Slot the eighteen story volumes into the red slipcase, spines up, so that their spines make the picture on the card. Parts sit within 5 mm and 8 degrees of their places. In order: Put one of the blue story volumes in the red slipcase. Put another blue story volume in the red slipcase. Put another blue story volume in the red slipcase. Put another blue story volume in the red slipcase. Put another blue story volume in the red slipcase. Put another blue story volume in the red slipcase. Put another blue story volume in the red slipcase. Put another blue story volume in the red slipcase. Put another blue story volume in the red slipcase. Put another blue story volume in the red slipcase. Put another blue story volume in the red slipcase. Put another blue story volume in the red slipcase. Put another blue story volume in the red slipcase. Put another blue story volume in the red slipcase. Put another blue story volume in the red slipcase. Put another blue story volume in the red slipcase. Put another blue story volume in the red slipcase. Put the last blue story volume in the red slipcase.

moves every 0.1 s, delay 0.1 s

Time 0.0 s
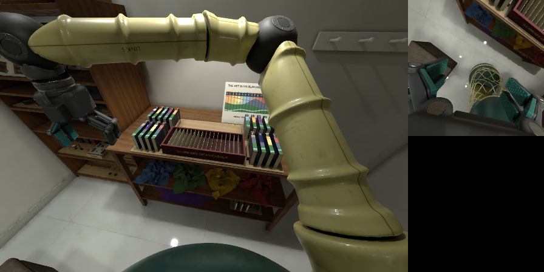C539 R421564325500600500600500507112e539510348

hold
R500498500
R500492500e500492500
R500484500e500484500
R500478499e500479500
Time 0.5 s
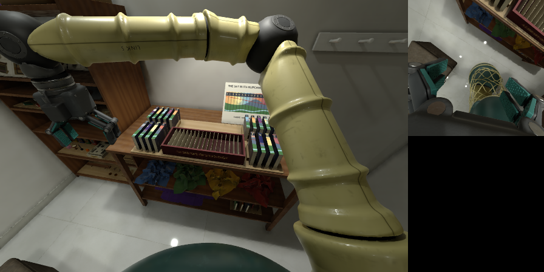C539 R421564325500600500600500507112e539511347

R500474499e500477499
R500474500e500476499
R500476500e500477499
R500480500e500479500
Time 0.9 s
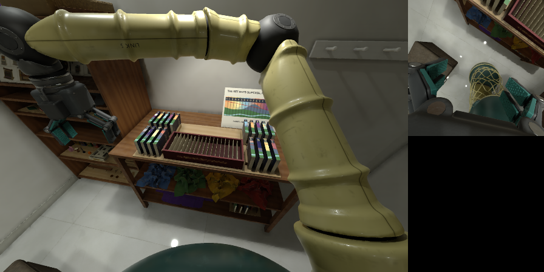C539 R421562325500600500600500507112e539510347

R500480500e500480500
R500481500e500481501
R500480499e500480500
R500481499e500480500
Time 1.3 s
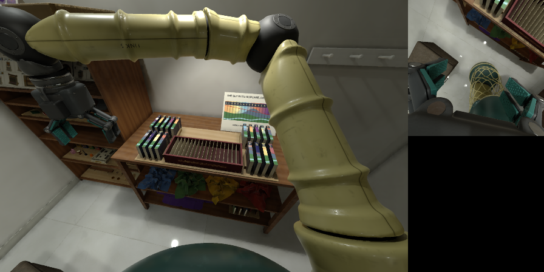C539 R421563325500600500600500507112e539510347

R500485500e500482501
R500492500e499488502
hold
hold
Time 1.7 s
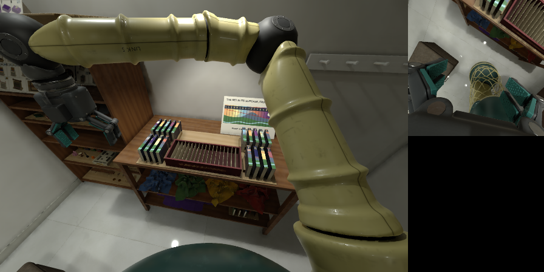C539 R421565325500600500600500507112e539510348

hold
hold
hold
B506500502
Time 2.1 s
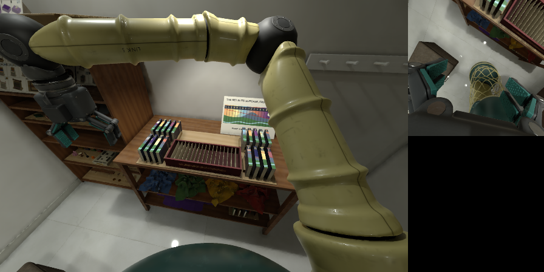C539 R421564325500600500600500507112e539510348

B518500506
B533500511
B545501516
B551501519
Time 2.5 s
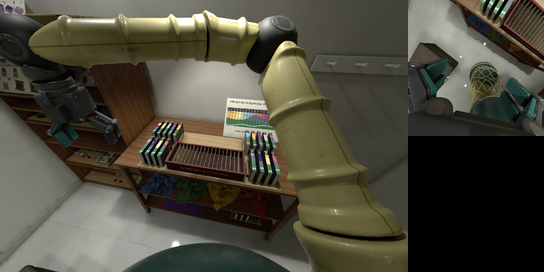C539 R421564325500600500600500507112e539510348

B551501517
B547501515
B536500511
B521500506
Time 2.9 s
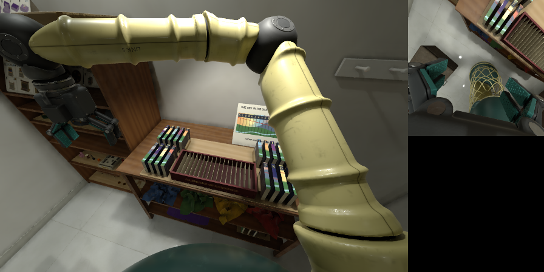C539 R421565325500600500600500507112e540510345

hold
hold
hold
hold
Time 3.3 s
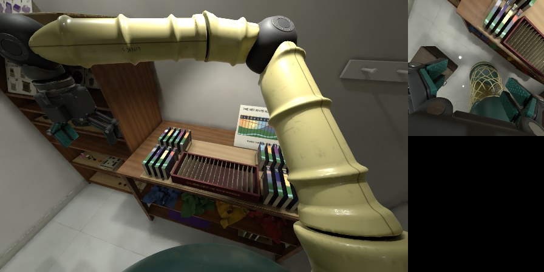C539 R421564325500600500600500507112e539510348

hold
R501500500
R504502504
R508505512501502500500e510500501
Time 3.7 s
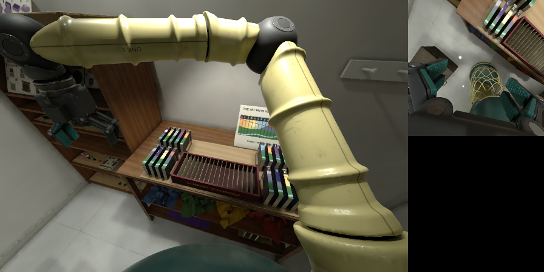C539 R421565326500600500600500507112e540510348

R513508519501503500500e516499501
R518510524501503500500e521500502
R522514528501503500500e526501503
R527517533501504500500e531502503
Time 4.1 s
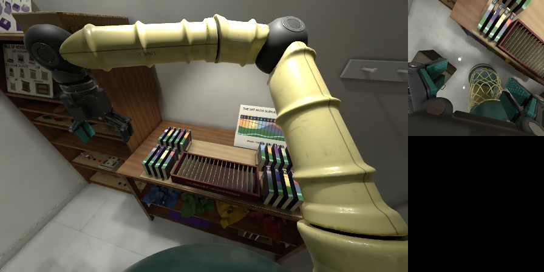C539 R429569336500600502600500502112e548510349

R532519537501505500500e535502502
R537521539501505500500e538503502
R542524539501505500500e541504501
R545527539501506500500e543505499
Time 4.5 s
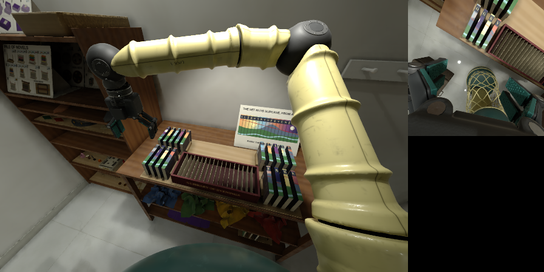C539 R444579352500600503600500495112e565512350

R548528537501506500500e543506497
R551528535501506499500e544507496
R552529531500505499500e544507495
R553530528500505500500e543508493
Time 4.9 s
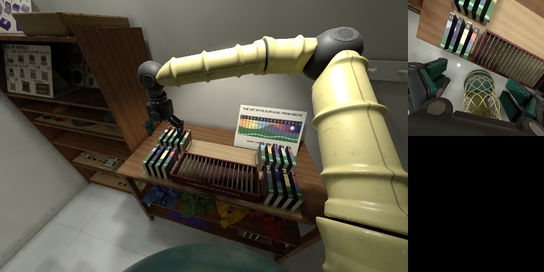C539 R463590366500600503599500487112e579515349

R552530524499505500500e542509492
R550529519499505500500e538509491
R547528516499504499500e535509491
R542526511499504500500e531508491
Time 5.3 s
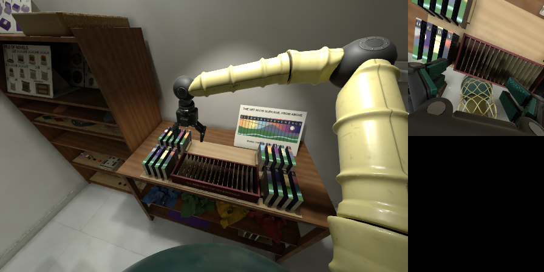C539 R488605376500600501598500480112e601520345

R537523508499504500500e528507491
R531519506e523507492
R525516504499502500500e518506493
R519512502
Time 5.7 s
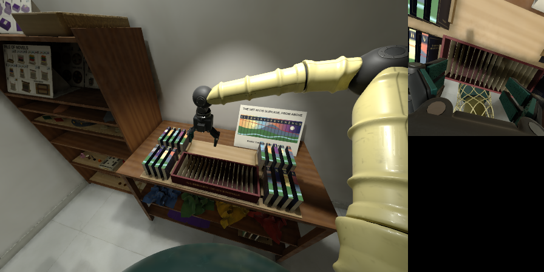C539 R501613379500600500597500476112e610522342

R512507501
R506504500500501499500
hold
hold
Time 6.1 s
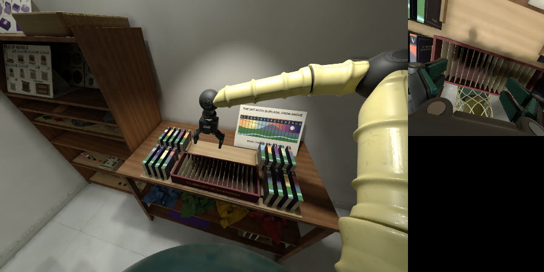C539 R505616379500600499597500474112e614524340

hold
hold
R494502509500500500460
R486505518500500500460
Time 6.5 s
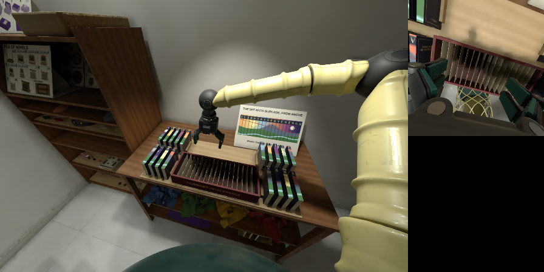C539 R505616380500600500597500474112e614524340

R478508528500500500460
R473510535500500500460
R472511538500500500460
R471511539501500500469
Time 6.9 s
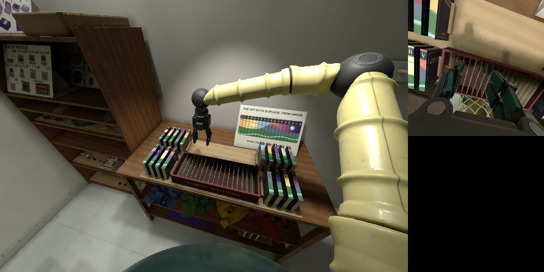C539 R496619392500600499597499474055e604527347

R471511539
R471511539
R471511539
R471511539
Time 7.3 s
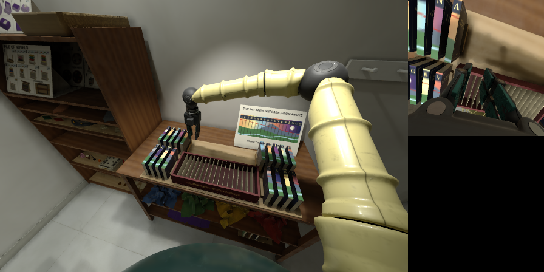C539 R483624409501600499597499474027e588533355

R471512539
R472513537
R478513529
R485513520
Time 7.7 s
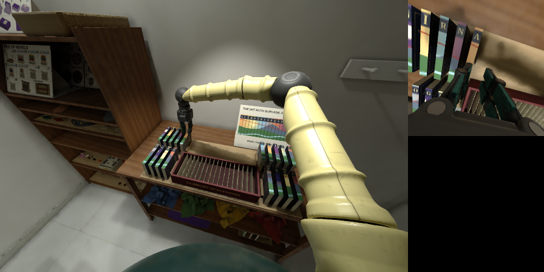C539 R471631426501600499597499474027e568543362

R493510510
R498507503
R500504500
hold
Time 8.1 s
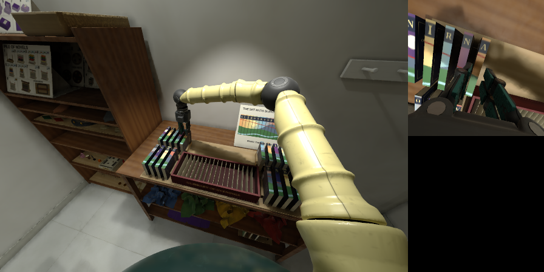C539 R469634429500600499597500474027e565545363

hold
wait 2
R501509500
R501519501
R500523500
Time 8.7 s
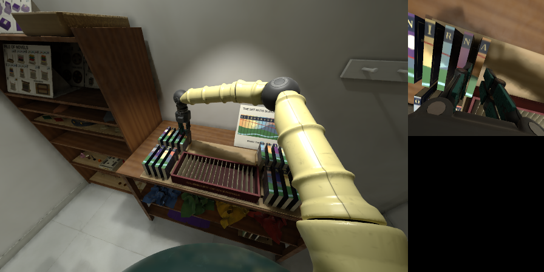C539 R469637429500600500597500474027e565548364

R499520500
R499514499
R500507500
hold
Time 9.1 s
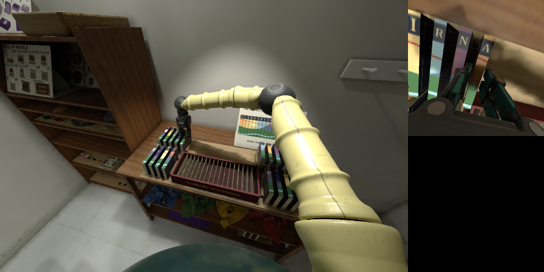C539 R469644429500600500597500474027e564551365

hold
hold
hold
R500500500500499500473
hold
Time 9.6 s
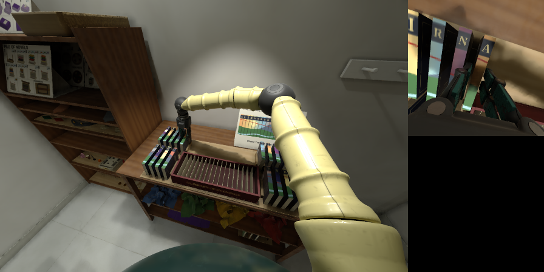C539 R469644429500600500597500475024e565551365

R500499499500500500500
hold
R500497500
R500488500
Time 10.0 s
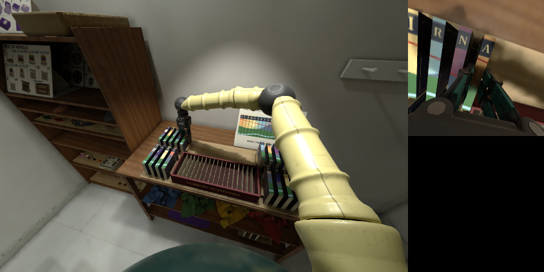C539 R469644429500600500597500475019e565551365

R499476500
R499461499e502477494
R500450499
R500446500
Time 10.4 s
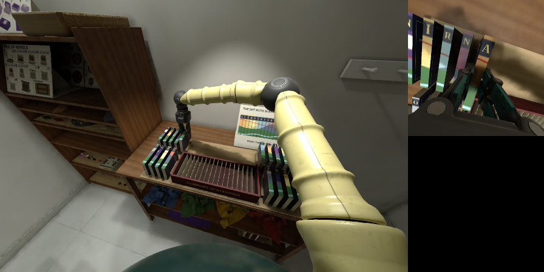C539 R469629429500600500597500475019e566543363

R500451500
R500462500
R499474500
R499488499
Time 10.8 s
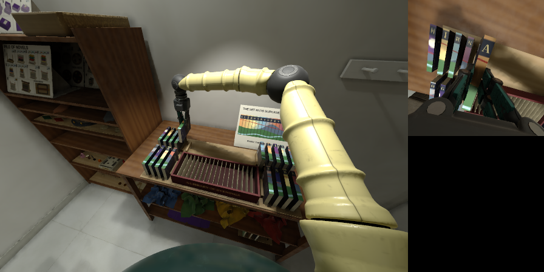C539 R469613429500600500597500475019e566535360

hold
R500499500
hold
hold
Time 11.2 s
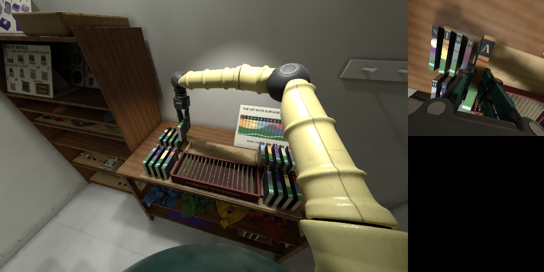C539 R469612429500600500597500475019e566535360

hold
R499495490
R498491479
R497489466501500500500
R497491457501500499500
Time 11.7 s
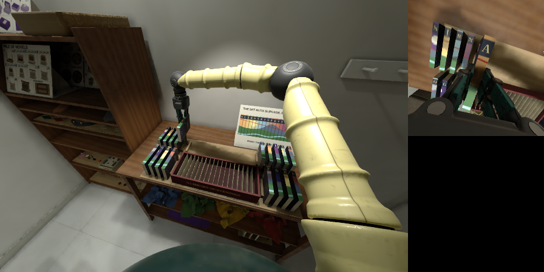C539 R468610423500600500597500474019e569531358

R496494453502500499500
R496497452502500499500e511480490
R496498451e509481490
R496499451501500499500e507482490
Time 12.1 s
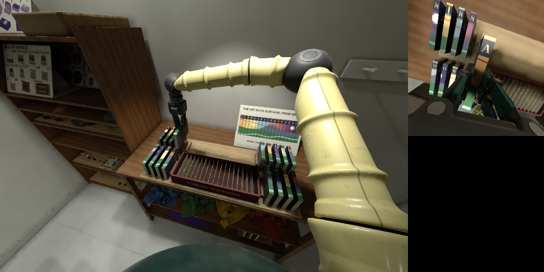C539 R467608403501600504597500474019e575522354

R496501452e505485491
R496502454
R497504463
R498507475500500500500
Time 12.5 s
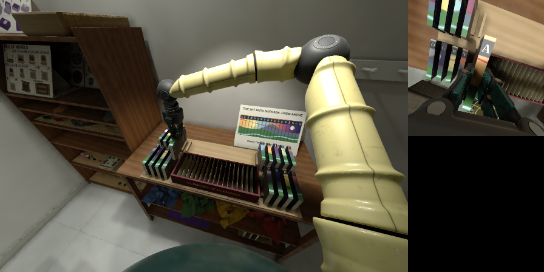C539 R465608383502600506597499474019e576517351

R499508487
R499507496
hold
R500501500
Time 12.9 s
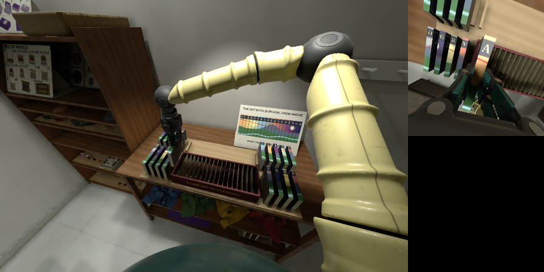C539 R465611378502600506597499474019e576517351

hold
hold
hold
R502504500
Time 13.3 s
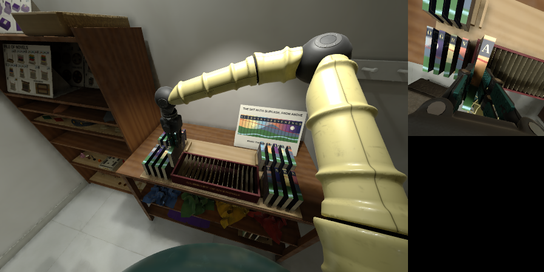C539 R465612378502600505597499474019e576517351

R505509500500500501500
R504517500
R502522500
R499523500
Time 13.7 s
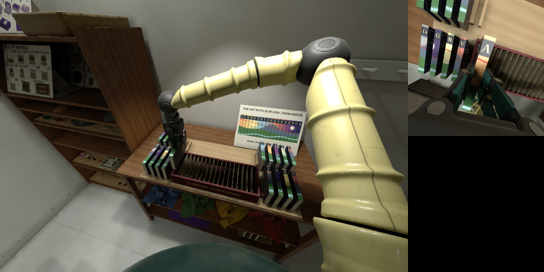C539 R466619378501600505597500474019e577520352

R499521500
R500515499
R500510499
R499505498
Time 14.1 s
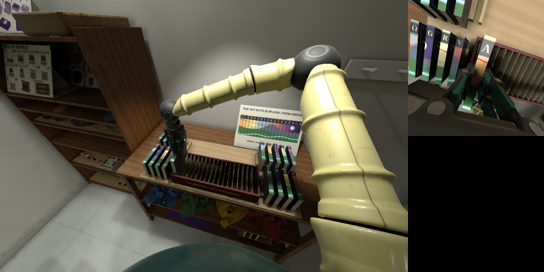C539 R466625378501600505597500474019e576523354

R498503498
R498503497
R499504497
R500506499
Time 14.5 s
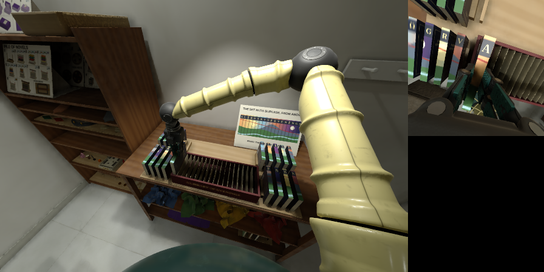C539 R466628378501600506597500474019e575524355

R500507500499500500500
R500506501
R500502500
hold
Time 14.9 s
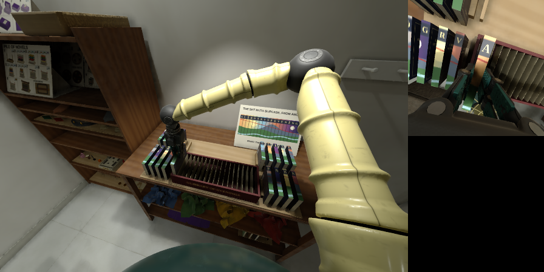C539 R466630378501600505597500474019e575526355

hold
hold
R500508502497500501500
R501516504496500501500
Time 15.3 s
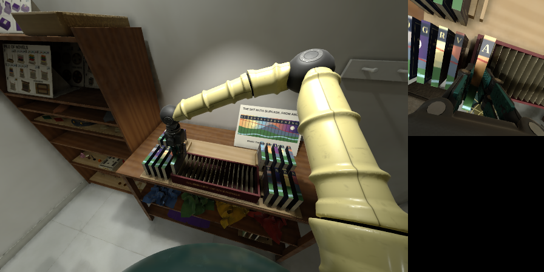C539 R466630378501600505597500474019e575526355

R501523504496500501500
R501524503
R500517500499500500500
R500508499
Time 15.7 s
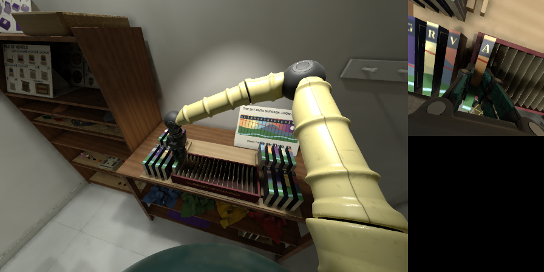C539 R466641379500600500597500474019e574534358

R500502500
hold
hold
R500501500500500500515
R500501500500500500508
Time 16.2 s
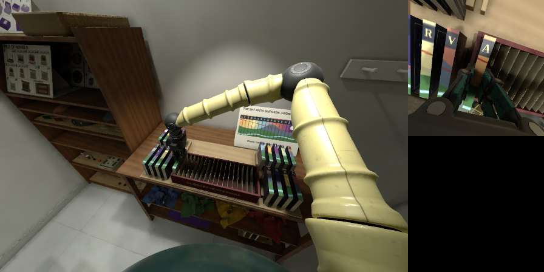C539 R466641379500600500597500475019e574534359

hold
hold
R499492499
R500479499
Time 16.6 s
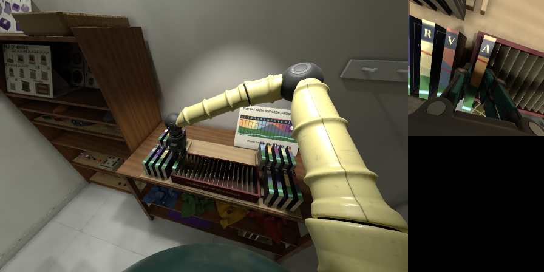C539 R466642379500600500597500474027e575534359

R496472508
R489472523
R482481538
R478493547
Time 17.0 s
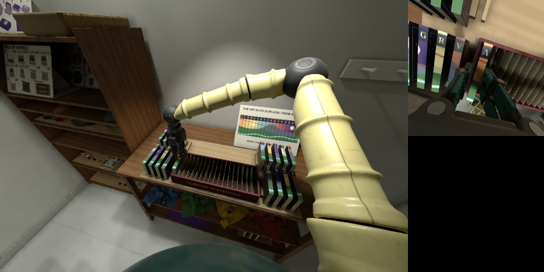C539 R463630386500600500597500475027e572531358

R477501550
R477502551
R476502551
R476502551e462517506
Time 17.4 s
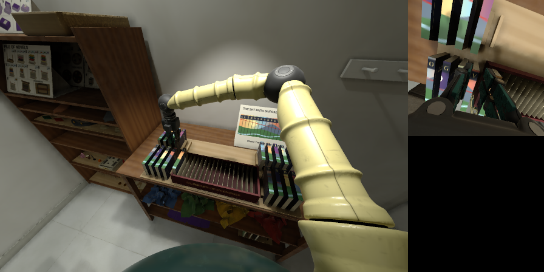C539 R454630407500600499597499475027e558540362

R477503551
R477504550
R479507544
R484510535
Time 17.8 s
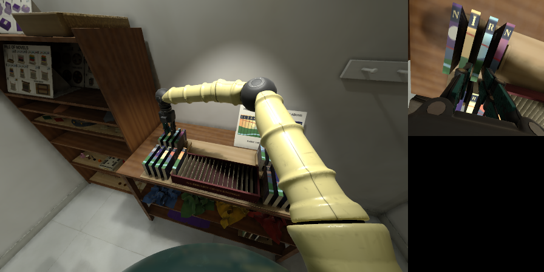C539 R445631426500600498597499475027e544547364

R490511522
R496509510
R499506502
hold
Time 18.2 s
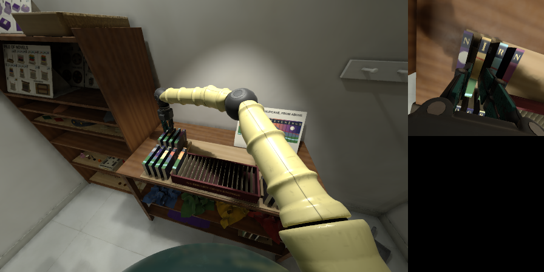C539 R440636437500600499597500474027e534555364

hold
hold
hold
hold
R500508500
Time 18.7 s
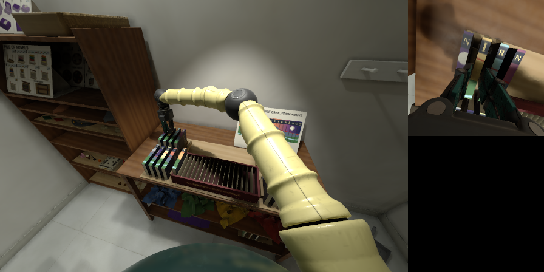C539 R440636437500600500597500474027e534555364

R500516500
R500519500
R500517500
R499511500
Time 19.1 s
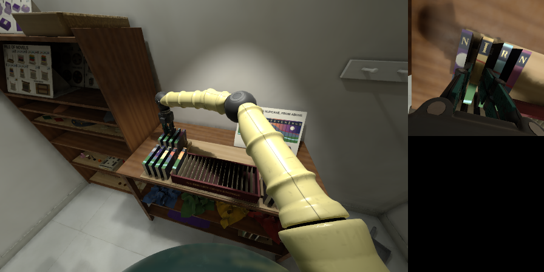C539 R440642437500600500597500474027e533559365

R499505500
hold
hold
hold
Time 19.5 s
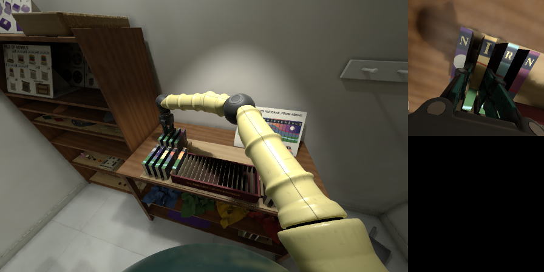C539 R440645437500600500597500474027e533560365

R500500500500500500473
hold
hold
hold
R500494499
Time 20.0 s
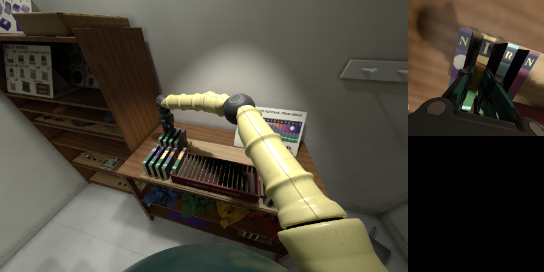C539 R440645437500600500597500474019e533560365

R500483499
R500467500
R500453500
R500448499
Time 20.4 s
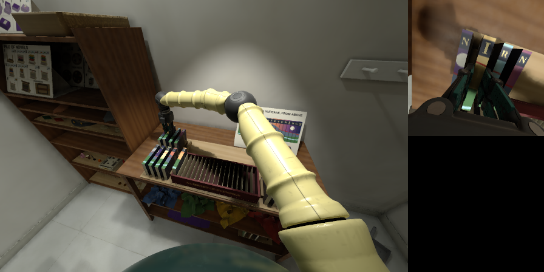C539 R440635437500600500597500474019e534554364

R500448499e501472493
R500456500e499476493
R500467500
R499481500
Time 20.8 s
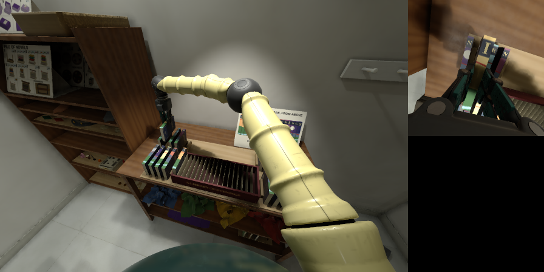C539 R440617437500600500597500474019e534545362

hold
R500498500
hold
hold
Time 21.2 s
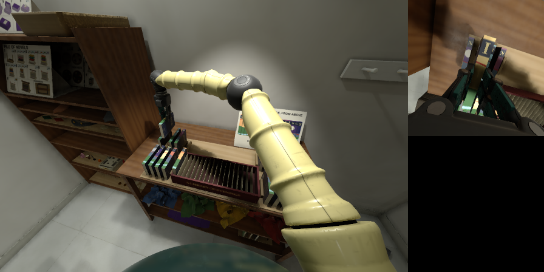C539 R440612437500600500597500474019e534543361

hold
R506494489
R513489477
R521487465501500500500
R526491456
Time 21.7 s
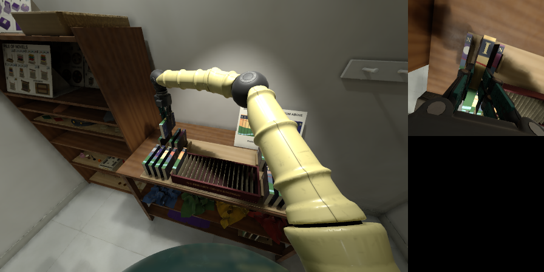C539 R443610432500600500597500474019e540539361

R528495453501500500500
R529498453e546476490
R529499451501500499500
R529498451501500499500
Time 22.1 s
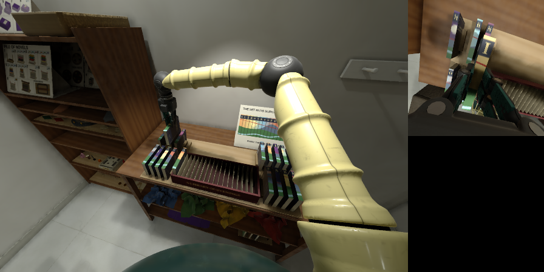C539 R456608411500600503597501474019e564526357

R528498452
R528499453500500499500
R529500452
R528500453
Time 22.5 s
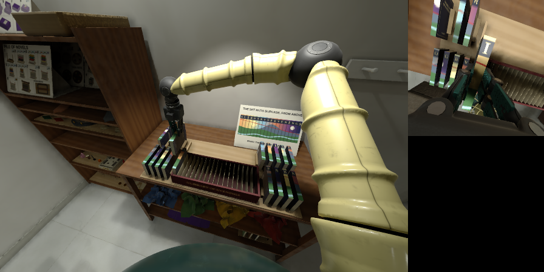C539 R466608393501600506597501474019e577520352

R523504461500500500500
R516508472
R508509486
R502507496
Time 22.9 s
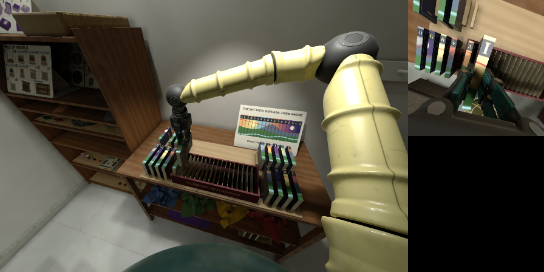C539 R476610376501600506597501474019e588517348

hold
hold
hold
hold
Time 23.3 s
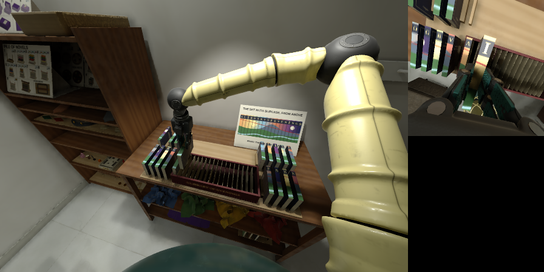C539 R477612375501600506597501474019e588517348

hold
R502504499
R504509499
R503517500
R501522500
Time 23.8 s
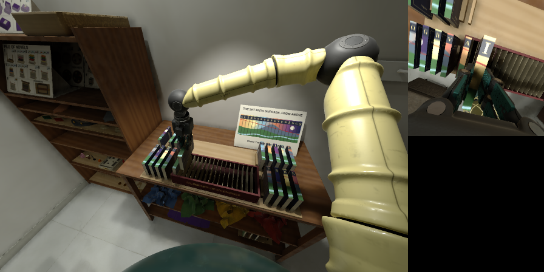C539 R478614375501600506597501474019e589519349

R500523500
R499520500
R500515499
R500511499
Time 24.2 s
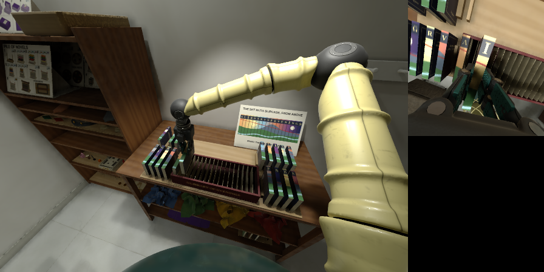C539 R478623375501600506597500474019e588522351

R499508497
R498507496
R499507498499500501500
R500508500
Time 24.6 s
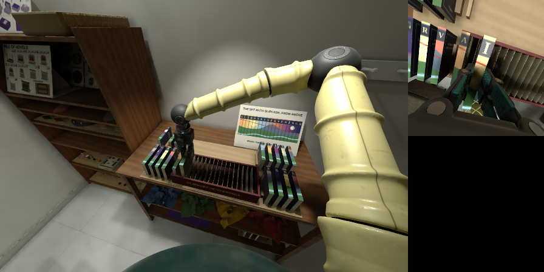C539 R477628375501600506597501474019e587524352

R501506500
hold
hold
hold
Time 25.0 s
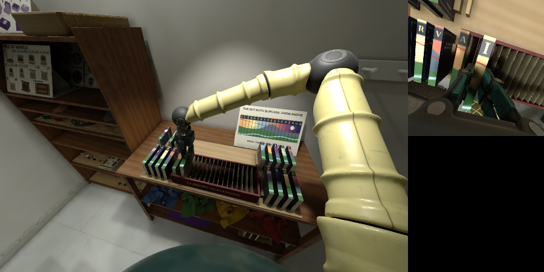C539 R478630375500600505597501474019e587526352

hold
R500507502498500500500
R501516504496500501500
R501523504496500501500
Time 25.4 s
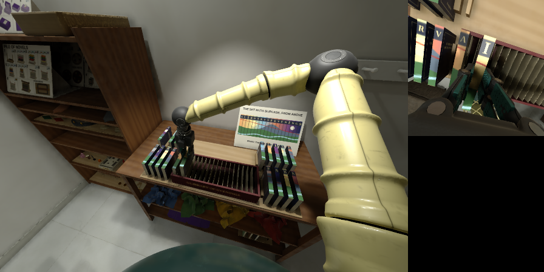C539 R478632375500600503597501474019e587529354

R501523503498500501500
R500516501499500500500
R499509500
hold
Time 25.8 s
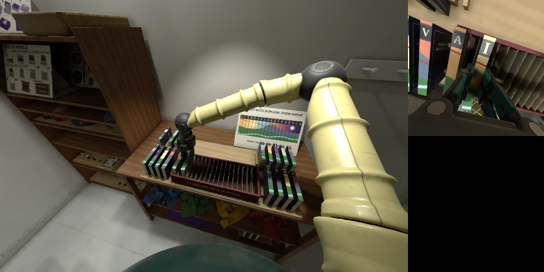C539 R478640376499600500597501474019e587533356

hold
hold
R501500499500500500514
R500500499500500500507
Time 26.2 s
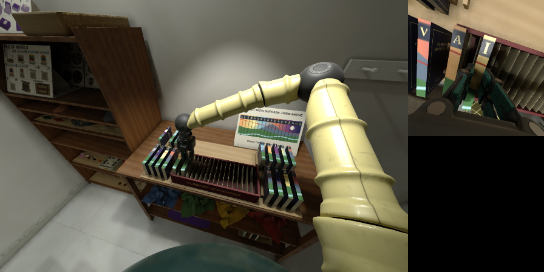C539 R478641376499600500597501474019e587534356

hold
R500500500
R500493500
R500481500
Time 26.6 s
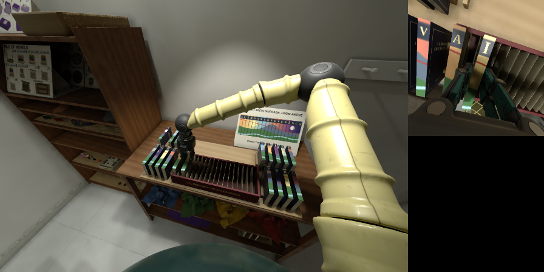C539 R478641376499600500597501474027e587534356

R491474502
R475474505
R460482509
R451493511500500499500
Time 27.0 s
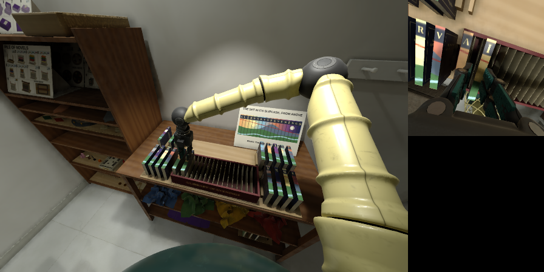C539 R471631378499600500597501474026e579529356

R448502511
R448505511
R454507510
R465510508
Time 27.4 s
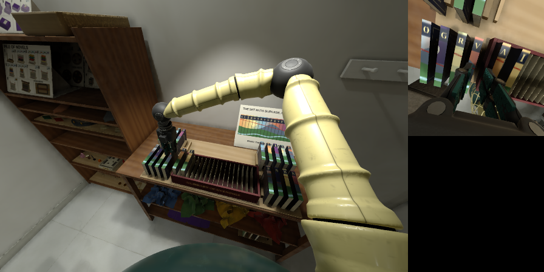C539 R449631383500600499597500474026e559533360

R478511505e477505502
R491509503e489503501
R499505501
hold
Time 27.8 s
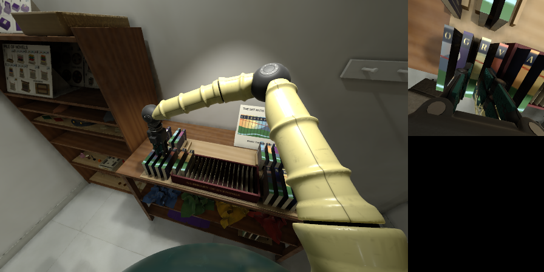C539 R441636385500600500597500474026e552536361

hold
hold
hold
hold
R500508500
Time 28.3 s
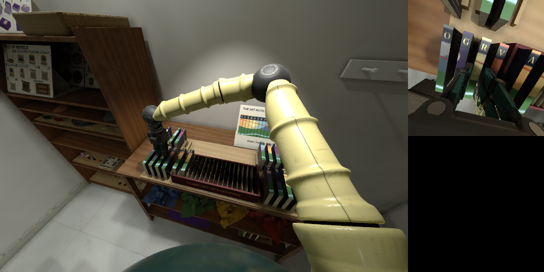C539 R442636385500600500597500474026e552536361

R499515500
R499518500
R500517500
R500512499
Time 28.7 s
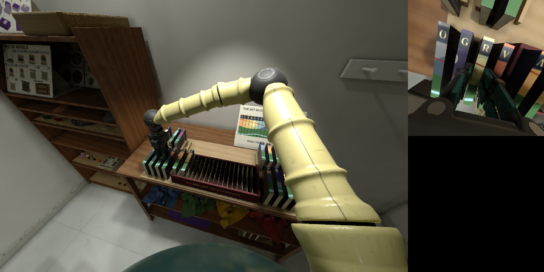C539 R441643385500600500597500474026e551539362

R500506499
hold
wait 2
R500500500500500500473
hold
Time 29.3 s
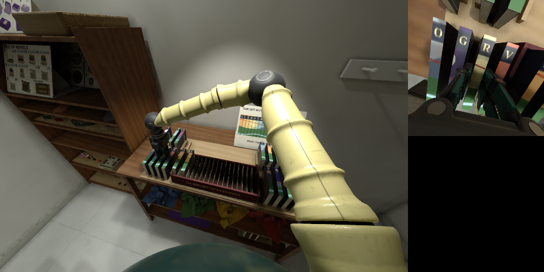C539 R441644385500600500597500474026e551540362

hold
hold
hold
hold
R500493500
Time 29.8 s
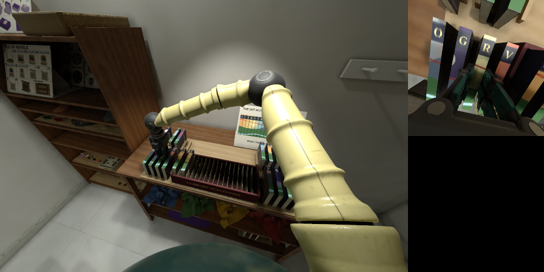C539 R442644385500600500597500474020e551540362

R500482500
R500468500
R500455499
R499448499
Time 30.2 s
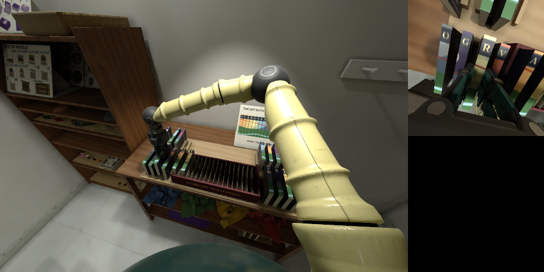C539 R442635385500600500597500474020e552537361

R500447500
R500456500
R500468500
R499481500
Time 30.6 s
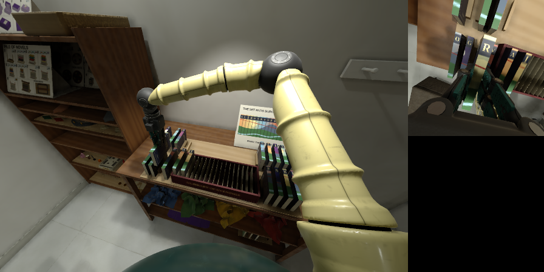C539 R441613385500600500597500474020e556526357

hold
hold
R500500500
hold
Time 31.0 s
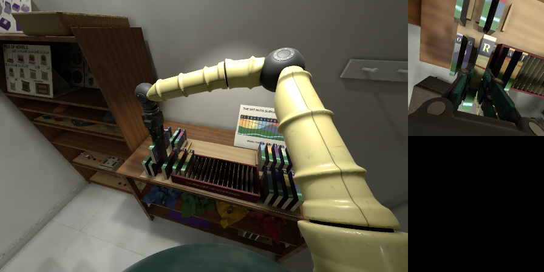C539 R441612385500600500597500474020e556525357

R506496498e505493497
R518491495
R532489491501500500500
R545490488502500499500
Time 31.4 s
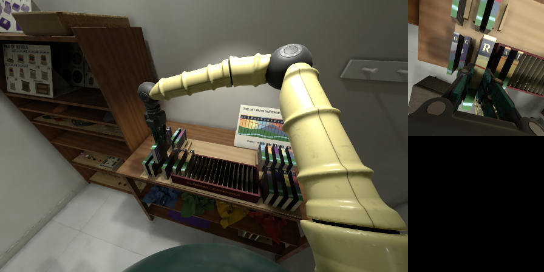C539 R449609383500600501597501474020e563521355

R552494486502500499500
R554496485502500499500
R554499485502500499500
R554500486502500499500
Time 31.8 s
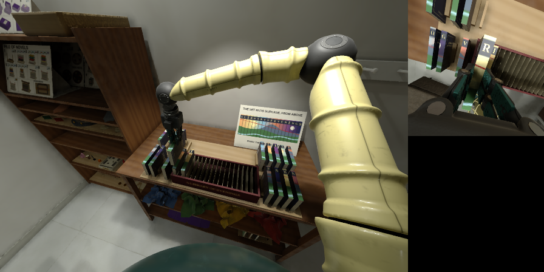C539 R471608377500600505597501474020e585517349

R548502487
R537506489
R523508494
R510508498
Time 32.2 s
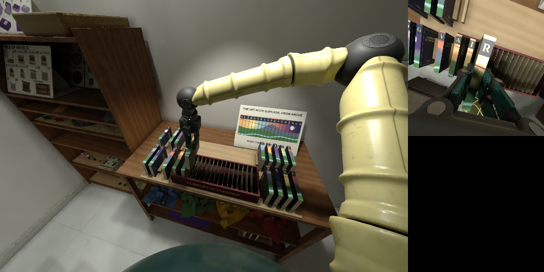C539 R488610372501600506597501474020e600518344

R501505499
R499502499
hold
R500499500
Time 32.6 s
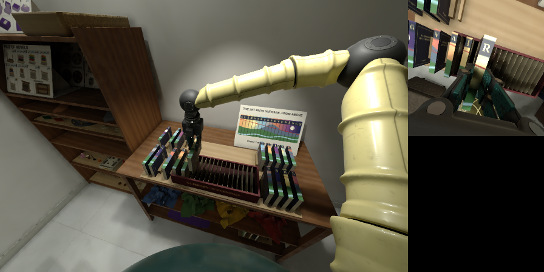C539 R488612372501600506597500474020e600518344

hold
hold
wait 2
R501504499
R503509499
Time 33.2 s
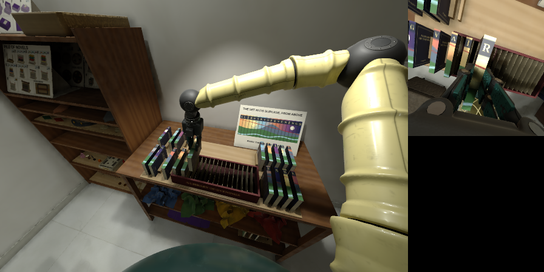C539 R488612372501600506597500474020e600518344

R503517500
R501522500
R500524500
R499520500
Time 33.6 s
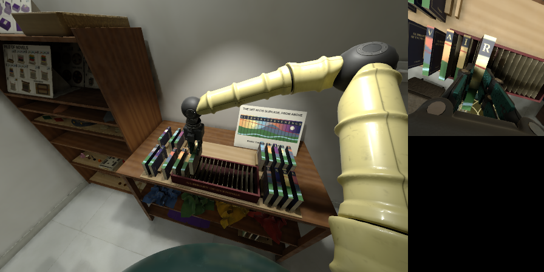C539 R489620372501600506597500475020e600521346

R500515499
R500510499
R499508497
R499507496
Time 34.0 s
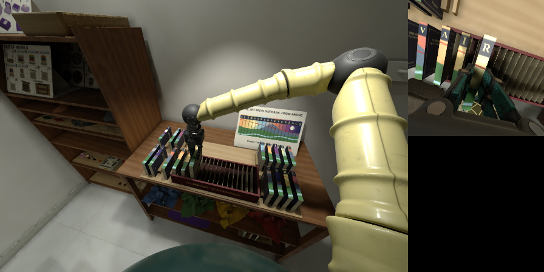C539 R489627372501600506597500475020e599525348

R499508498
R500508500499500500500
hold
R500501500
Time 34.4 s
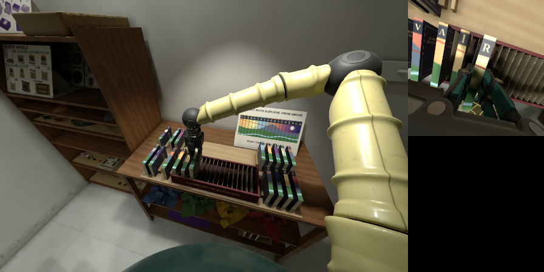C539 R489630371501600505597500474020e598526349

hold
hold
R500508502498500500500
R501516504496500501500
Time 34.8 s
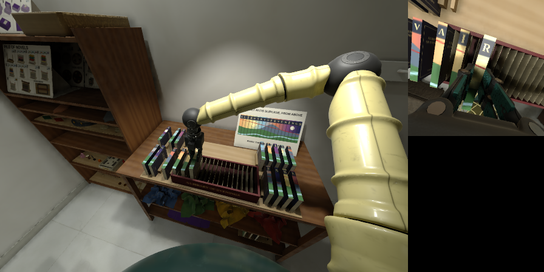C539 R489631372501600504597500475020e598527350

R501523504496500501500
R501523503498500501500
R500517500
R499508500
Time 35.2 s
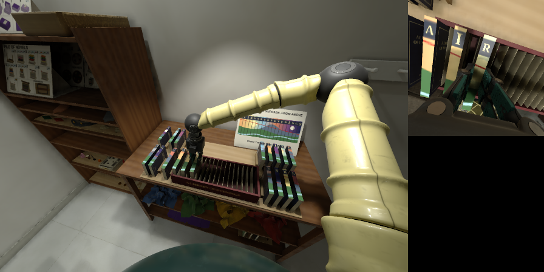C539 R490640373500600500597500474020e598533352

hold
R500500500
hold
hold
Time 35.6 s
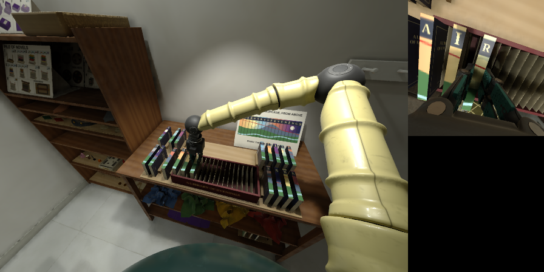C539 R490641373500600500597500475020e598534352

R500500500500500500515
R500500500500500500507
hold
hold
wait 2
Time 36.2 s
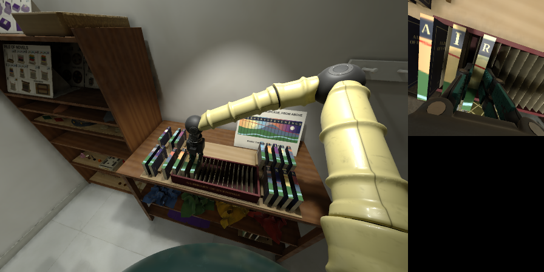C539 R490641373500600500597500474027e598534352

R500493499
R500481499
R494473507
R485472521
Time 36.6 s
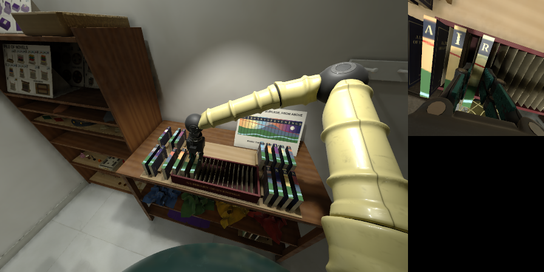C539 R490638373500600500597500474027e599532351

R477481534
R472493542
R471500544
R470501545
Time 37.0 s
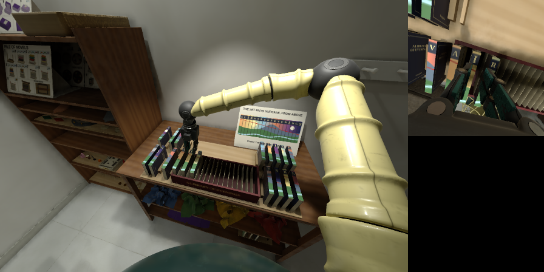C539 R481630386500600499597500474027e590531354

R470502545
R469502546
R470502546
R470502546
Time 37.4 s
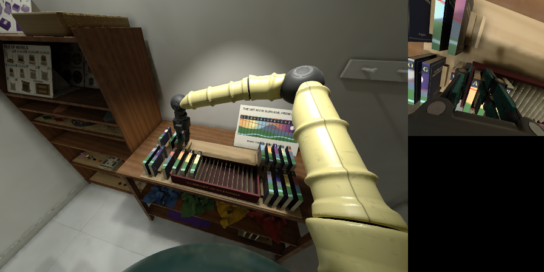C539 R467630408500600499597500474027e570539361

R470503545
R469504546
R473506541
R479510531
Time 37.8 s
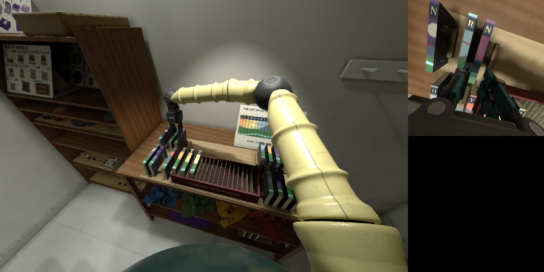C539 R454632427500600498597500474027e551548365

R488510519
R495509508
R499506501
hold
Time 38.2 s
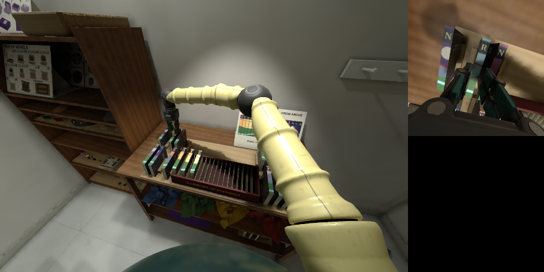C539 R450635434500600499597500474027e545553365

hold
hold
hold
hold
R500508500
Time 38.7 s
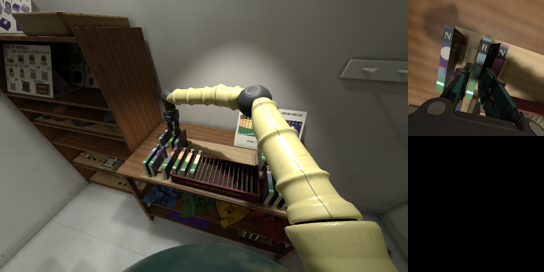C539 R450636434500600500597500474027e546553365

R500515500
R500519500
R500516500
R500511500
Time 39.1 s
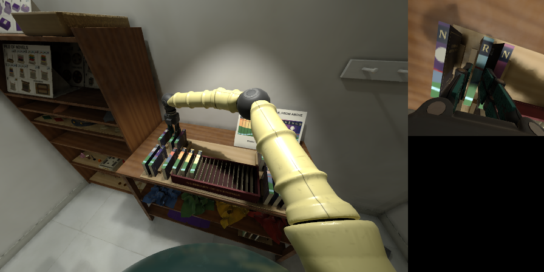C539 R450642434500600500597500474027e545556366

R500506500
hold
hold
hold
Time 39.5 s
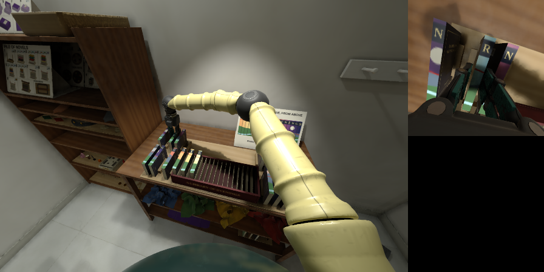C539 R450644434500600500597500474027e545557366

hold
R500500500500500500473
hold
hold
hold
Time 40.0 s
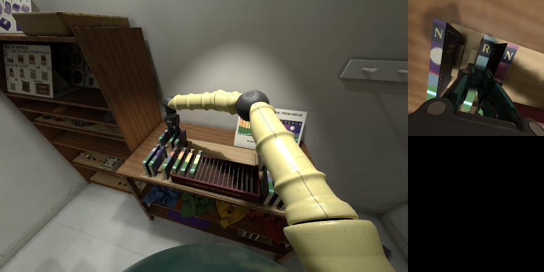C539 R450644434500600500597500474018e545557366

R499498499
R499488499
R500475500
R500460500e500476496
R500451499
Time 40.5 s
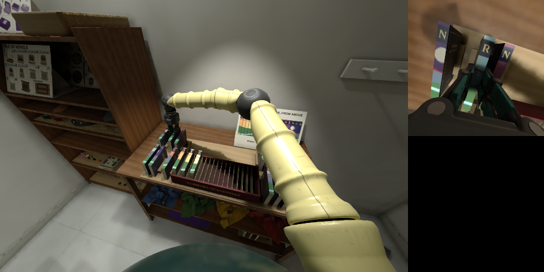C539 R450638434500600500597500474018e546552365

R500446499
R500451499
R500461501
R499474500
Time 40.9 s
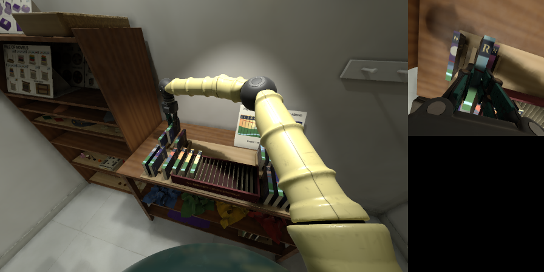C539 R450617434499600500597501474018e546542363

R499487500
hold
R500499499
hold
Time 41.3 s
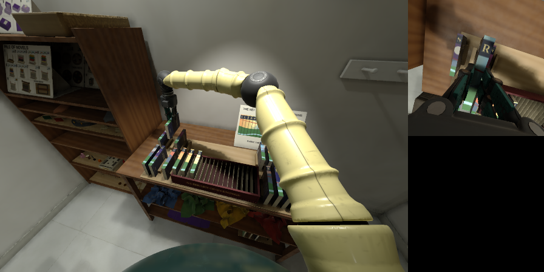C539 R450612434500600500597500474018e546541362

R501498498
R507495491
R515490481
R525488469
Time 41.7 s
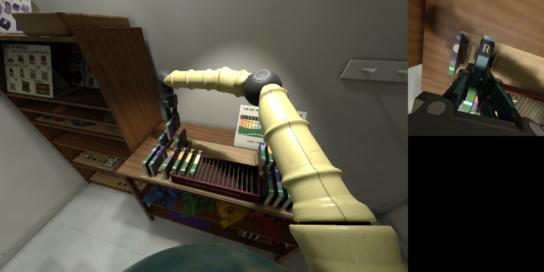C539 R453610430500600500597500474018e552538361

R531490460500500500500
R533495457500500499500
R533498457501500499500e545479487
R533499457501500499500
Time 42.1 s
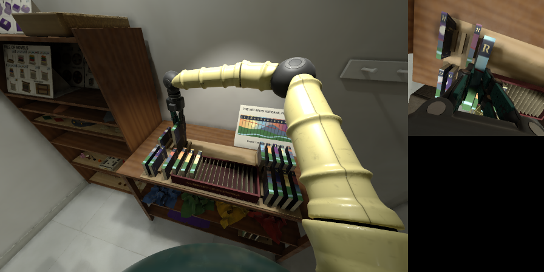C539 R464608415500600502597500474018e567531359

R534499456501500499500
R534499456
R534499457500500499500
R534499456500500499500
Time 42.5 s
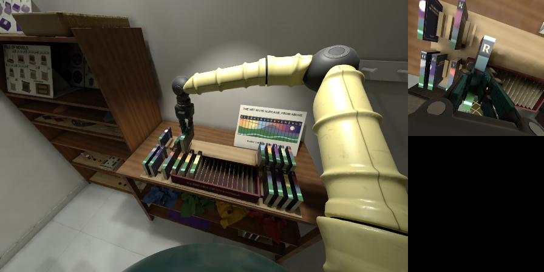C539 R481608394501600505597500475018e590522350

R534499456501500499500
R534500457
R533501458
R527505466
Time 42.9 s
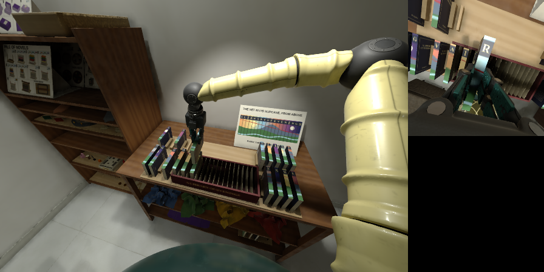C539 R493608378501600507597501475018e603519344

R518508476
R509508488
R502507496
hold
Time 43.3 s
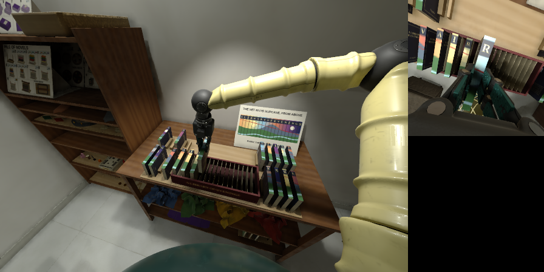C539 R500611369502600506597500475018e612519339

hold
R500499500
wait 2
R502504499500500501500
R504509499
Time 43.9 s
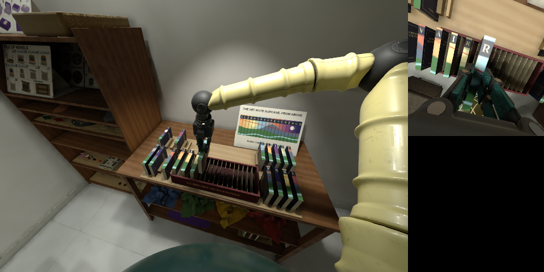C539 R500612369502600506597500475018e612519339

R504517500
R501522501
R499523500
R499520500
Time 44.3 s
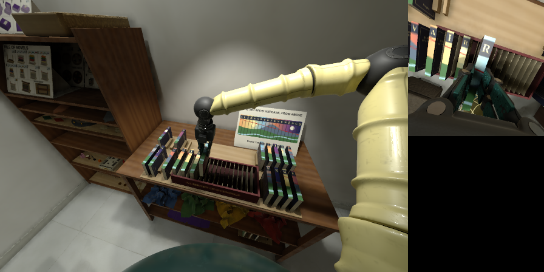C539 R501620369501600506597501475018e612524341

R500515499
R500510499
R499507497
R498507495
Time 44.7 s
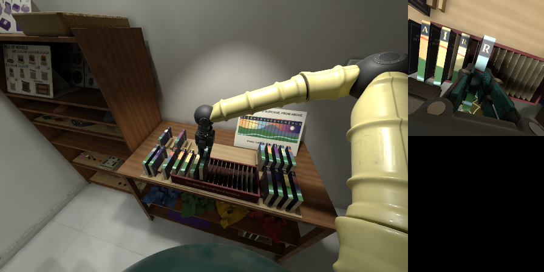C539 R501626369501600506597501475018e611526343

R499508497
R500509501499500501500
hold
hold
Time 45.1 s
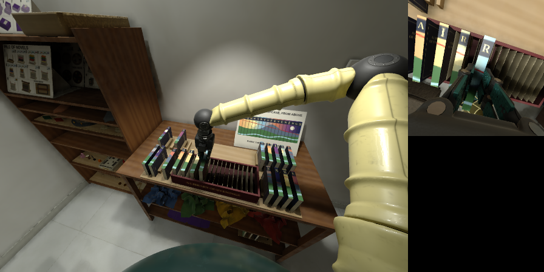C539 R501630369500600505597501475018e611528344

hold
R499499499
hold
hold
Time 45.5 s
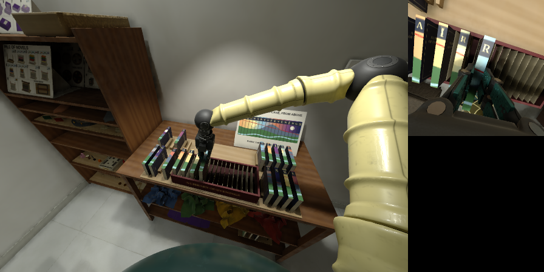C539 R501630369500600506597501475018e611528344

hold
hold
R500508502498500500500
R500517504496500500500
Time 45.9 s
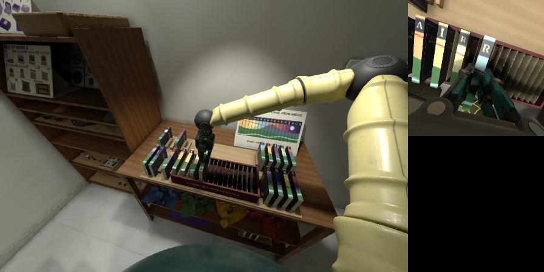C539 R501631369500600504597501475018e611529345

R500523504496500501500
R500523503498500501500
R501516501
R500509499
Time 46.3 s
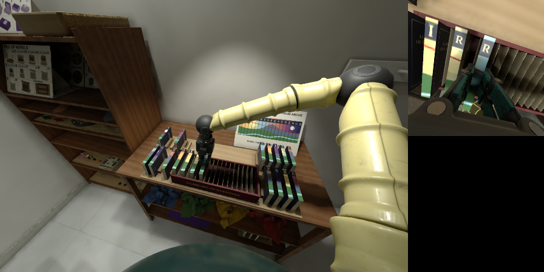C539 R501641370499600500597501475018e610534347

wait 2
R500500500
hold
R500500500500500500515
R500500500500500500508
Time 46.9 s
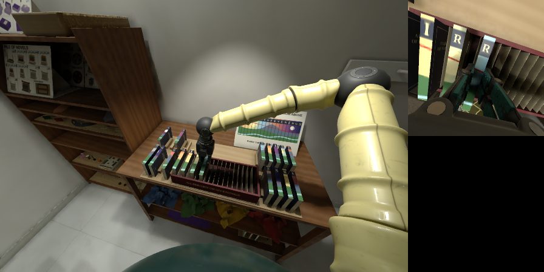C539 R501641370499600500597501475018e610535348

hold
hold
R500498500
R500488500
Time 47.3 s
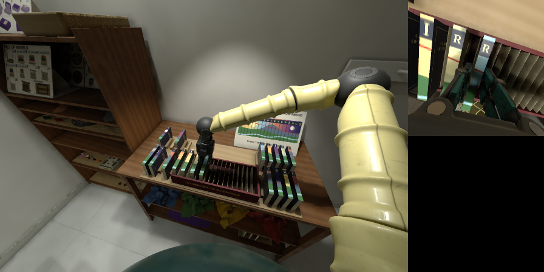C539 R501641370499600500597501475026e610535347

R497477500
R484472503
R469476507
R457486511
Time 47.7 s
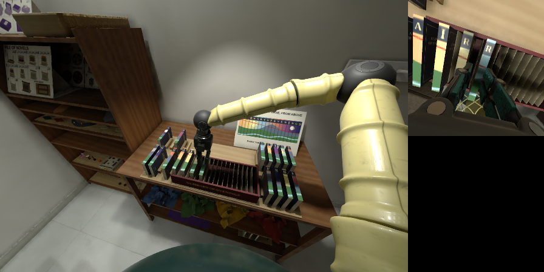C539 R495631372499600500597501475026e605530348

R451496512
R449501512
R449502512500500500500
R448502513
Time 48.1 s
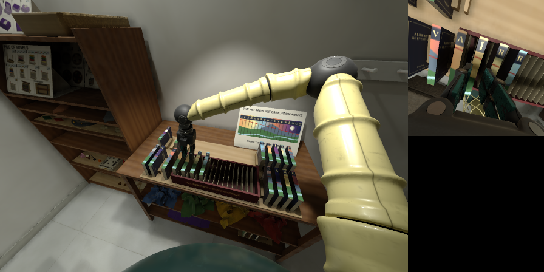C539 R476630376499600500597500475026e590529353

R448501513
R449501513501500500500
R449501513
R448502512
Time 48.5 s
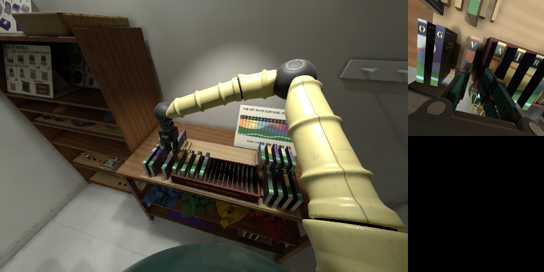C539 R454631382500600500597500475026e568532359

R449502512
R449503513
R451504513
R460508510
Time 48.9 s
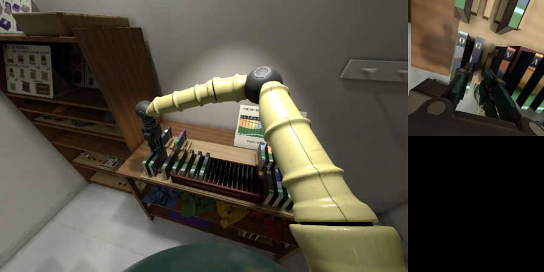C539 R432632387500600499597500475026e547537361

R472509507
R487509504
R497507502
R500504500
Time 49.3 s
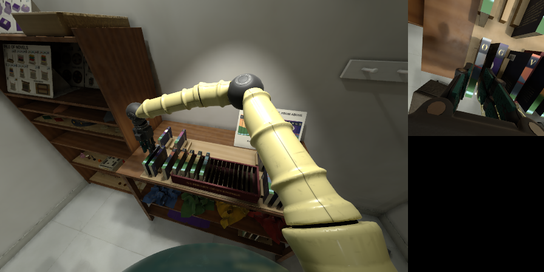C539 R422635390500600500597500475026e534543361

R500502500
hold
hold
hold
hold
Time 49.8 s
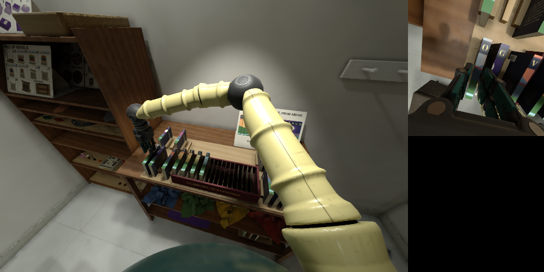C539 R422636390500600500597500475026e534543362

hold
R501499500
hold
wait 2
R500508500
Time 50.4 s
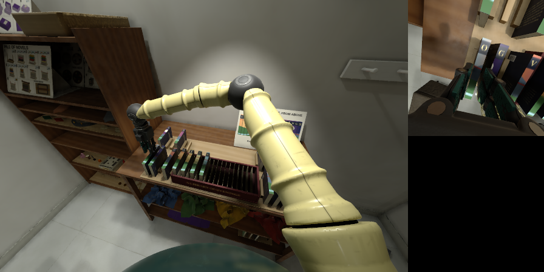C539 R422636390500600500597500475026e535543362

R500515500
R500518500
R500516500
R500511500
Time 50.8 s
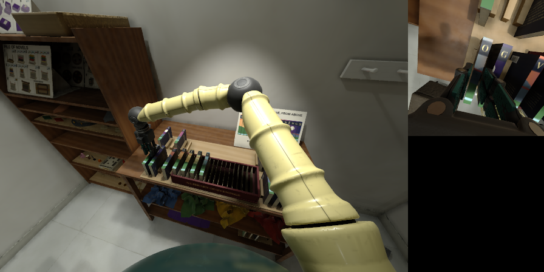C539 R422642390500600500597500475026e534547362

R500506500
hold
hold
hold
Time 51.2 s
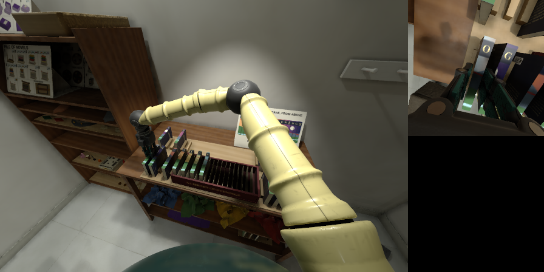C539 R422644390500600500597500475026e534548363

R500499500500500500473
hold
hold
hold
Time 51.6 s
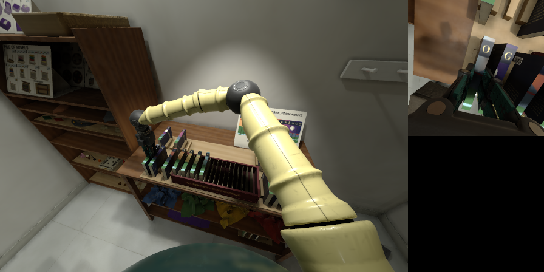C539 R422644390500600500597500475019e534548363

R500494499
R500483499
R500468500
R500454500
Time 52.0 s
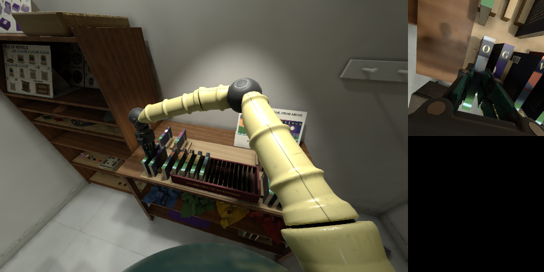C539 R423640390500600500597500475019e534546362

R500448500e504472492
R500447500e503472491
R500455499e503478493
R500467500e502485495
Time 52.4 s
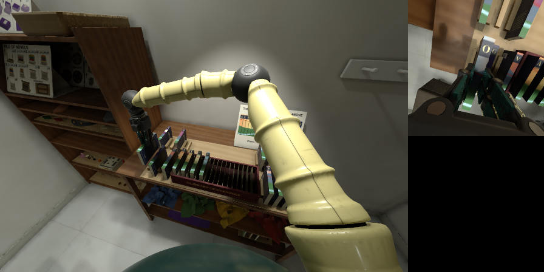C539 R423616390500600500597500475019e537533359

R500481500
R500493500
hold
hold
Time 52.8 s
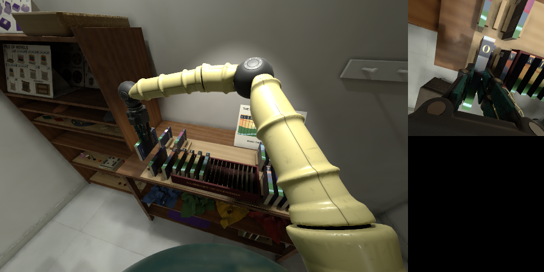C539 R423611390500600500597500475019e537531358

hold
R511494497
R523490493
R538488490
R548491487
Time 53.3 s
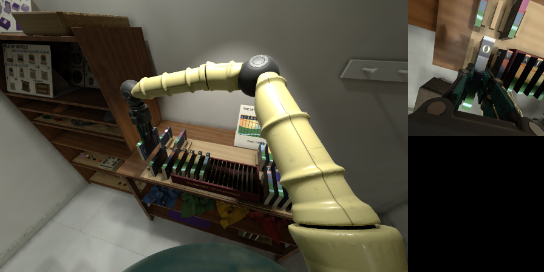C539 R427610389500600501597500474019e542529357

R551495486500500500500
R552498486501500499500
R552499486
R552500486501500499500e548489489
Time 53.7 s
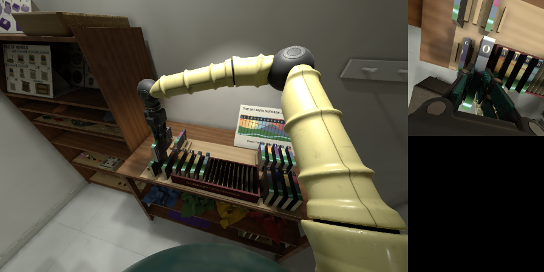C539 R448607383499600502597501475019e564524356

R553500486501500499500
R552499485501500499500
R552499486501500499500
R552500486501500499500
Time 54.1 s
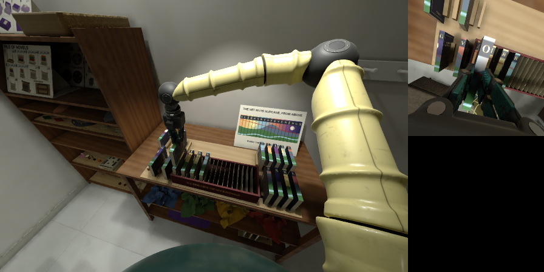C539 R471607377500600505597501475019e585520350

R552500486501500499500
R552499485
R553500485500500499500
R551501487
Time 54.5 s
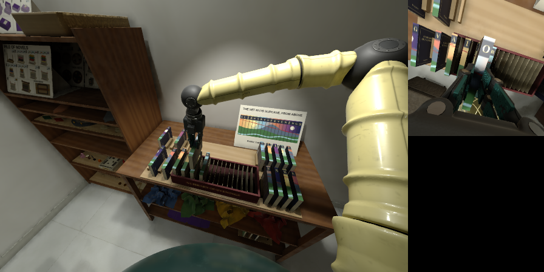C539 R496608370500600507597501475019e612520339

R541505489
R529508492
R514508496
R504506499
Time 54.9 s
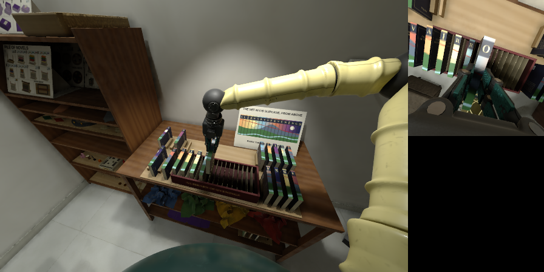C539 R511610367501600507597501475019e623522333

R500504500
hold
hold
hold
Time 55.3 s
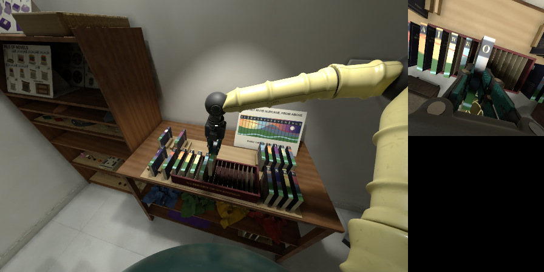C539 R512612366501600506597500475019e624523333

hold
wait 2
R501503499
R503508499
R503516500
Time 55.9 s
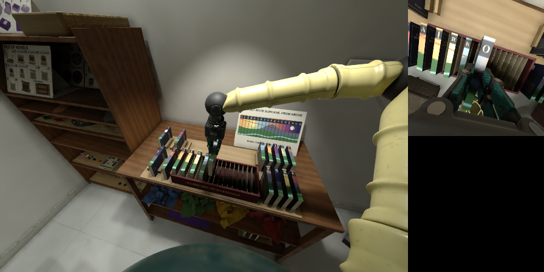C539 R512613366501600506597500475019e625524333

R501522501
R499524500
R499520500
R500514499
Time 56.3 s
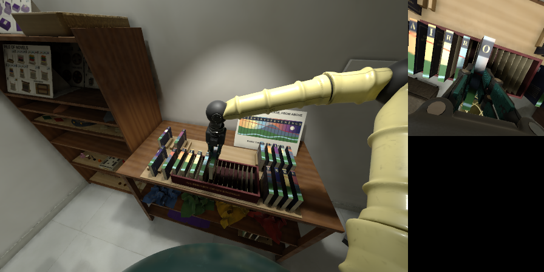C539 R513622366501600506597500475019e624527336

R500510498
R499508497
R499507496
R499508498
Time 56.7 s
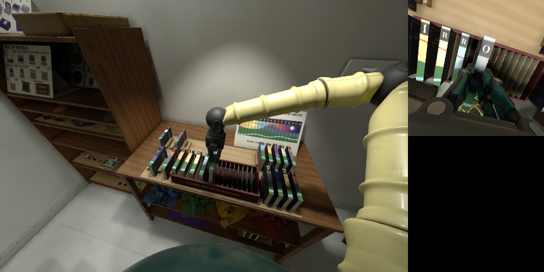C539 R513627365501600506597501475019e623529337

R500508501499500500500
R500505501
hold
hold
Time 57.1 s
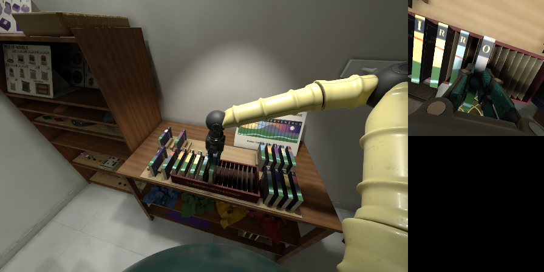C539 R513630365501600505597500475019e623530338

hold
R500508502498500501500
R501517504497500501500
R501523504497500501500
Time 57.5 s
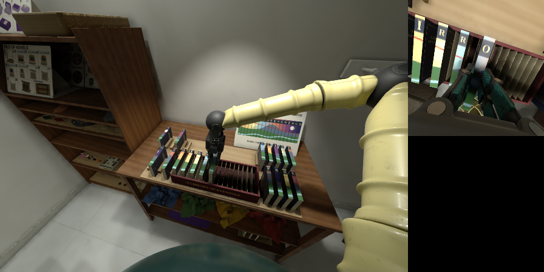C539 R513632366500600504597501475019e623533339

R501523503498500501500e500517507
R500517501
R500509500499500500500
hold
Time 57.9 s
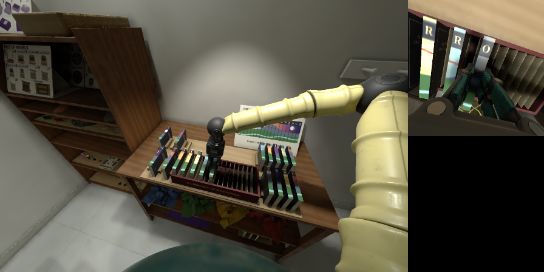C539 R513641367499600501597501475019e622538341

hold
R499500499500500500515
R500500500500500500508
hold
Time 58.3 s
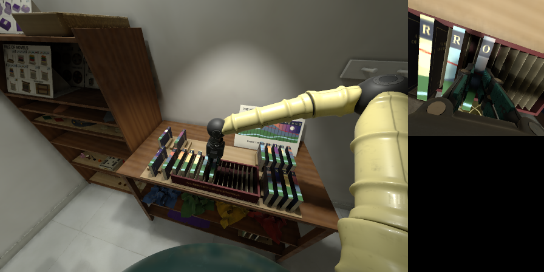C539 R513641367500600500597501475023e622538342

hold
R499498499
R499486499
R496475500
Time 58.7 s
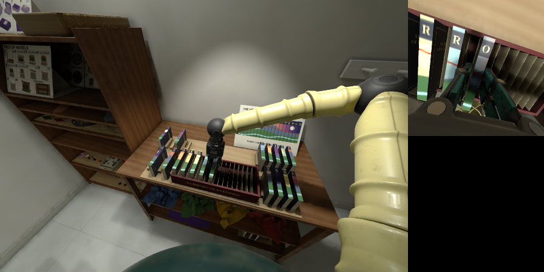C539 R513641367500600500597500475027e623537341

R482472504
R464478509
R451489512
R446498513
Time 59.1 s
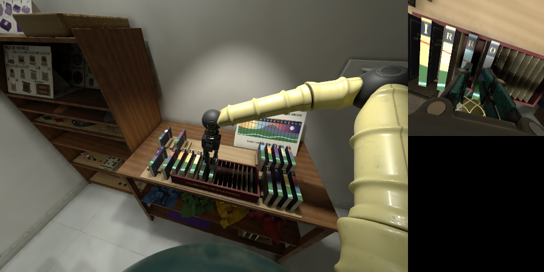C539 R505631369499600500597501475027e616532343

R446501513
R446502513
R445502513
R445502513
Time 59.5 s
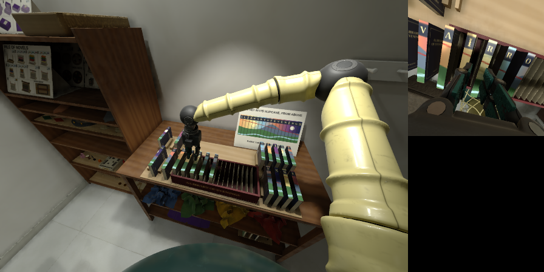C539 R483630375500600500597500475027e594531353

R446503513
R448504513
R457508510
R468511507
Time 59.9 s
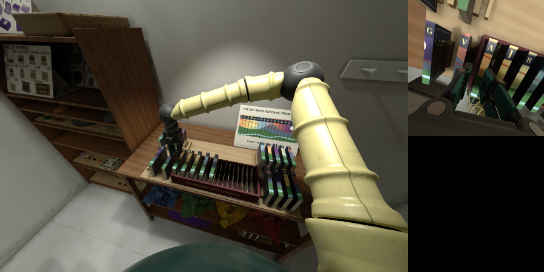C539 R457632381500600500597500475027e567535360

R484510504
R496507502
hold
hold
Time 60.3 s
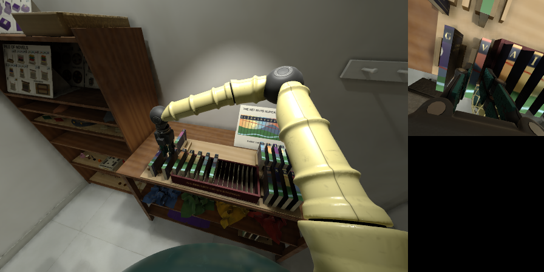C539 R451636382500600500597500475027e563537361

R500500500500500500500
hold
hold
R500508500
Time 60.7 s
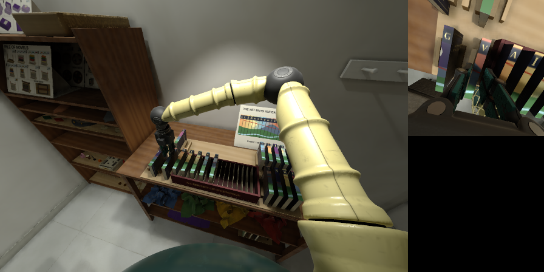C539 R451636382500600500597500475027e563538361

R499516500
R499519500
R500517500
R501511499
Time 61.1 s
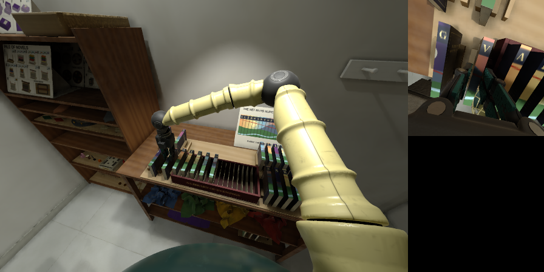C539 R451643382500600500597500475027e562541362

R500506499
hold
hold
hold
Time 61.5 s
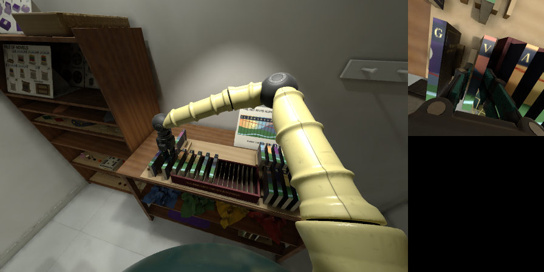C539 R451645382500600500597500475027e562542363

R500499500500500500473
hold
R500500500
hold
R500494500
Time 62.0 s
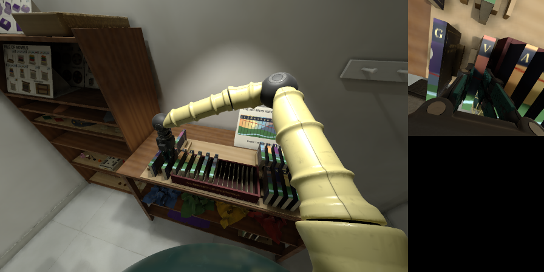C539 R451644382500600500597500475020e562542363

R500483500
R500468500
R500455499
R500448499
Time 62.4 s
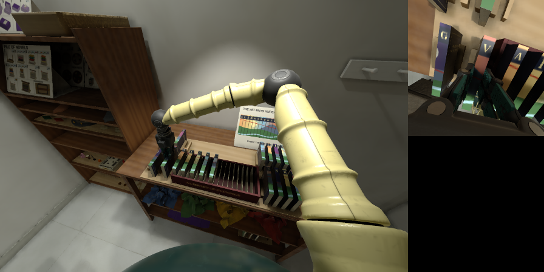C539 R451638382500600500597500475020e563539361

R499447499
R499455500
R500467500
R500481500
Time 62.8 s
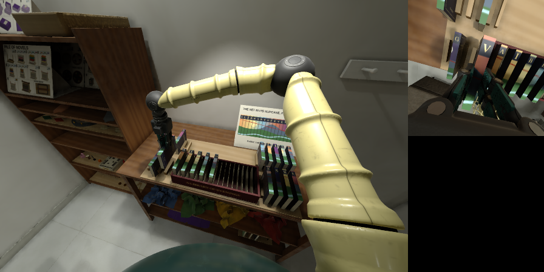C539 R451616382500600500597500475020e566529358

hold
R500498500
hold
hold
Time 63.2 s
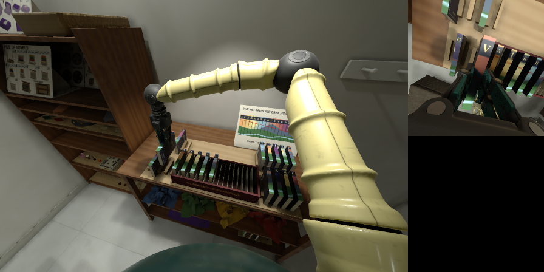C539 R451612382500600500597500475020e566526357

R511494497
R523490493
R538489489
R548492487501500500500
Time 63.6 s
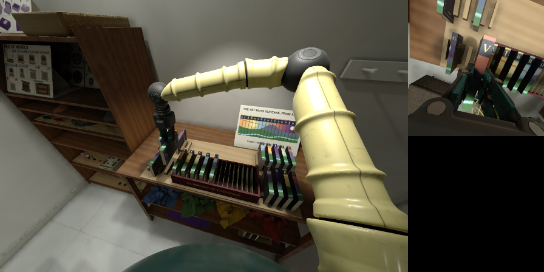C539 R460609380500600500597500475020e576524355

R552495487
R551498486501500499500
R552499485501500499500
R552499486501500499500
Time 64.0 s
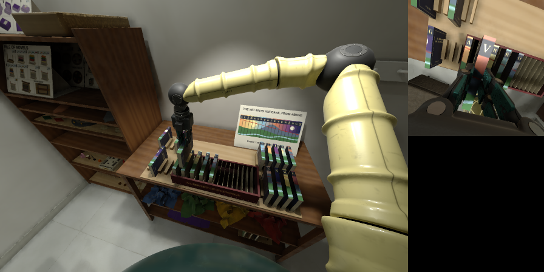C539 R483608374500600503597501475020e598522347

R552499486501500499500
R551499486501500499500
R551499486502500499500
R552500486
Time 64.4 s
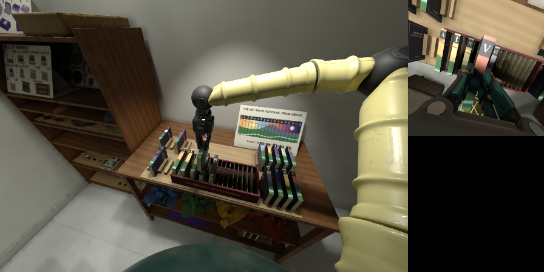C539 R502608369500600505597501475020e614522340

R553500486
R551501486
R541504489
R528507492
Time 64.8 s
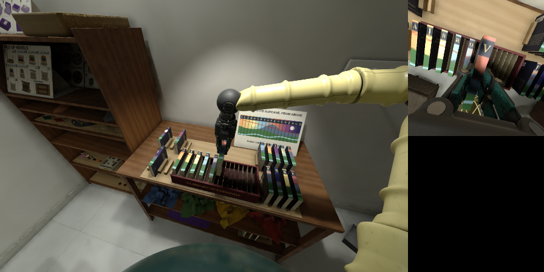C539 R525609362500600506597502475020e638527324

R514509496
R504507499500500499500
R500503500
hold
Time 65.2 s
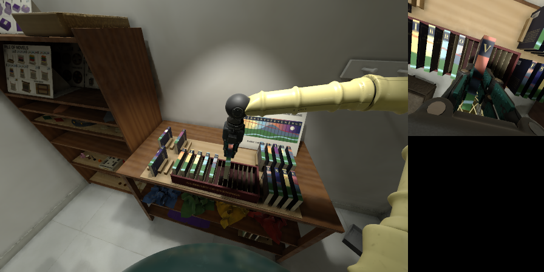C539 R530612361501600506597500475020e641529322

hold
hold
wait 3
R499499500
hold
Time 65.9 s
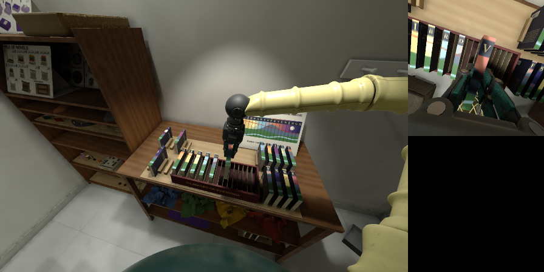C539 R530612361501600506597501475020e641529322

hold
hold
R501503499
R503509499e503508501
R503517500e503512503
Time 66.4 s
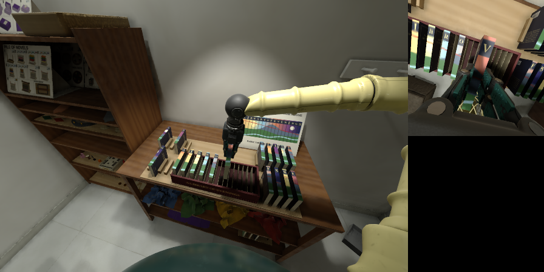C539 R530612361501600506597500475020e642529322

R501522501
R499523500
R499520500
R500514499
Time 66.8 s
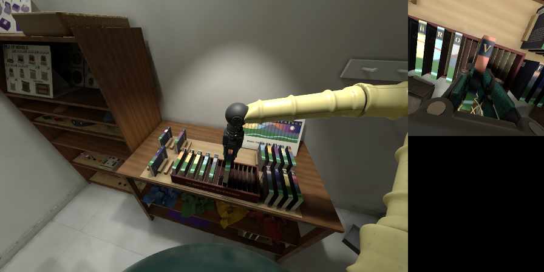C539 R530621361501600506597500475020e642534324

R500510499
R499508497
R498507496
R499507498
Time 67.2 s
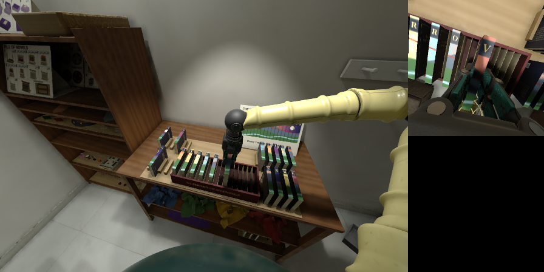C539 R530626361501600506597501475020e641536325

R500508500499500500500
R500505501
hold
hold
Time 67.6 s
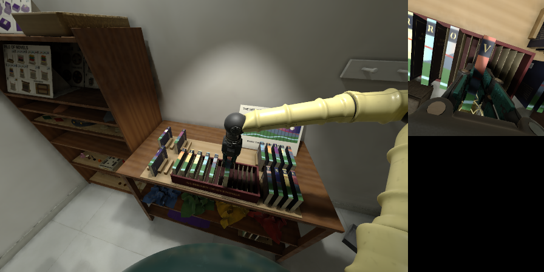C539 R530630361501600505597500475020e641537326

hold
R500508502498500501500
R501517504496500501500
R501523504497500501500
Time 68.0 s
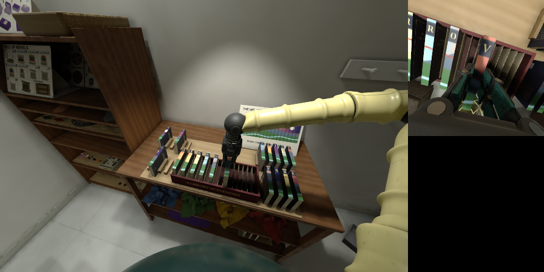C539 R530631361501600504597500475020e641538327

R500523503498500501500
R500517500
R500508500
R499502500
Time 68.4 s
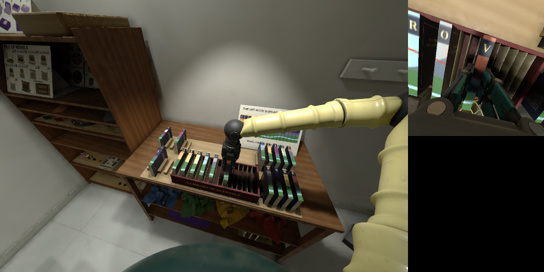C539 R531641362499600500597501475020e640543329

hold
hold
hold
R500500500500500500514
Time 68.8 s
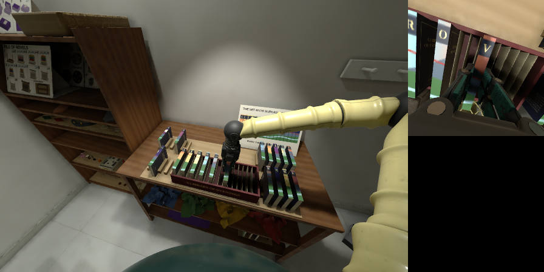C539 R531641362500600500597500474020e640543330

R500500500500500500507
hold
hold
R499492500
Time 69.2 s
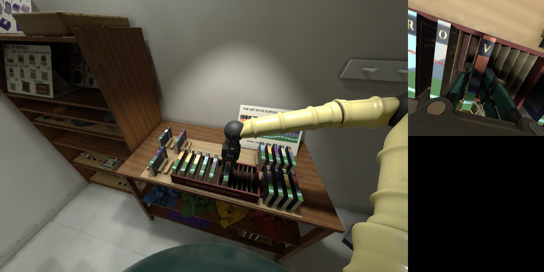C539 R531641362500600500597501474027e640543330

R499480500e503495495
R492473506
R480474518
R468482531
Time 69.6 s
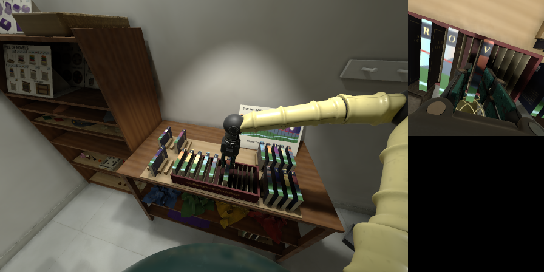C539 R527631366499600500597501474027e637539331

R461493537
R460499538
R460501538
R460502538
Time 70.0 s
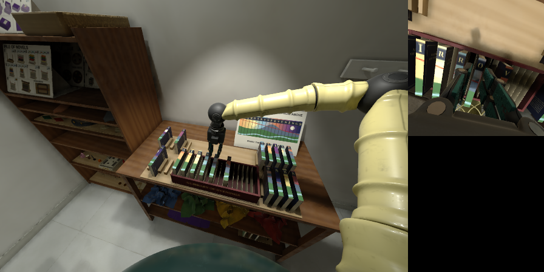C539 R510630382500600500597500475027e619536343

R459501539
R459501539
R460501539
R460502539
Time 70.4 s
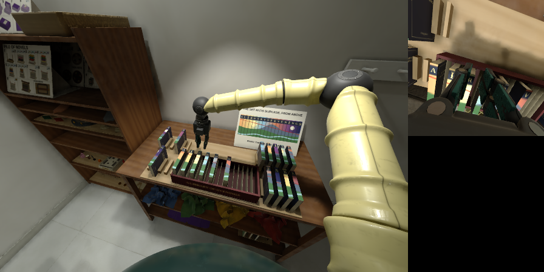C539 R493630399500600499597500475027e599538353

R460502539501500500500
R459501539
R459501539
R460502539
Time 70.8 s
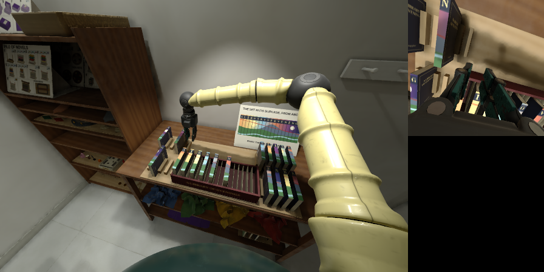C539 R478630413500600499597499475027e584541359

R460504539
R464506535
R472510526
R483510517
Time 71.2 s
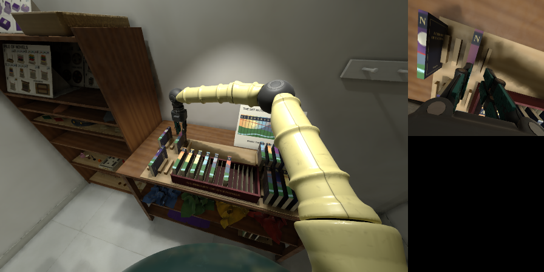C539 R461633430500600499597500475027e559550365

R494509508
R500506502
hold
hold
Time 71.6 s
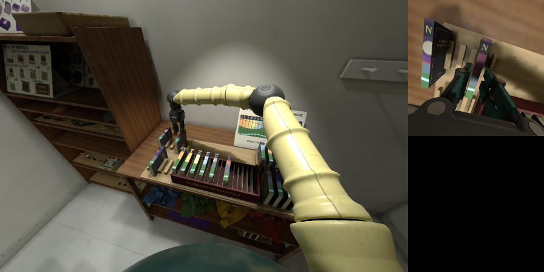C539 R459636432500600500597500475027e556552365

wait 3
R500500500
hold
hold
R501500500
hold
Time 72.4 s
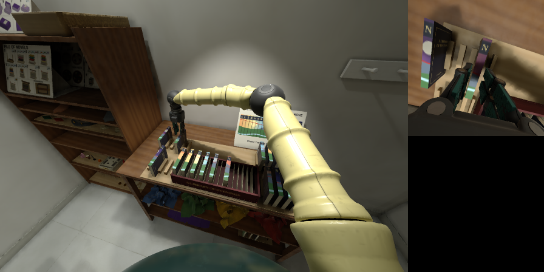C539 R459636432500600500597500475027e557552365

R500500500
hold
R500501500
R500508500
R500515500
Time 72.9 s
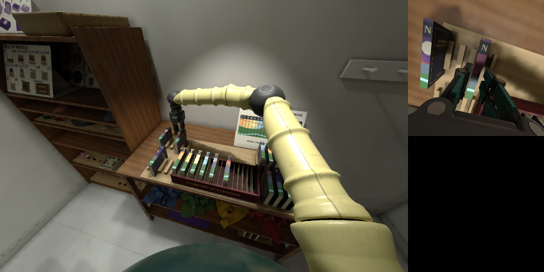C539 R459636432500600500597500475027e557552365

R500518500
R500516500
R500511500
R500506500
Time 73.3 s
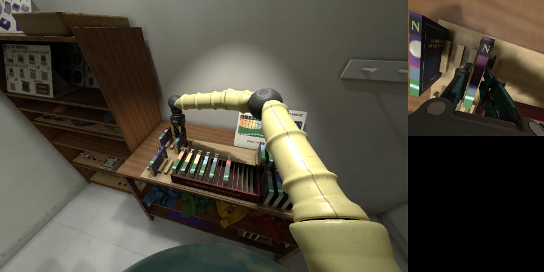C539 R459644432500600500597500475027e556556366

hold
hold
hold
R500499500500500500473
hold
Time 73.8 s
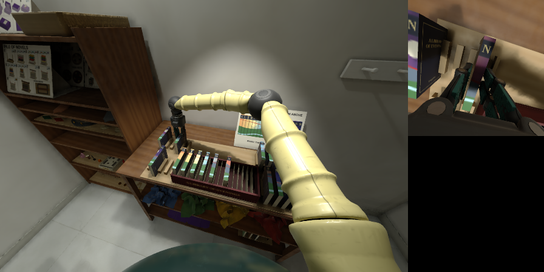C539 R459644432500600500597500475027e556557366

hold
hold
R500494499
R500483499
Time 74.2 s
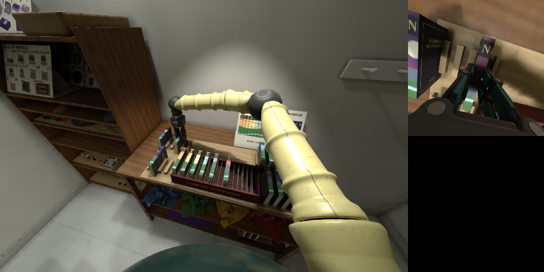C539 R459644432500600500597500475019e556557366

R500467500
R500453500
R500447500
R500448499
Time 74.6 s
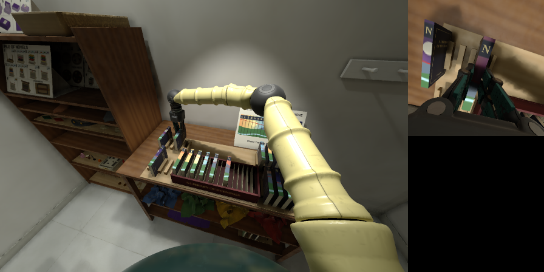C539 R459632432500600500597500475019e557550365

R499455500
R499467500
R499482499
R500491500
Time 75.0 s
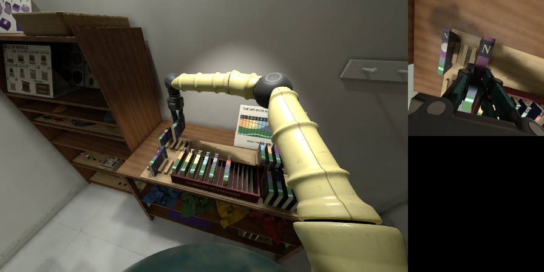C539 R459613432500600500597500475019e557542363

hold
hold
hold
R507495493
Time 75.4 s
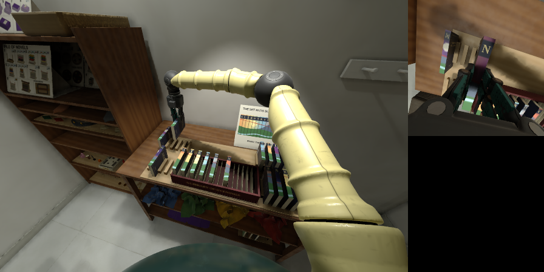C539 R459611432500600500597500475019e557541362

R517491484
R528488475
R535490469
R537494466500500500500
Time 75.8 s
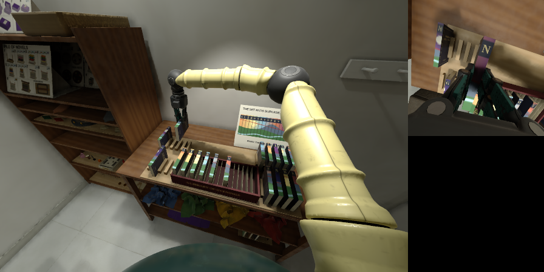C539 R470608423500600501597500474019e572535360

R538498465
R539499465500500499500
R539499465
R539499465500500500500
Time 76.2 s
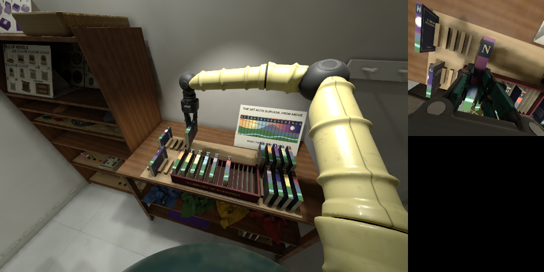C539 R486607408500600502597500475019e593531353

R539500465501500500500
R538499465
R538499464500500499500
R538499465501500499500
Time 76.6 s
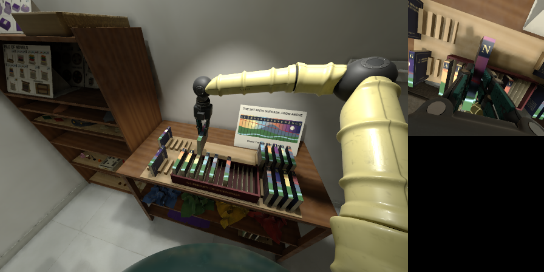C539 R503607393500600505597501474019e612528344

R539500465
R539499465500500499500
R538500465500500499500
R537499465
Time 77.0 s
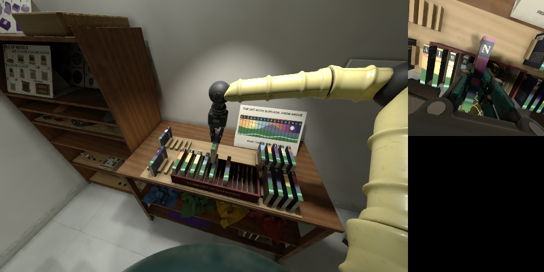C539 R519607378501600507597501475019e630528332

R538499465
R539500465
R537502466
R529505473
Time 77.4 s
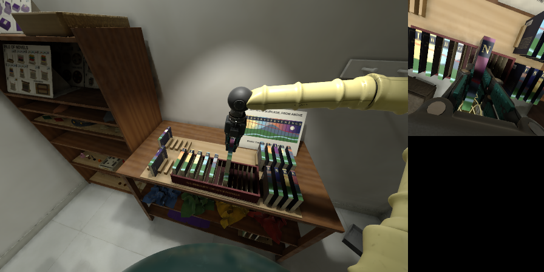C539 R536608363501600507597501475019e647532318

R520508481
R510508491
R503506497
R500503500
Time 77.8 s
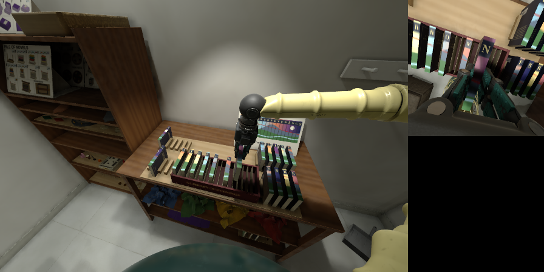C539 R541611358501600506597501475019e652535313

hold
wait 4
R499499499
hold
hold
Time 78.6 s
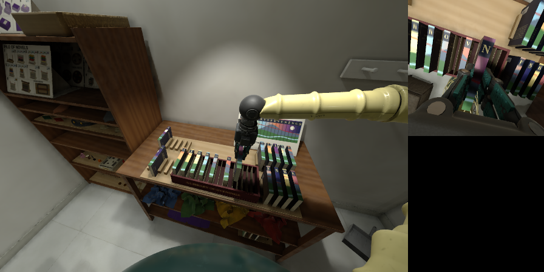C539 R541611358501600506597500475019e652535313

R499499500
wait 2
R502503500
R503508500
R503516500
R501523500
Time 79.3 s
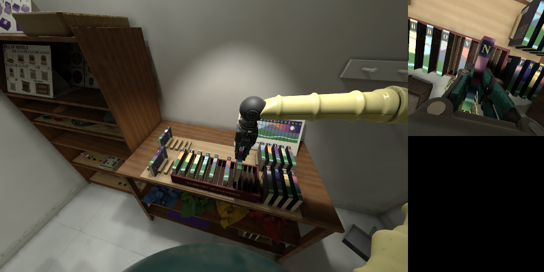C539 R542613359501600506597500475019e653536313

R500524500
R499520499
R499514499
R499510499
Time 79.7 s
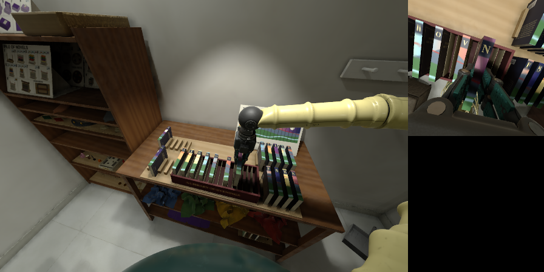C539 R542624358501600506597500475019e652540315

R499507497e501507502
R499507496
R499508498
R500508500499500500500
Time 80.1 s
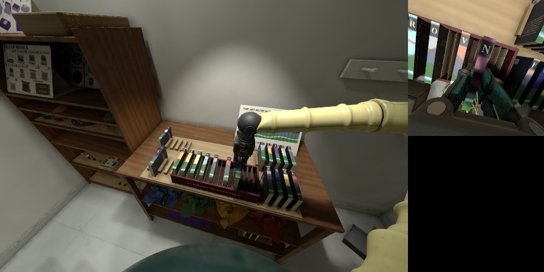C539 R542627358501600506597500475019e652542316

R500505501
hold
hold
hold
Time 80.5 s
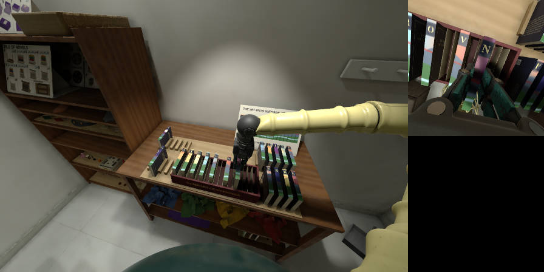C539 R542630358501600505597500475019e652543317

R500507502498500501500
R500516504497500501500
R501523504497500501500
R500523503498500501500
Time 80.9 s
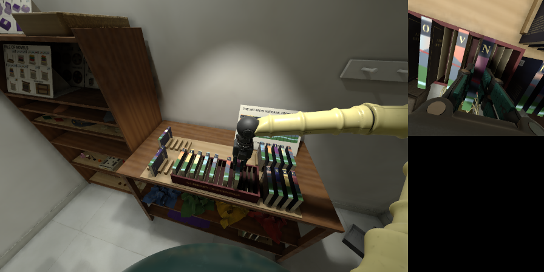C539 R542635359500600502597500475019e652544318

R500517500
R499508500
R500502500500500500500
hold
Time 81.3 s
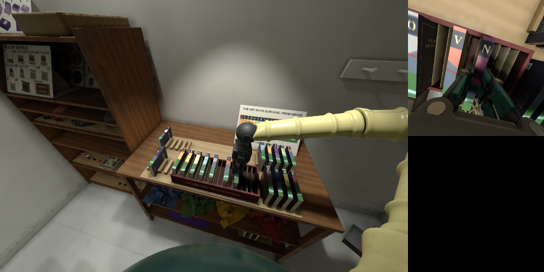C539 R543641360499600501597501475019e651547320

hold
R499499499
R499500499500500500515
R499500500500500500508
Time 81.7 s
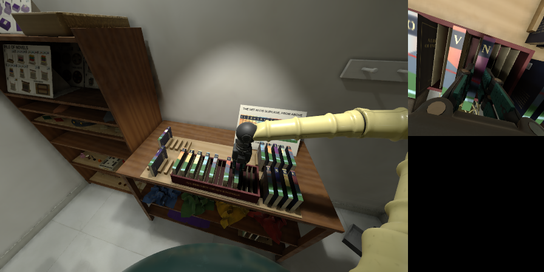C539 R542641359499600500597501475019e651547320

hold
hold
R500497499
R500486499
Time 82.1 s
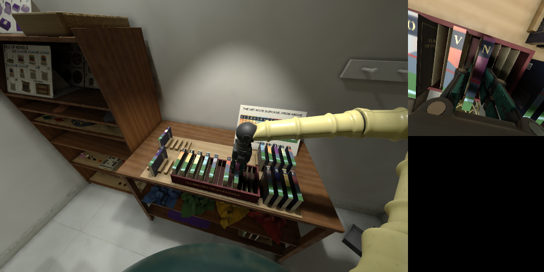C539 R543641359499600500597501475027e651547320

R497474502
R483472511
R469477522e471486525
R458489529
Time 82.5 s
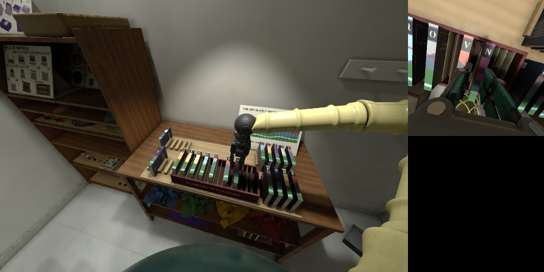C539 R538631363499600501597501475027e649543321

R454497532
R454500532500500500500
R454500533
R453501533
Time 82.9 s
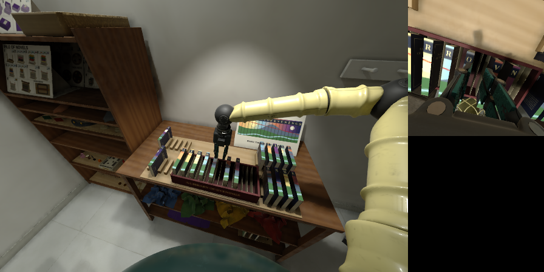C539 R519629376500600500597500475027e631539336

R453501533
R454501533
R454501533e454506525
R454501533e453508523
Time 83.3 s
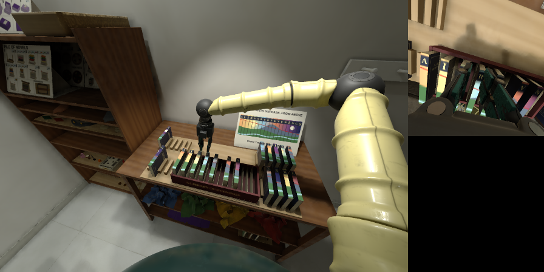C539 R499630390500600499597500475027e610538349

R454501533
R454501533
R454501533501500500500
R454501533
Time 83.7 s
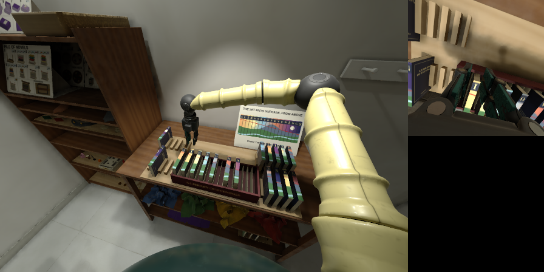C539 R477630406500600499597500475027e584542360

R454501533
R454501533
R454501534
R454501534
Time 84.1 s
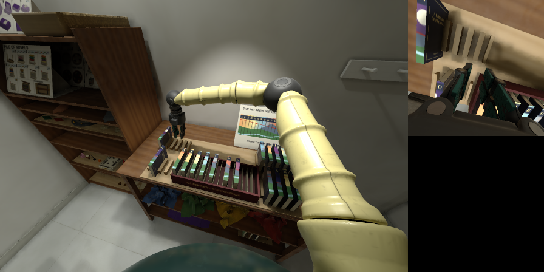C539 R459631418500600499597499475027e567546363

R454501533
R454502533
R456504532
R463508527
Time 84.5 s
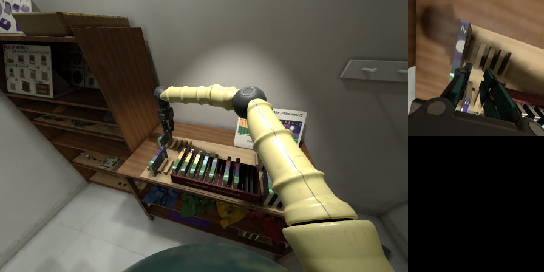C539 R437631434500600498597500475027e534557364

R474510519
R487509511
R497507505
R501504502
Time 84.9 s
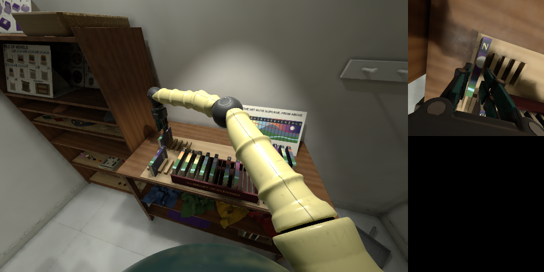C539 R430635439500600499597500475027e522562363

hold
hold
hold
hold
hold
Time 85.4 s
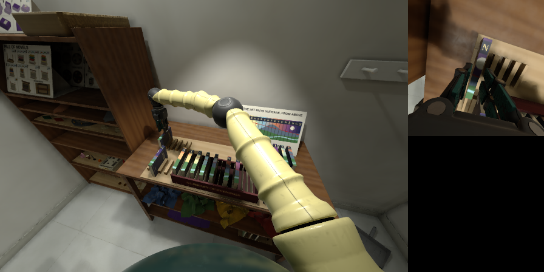C539 R430636439500600500597500475027e522563363

hold
R501500500
hold
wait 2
R500507500
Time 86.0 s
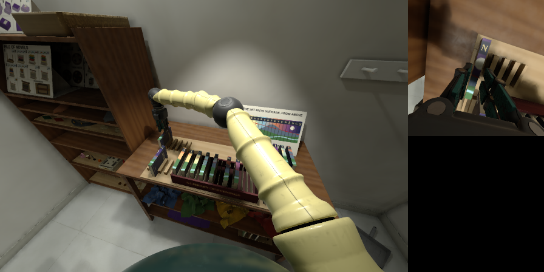C539 R430636439500600500597500475027e523563363

R500515500
R500519500
R500517500
R500512500
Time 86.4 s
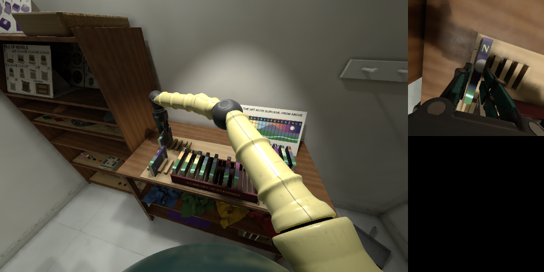C539 R431641440500600500597500475027e522565363

R500505500
R500502500
hold
hold
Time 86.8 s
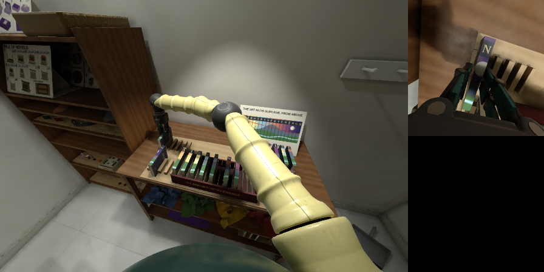C539 R431644440500600500597500475027e522567363

hold
R500499500500500500473
hold
hold
hold
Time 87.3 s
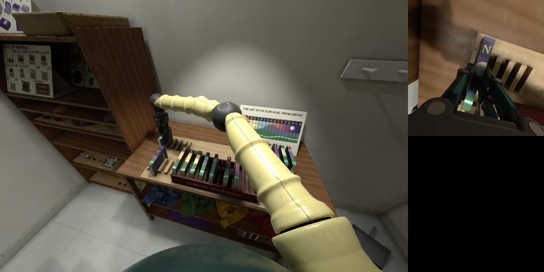C539 R431644440500600500597500475018e522567363

R500494499
R500483499
R500467500
R500453500
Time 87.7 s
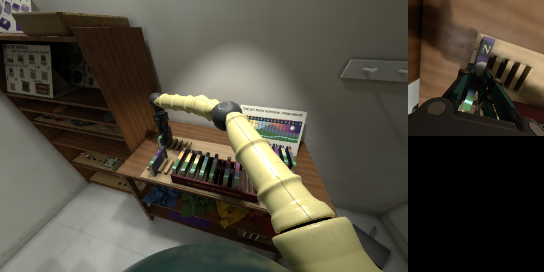C539 R431642439500600500597500475018e523566363

R500447499
R500446500
R500455500
R500468499
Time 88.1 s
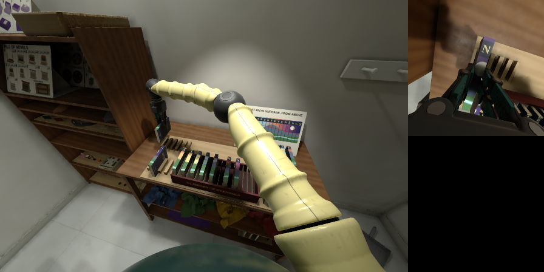C539 R431620440500600500597500475018e523555362

R499481499
R500492500
R500498500
hold
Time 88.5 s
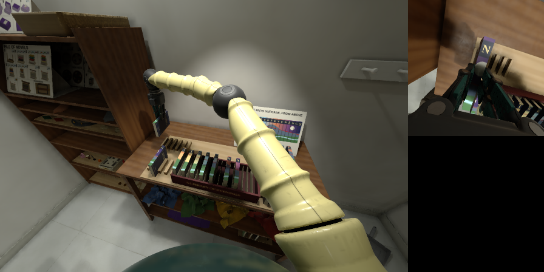C539 R431611440500600500597500475018e522551361

hold
R509494493
R520490486e534480503
R533488479e551476504
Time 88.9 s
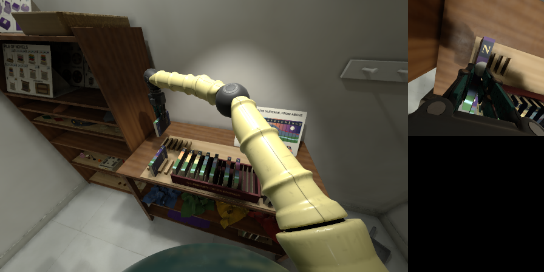C539 R433610438500600500597500475018e525550361

R541490472e561478503
R544494470e564480500
R545498469499500500500
R544499469
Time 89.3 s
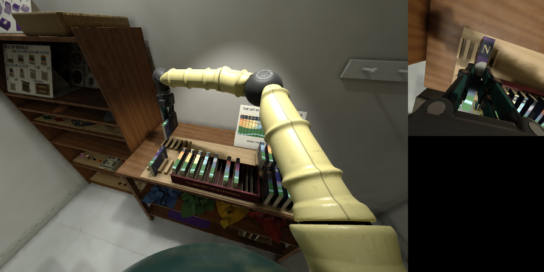C539 R450607426500600501597501475018e549540362

R545499469500500499500
R545498469
R544498469
R545499469500500500500
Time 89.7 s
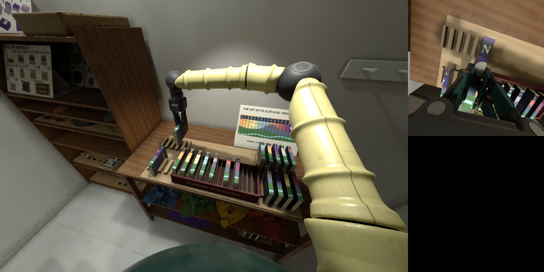C539 R471607412500600502597501474018e578533358

R545500469
R545499469500500499500
R544499469500500499500
R544499469501500499500
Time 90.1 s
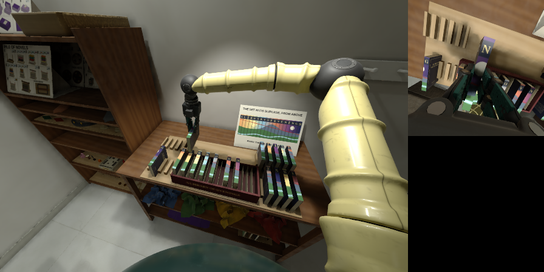C539 R487607400500600504597501475018e594531352

R545499469
R545499469
R545500470500500499500
R544500469
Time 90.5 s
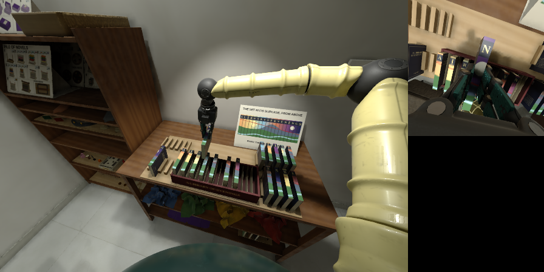C539 R506607387500600505597501474018e615529342

R544499469
R544499469500500500500
R544500469
R544499469
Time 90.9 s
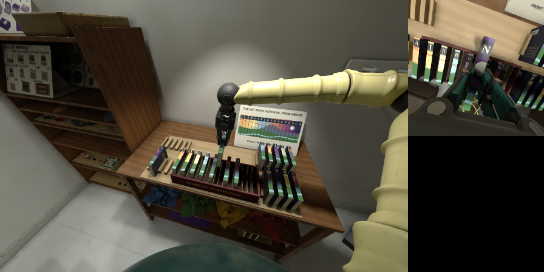C539 R528607373500600506597501475018e638531326

R545499469
R544500469e543518460
R542502470
R535505475
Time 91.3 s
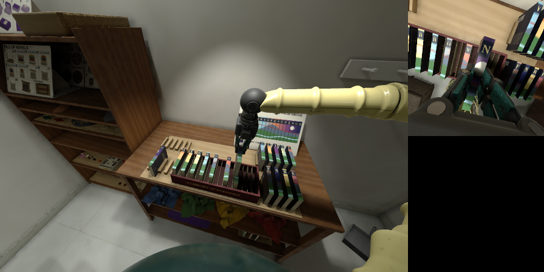C539 R546608360500600506597501475018e656538309

R524508482
R512508490
R504506497
R500503500
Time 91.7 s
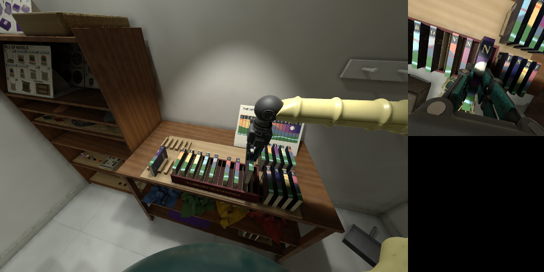C539 R553611355501600506597501475018e662542302

hold
hold
hold
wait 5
R501504500
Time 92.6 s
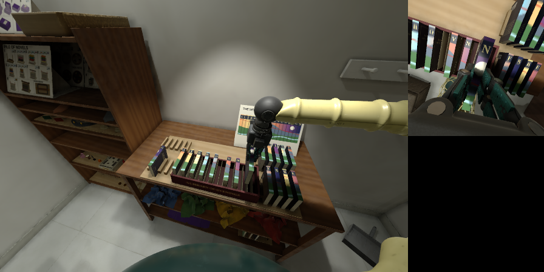C539 R553611355501600506597501475018e662543302

R503509500
R502516500
R500522500
R499523500
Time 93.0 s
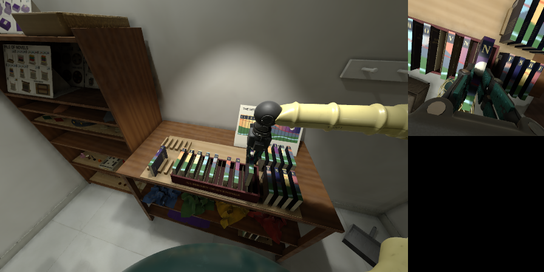C539 R554618356501600506597501475018e662545303

R500520499
R500515499
R499510499
R499507498
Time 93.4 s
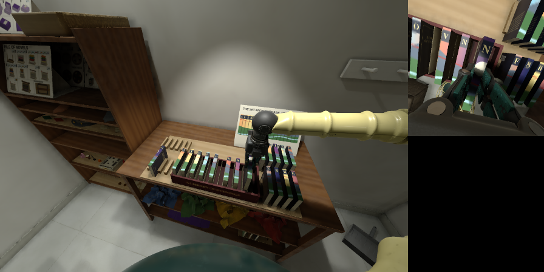C539 R554625355501600506597501475018e662547304

R498507496
R499508497
R500508500499500501500e501507501
R500505501e500506501
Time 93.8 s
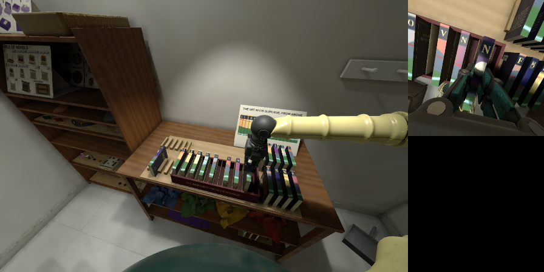C539 R554629355501600506597501475018e663549305

Re500501500
hold
hold
hold
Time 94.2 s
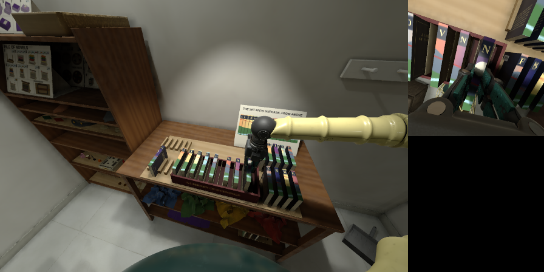C539 R554630355500600505597501475018e663549305

R500507502498500500500
R500516504496500501500
R500523504496500501500
R501523503
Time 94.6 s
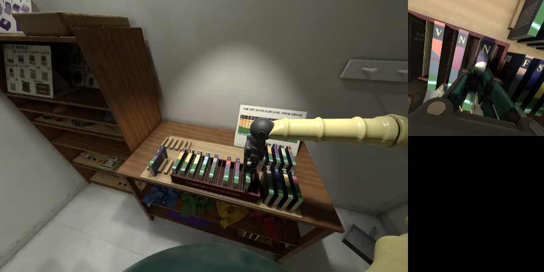C539 R554634356499600501597501474018e662550306

R501516501
R500508499500500500500
R499502499
hold
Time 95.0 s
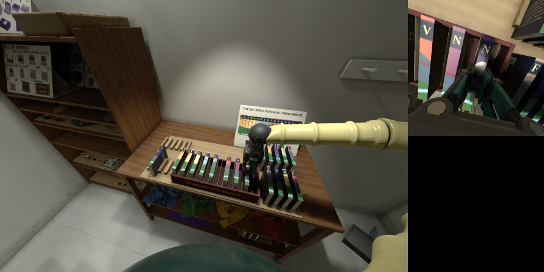C539 R554641356499600500597501475018e661553308

hold
hold
R499500500500500500514
R499500500500500500508
hold
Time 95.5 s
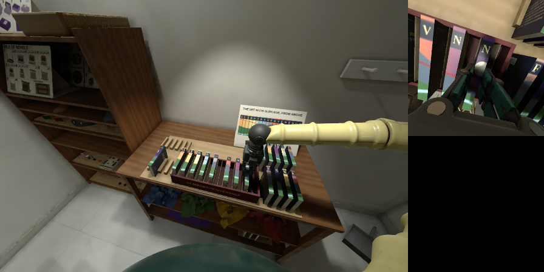C539 R554641356499600500597501475031e661553308

hold
R500493499e503502497
R500481500
R508474497
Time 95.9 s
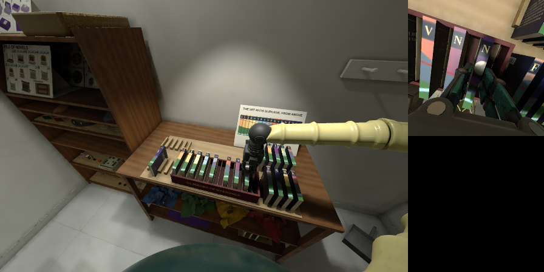C539 R554637356499600500597501475027e662552307

R523474492
R537482487
R546493485500500499500
R550502484
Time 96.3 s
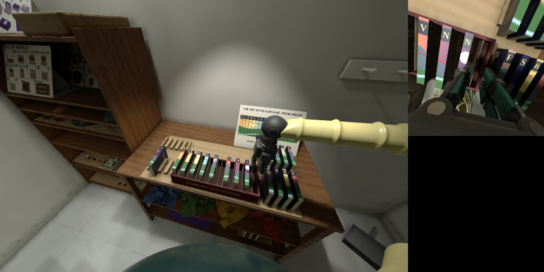C539 R566630353499600501597501475027e669554296

R550505484
R544507485
R534511489
R520511494499500499500
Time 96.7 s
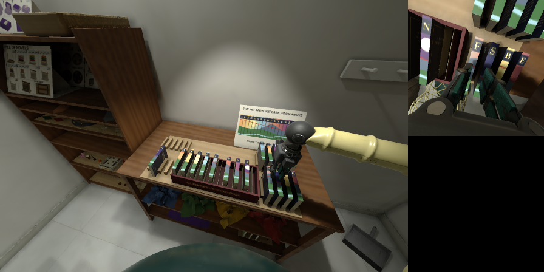C539 R587633346499600501597501475027e681569269

R508509498
R501506499
hold
hold
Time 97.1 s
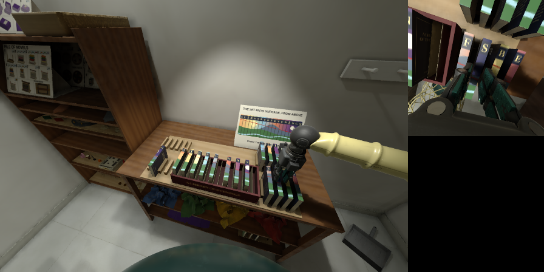C539 R590635345500600500597500475027e681570267

hold
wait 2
R500507500
R500515499
R500518499
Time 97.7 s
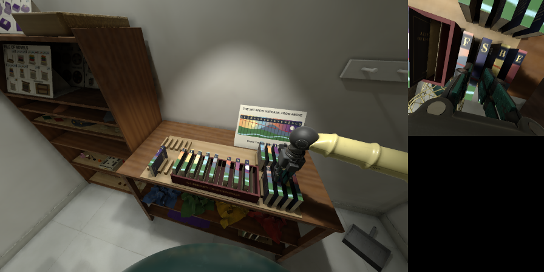C539 R590639345500600500597500475027e681571267

R500516500
R500511500
R499506500
hold
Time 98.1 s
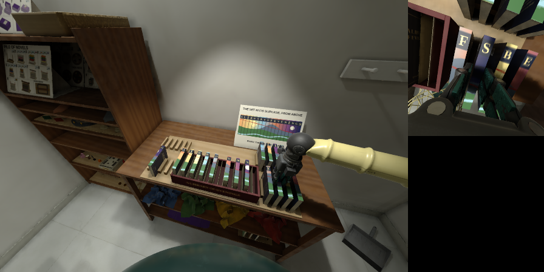C539 R590644345500600500597500475027e681571268

hold
hold
R500499500500500500473
hold
hold
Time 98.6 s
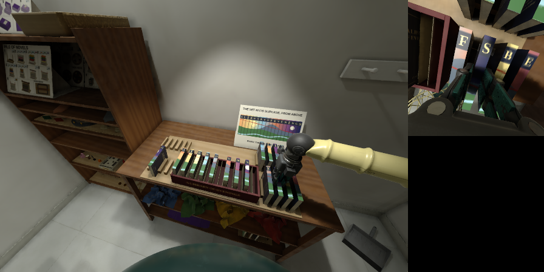C539 R590644345500600500597500475019e681571268

hold
R499494500
R499483499
R499468499
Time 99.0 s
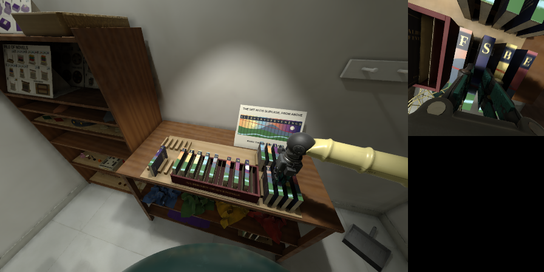C539 R590641345500600500597500475019e681571267

R499454500
R499448500
R499449500
R500456500
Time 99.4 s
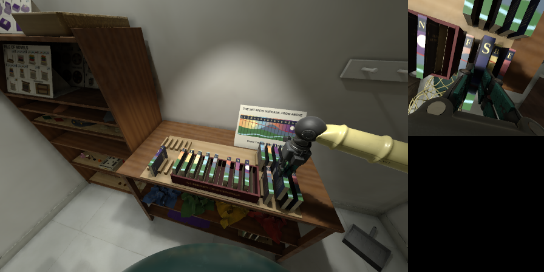C539 R590621345500600500597500474019e681568266

R500467500
R499480500
R499491501
hold
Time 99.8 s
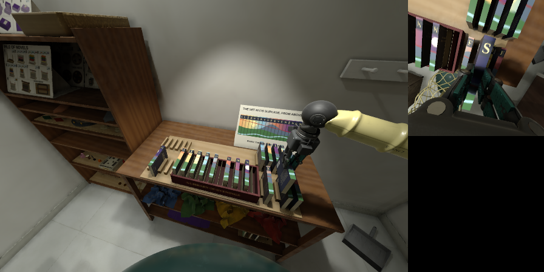C539 R590611345500600500597500474019e681565267

hold
hold
R491495501
R482491504501500500500e494489517
R471490508502500499500e490483528
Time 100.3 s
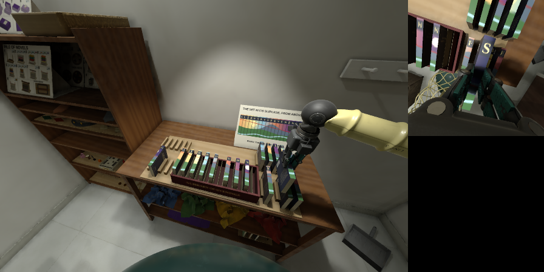C539 R588610346500600500597500474019e680563270

R462491510503500499500e487476534
R458494511504500500500e483471536
R460498510504500500500e482474534
R469503508
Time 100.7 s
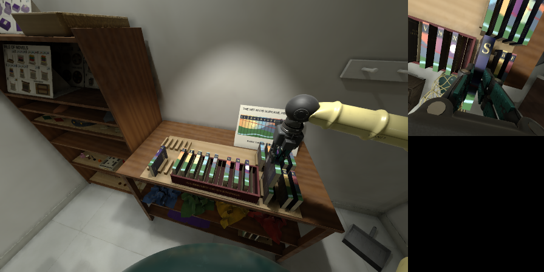C539 R574608349501600504597500474019e675555282

R479507505
R490508503
R497506501
R500503500
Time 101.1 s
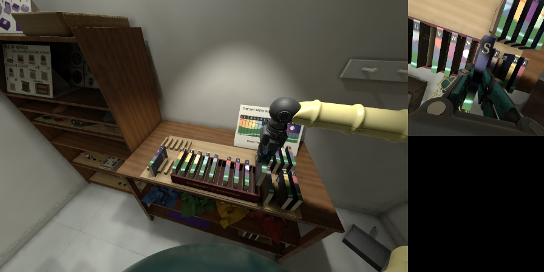C539 R565611352501600506597500474019e670549291

hold
hold
hold
hold
R501503499
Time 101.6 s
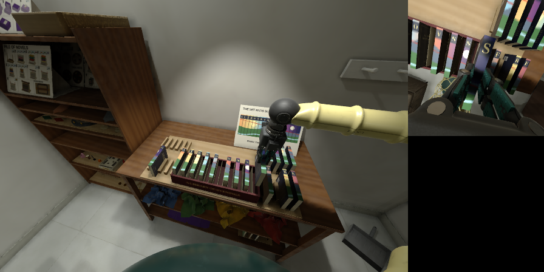C539 R565611352501600506597500474019e670549291

R503509499
R502517499
R501522500
R499523500
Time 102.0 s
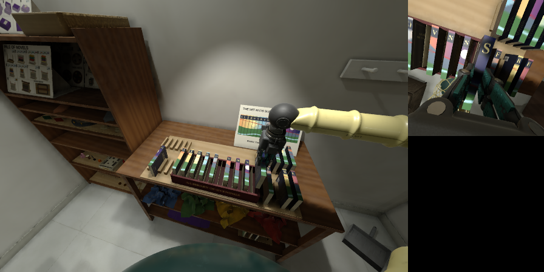C539 R566617352501600506597500474019e671551291

R499520500
R499514499
R500510499
R500505499
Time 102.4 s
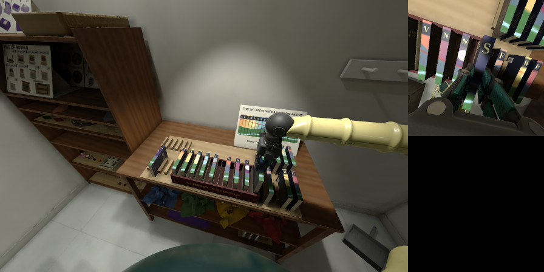C539 R566625352501600506597500474019e671553292

R500502498
R499502497
R498504497
R499507499499500500500
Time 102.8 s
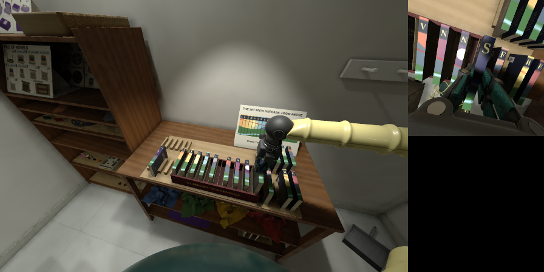C539 R566627351501600506597500475019e671554291

R500508501
R500505500
hold
hold
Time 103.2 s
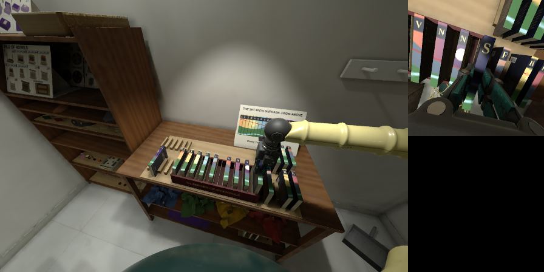C539 R566630351501600505597500474019e671555292

R500507502498500501500
R500516504496500501500
R500523504496500501500
R500523503497500501500
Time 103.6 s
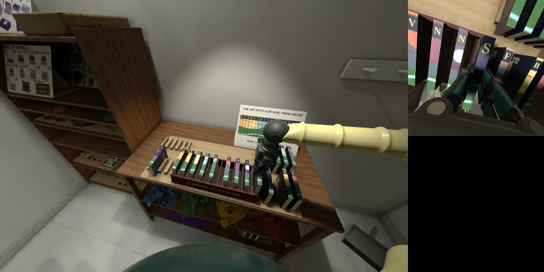C539 R566634352500600502597500475019e670556293

R500516501
R500508500e499506502
hold
R499500499
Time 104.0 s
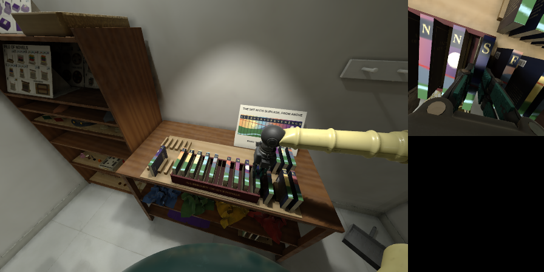C539 R566641353499600500597500474019e670558296

hold
hold
R500500500500500500515
R500500500500500500508
hold
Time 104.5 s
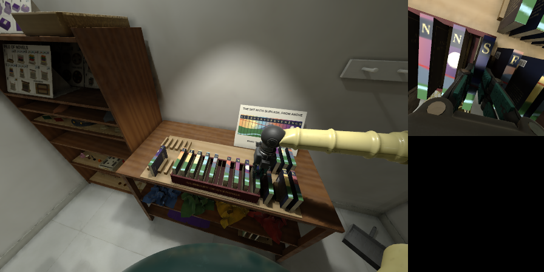C539 R566641353499600500597501474024e670558295

hold
R499497500
R499486500
R501474502
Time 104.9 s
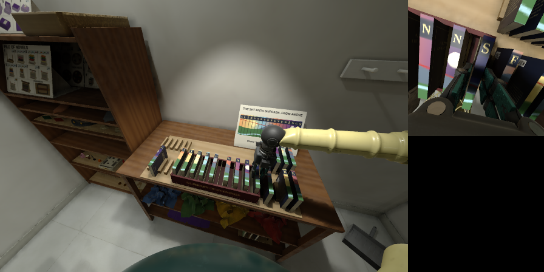C539 R566640353499600500597501474027e670558295

R511473515
R522478529
R530489540
R533498544500500499500
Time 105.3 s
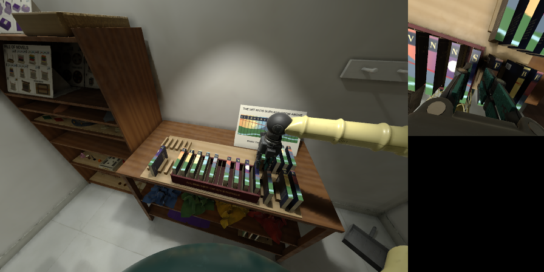C539 R573630361499600500597501474027e671556293

R533502545
R533502545
R533503545e497503508
R532505543
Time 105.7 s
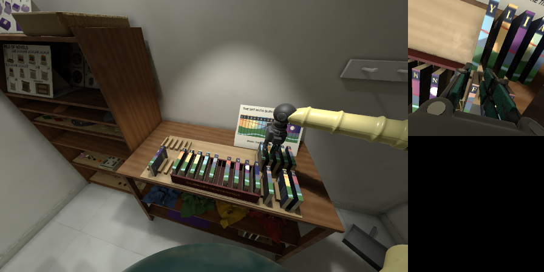C539 R589631383499600499597500474027e670556295

R527508536
R519510526
R509510513
R503507504
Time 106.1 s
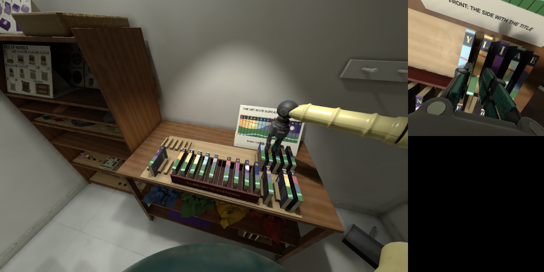C539 R598634394499600499597500474027e668557298

R500504500
hold
hold
hold
hold
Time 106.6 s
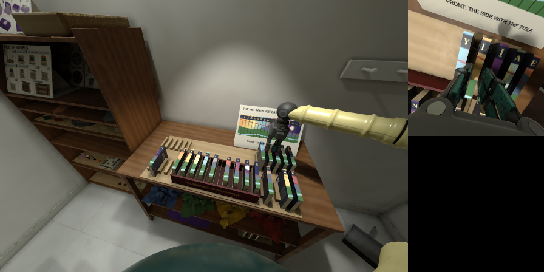C539 R598636394500600500597500474027e668557298

R499510500
R499519500
R500518500
R500509500
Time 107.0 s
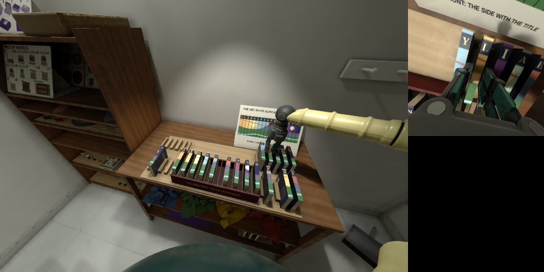C539 R598641394500600499597500474027e668558299

hold
R499500499
hold
hold
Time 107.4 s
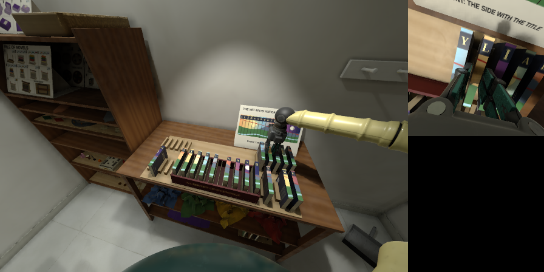C539 R598643394500600500597500474027e668559299

R500499500500500500473
R499499500
hold
hold
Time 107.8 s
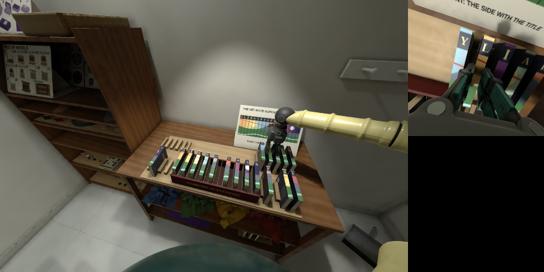C539 R598643395500600500597500474018e668559300

R499497500
R499488500
R499475499
R499461499
R499450499
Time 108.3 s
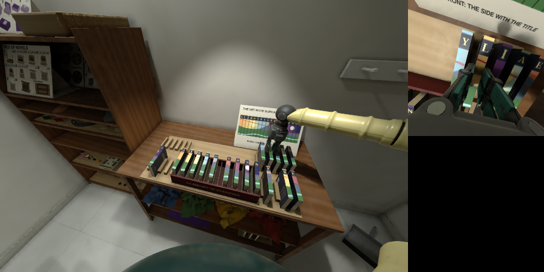C539 R598636394500600500597500474018e668556298

R499446500e500488495
R499450500e499489497
R500461500e499491498
R499472500
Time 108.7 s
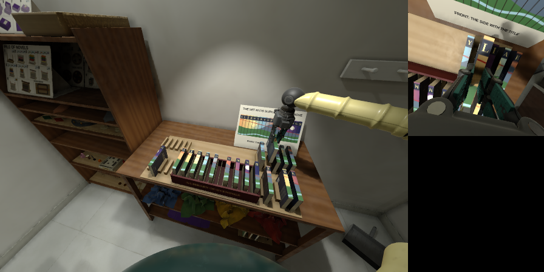C539 R598614394500600500597500474018e668551296

R499486500
hold
hold
R488495498
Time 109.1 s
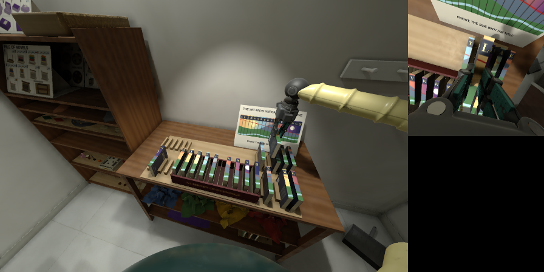C539 R598610394500600500597500474018e668550296

R474490496
R459488494
R450490493
R446494493501500500500
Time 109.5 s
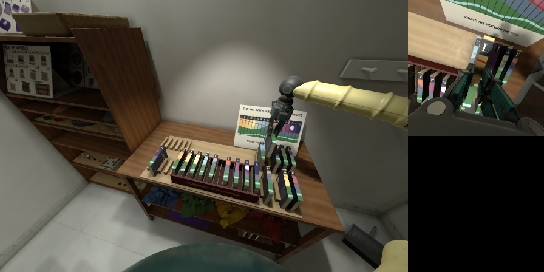C539 R586606393500600500597500474018e663545302

R446498492
R446500492e478489526
R445499493501500500500
R445499492
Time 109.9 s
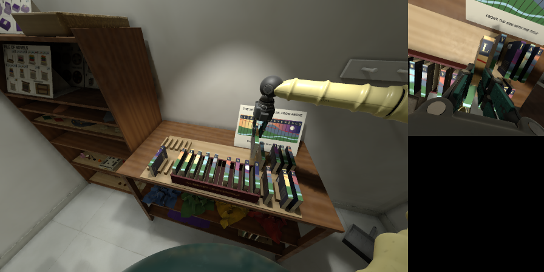C539 R562606390500600501597500474018e653539313

R446498492501500500500
R446499492501500500500
R446499493
R446499493502500501500e467490526
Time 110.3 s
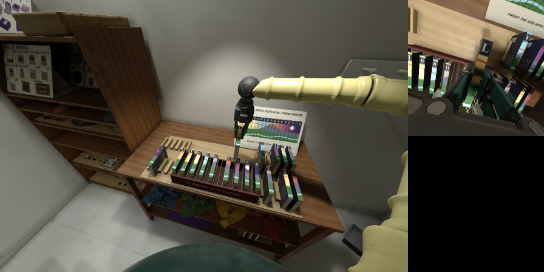C539 R542605387501600502597499474018e643534322

R446499492
R446499492
R445499493501500500500
R445499493
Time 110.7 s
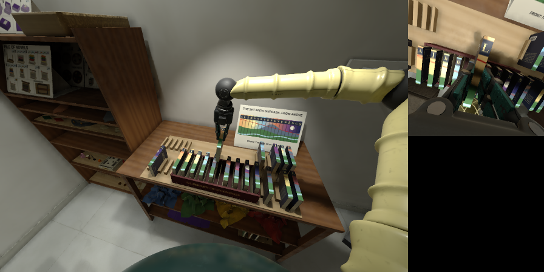C539 R519605384501600504597500474018e628529334

R446499492
R446499492501500501500
R447499493
R446499493
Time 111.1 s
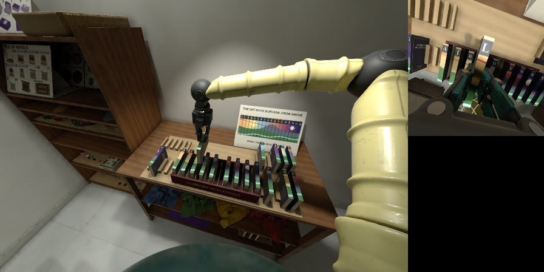C539 R493606380501600505597500474018e603523345

R448500493e454498517
R457504494
R470508496
R485508497
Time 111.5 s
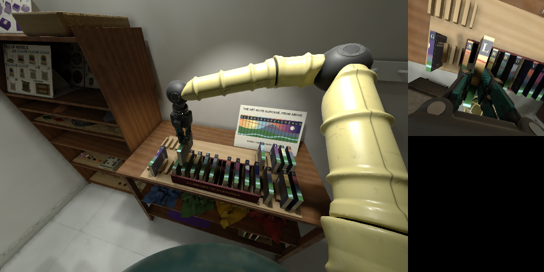C539 R475607377501600505597500474018e590522350

R496506499
R501503500
hold
hold
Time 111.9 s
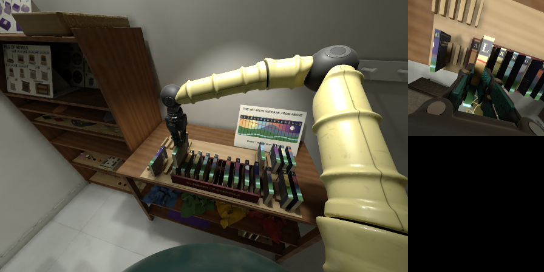C539 R470610377500600506597501474018e586523352

hold
hold
R502504500500500499500
R504510499
R503518499
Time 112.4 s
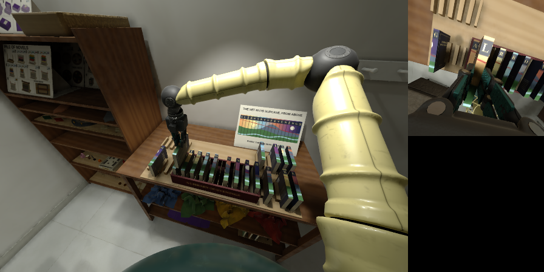C539 R471611377501600505597500474018e586524352

R501522500
R500523500
R500520500
R499515499
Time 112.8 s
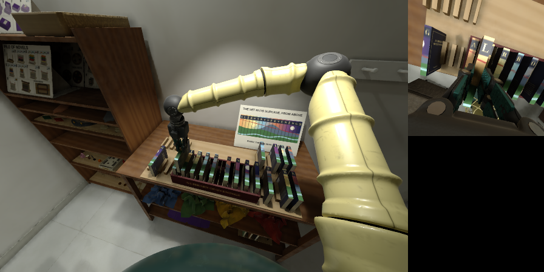C539 R472621377501600505597500474018e585528354

R500510499
R499508498
R499507496
R499508498
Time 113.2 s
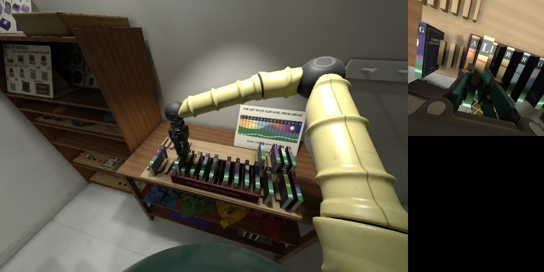C539 R471626376501600506597500474018e584530355

R500508500499500500500
R500505501
hold
hold
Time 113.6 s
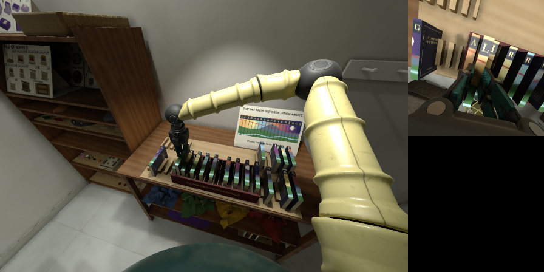C539 R471628376501600504597500474018e584532356

hold
R500508502498500501500
R501516504496500501500
R501519504
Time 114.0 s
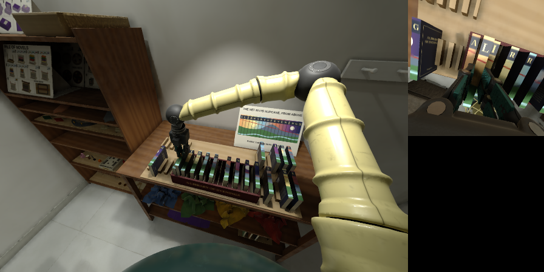C539 R472632377500600502597500474018e584535357

R500517503498500501500
R500511501
R500506500
R500503499
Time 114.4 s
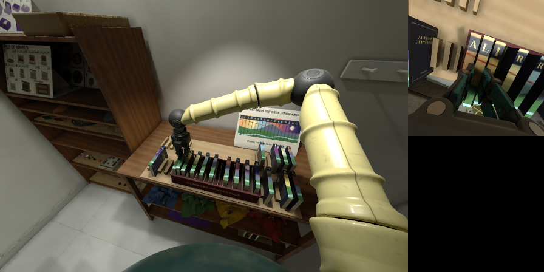C539 R472637378500600500597500474018e584538358

hold
R500499500
hold
hold
hold
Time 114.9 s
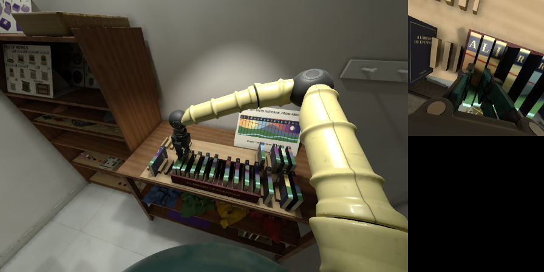C539 R472637378500600500597500474018e584539358

R500500500500500500515
R500500500500500500509
hold
hold
R501493499
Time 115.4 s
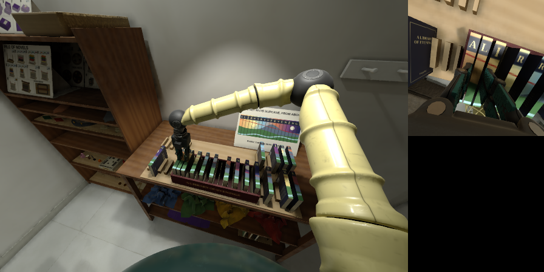C539 R472637378500600500597500474027e584539358

R502482499
R514478495
R532483490
R546490487
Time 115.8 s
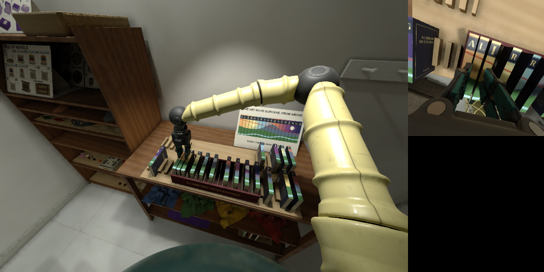C539 R474632377500600500597500474027e588536356

R551496486
R551500486
R551502485
R551501485e548507476
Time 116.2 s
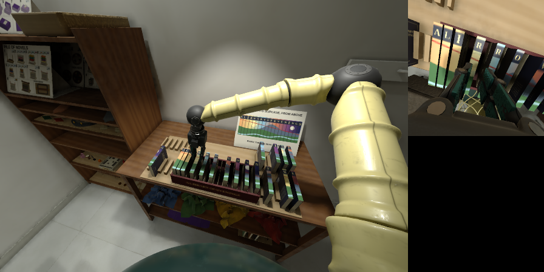C539 R498629371499600500597501474027e613534346

R552501486
R552501486
R551501485
R551501485
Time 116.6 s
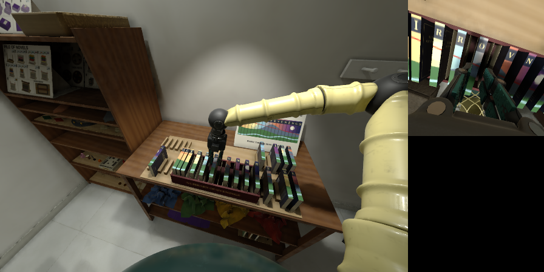C539 R520630365499600500597501474027e634537332

R552501485
R552501486
R552501486
R551501485e542520454
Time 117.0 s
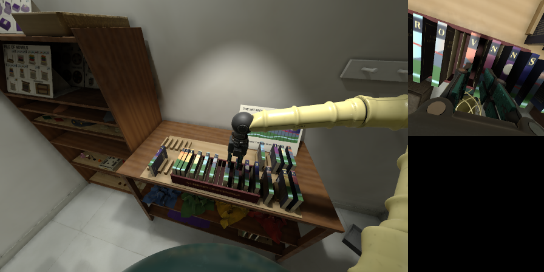C539 R539630359499600500597501474027e649541319

R551501485e539523452
R552501485e536525450
R551501486e534526448
R551501486e531530446
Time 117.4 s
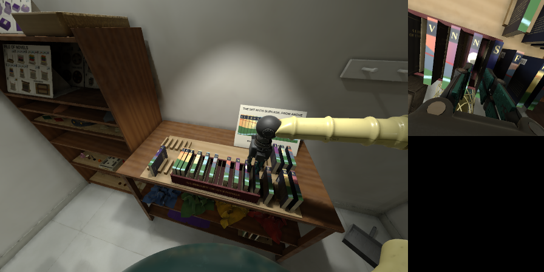C539 R561630353499600500597501474027e667550298

R552501486
R552502485
R551503485
R545505488
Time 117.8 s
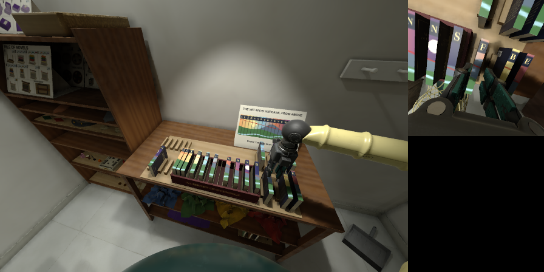C539 R584631347499600500597501474027e679565273

R535508490
R522510494
R509509498
R501506500
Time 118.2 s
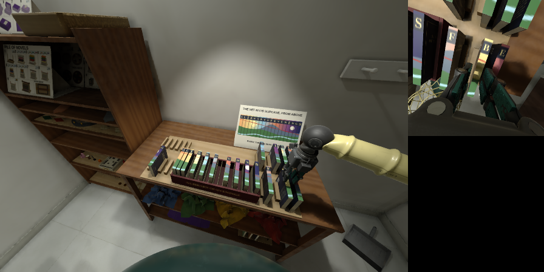C539 R599635342499600500597501474027e684578256

hold
hold
R500499500
hold
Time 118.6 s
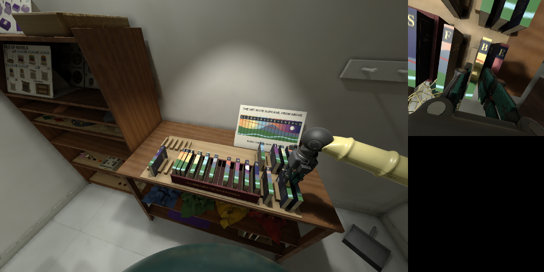C539 R599636342500600500597500474027e684577256

hold
hold
R500510500
R500519500
R500517499
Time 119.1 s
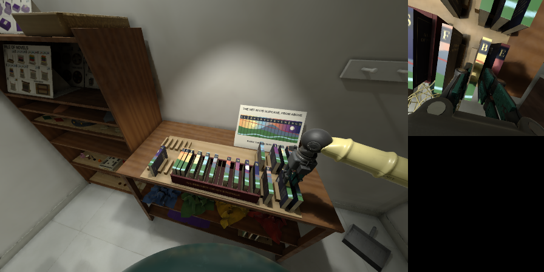C539 R600640342500600500597500474027e684577256

R500509499
hold
R499500500
hold
hold
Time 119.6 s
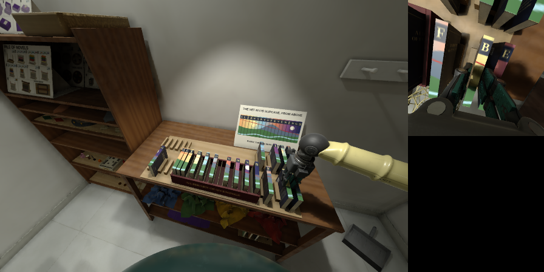C539 R600642342500600500597500474027e684578256

R499499500500500500473
hold
hold
hold
hold
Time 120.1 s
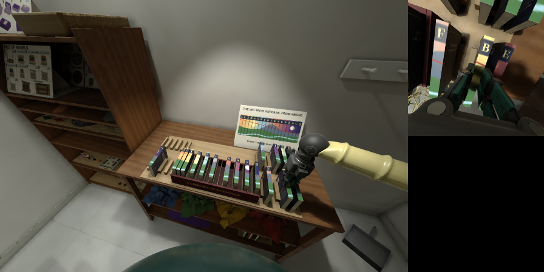C539 R600642342500600500597500474019e684578256

hold
R500494500
R500483500
R499468500
R499456499
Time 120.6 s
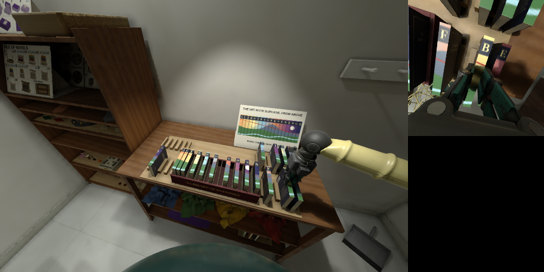C539 R600637342500600500597500474019e684578256

R499449500
R499448500
R499456500
R499468500
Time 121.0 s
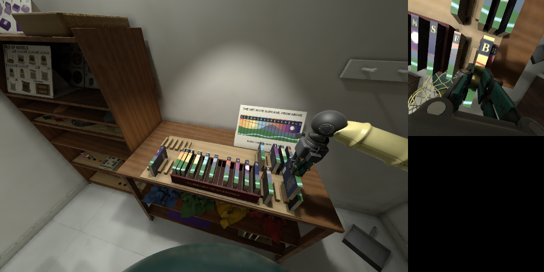C539 R600616342500600500597500474019e683575256

R499481500
R500491500
hold
hold
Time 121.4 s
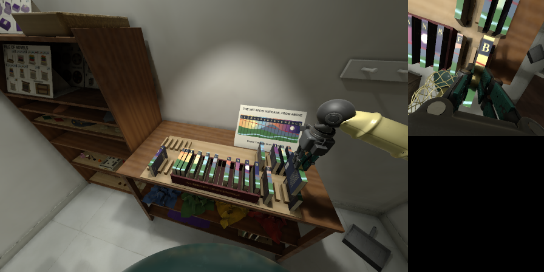C539 R600610342500600500597500474019e683573258

hold
R487494503
R473489507
R459489511
R449492513
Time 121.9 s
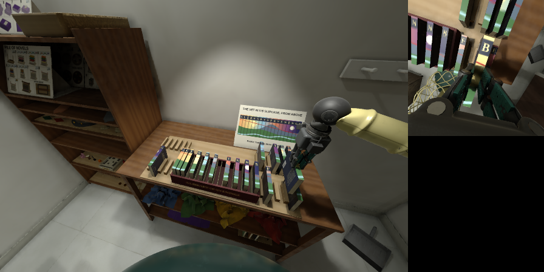C539 R594608344500600500597500474019e681567263

R444495514501500500500e479460549
R444497514502500500500e475464550
R445499514e472466550
R446499515
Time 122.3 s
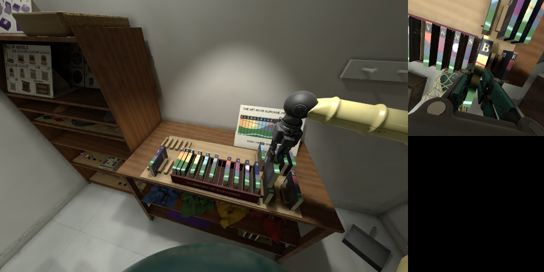C539 R569606350501600501597499474019e670546290

R445499515502500501500
R444498514
R445498514502500500500
R445499515
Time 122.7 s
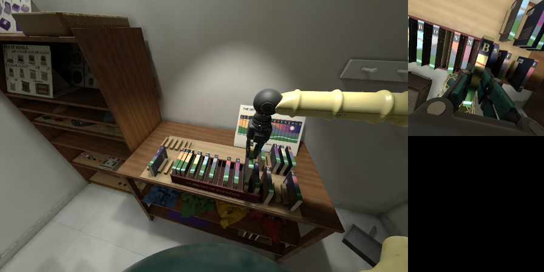C539 R546606356501600502597500474019e653532310

R445499515502499500500
R445498515e454484539
R445498514
R445499515501500501500
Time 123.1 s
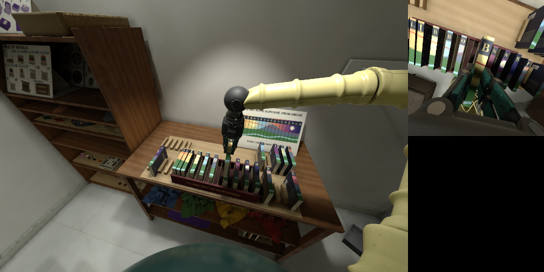C539 R523606363502600504597499475019e632524328

R444499515
R445499515
R445499515
R447500514
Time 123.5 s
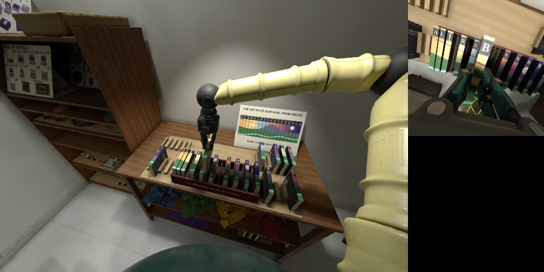C539 R502606368502600504597499475019e615520338

R456504512
R468507509
R484508505
R496506502
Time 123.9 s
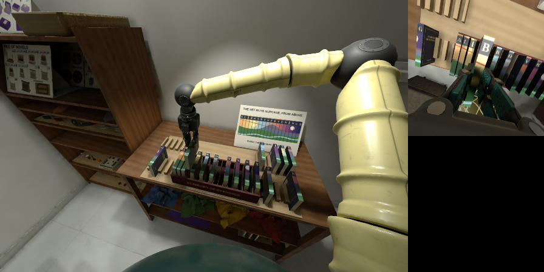C539 R482608373502600504597499475019e596520347

R501502500501500500500
R501500500
hold
hold
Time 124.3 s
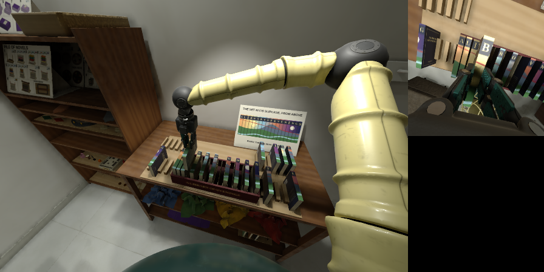C539 R482610374502600505597500475019e596520347

hold
hold
hold
R501503499
R503509499500501500500
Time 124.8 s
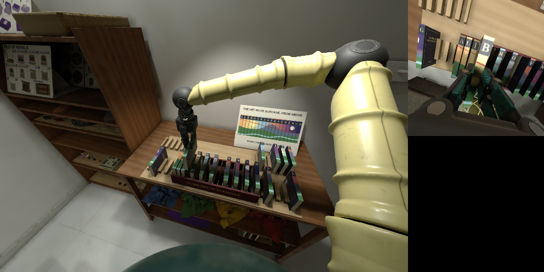C539 R482610374502600505597500475019e596520347

R503516499
R501522500
R499523500
R499521500
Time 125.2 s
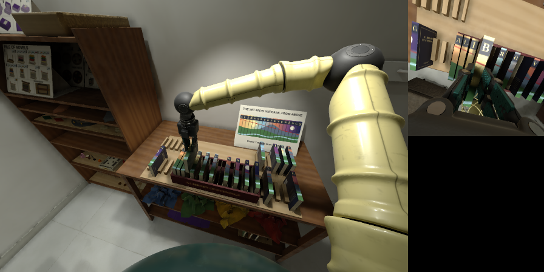C539 R483616374502600505597500474019e596523349

R500515499
R500510498
R499507497
R499507496
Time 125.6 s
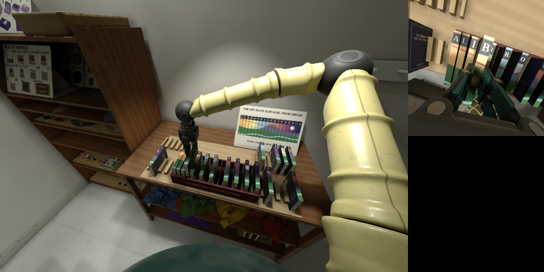C539 R483623373502600505597500474019e594526350

R499508498
R500508501499500500500
R500505501
R500502500499500501500
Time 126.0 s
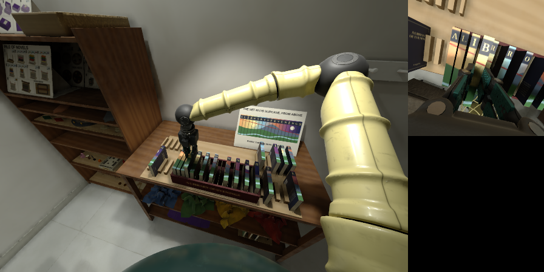C539 R483628373502600505597499474019e594528352

hold
hold
R500507502498500500500
R501516504496500500500
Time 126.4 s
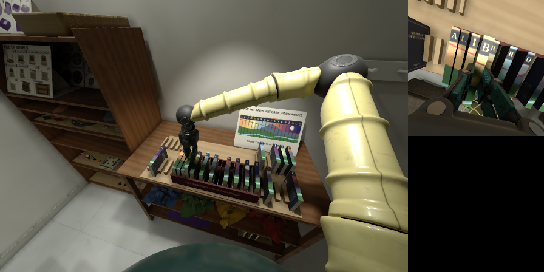C539 R483628373501600505597500474019e594529352

R501520504496500501500e502519507
R501517503498500501500
R501512501
R500507500500500500500
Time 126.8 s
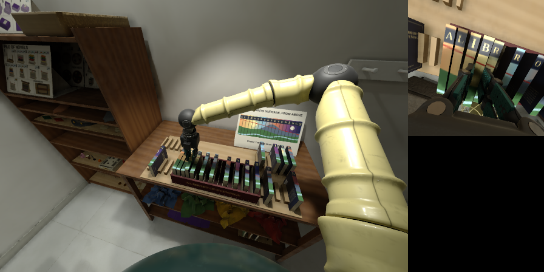C539 R483636375500600500597500474019e594535354

hold
hold
hold
R499500499500500500515
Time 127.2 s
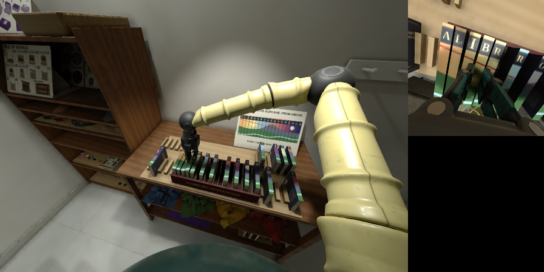C539 R484637375500600500597500474019e594536354

R499500500500500500508
hold
hold
R500498499
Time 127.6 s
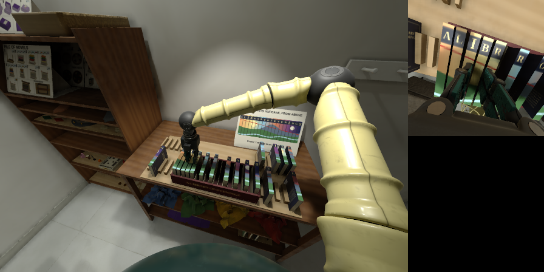C539 R483637375500600500597500474027e594536355

R502488500
R508478500
R525479502
R542488504
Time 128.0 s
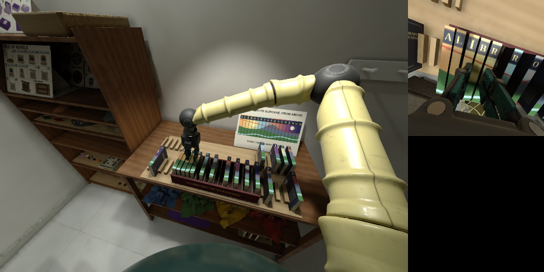C539 R486631375500600500597500474027e600533351

R552496506
R554499506
R552500506
R553501505
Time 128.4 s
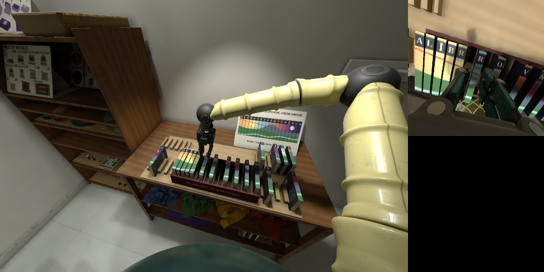C539 R508630377500600500597500474027e620534342

R553501506
R554501506
R553501506e540514472
R553500505e539514470
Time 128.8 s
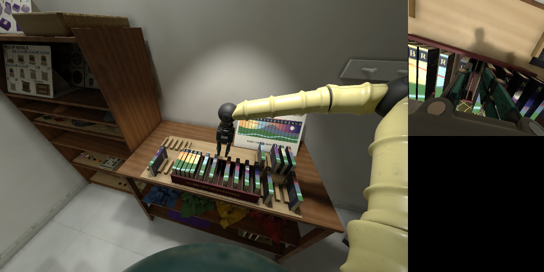C539 R528630380499600500597500474027e634537332

R553501506
R553501506
R552500506
R553500506
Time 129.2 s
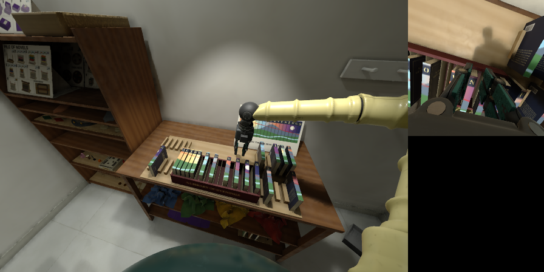C539 R554630382500600500597500474027e653544315

R553501506
R553501506
R552500506
R552500506
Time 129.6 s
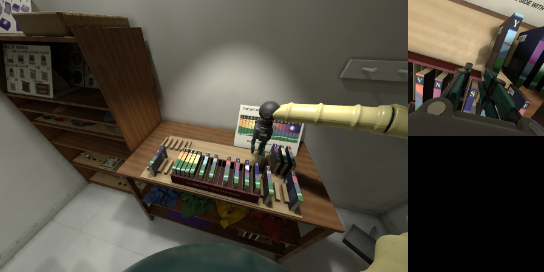C539 R577631385499600500597500474027e664549302

R553500506e519516472
R553501506e517517474
R553502506
R550503506
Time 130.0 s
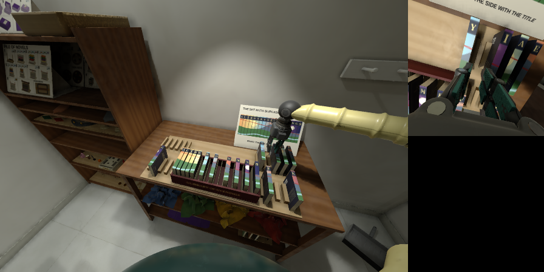C539 R601631388499600499597500474027e672556290

R540506504
R529508503
R514508502
R504507501
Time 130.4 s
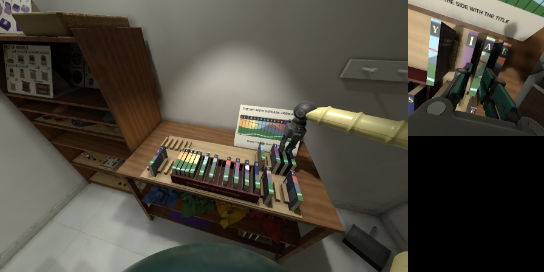C539 R617634389500600499597500474027e675560285

hold
R498500500
hold
hold
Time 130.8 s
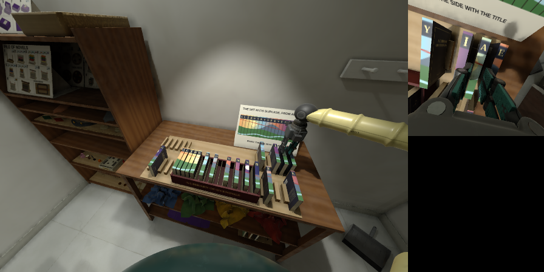C539 R617635389500600500597500474027e675560285

hold
R499510500
R500519500
R500517500
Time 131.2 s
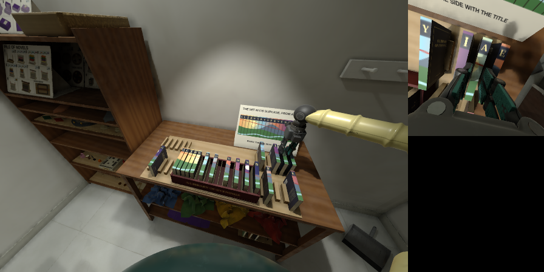C539 R617638390500600499597500474027e675560286

R499508500
R499502499
hold
hold
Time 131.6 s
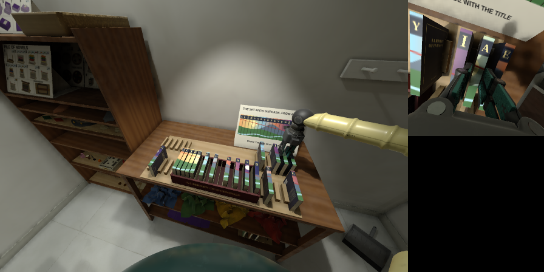C539 R617642389500600500597500474027e674561286

hold
R499499500500500500473
hold
hold
hold
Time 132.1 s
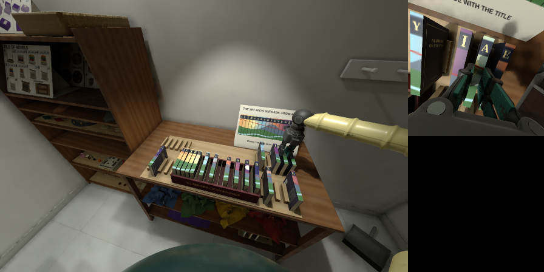C539 R617642390500600499597500474019e674561286

R499493500
R499483499
R499468499
R499455500
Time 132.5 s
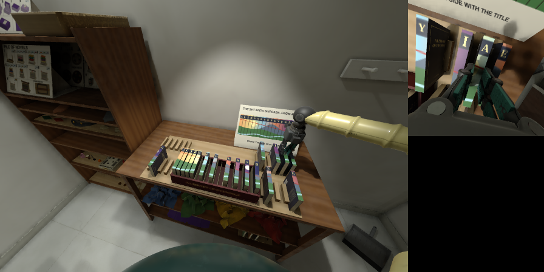C539 R617635389500600500597500474019e674559285

R499448500
R499448500500500500500
R499455500
R499466500
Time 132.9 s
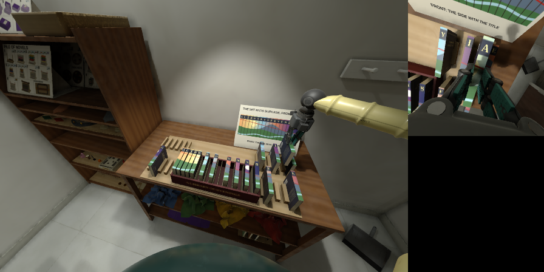C539 R617614389500600500597500474019e674555283

R500480500
hold
hold
R499499500
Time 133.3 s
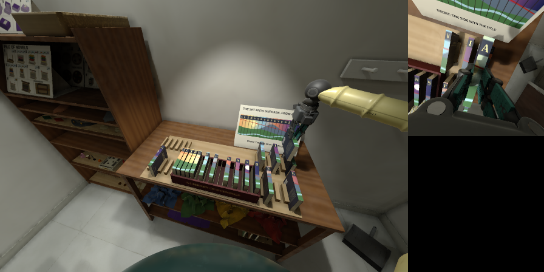C539 R617610389500600500597500474019e674553283

hold
hold
R488494497e499501503
R476490495
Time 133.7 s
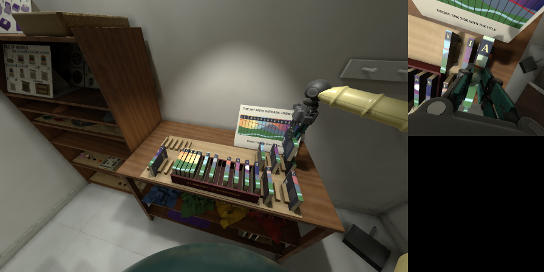C539 R617609389500600500597500474019e674553283

R462489494
R452490493
R447493492
R446497492501500500500
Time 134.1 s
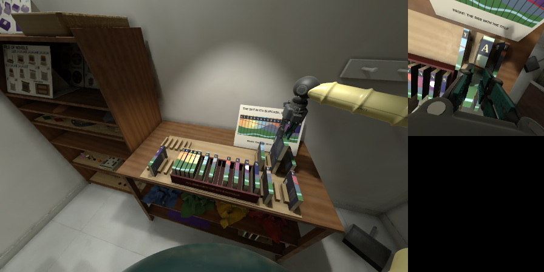C539 R597605386501600500597499474019e670548290

R448499492
R449500491501500500500
R448499492
R447499492501500500500e479484526
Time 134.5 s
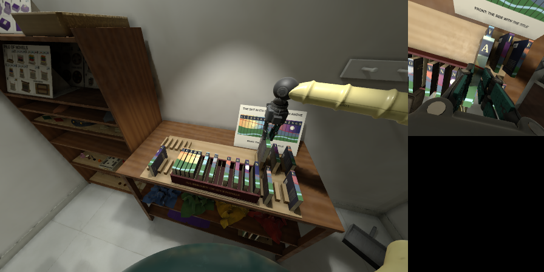C539 R575605383501600502597499474019e662540300

R446499492e477486528
R448499492501499500500
R447499492
R447499492501500500500
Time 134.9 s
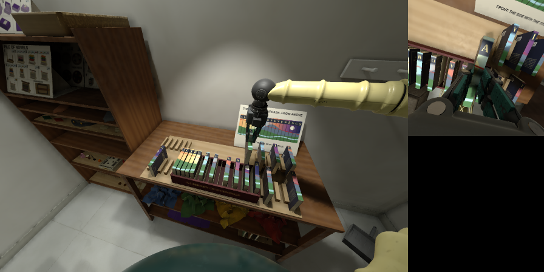C539 R552605380502600503597499475019e651533312

R446499491
R448499491501500500500
R448499492
R448499492501500500500
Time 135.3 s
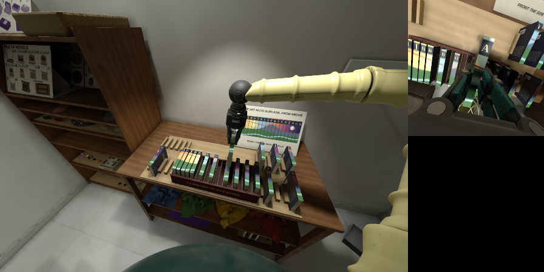C539 R533605376503600504597499475019e640527322

R447499492e461489527
R447499493e460491526
R447500493
R450501492
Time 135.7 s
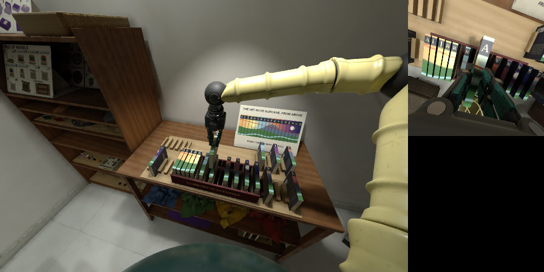C539 R510606373503600505597498474019e623521333

R459503493
R472507496
R486508498
R496507500
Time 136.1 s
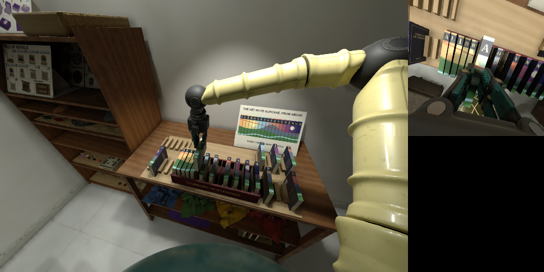C539 R494608371503600505597499474019e606519342

R500503500
hold
hold
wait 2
R502504499501500501500
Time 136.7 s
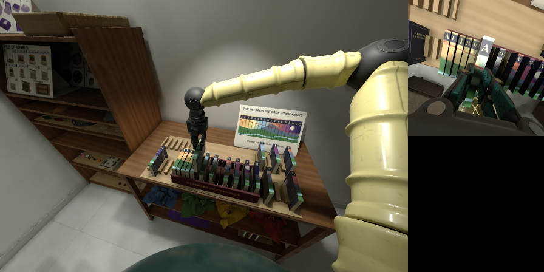C539 R494609371502600505597499474019e606519342

R504509499
R503516499
R500522500
R499524500
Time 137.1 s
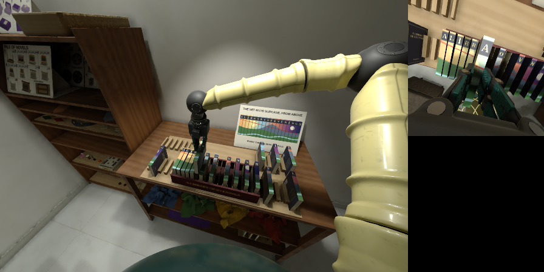C539 R495615370501600506597500474019e607522343

R500521500
R500514500
R500509499
R499508497
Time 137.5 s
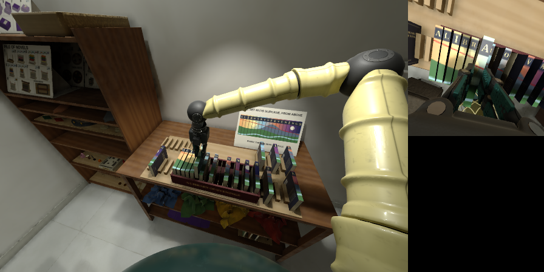C539 R495623371501600506597500474019e606525345

R498508496
R499508498499500500500
R500508500
hold
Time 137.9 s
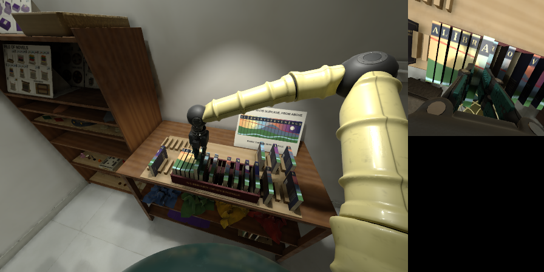C539 R495626370502600505597500475019e605526346

R500501500499500500500
hold
hold
R500508502498500501500
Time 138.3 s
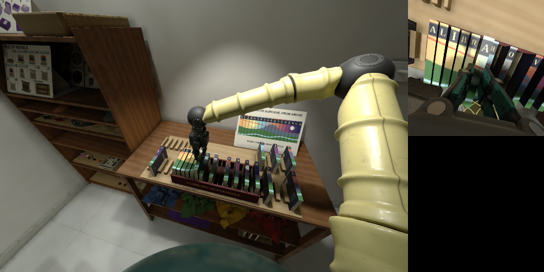C539 R495628370501600504597500474019e605527347

R501516504497500501500
R501520504496500501500
R501517503
R500512501
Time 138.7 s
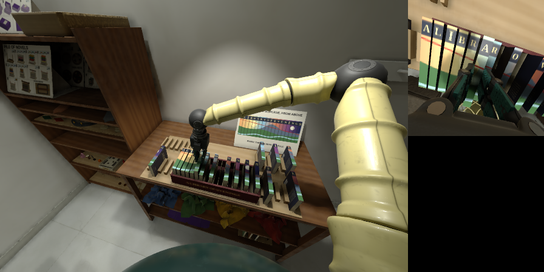C539 R495635371500600500597500474019e605533349

R499507500500500500500
hold
hold
hold
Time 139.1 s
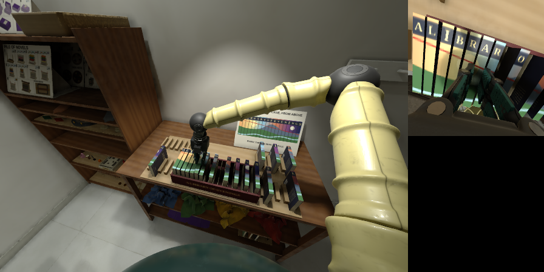C539 R495637372500600500597500474019e605534350

hold
hold
R500500500500500500515
R500500500500500500508
hold
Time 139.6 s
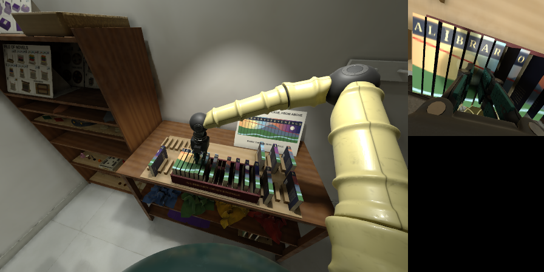C539 R495637372500600500597500474028e605534350

hold
R501493500
R503482500
R514478503
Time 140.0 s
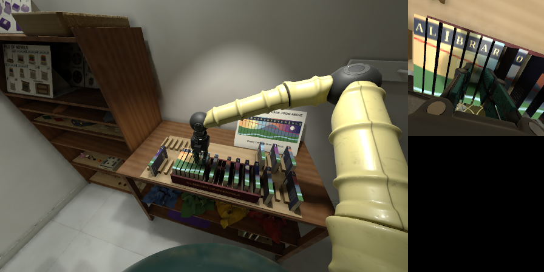C539 R496634372500600500597500474027e606532348

R531484508
R545492512
R550497514
R550500513
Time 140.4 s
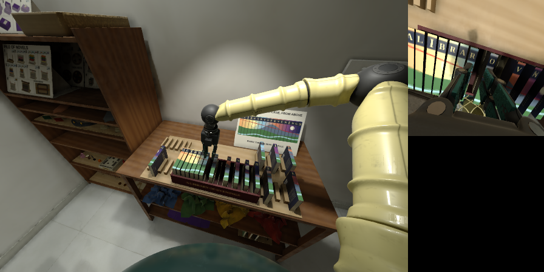C539 R510629376500600500597500474027e616531342

R549501513
R550501514e539513476
R551502514
R551502514
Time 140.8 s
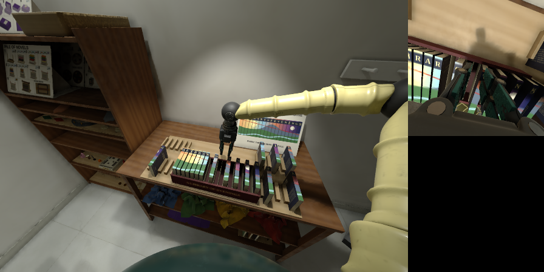C539 R535630382500600500597500474027e638537329

R549500513
R549500513
R550501514
R550501514
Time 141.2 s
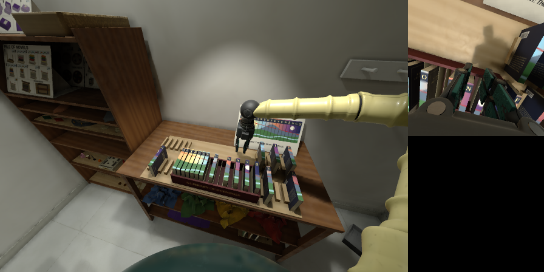C539 R554630388500600500597500474027e648541321

R550501514
R549501514
R549502514
R544505512
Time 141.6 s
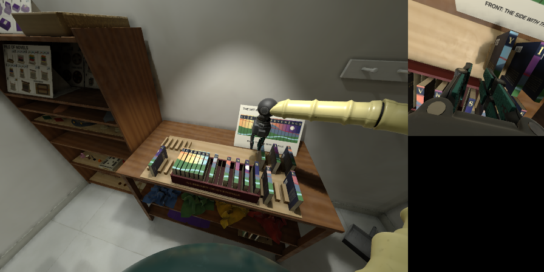C539 R576631394500600500597500474027e657545311

R533509509
R520509506
R507508502
R500505500e501506501
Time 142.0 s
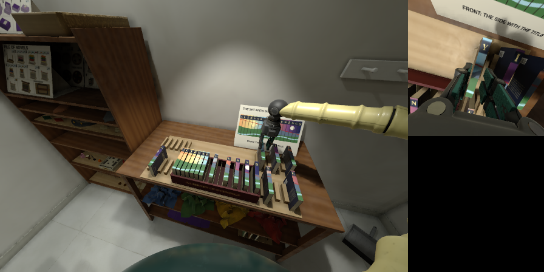C539 R588635397500600499597500474027e662549306

Re501504500
hold
hold
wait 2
R500510500
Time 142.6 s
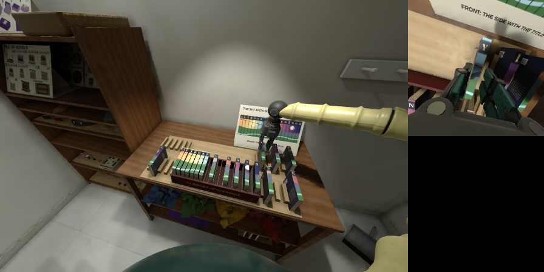C539 R588635397500600500597500474027e662550306

R500519500
R500517500
R499508500
R499503499
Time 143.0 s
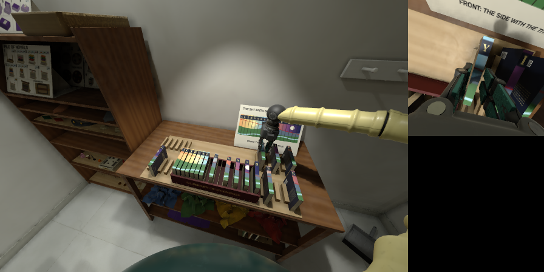C539 R588641397500600499597500474027e662552307

hold
hold
hold
R500499500500500500473
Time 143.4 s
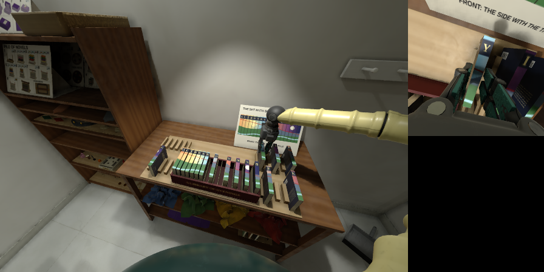C539 R588642397500600500597500474027e662552307

hold
hold
hold
R499493500
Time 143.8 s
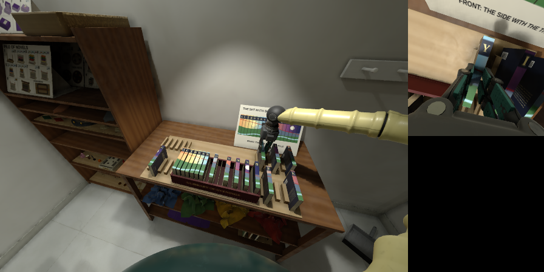C539 R589642397500600500597500474019e662552307

R499483500
R499468499
R499454499
R499447500
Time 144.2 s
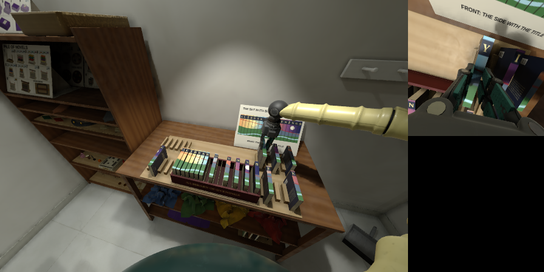C539 R588633397500600500597500474020e662550305

R499447500
R499455500
R499467500
R499481500
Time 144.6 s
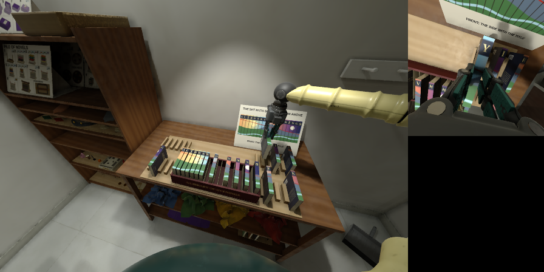C539 R589611397500600500597500474020e662542302

R499491500
hold
hold
R490495496
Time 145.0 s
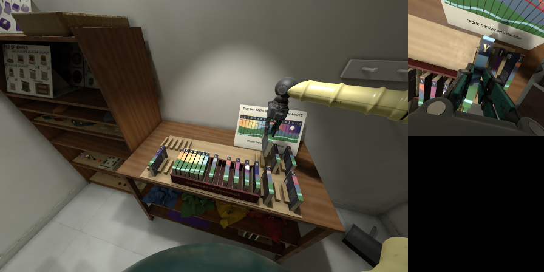C539 R588609397500600500597500474020e662542302

R478490492
R464488487e492492509
R455490484501500500500
R452495483
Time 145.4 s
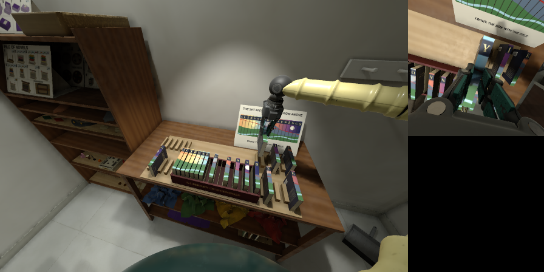C539 R575606392501600501597500474020e659538306

R452498483501500500500
R451499482
R451498482502500500500
R450498482
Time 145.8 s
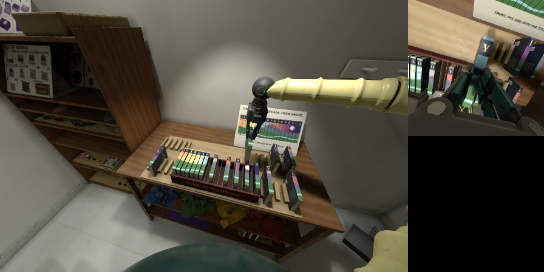C539 R554606385501600503597499474020e651532313

R451499482502499500500
R451499483
R451499483501500500500e472488522
R451499483e470488522
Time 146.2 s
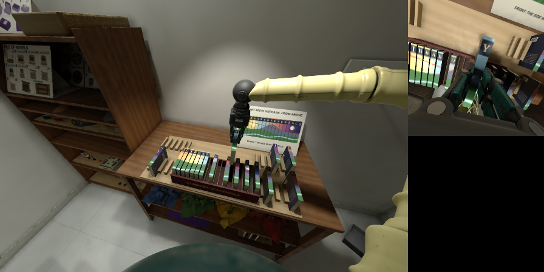C539 R536606378502600505597499475020e642526320

R451500482501500501500
R451499483
R453500483
R462504486
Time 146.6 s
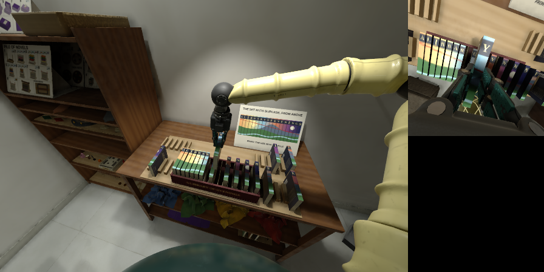C539 R515605371501600506597500475020e628520329

R473508490
R487508496
R496506499
R500503500500500500500
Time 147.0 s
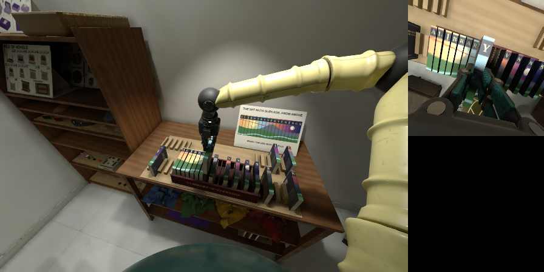C539 R506609367501600506597500475020e618518335

hold
hold
hold
hold
R501503500
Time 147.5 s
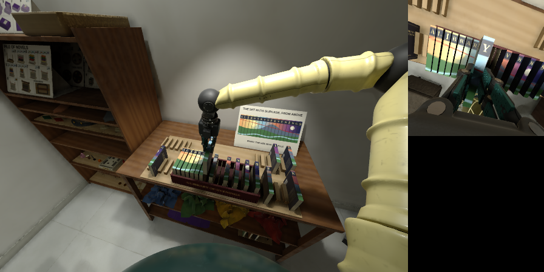C539 R506609367501600506597500475020e617518335

R503509500
R503517500
R502522500
R500523500
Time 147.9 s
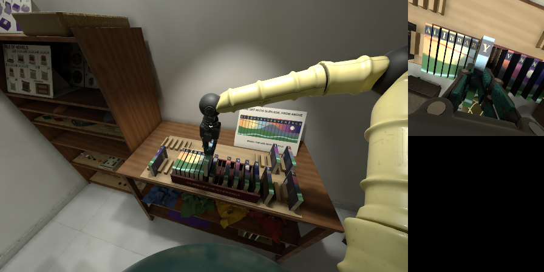C539 R507615367501600506597500475020e618520336

R499520499
R500515499
R500510499
R499507497
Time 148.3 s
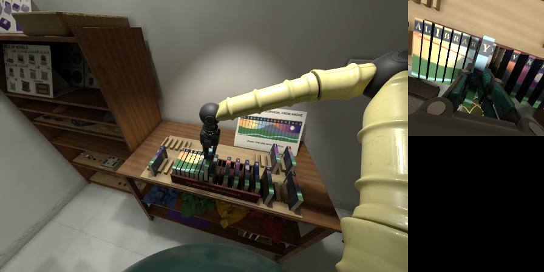C539 R507623367501600506597500475020e617524339

R498507496
R499508498
R500508500499500500500
R500505501
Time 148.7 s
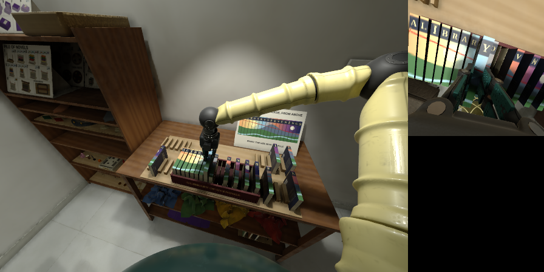C539 R507627367501600506597500475020e616525340

hold
hold
hold
hold
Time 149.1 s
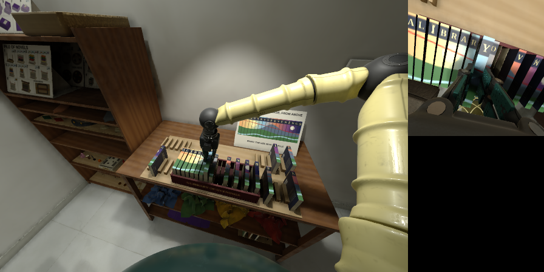C539 R507628367501600505597500475020e616526340

R501508502498500501500
R501516504496500501500
R501519504496500501500
R500517503
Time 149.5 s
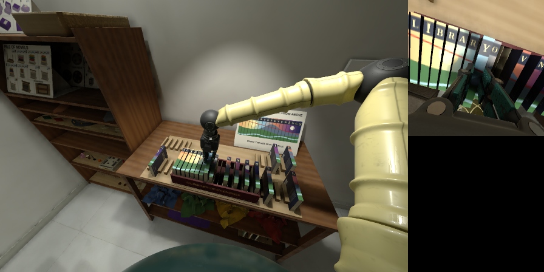C539 R507633368500600501597500475020e616530342

R500512501499500500500
R500507500
hold
hold
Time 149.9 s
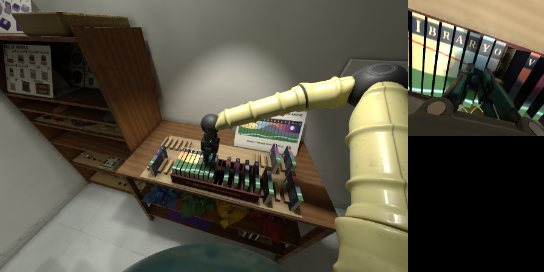C539 R507637369500600500597500475020e615532343

R499499499
R499499499
R500500500500500500515
R500500500500500500507
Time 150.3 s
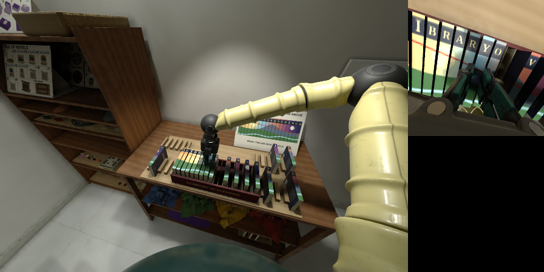C539 R507637368500600500597500475020e615532344

hold
hold
R500497500
R502487499
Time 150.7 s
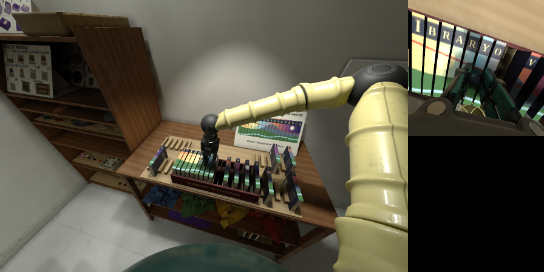C539 R507637368500600500597500475027e615532344

R507478497e512493490
R523480492e527497482
R541488488
R550495486
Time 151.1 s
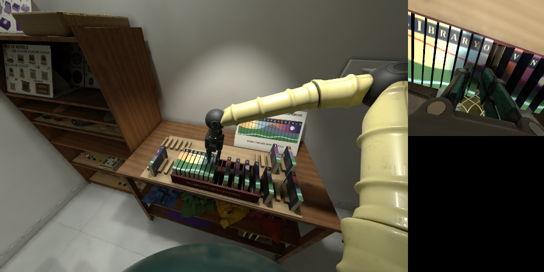C539 R517630366500600500597500475027e627530336

R552500485
R551501485
R552502485
R552502485
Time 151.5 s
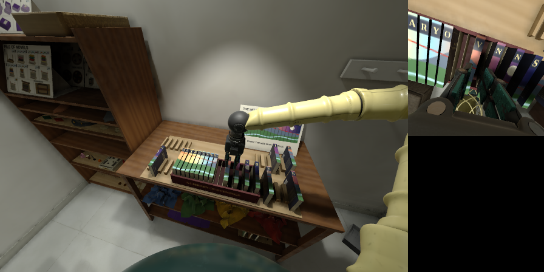C539 R536630360500600500597500475027e642534324

R552502485
R552501485e543525451
R552502485
R552503485
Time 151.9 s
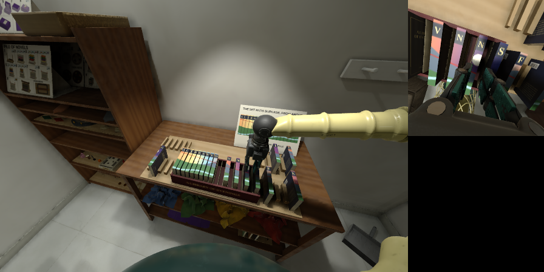C539 R562630353499600500597501475027e666546297

R550504486
R541507488
R529510492500500499500
R514510496
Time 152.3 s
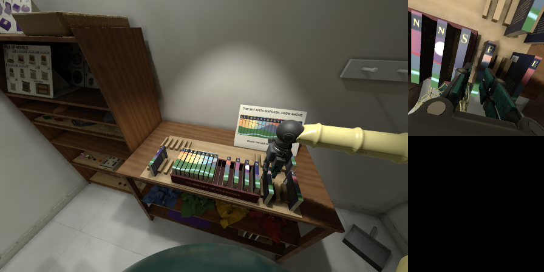C539 R579633348499600500597501475027e677558279

R504508499
hold
R499501500
hold
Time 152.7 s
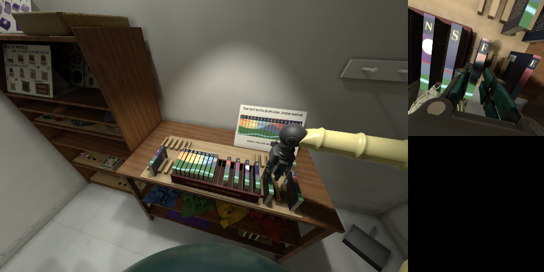C539 R580635348500600500597500475027e677559278

hold
hold
R500510500
R500520500
R500518500
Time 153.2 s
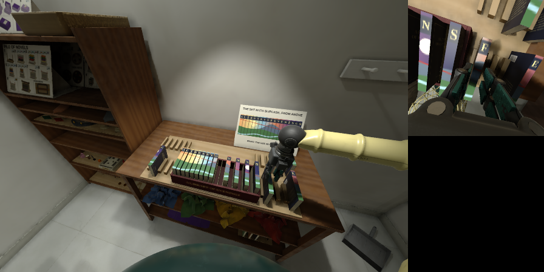C539 R581638348500600500597500475027e677559278

R499509500
hold
R499500499
hold
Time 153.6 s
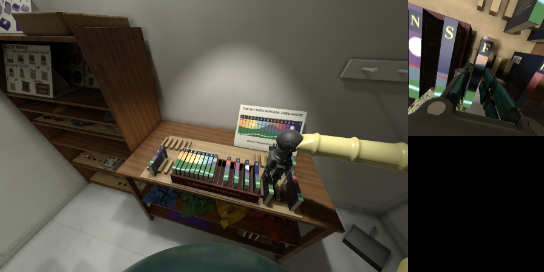C539 R581642347500600500597500475027e677560279

hold
R500500500500500500473
hold
R499499500
hold
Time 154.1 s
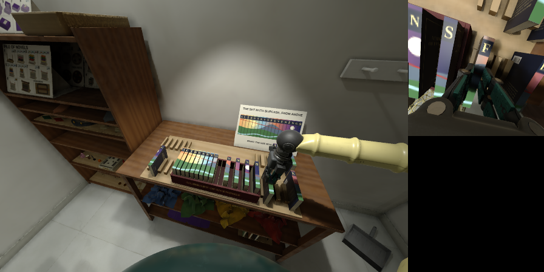C539 R581642348500600500597500475019e677560279

R499497500
R499488500
R500476500
R500461500
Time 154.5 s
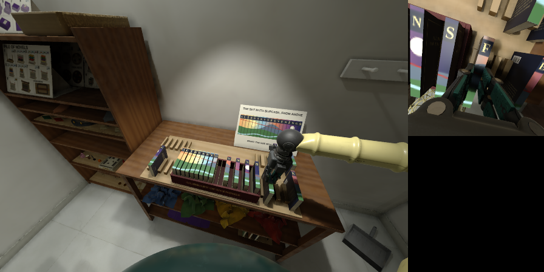C539 R581639348500600500597500475019e677559278

R499451499
R499447499
R499451500
R499461501
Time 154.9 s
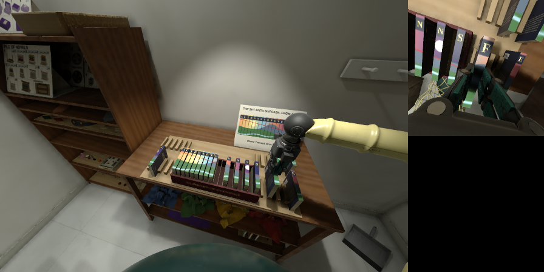C539 R581621347500600500597500475019e677556276

R499474501
R499486500
Re501504501
hold
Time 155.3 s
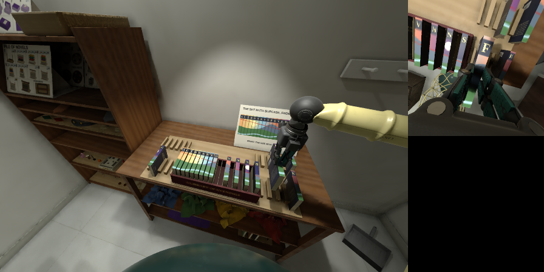C539 R581609348500600500597500475019e677553275

hold
R489495503
R477490505
R464489509
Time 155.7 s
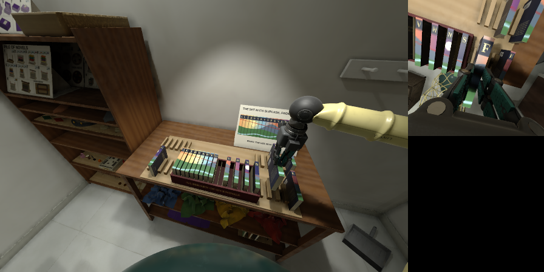C539 R577608348500600500597500475019e674550280

R455491512501500500500
R451494513502500500500
R451497513503500500500
R451499513503500500500
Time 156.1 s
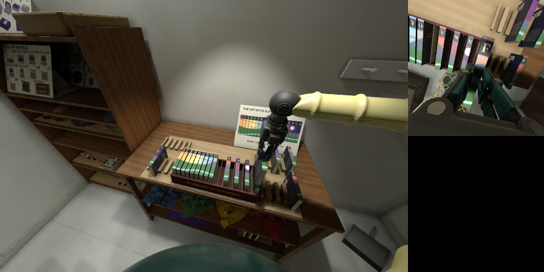C539 R559605353501600502597499475019e662534297

R450499513502500500500
R449499512502500500500
R450499513502500500500
R450499513
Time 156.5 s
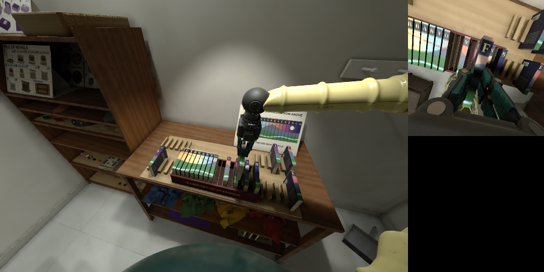C539 R541605358502600504597499475019e649525310

R453501512501500500500
R462504510
R472507507
R486508504
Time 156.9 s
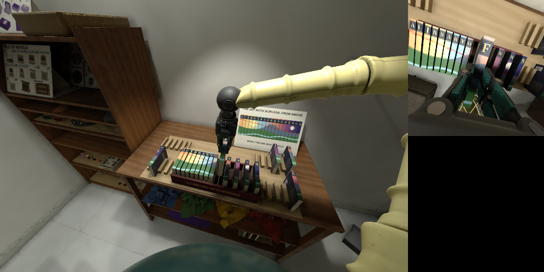C539 R521606363503600505597499475019e631517324

R496506501e499506505
R501503500e503506502
R501501500
hold
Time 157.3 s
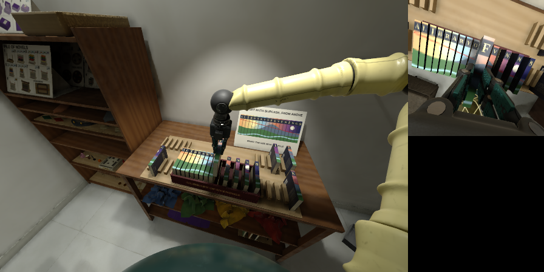C539 R517609364502600506597499475019e628519328

hold
hold
hold
hold
R501504500
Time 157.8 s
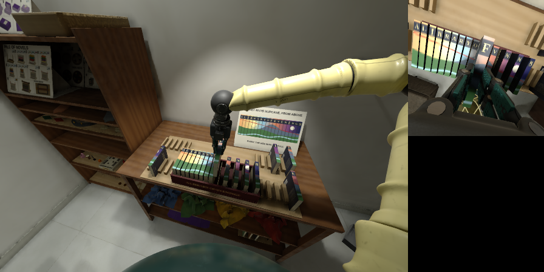C539 R518610364502600506597500475019e628519328

R503510500
R503517500
R501522500
R500523499
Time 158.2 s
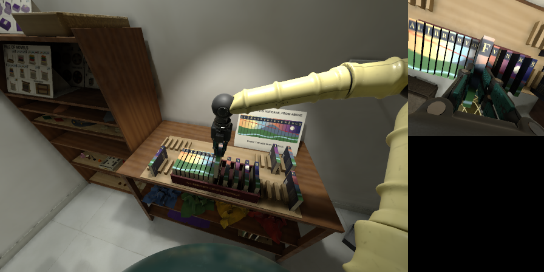C539 R519614364502600506597500475019e628521329

R500520499
R500515499
R499510499
R498508497
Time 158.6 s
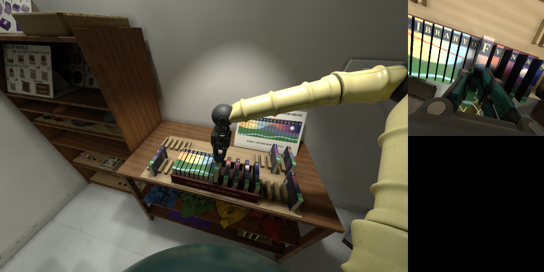C539 R519623364502600506597499475019e627524332

R498507496
R500508498
R501508500499500500500
R500505501
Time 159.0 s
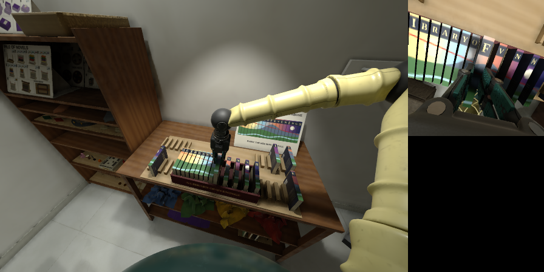C539 R518627363502600506597500475019e626525333

hold
hold
hold
R500508502498500501500
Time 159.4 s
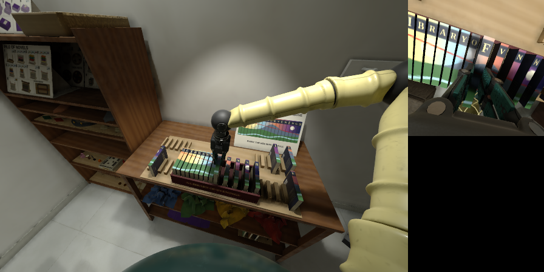C539 R518628364502600505597499475019e626526333

R501516504496500501500
R501519504496500501500
R500516503498500501500
R500511501
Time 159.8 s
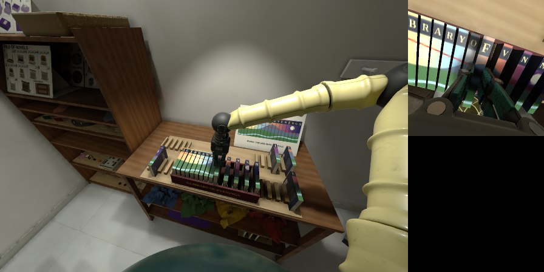C539 R519635365501600500597499475019e626531336

R500506500500500500500
hold
hold
hold
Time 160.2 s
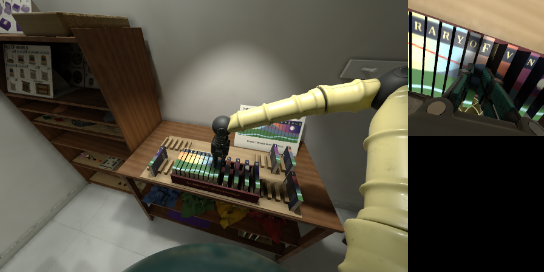C539 R519637365500600500597500475019e626532337

R500500499500500500514
R500500499500500500508
hold
hold
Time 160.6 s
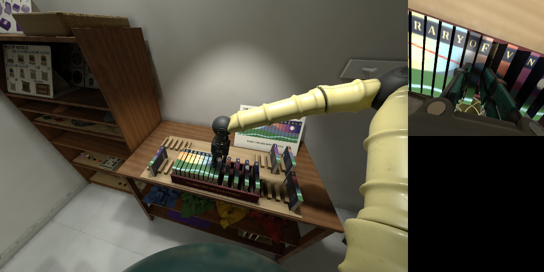C539 R519637365500600500597500475027e626532337

R500494500
R502482501
R515478503
R533483506
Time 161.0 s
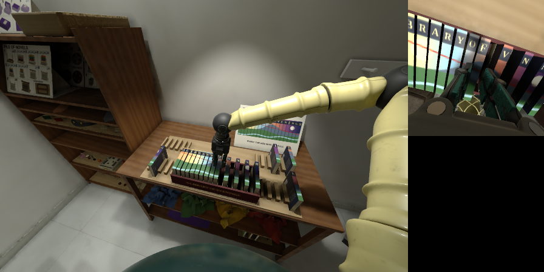C539 R520633365500600500597500475027e627530335

R547492509
R552498511e541515469
R552500511
R551501510
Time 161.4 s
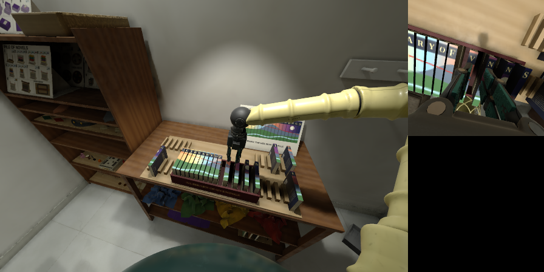C539 R540629370500600500597500475027e642533323

R552501510
R552501510
R552501511
R552501511
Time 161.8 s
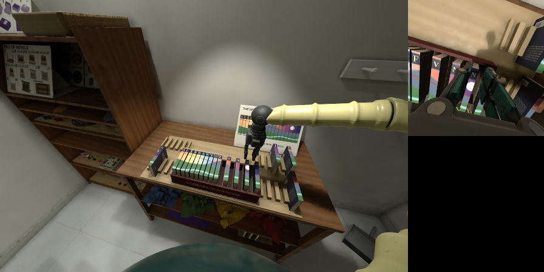C539 R565630374500600500597500475027e660541305

R551501511
R551501510
R552501511
R552500511e517520475
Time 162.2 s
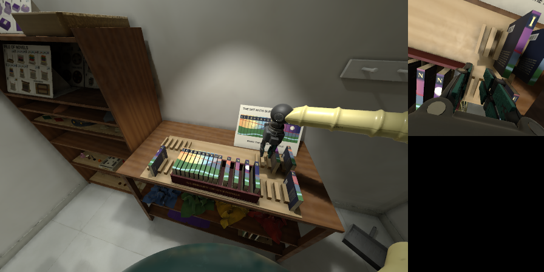C539 R585630378500600500597500475027e667547296

R552500511e515520477
R552501511e512515479
R552502511
R551502510
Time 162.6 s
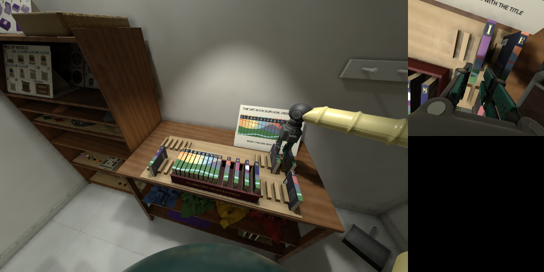C539 R608631383500600500597500475027e674555285

R545504509
R534507508
R521509505
R508508502
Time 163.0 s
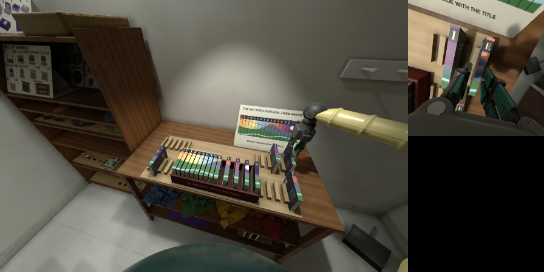C539 R625633387500600500597500475027e677559279

R501505500
hold
hold
hold
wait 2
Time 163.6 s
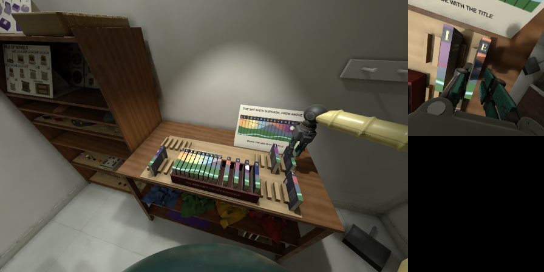C539 R627635387500600500597500475027e677560279

R499510500
R499519500
R500517500
R500508501
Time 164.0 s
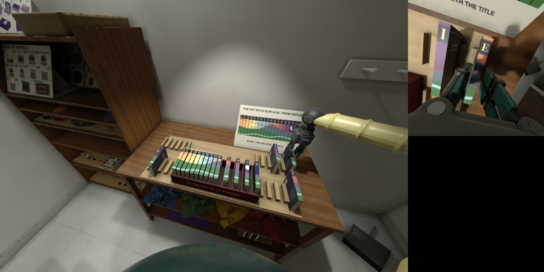C539 R627641387501600500597499475027e677560279

R499503499
hold
hold
hold
R499499500500500500473
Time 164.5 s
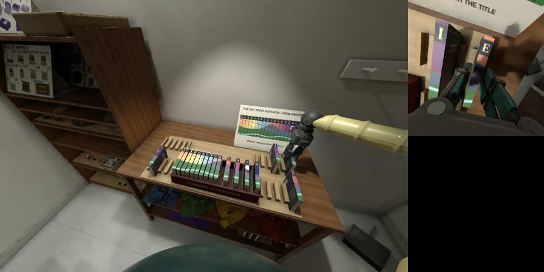C539 R627642387501600500597499475027e677561280

hold
hold
hold
R500493500
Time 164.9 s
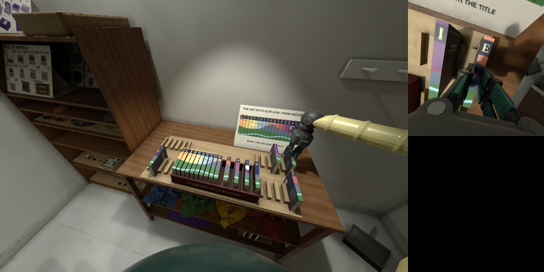C539 R627642387500600500597500475018e677561280

R500482500
R499468500
R499454500
R499447500
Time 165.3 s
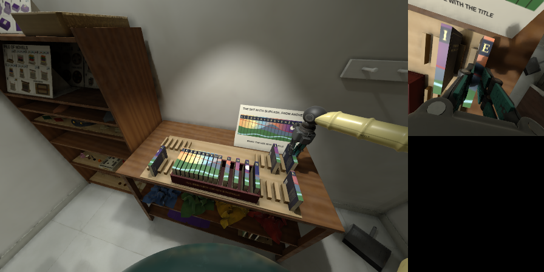C539 R627633387500600500597500475018e677559278

R499448499
R499456500
R499466500
R499480500
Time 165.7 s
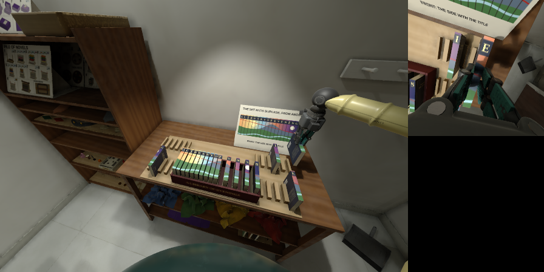C539 R627613387500600500597500474018e677555277

R499491500
hold
hold
hold
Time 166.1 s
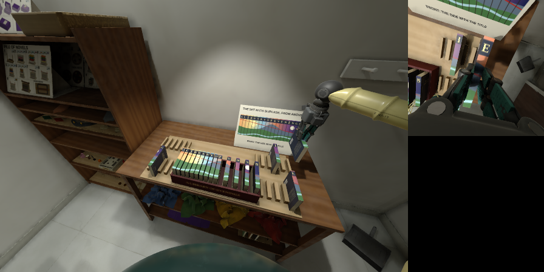C539 R627609387501600500597499474018e676554277

R487494497
R474489494
R460488490
R451491488e494490511
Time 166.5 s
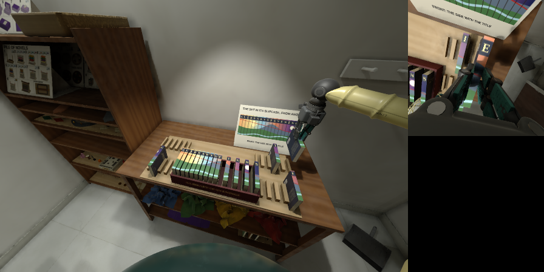C539 R617607385501600500597499474018e674551279

R446494487501500500500e493490513
R445497487e491489516
R446499487501500500500e489486518
R447500488e487483520
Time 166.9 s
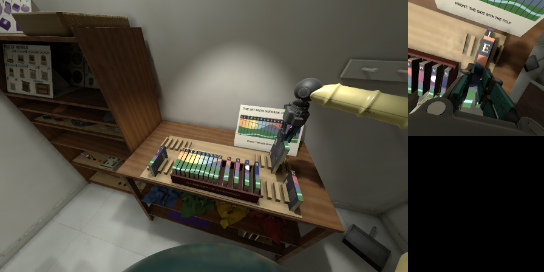C539 R597605380501600501597499474018e673548284

R447499488501500500500e485480521
R446499487502500500500
R446498487
R446499487501500500500
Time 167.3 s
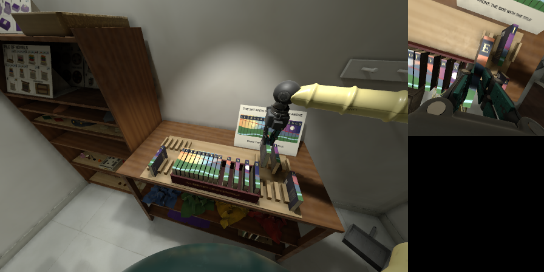C539 R572605374502600504597499474018e664537296

R446499487501500500500
R446499487
R446499488501500501500
R446499487
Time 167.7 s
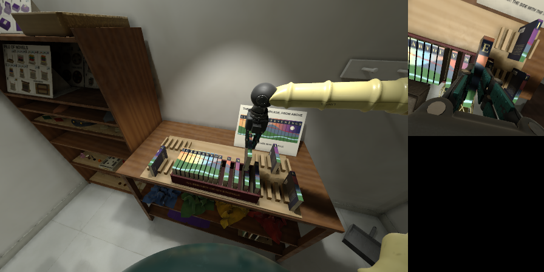C539 R552605369503600505597499474018e655529305

R446500488
R448500488e463484530
R457504490
R469508493
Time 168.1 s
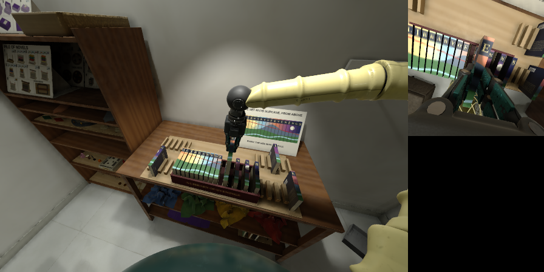C539 R528606363503600506597499474018e636519321

R485508496
R495506499
R500503500
hold
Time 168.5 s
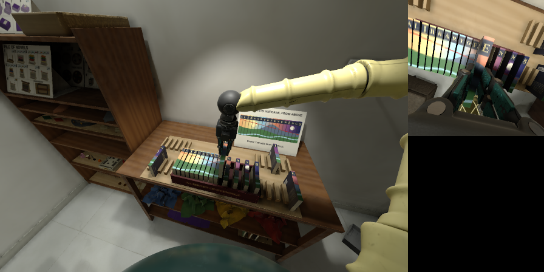C539 R523609363502600505597500474018e633519324

hold
hold
hold
R502504500
R503509500
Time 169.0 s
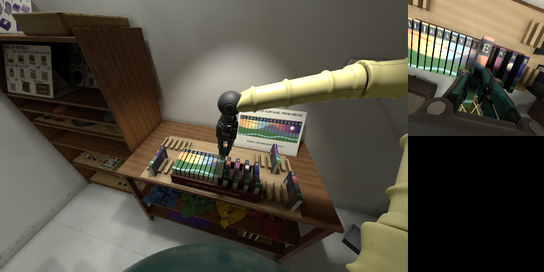C539 R524610363502600506597500474018e633519324

R503517500
R501522500
R500523500
R499520500
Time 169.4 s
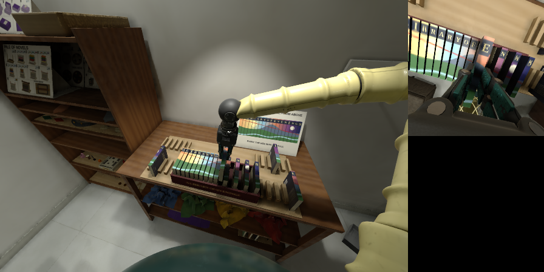C539 R525619363502600505597500474018e633523326

R500516499
R500511499
R499507497
R498506496
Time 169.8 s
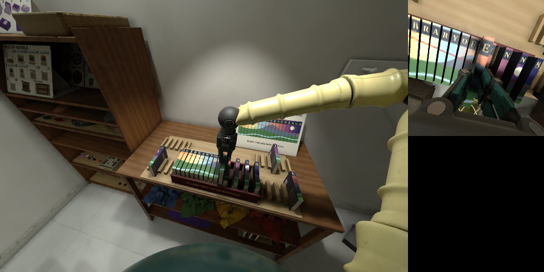C539 R525625362502600505597500474018e632525328

R499508498
R500509500499500500500
hold
R500501500
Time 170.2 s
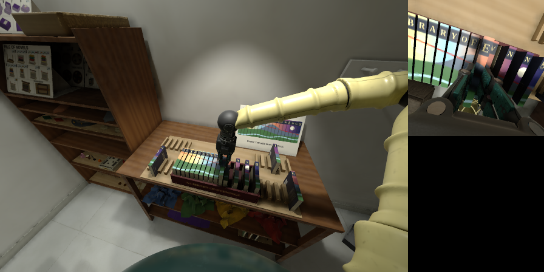C539 R524628362502600505597499474018e631526329

hold
hold
R500507502498500501500
R500516504496500501500
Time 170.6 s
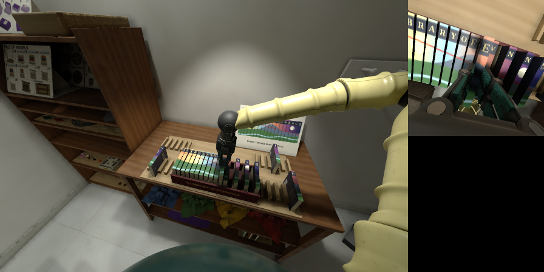C539 R525629362501600504597500475018e632527330

R501519504496500501500
R500517503
R500511501
R500506499500500500500
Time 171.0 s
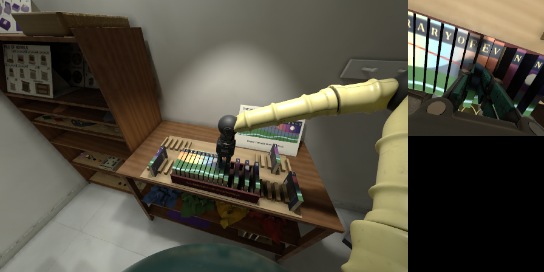C539 R525637364500600500597500475018e631531332

hold
R500501500
hold
R499499500
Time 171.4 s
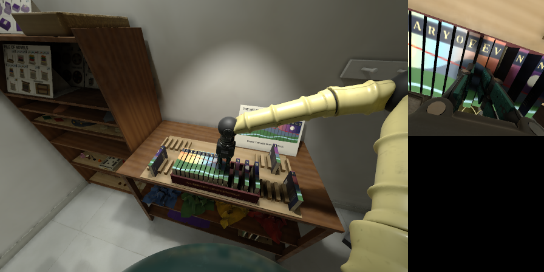C539 R525638364500600500597500475018e631531333

R499499500500500500515
R499499500500500500509
hold
R500500500
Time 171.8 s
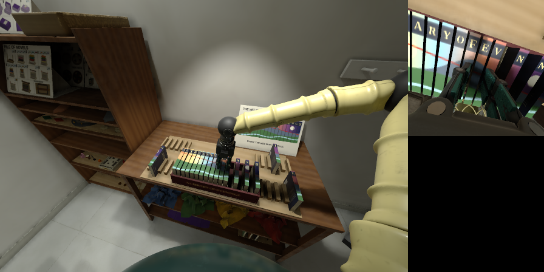C539 R525637364500600500597500475028e631531333

R500498499
R502488499
R507478498
R523480493
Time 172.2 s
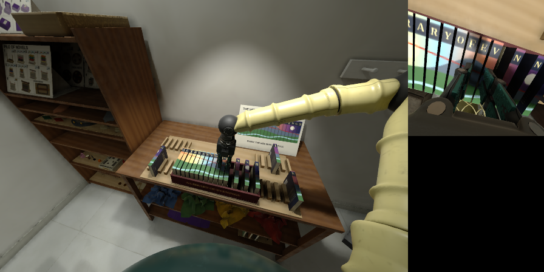C539 R526634363500600500597500475027e632530331

R540488488e540508466
R550495486
R552499485
R551501485
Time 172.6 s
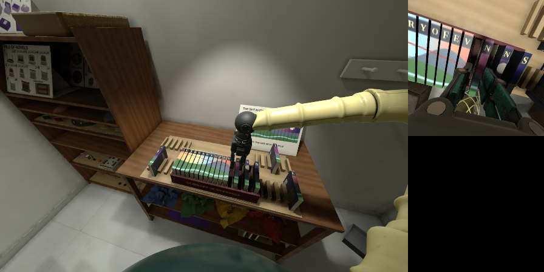C539 R545629358500600500597500475027e651534313

R551502485
R551501485
R552502485
R552502485
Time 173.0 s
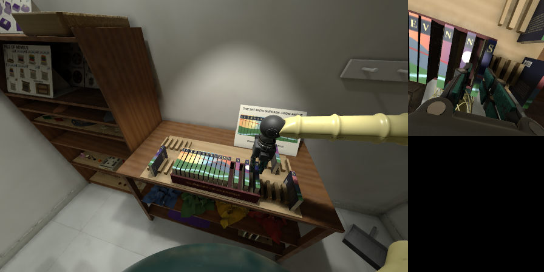C539 R565630352499600500597501475027e665542297

R551501485
R551501486
R551502486
R552503485
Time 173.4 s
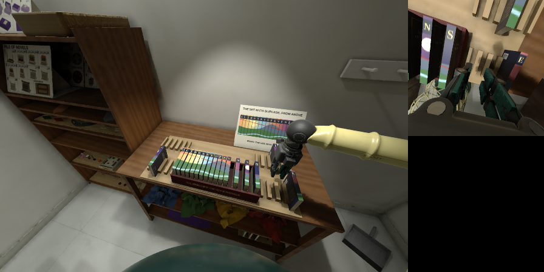C539 R590630345499600500597501475027e681566266

R550504486
R541507488
R529510492
R515509497
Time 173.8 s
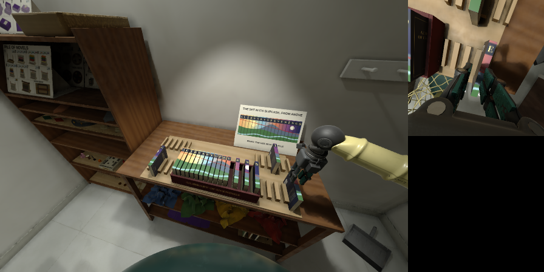C539 R608633340499600500597501474027e684587247

R505506499
R500503500
hold
R499500500500500500500
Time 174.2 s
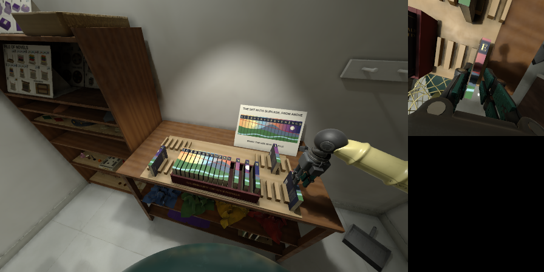C539 R609635340500600500597500474027e684588246

hold
hold
R500510500
R500519500
R500517499
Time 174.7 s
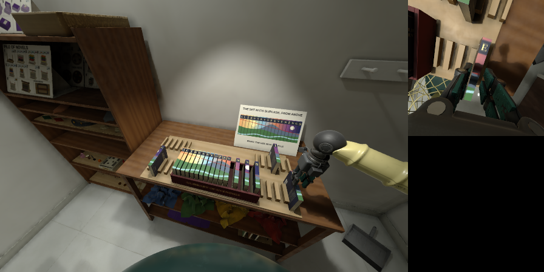C539 R609638340500600500597500474027e684588246

R500509500
R499503500
hold
hold
hold
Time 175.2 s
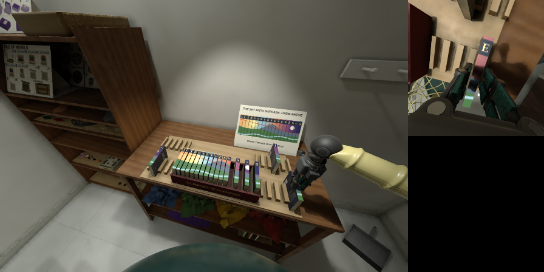C539 R609642340500600500597500474027e684588245

R499499500500501500473
hold
R499500500500500500500
hold
R500494499
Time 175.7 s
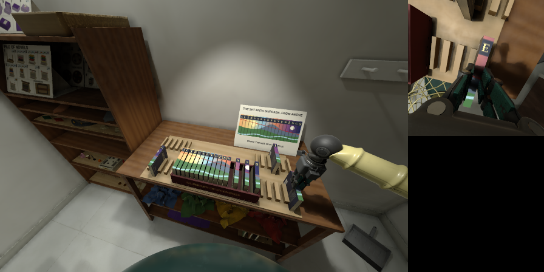C539 R609642340500600500597500474019e684588246

R500483499
R499468500
R499455500
R499449500
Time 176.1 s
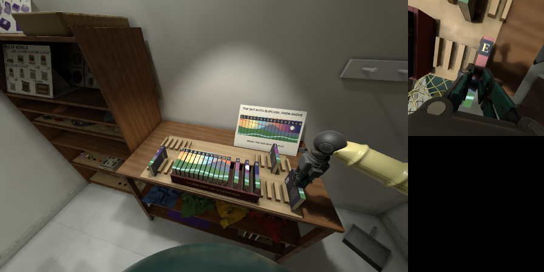C539 R609633340500600500597500474019e684587246

R500447500
R500455500
R499467500
R499481500
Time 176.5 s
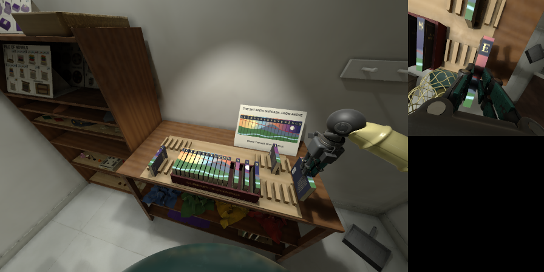C539 R609612340500600500597500474019e684583250

hold
R500497500
hold
hold
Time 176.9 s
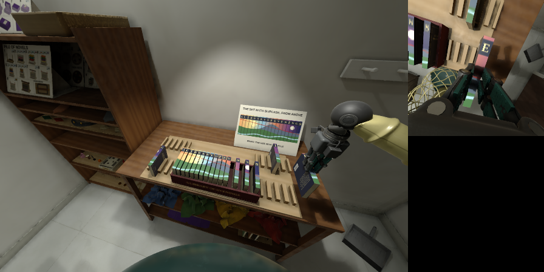C539 R609609340500600500596500474019e684582250

R489495503
R477490506
R463489510
R454491511501500500500
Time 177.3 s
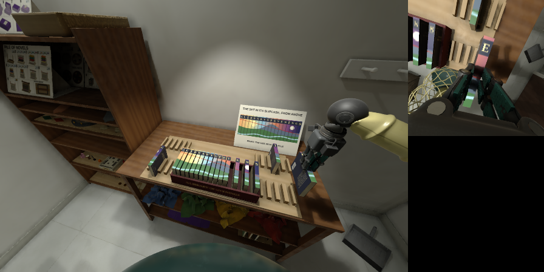C539 R603607341500600500596500474019e683571257

R449493512
R449497513502500500500e484457541
R450499513502499500500e481459542
R451500513502499500500
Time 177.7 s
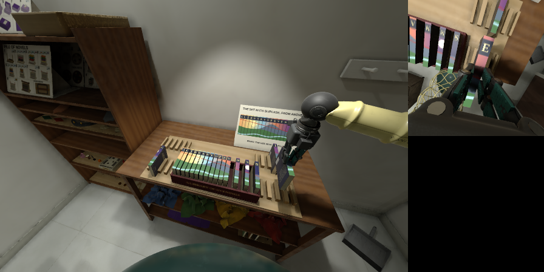C539 R582605347502600502597499474019e677551276

R450499513503500500500
R449498513
R449498513502500500500
R450499513
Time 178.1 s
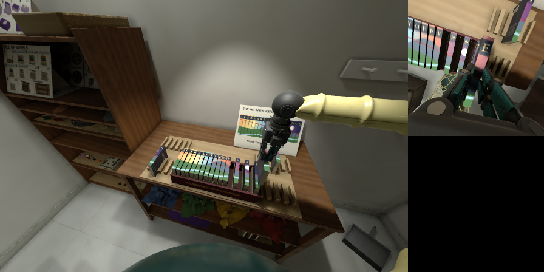C539 R561605353502600504597499474019e663533295

R450500513
R451500513501500501500
R460504510
R473507507e478495523
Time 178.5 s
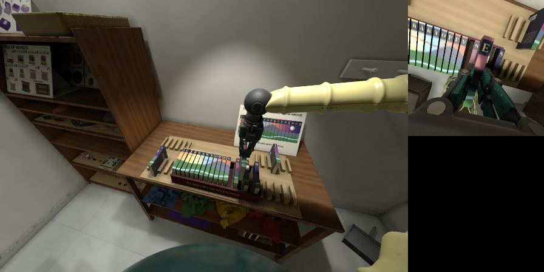C539 R543606357503600505597499474019e650523308

R487508504
R496507502
hold
hold
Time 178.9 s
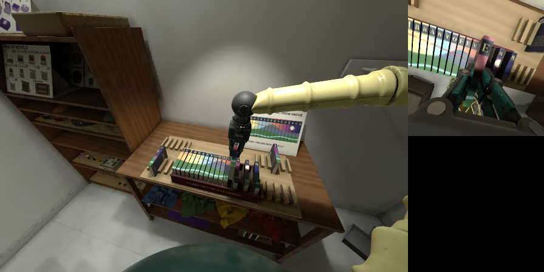C539 R535609360502600506597500474019e643522315

hold
hold
hold
R502504499
R504509498
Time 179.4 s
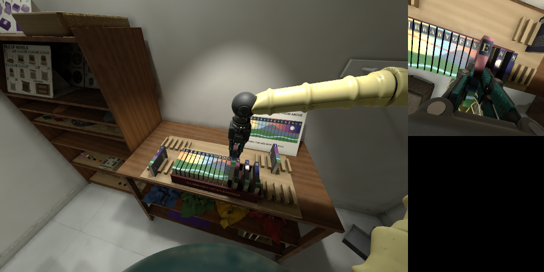C539 R535610360502600506597500474019e644523315

R503516499
R501522500
R500524500
R499521500
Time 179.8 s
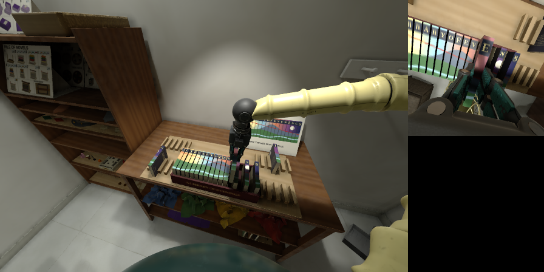C539 R536618359502600506597500474019e644526317

R500514500
R500510499
R499507497
R498507496
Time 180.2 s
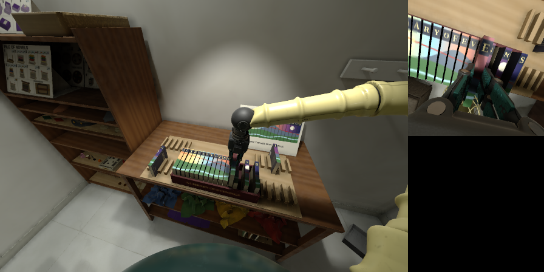C539 R536624359502600506597500474019e643528319

R499508498
R500508500499500500500
R500505501
hold
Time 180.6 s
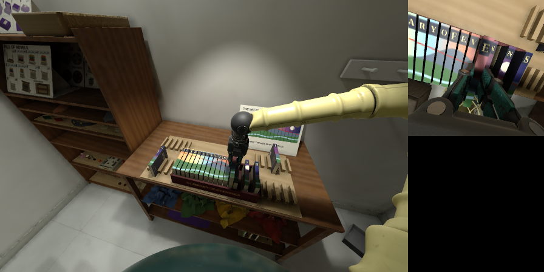C539 R536628359502600505597500474019e643529320

hold
hold
R500507502498500501500
R500516504496500501500
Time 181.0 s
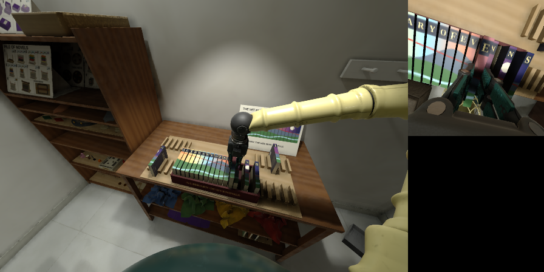C539 R536628359502600505597500474019e643530321

R500519504496500501500
R500517503
R500512501
R500506500500500500500
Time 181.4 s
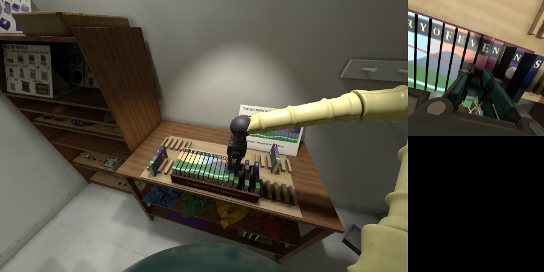C539 R537636360500600500597500474019e642533323

R500502499
hold
hold
R499499500
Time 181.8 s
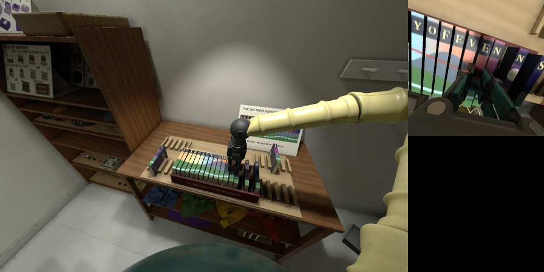C539 R537637360500600500597500474019e642534324

R499500500500500500515
R499500500500500500508
hold
hold
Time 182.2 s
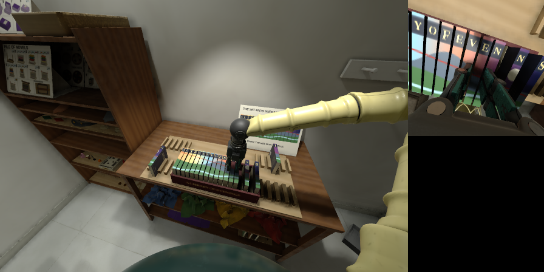C539 R537637360500600500597500474027e642534324

R500498500
R502487501
R508478503
R523480510e520503480
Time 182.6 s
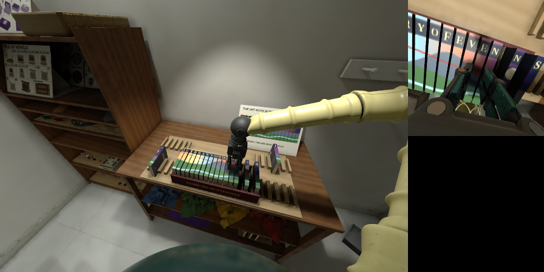C539 R537634361500600500597500474027e642533323

R540489517
R549497521
R550500522
R549501522
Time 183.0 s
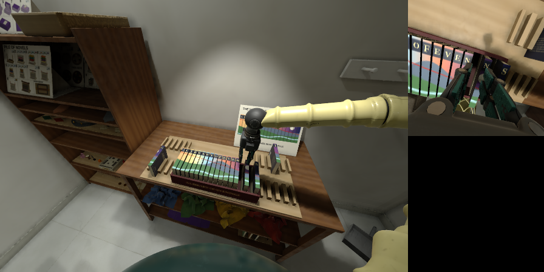C539 R554630368500600500597500474027e653536312

R549502522
R550502523
R550501523
R550501522
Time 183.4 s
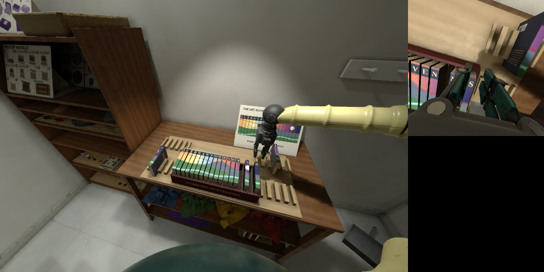C539 R579630379500600500597500474027e664544299

R549501522e513515484
R549502522
R548504522
R539507518
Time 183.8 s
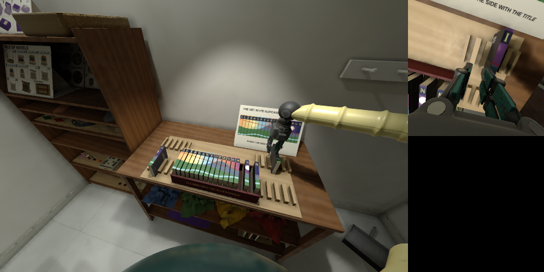C539 R597631387500600500597500474027e669549294

R527509513
R513509507
R504507502
R500504500
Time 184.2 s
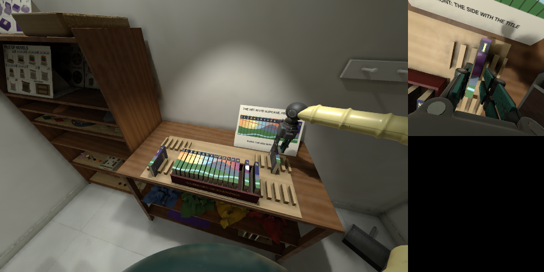C539 R608635392500600500597500474027e670552292

hold
hold
hold
hold
R499510500
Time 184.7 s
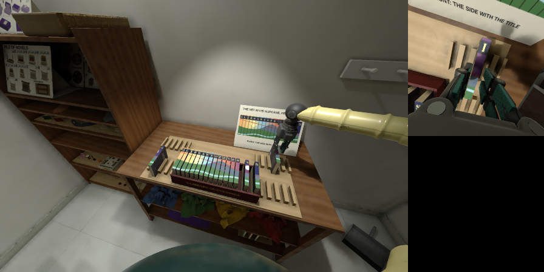C539 R608636392500600500597500474027e670552292

R500519500
R500517500
R500508500
R499502499
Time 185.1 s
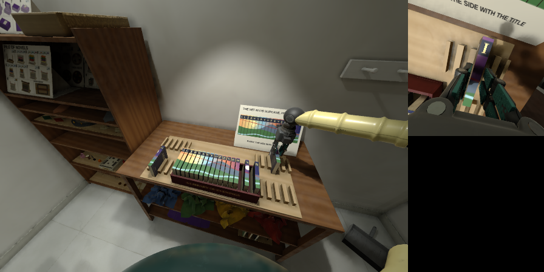C539 R608642392500600500597500474027e670553293

hold
hold
hold
R499500500500500500473
hold
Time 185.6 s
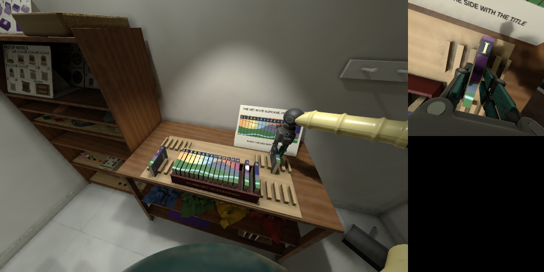C539 R608642392500600500597500474024e670553293

hold
hold
R500493500
R500482500
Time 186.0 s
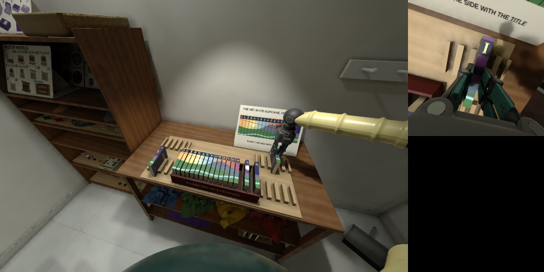C539 R608642392500600500597500474020e670553293

R499467500
R499454499
R499447499
R499448500
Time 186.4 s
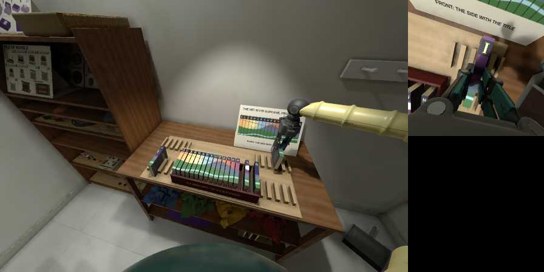C539 R608627392500600500597500474020e670550291

R499456500
R499467500
R499480499
R499491500
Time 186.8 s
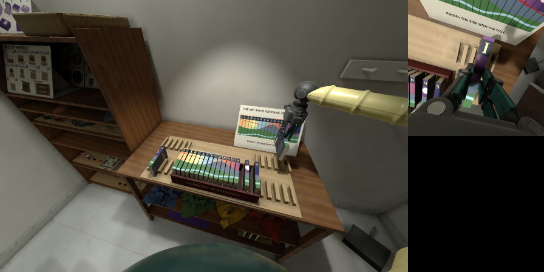C539 R608610392500600500597500474020e670545289

hold
hold
hold
R489494493
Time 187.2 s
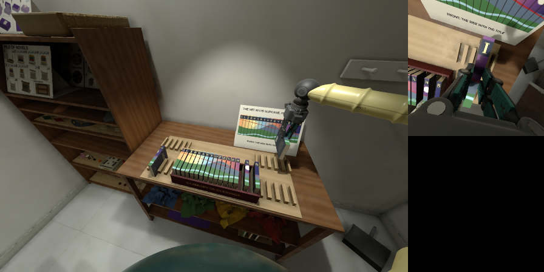C539 R608610392500600500597500474020e670545289

R478489487
R465488480e498497502
R456490474501500500500e497495502
R453495472e496492503
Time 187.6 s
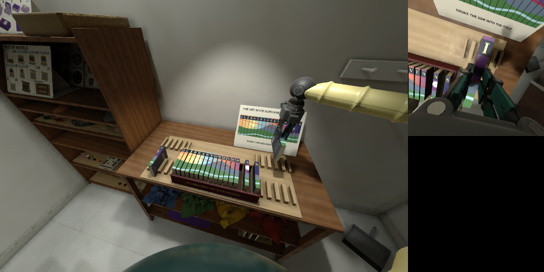C539 R594606384501600501597499474020e669543289

R453497472502500500500
R453499472502500500500
R452499472502499500500
R452499472501500500500
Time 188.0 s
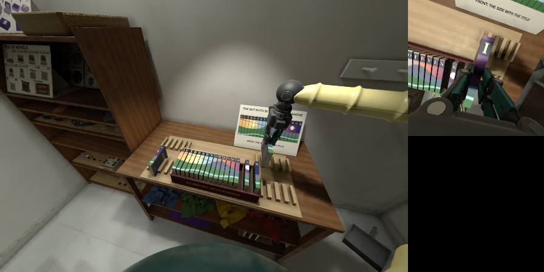C539 R574605372502600504597499475020e666537293

R452499472501500500500
R453500473501500500500
R454501474
R462504478
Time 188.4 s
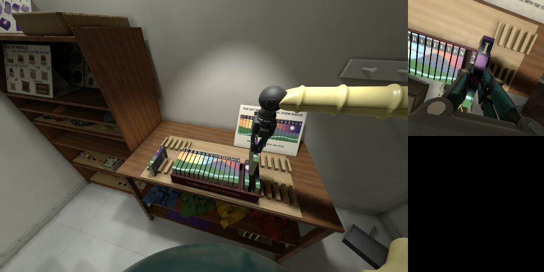C539 R557605362503600506597499474020e660531298

R473507484
R486508491
R496507497
hold
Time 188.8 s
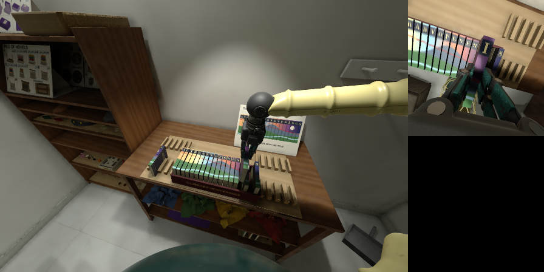C539 R547609356502600506597499475020e654526305

hold
R499499500
hold
hold
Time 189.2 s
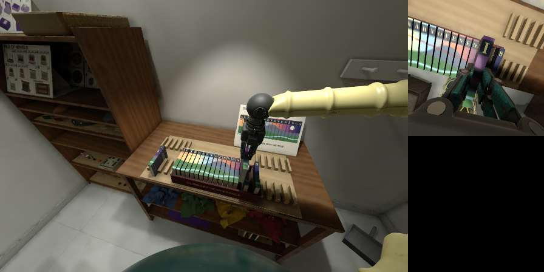C539 R547609356502600506597500474020e654526305

R502504500
R503510500e505509501
R503517500
R501522500
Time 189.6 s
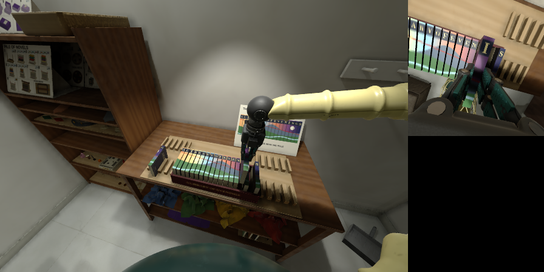C539 R548614356502600506597500474020e655529305

R500523500
R499520500
R499515500
R500510499
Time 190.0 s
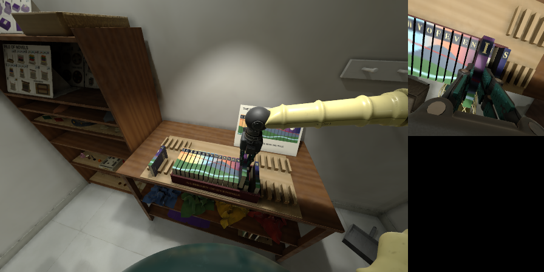C539 R548623356502600506597500474020e654532308

R499508497
R498507495
R498507497
R500507500499500500500
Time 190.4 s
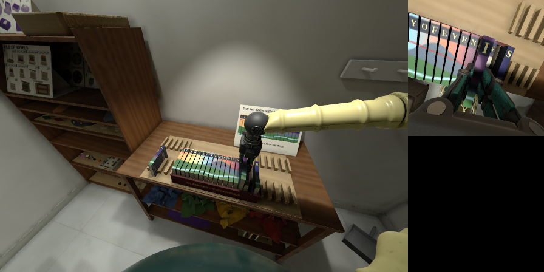C539 R548626355502600506597500474020e654533309

R500505501
hold
hold
hold
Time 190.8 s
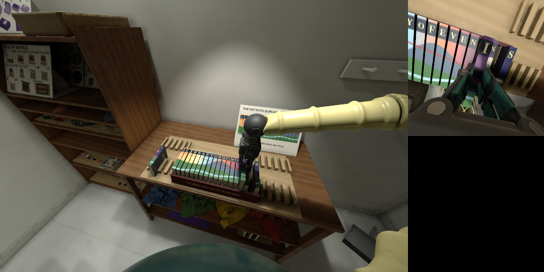C539 R548628356502600505597500474020e653533310

hold
R500508502497500501500
R501516504496500501500
R501519504496500501500
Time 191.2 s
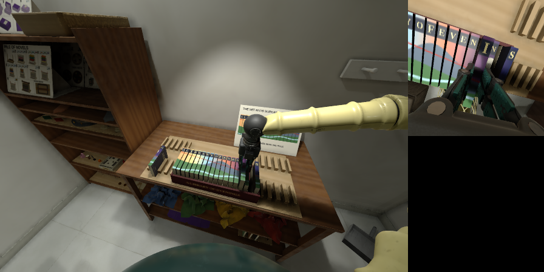C539 R548631357501600502597499474020e653535311

R500516503
R500511501499500500500
R499506500
R499502500
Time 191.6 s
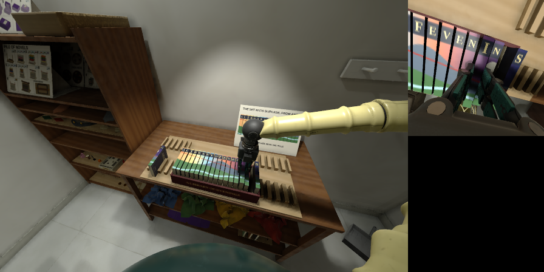C539 R549637357501600500597499474020e652537313

hold
hold
R500500499500500500514
R500500499500500500507
hold
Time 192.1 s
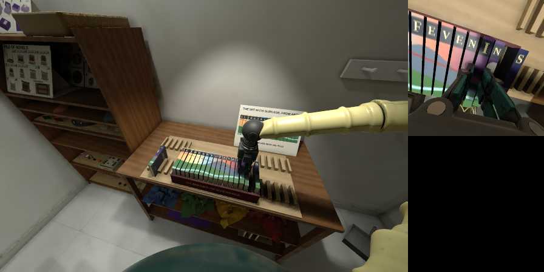C539 R549637357501600500597499474028e652537314

hold
R499498500
R497488501
R492479502
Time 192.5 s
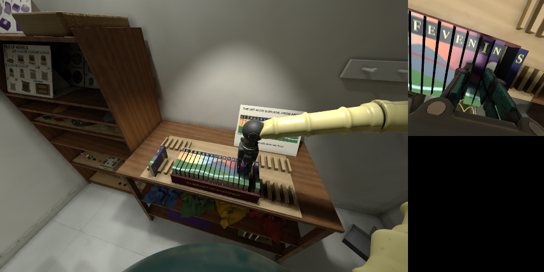C539 R548637357501600500597499474027e652537314

R475480506
R459488510500500500500e465485531
R450496513e458487538
R448500513e455489538
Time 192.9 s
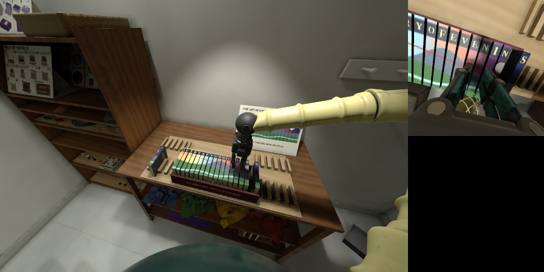C539 R536630360501600500597499474027e640530324

R449501513
R448501513
R448501513
R448500513
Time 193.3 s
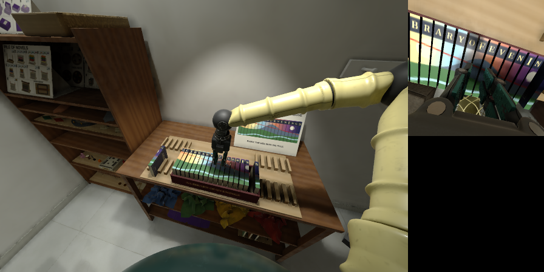C539 R517630366501600500597499474027e624527336

R449501513
R449501513
R448501513
R448500513
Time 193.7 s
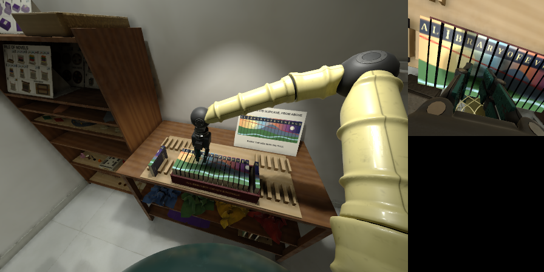C539 R492631372501600499597499474027e597526349

R448500514
R449501514
R449501513
R449501513
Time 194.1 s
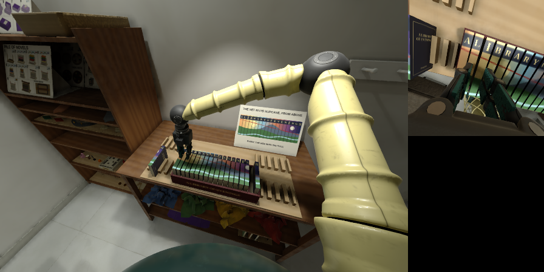C539 R469631378501600499597499474027e576528356

R449501513
R449500514
R450502513
R452504513
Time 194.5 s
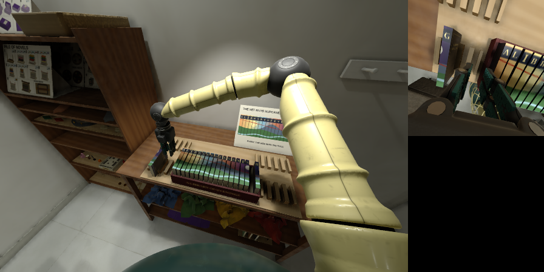C539 R450631382501600499597499474027e560531359

R460506511501500501500
R472509508
R486509505
R497508502
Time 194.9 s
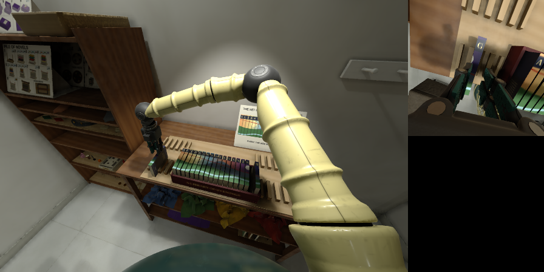C539 R432634387500600499597499474027e543538361

hold
hold
hold
hold
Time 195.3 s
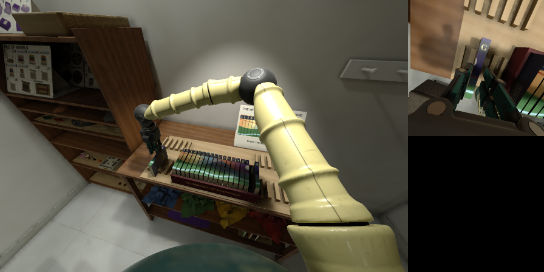C539 R432636387500600500597500474027e543538361

R500500500
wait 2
R499510500
R499520500
R499518500
R500509500
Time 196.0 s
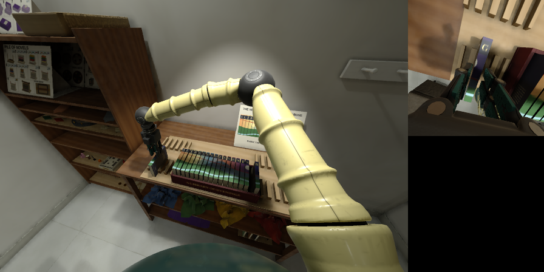C539 R432641387500600500597500474027e542541362

R500503500
hold
R500500500
hold
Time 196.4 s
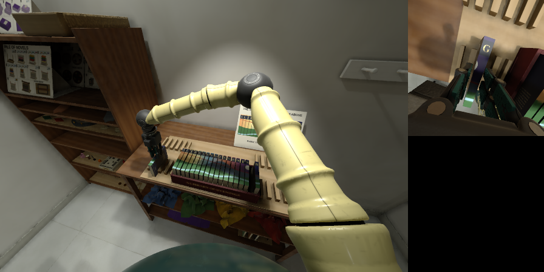C539 R432643387500600500597500474027e542542362

hold
hold
R500500500500500500473
hold
hold
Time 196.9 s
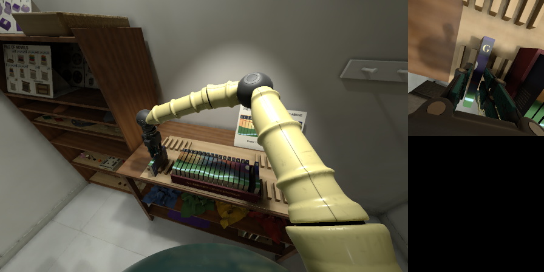C539 R432642387500600500597500474026e542542362

hold
R500494500
R500483500
R500467500
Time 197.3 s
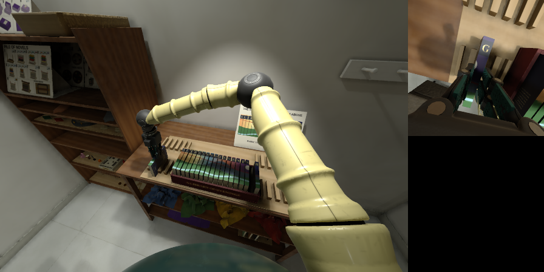C539 R432641387500600500597500474019e543540362

R500454499e505475492
R499447499e505472490
R499447499e505474490
R500455500e504479492
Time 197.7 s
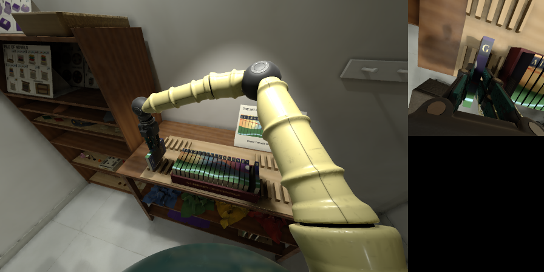C539 R432621387500600500597500475019e545529358

R500467500
R500481500
R500492500
hold
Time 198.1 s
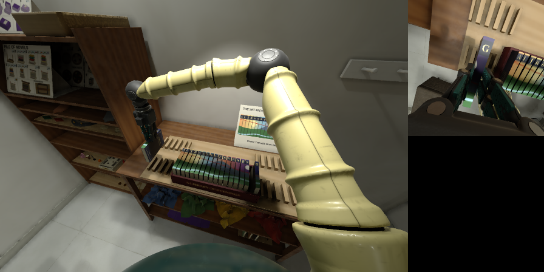C539 R432610387500600500597500474019e546525356

hold
hold
hold
R511494497
R525489493
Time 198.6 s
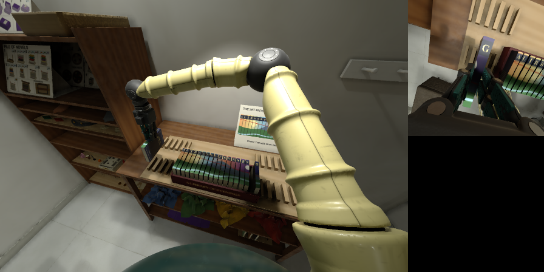C539 R432609387500600500597500474019e546525356

R540488489
R549492486
R553496486500500500500
R553498485e551490489
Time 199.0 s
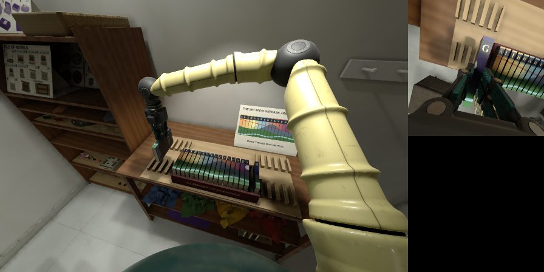C539 R450605382499600501597501474019e562521354

R553498485500500499500
R554499485
R554500486501500499500
R554500486
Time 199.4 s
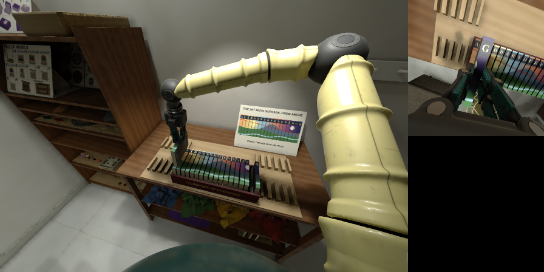C539 R473605376500600502597501474019e584517349

R553499485501500499500
R553499485
R553499485501500499500
R555500485
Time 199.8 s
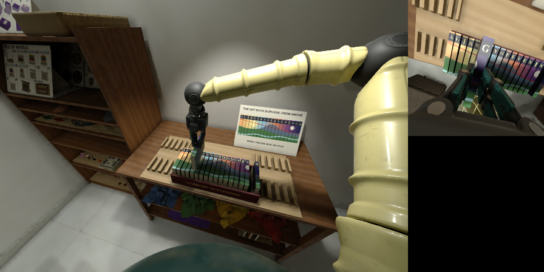C539 R496605370500600504597501475019e606517340

R554499485
R553499486501500499500
R553499486
R553500485
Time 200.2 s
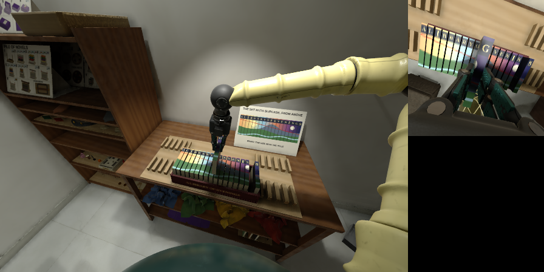C539 R519605364500600506597501475019e629519328

R554500486
R554500486
R554499485
R552501485
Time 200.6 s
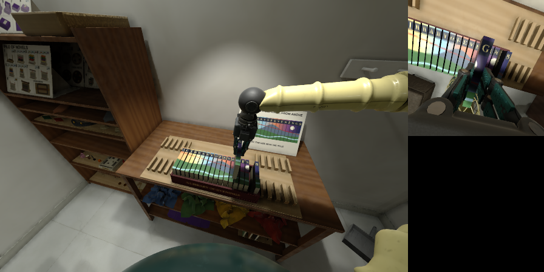C539 R542605358500600506597501475019e649527311

R542504488
R530508492
R515508497500500499500
R504507499
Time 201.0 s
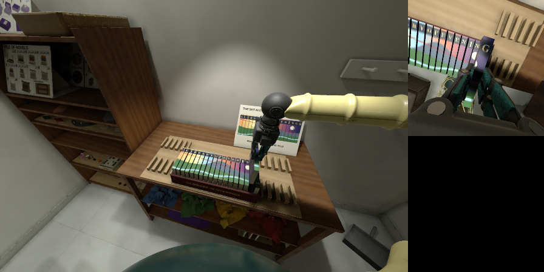C539 R559608353500600506597501475019e665538294

hold
R499500500
R500499500
hold
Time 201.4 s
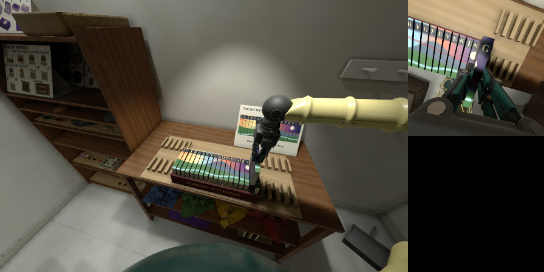C539 R559609353501600506597501475019e665538295

hold
hold
R501503500
R503509500
R503517500
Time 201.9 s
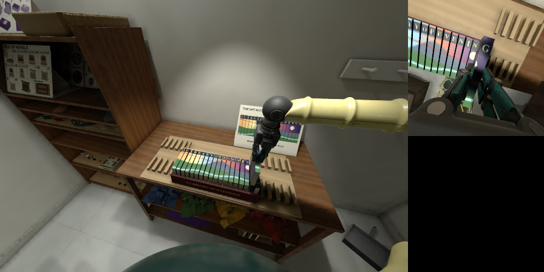C539 R560611353501600506597501475019e665539295

R501522500
R500523500
R499520499
R499515499
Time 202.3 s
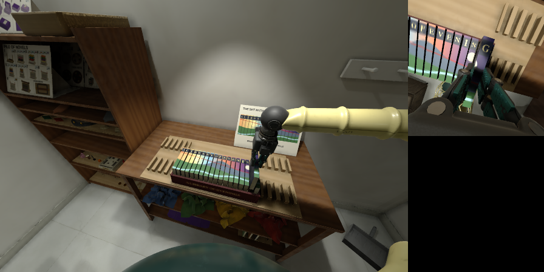C539 R560621353501600506597501475019e665542296

R499510499
R499507497e502507501
R498506495
R499508497
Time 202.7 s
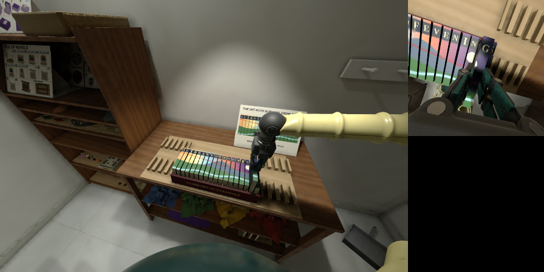C539 R560625352501600506597501475019e666545297

R500509500499500501500
R500505501
hold
R499499499
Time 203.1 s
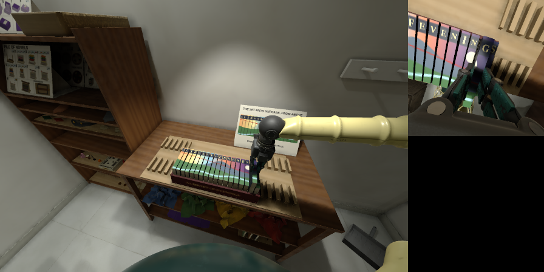C539 R560628353500600505597501475019e666546297

hold
R499501500499500500500
R500508502498500500500
R501515504497500501500
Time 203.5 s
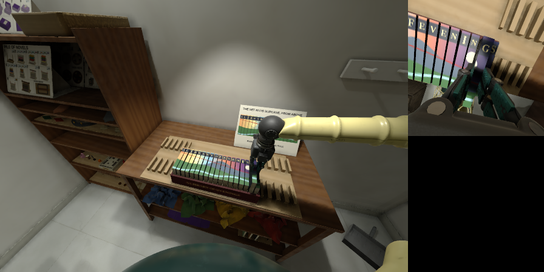C539 R560629353500600504597501475019e665546298

R501518504496500501500
R500516503
R500512501499500500500
R499506500
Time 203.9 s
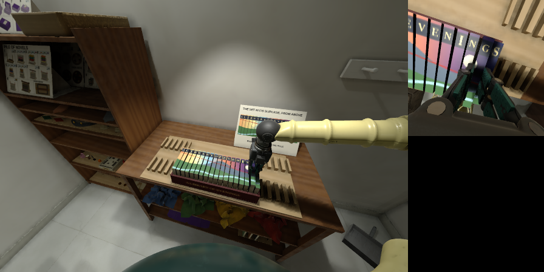C539 R560636354499600500597501475019e665547300

R499502499
hold
R500499500
hold
hold
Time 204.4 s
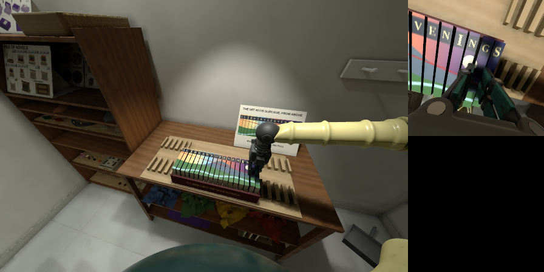C539 R560637354499600500597501475019e664548301

hold
R499500500500500500540
R499500500500500500540
R500499500500500500540
R500499499500500500540
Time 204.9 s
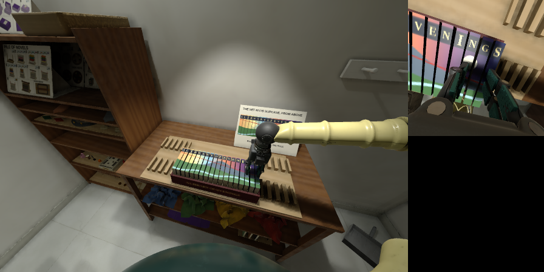C539 R560637354499600500597501475054e664548301

R500500499500500500540
R499500500500500500538
hold
hold
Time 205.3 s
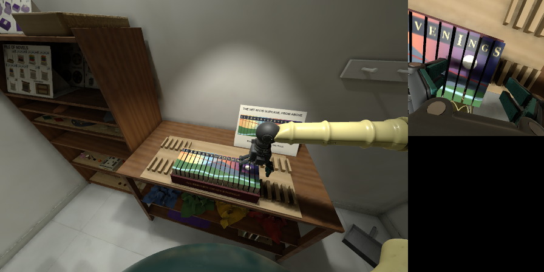C539 R560637354499600500597501475112e665548301

R500494500
R500485499
R499473499
R499462499500500499500
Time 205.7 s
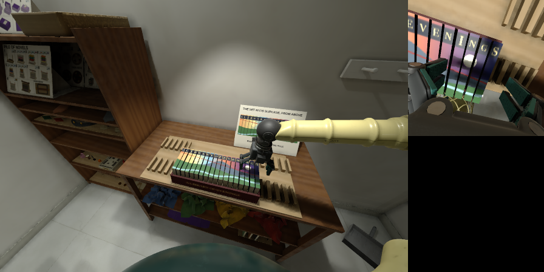C539 R560633354499600500597501475112e665547300

R499456494
R499456486
R500462476499500499500
R500470467e509499482
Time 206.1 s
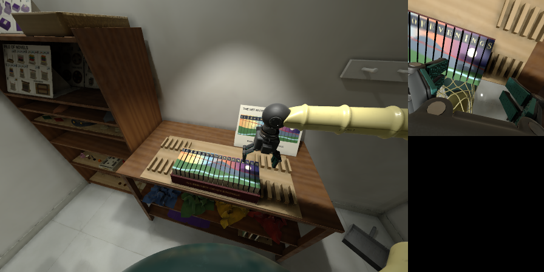C539 R560613349500600501597500474112e667541293

R500479465
R500486470
R500492481
R499497492
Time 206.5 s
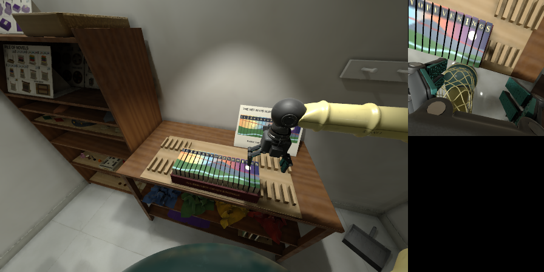C539 R561606337500600501597500474112e670542287

hold
hold
hold
hold
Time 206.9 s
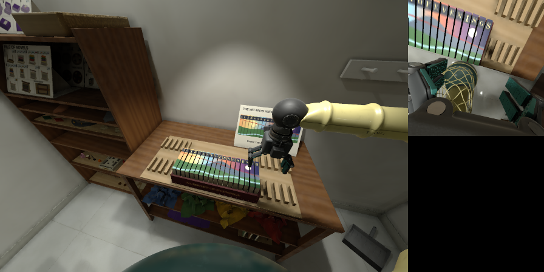C539 R561606336500600500597500474112e670542286

hold
hold
hold
hold
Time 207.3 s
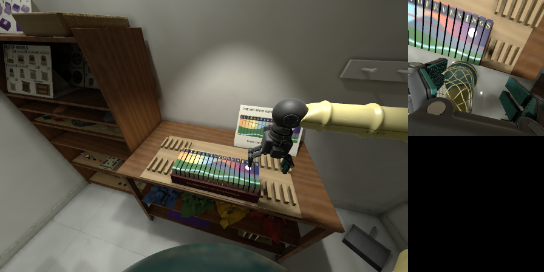C539 R561606336500600500597500474112e670542286

hold
hold
hold
hold
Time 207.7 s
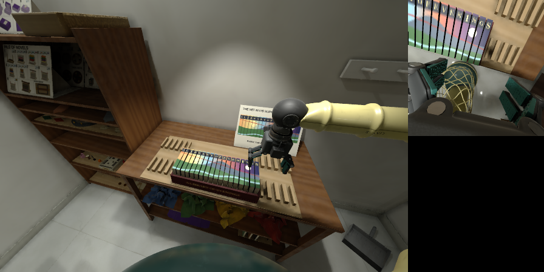C539 R561606336500600500597500474112e670542286

done
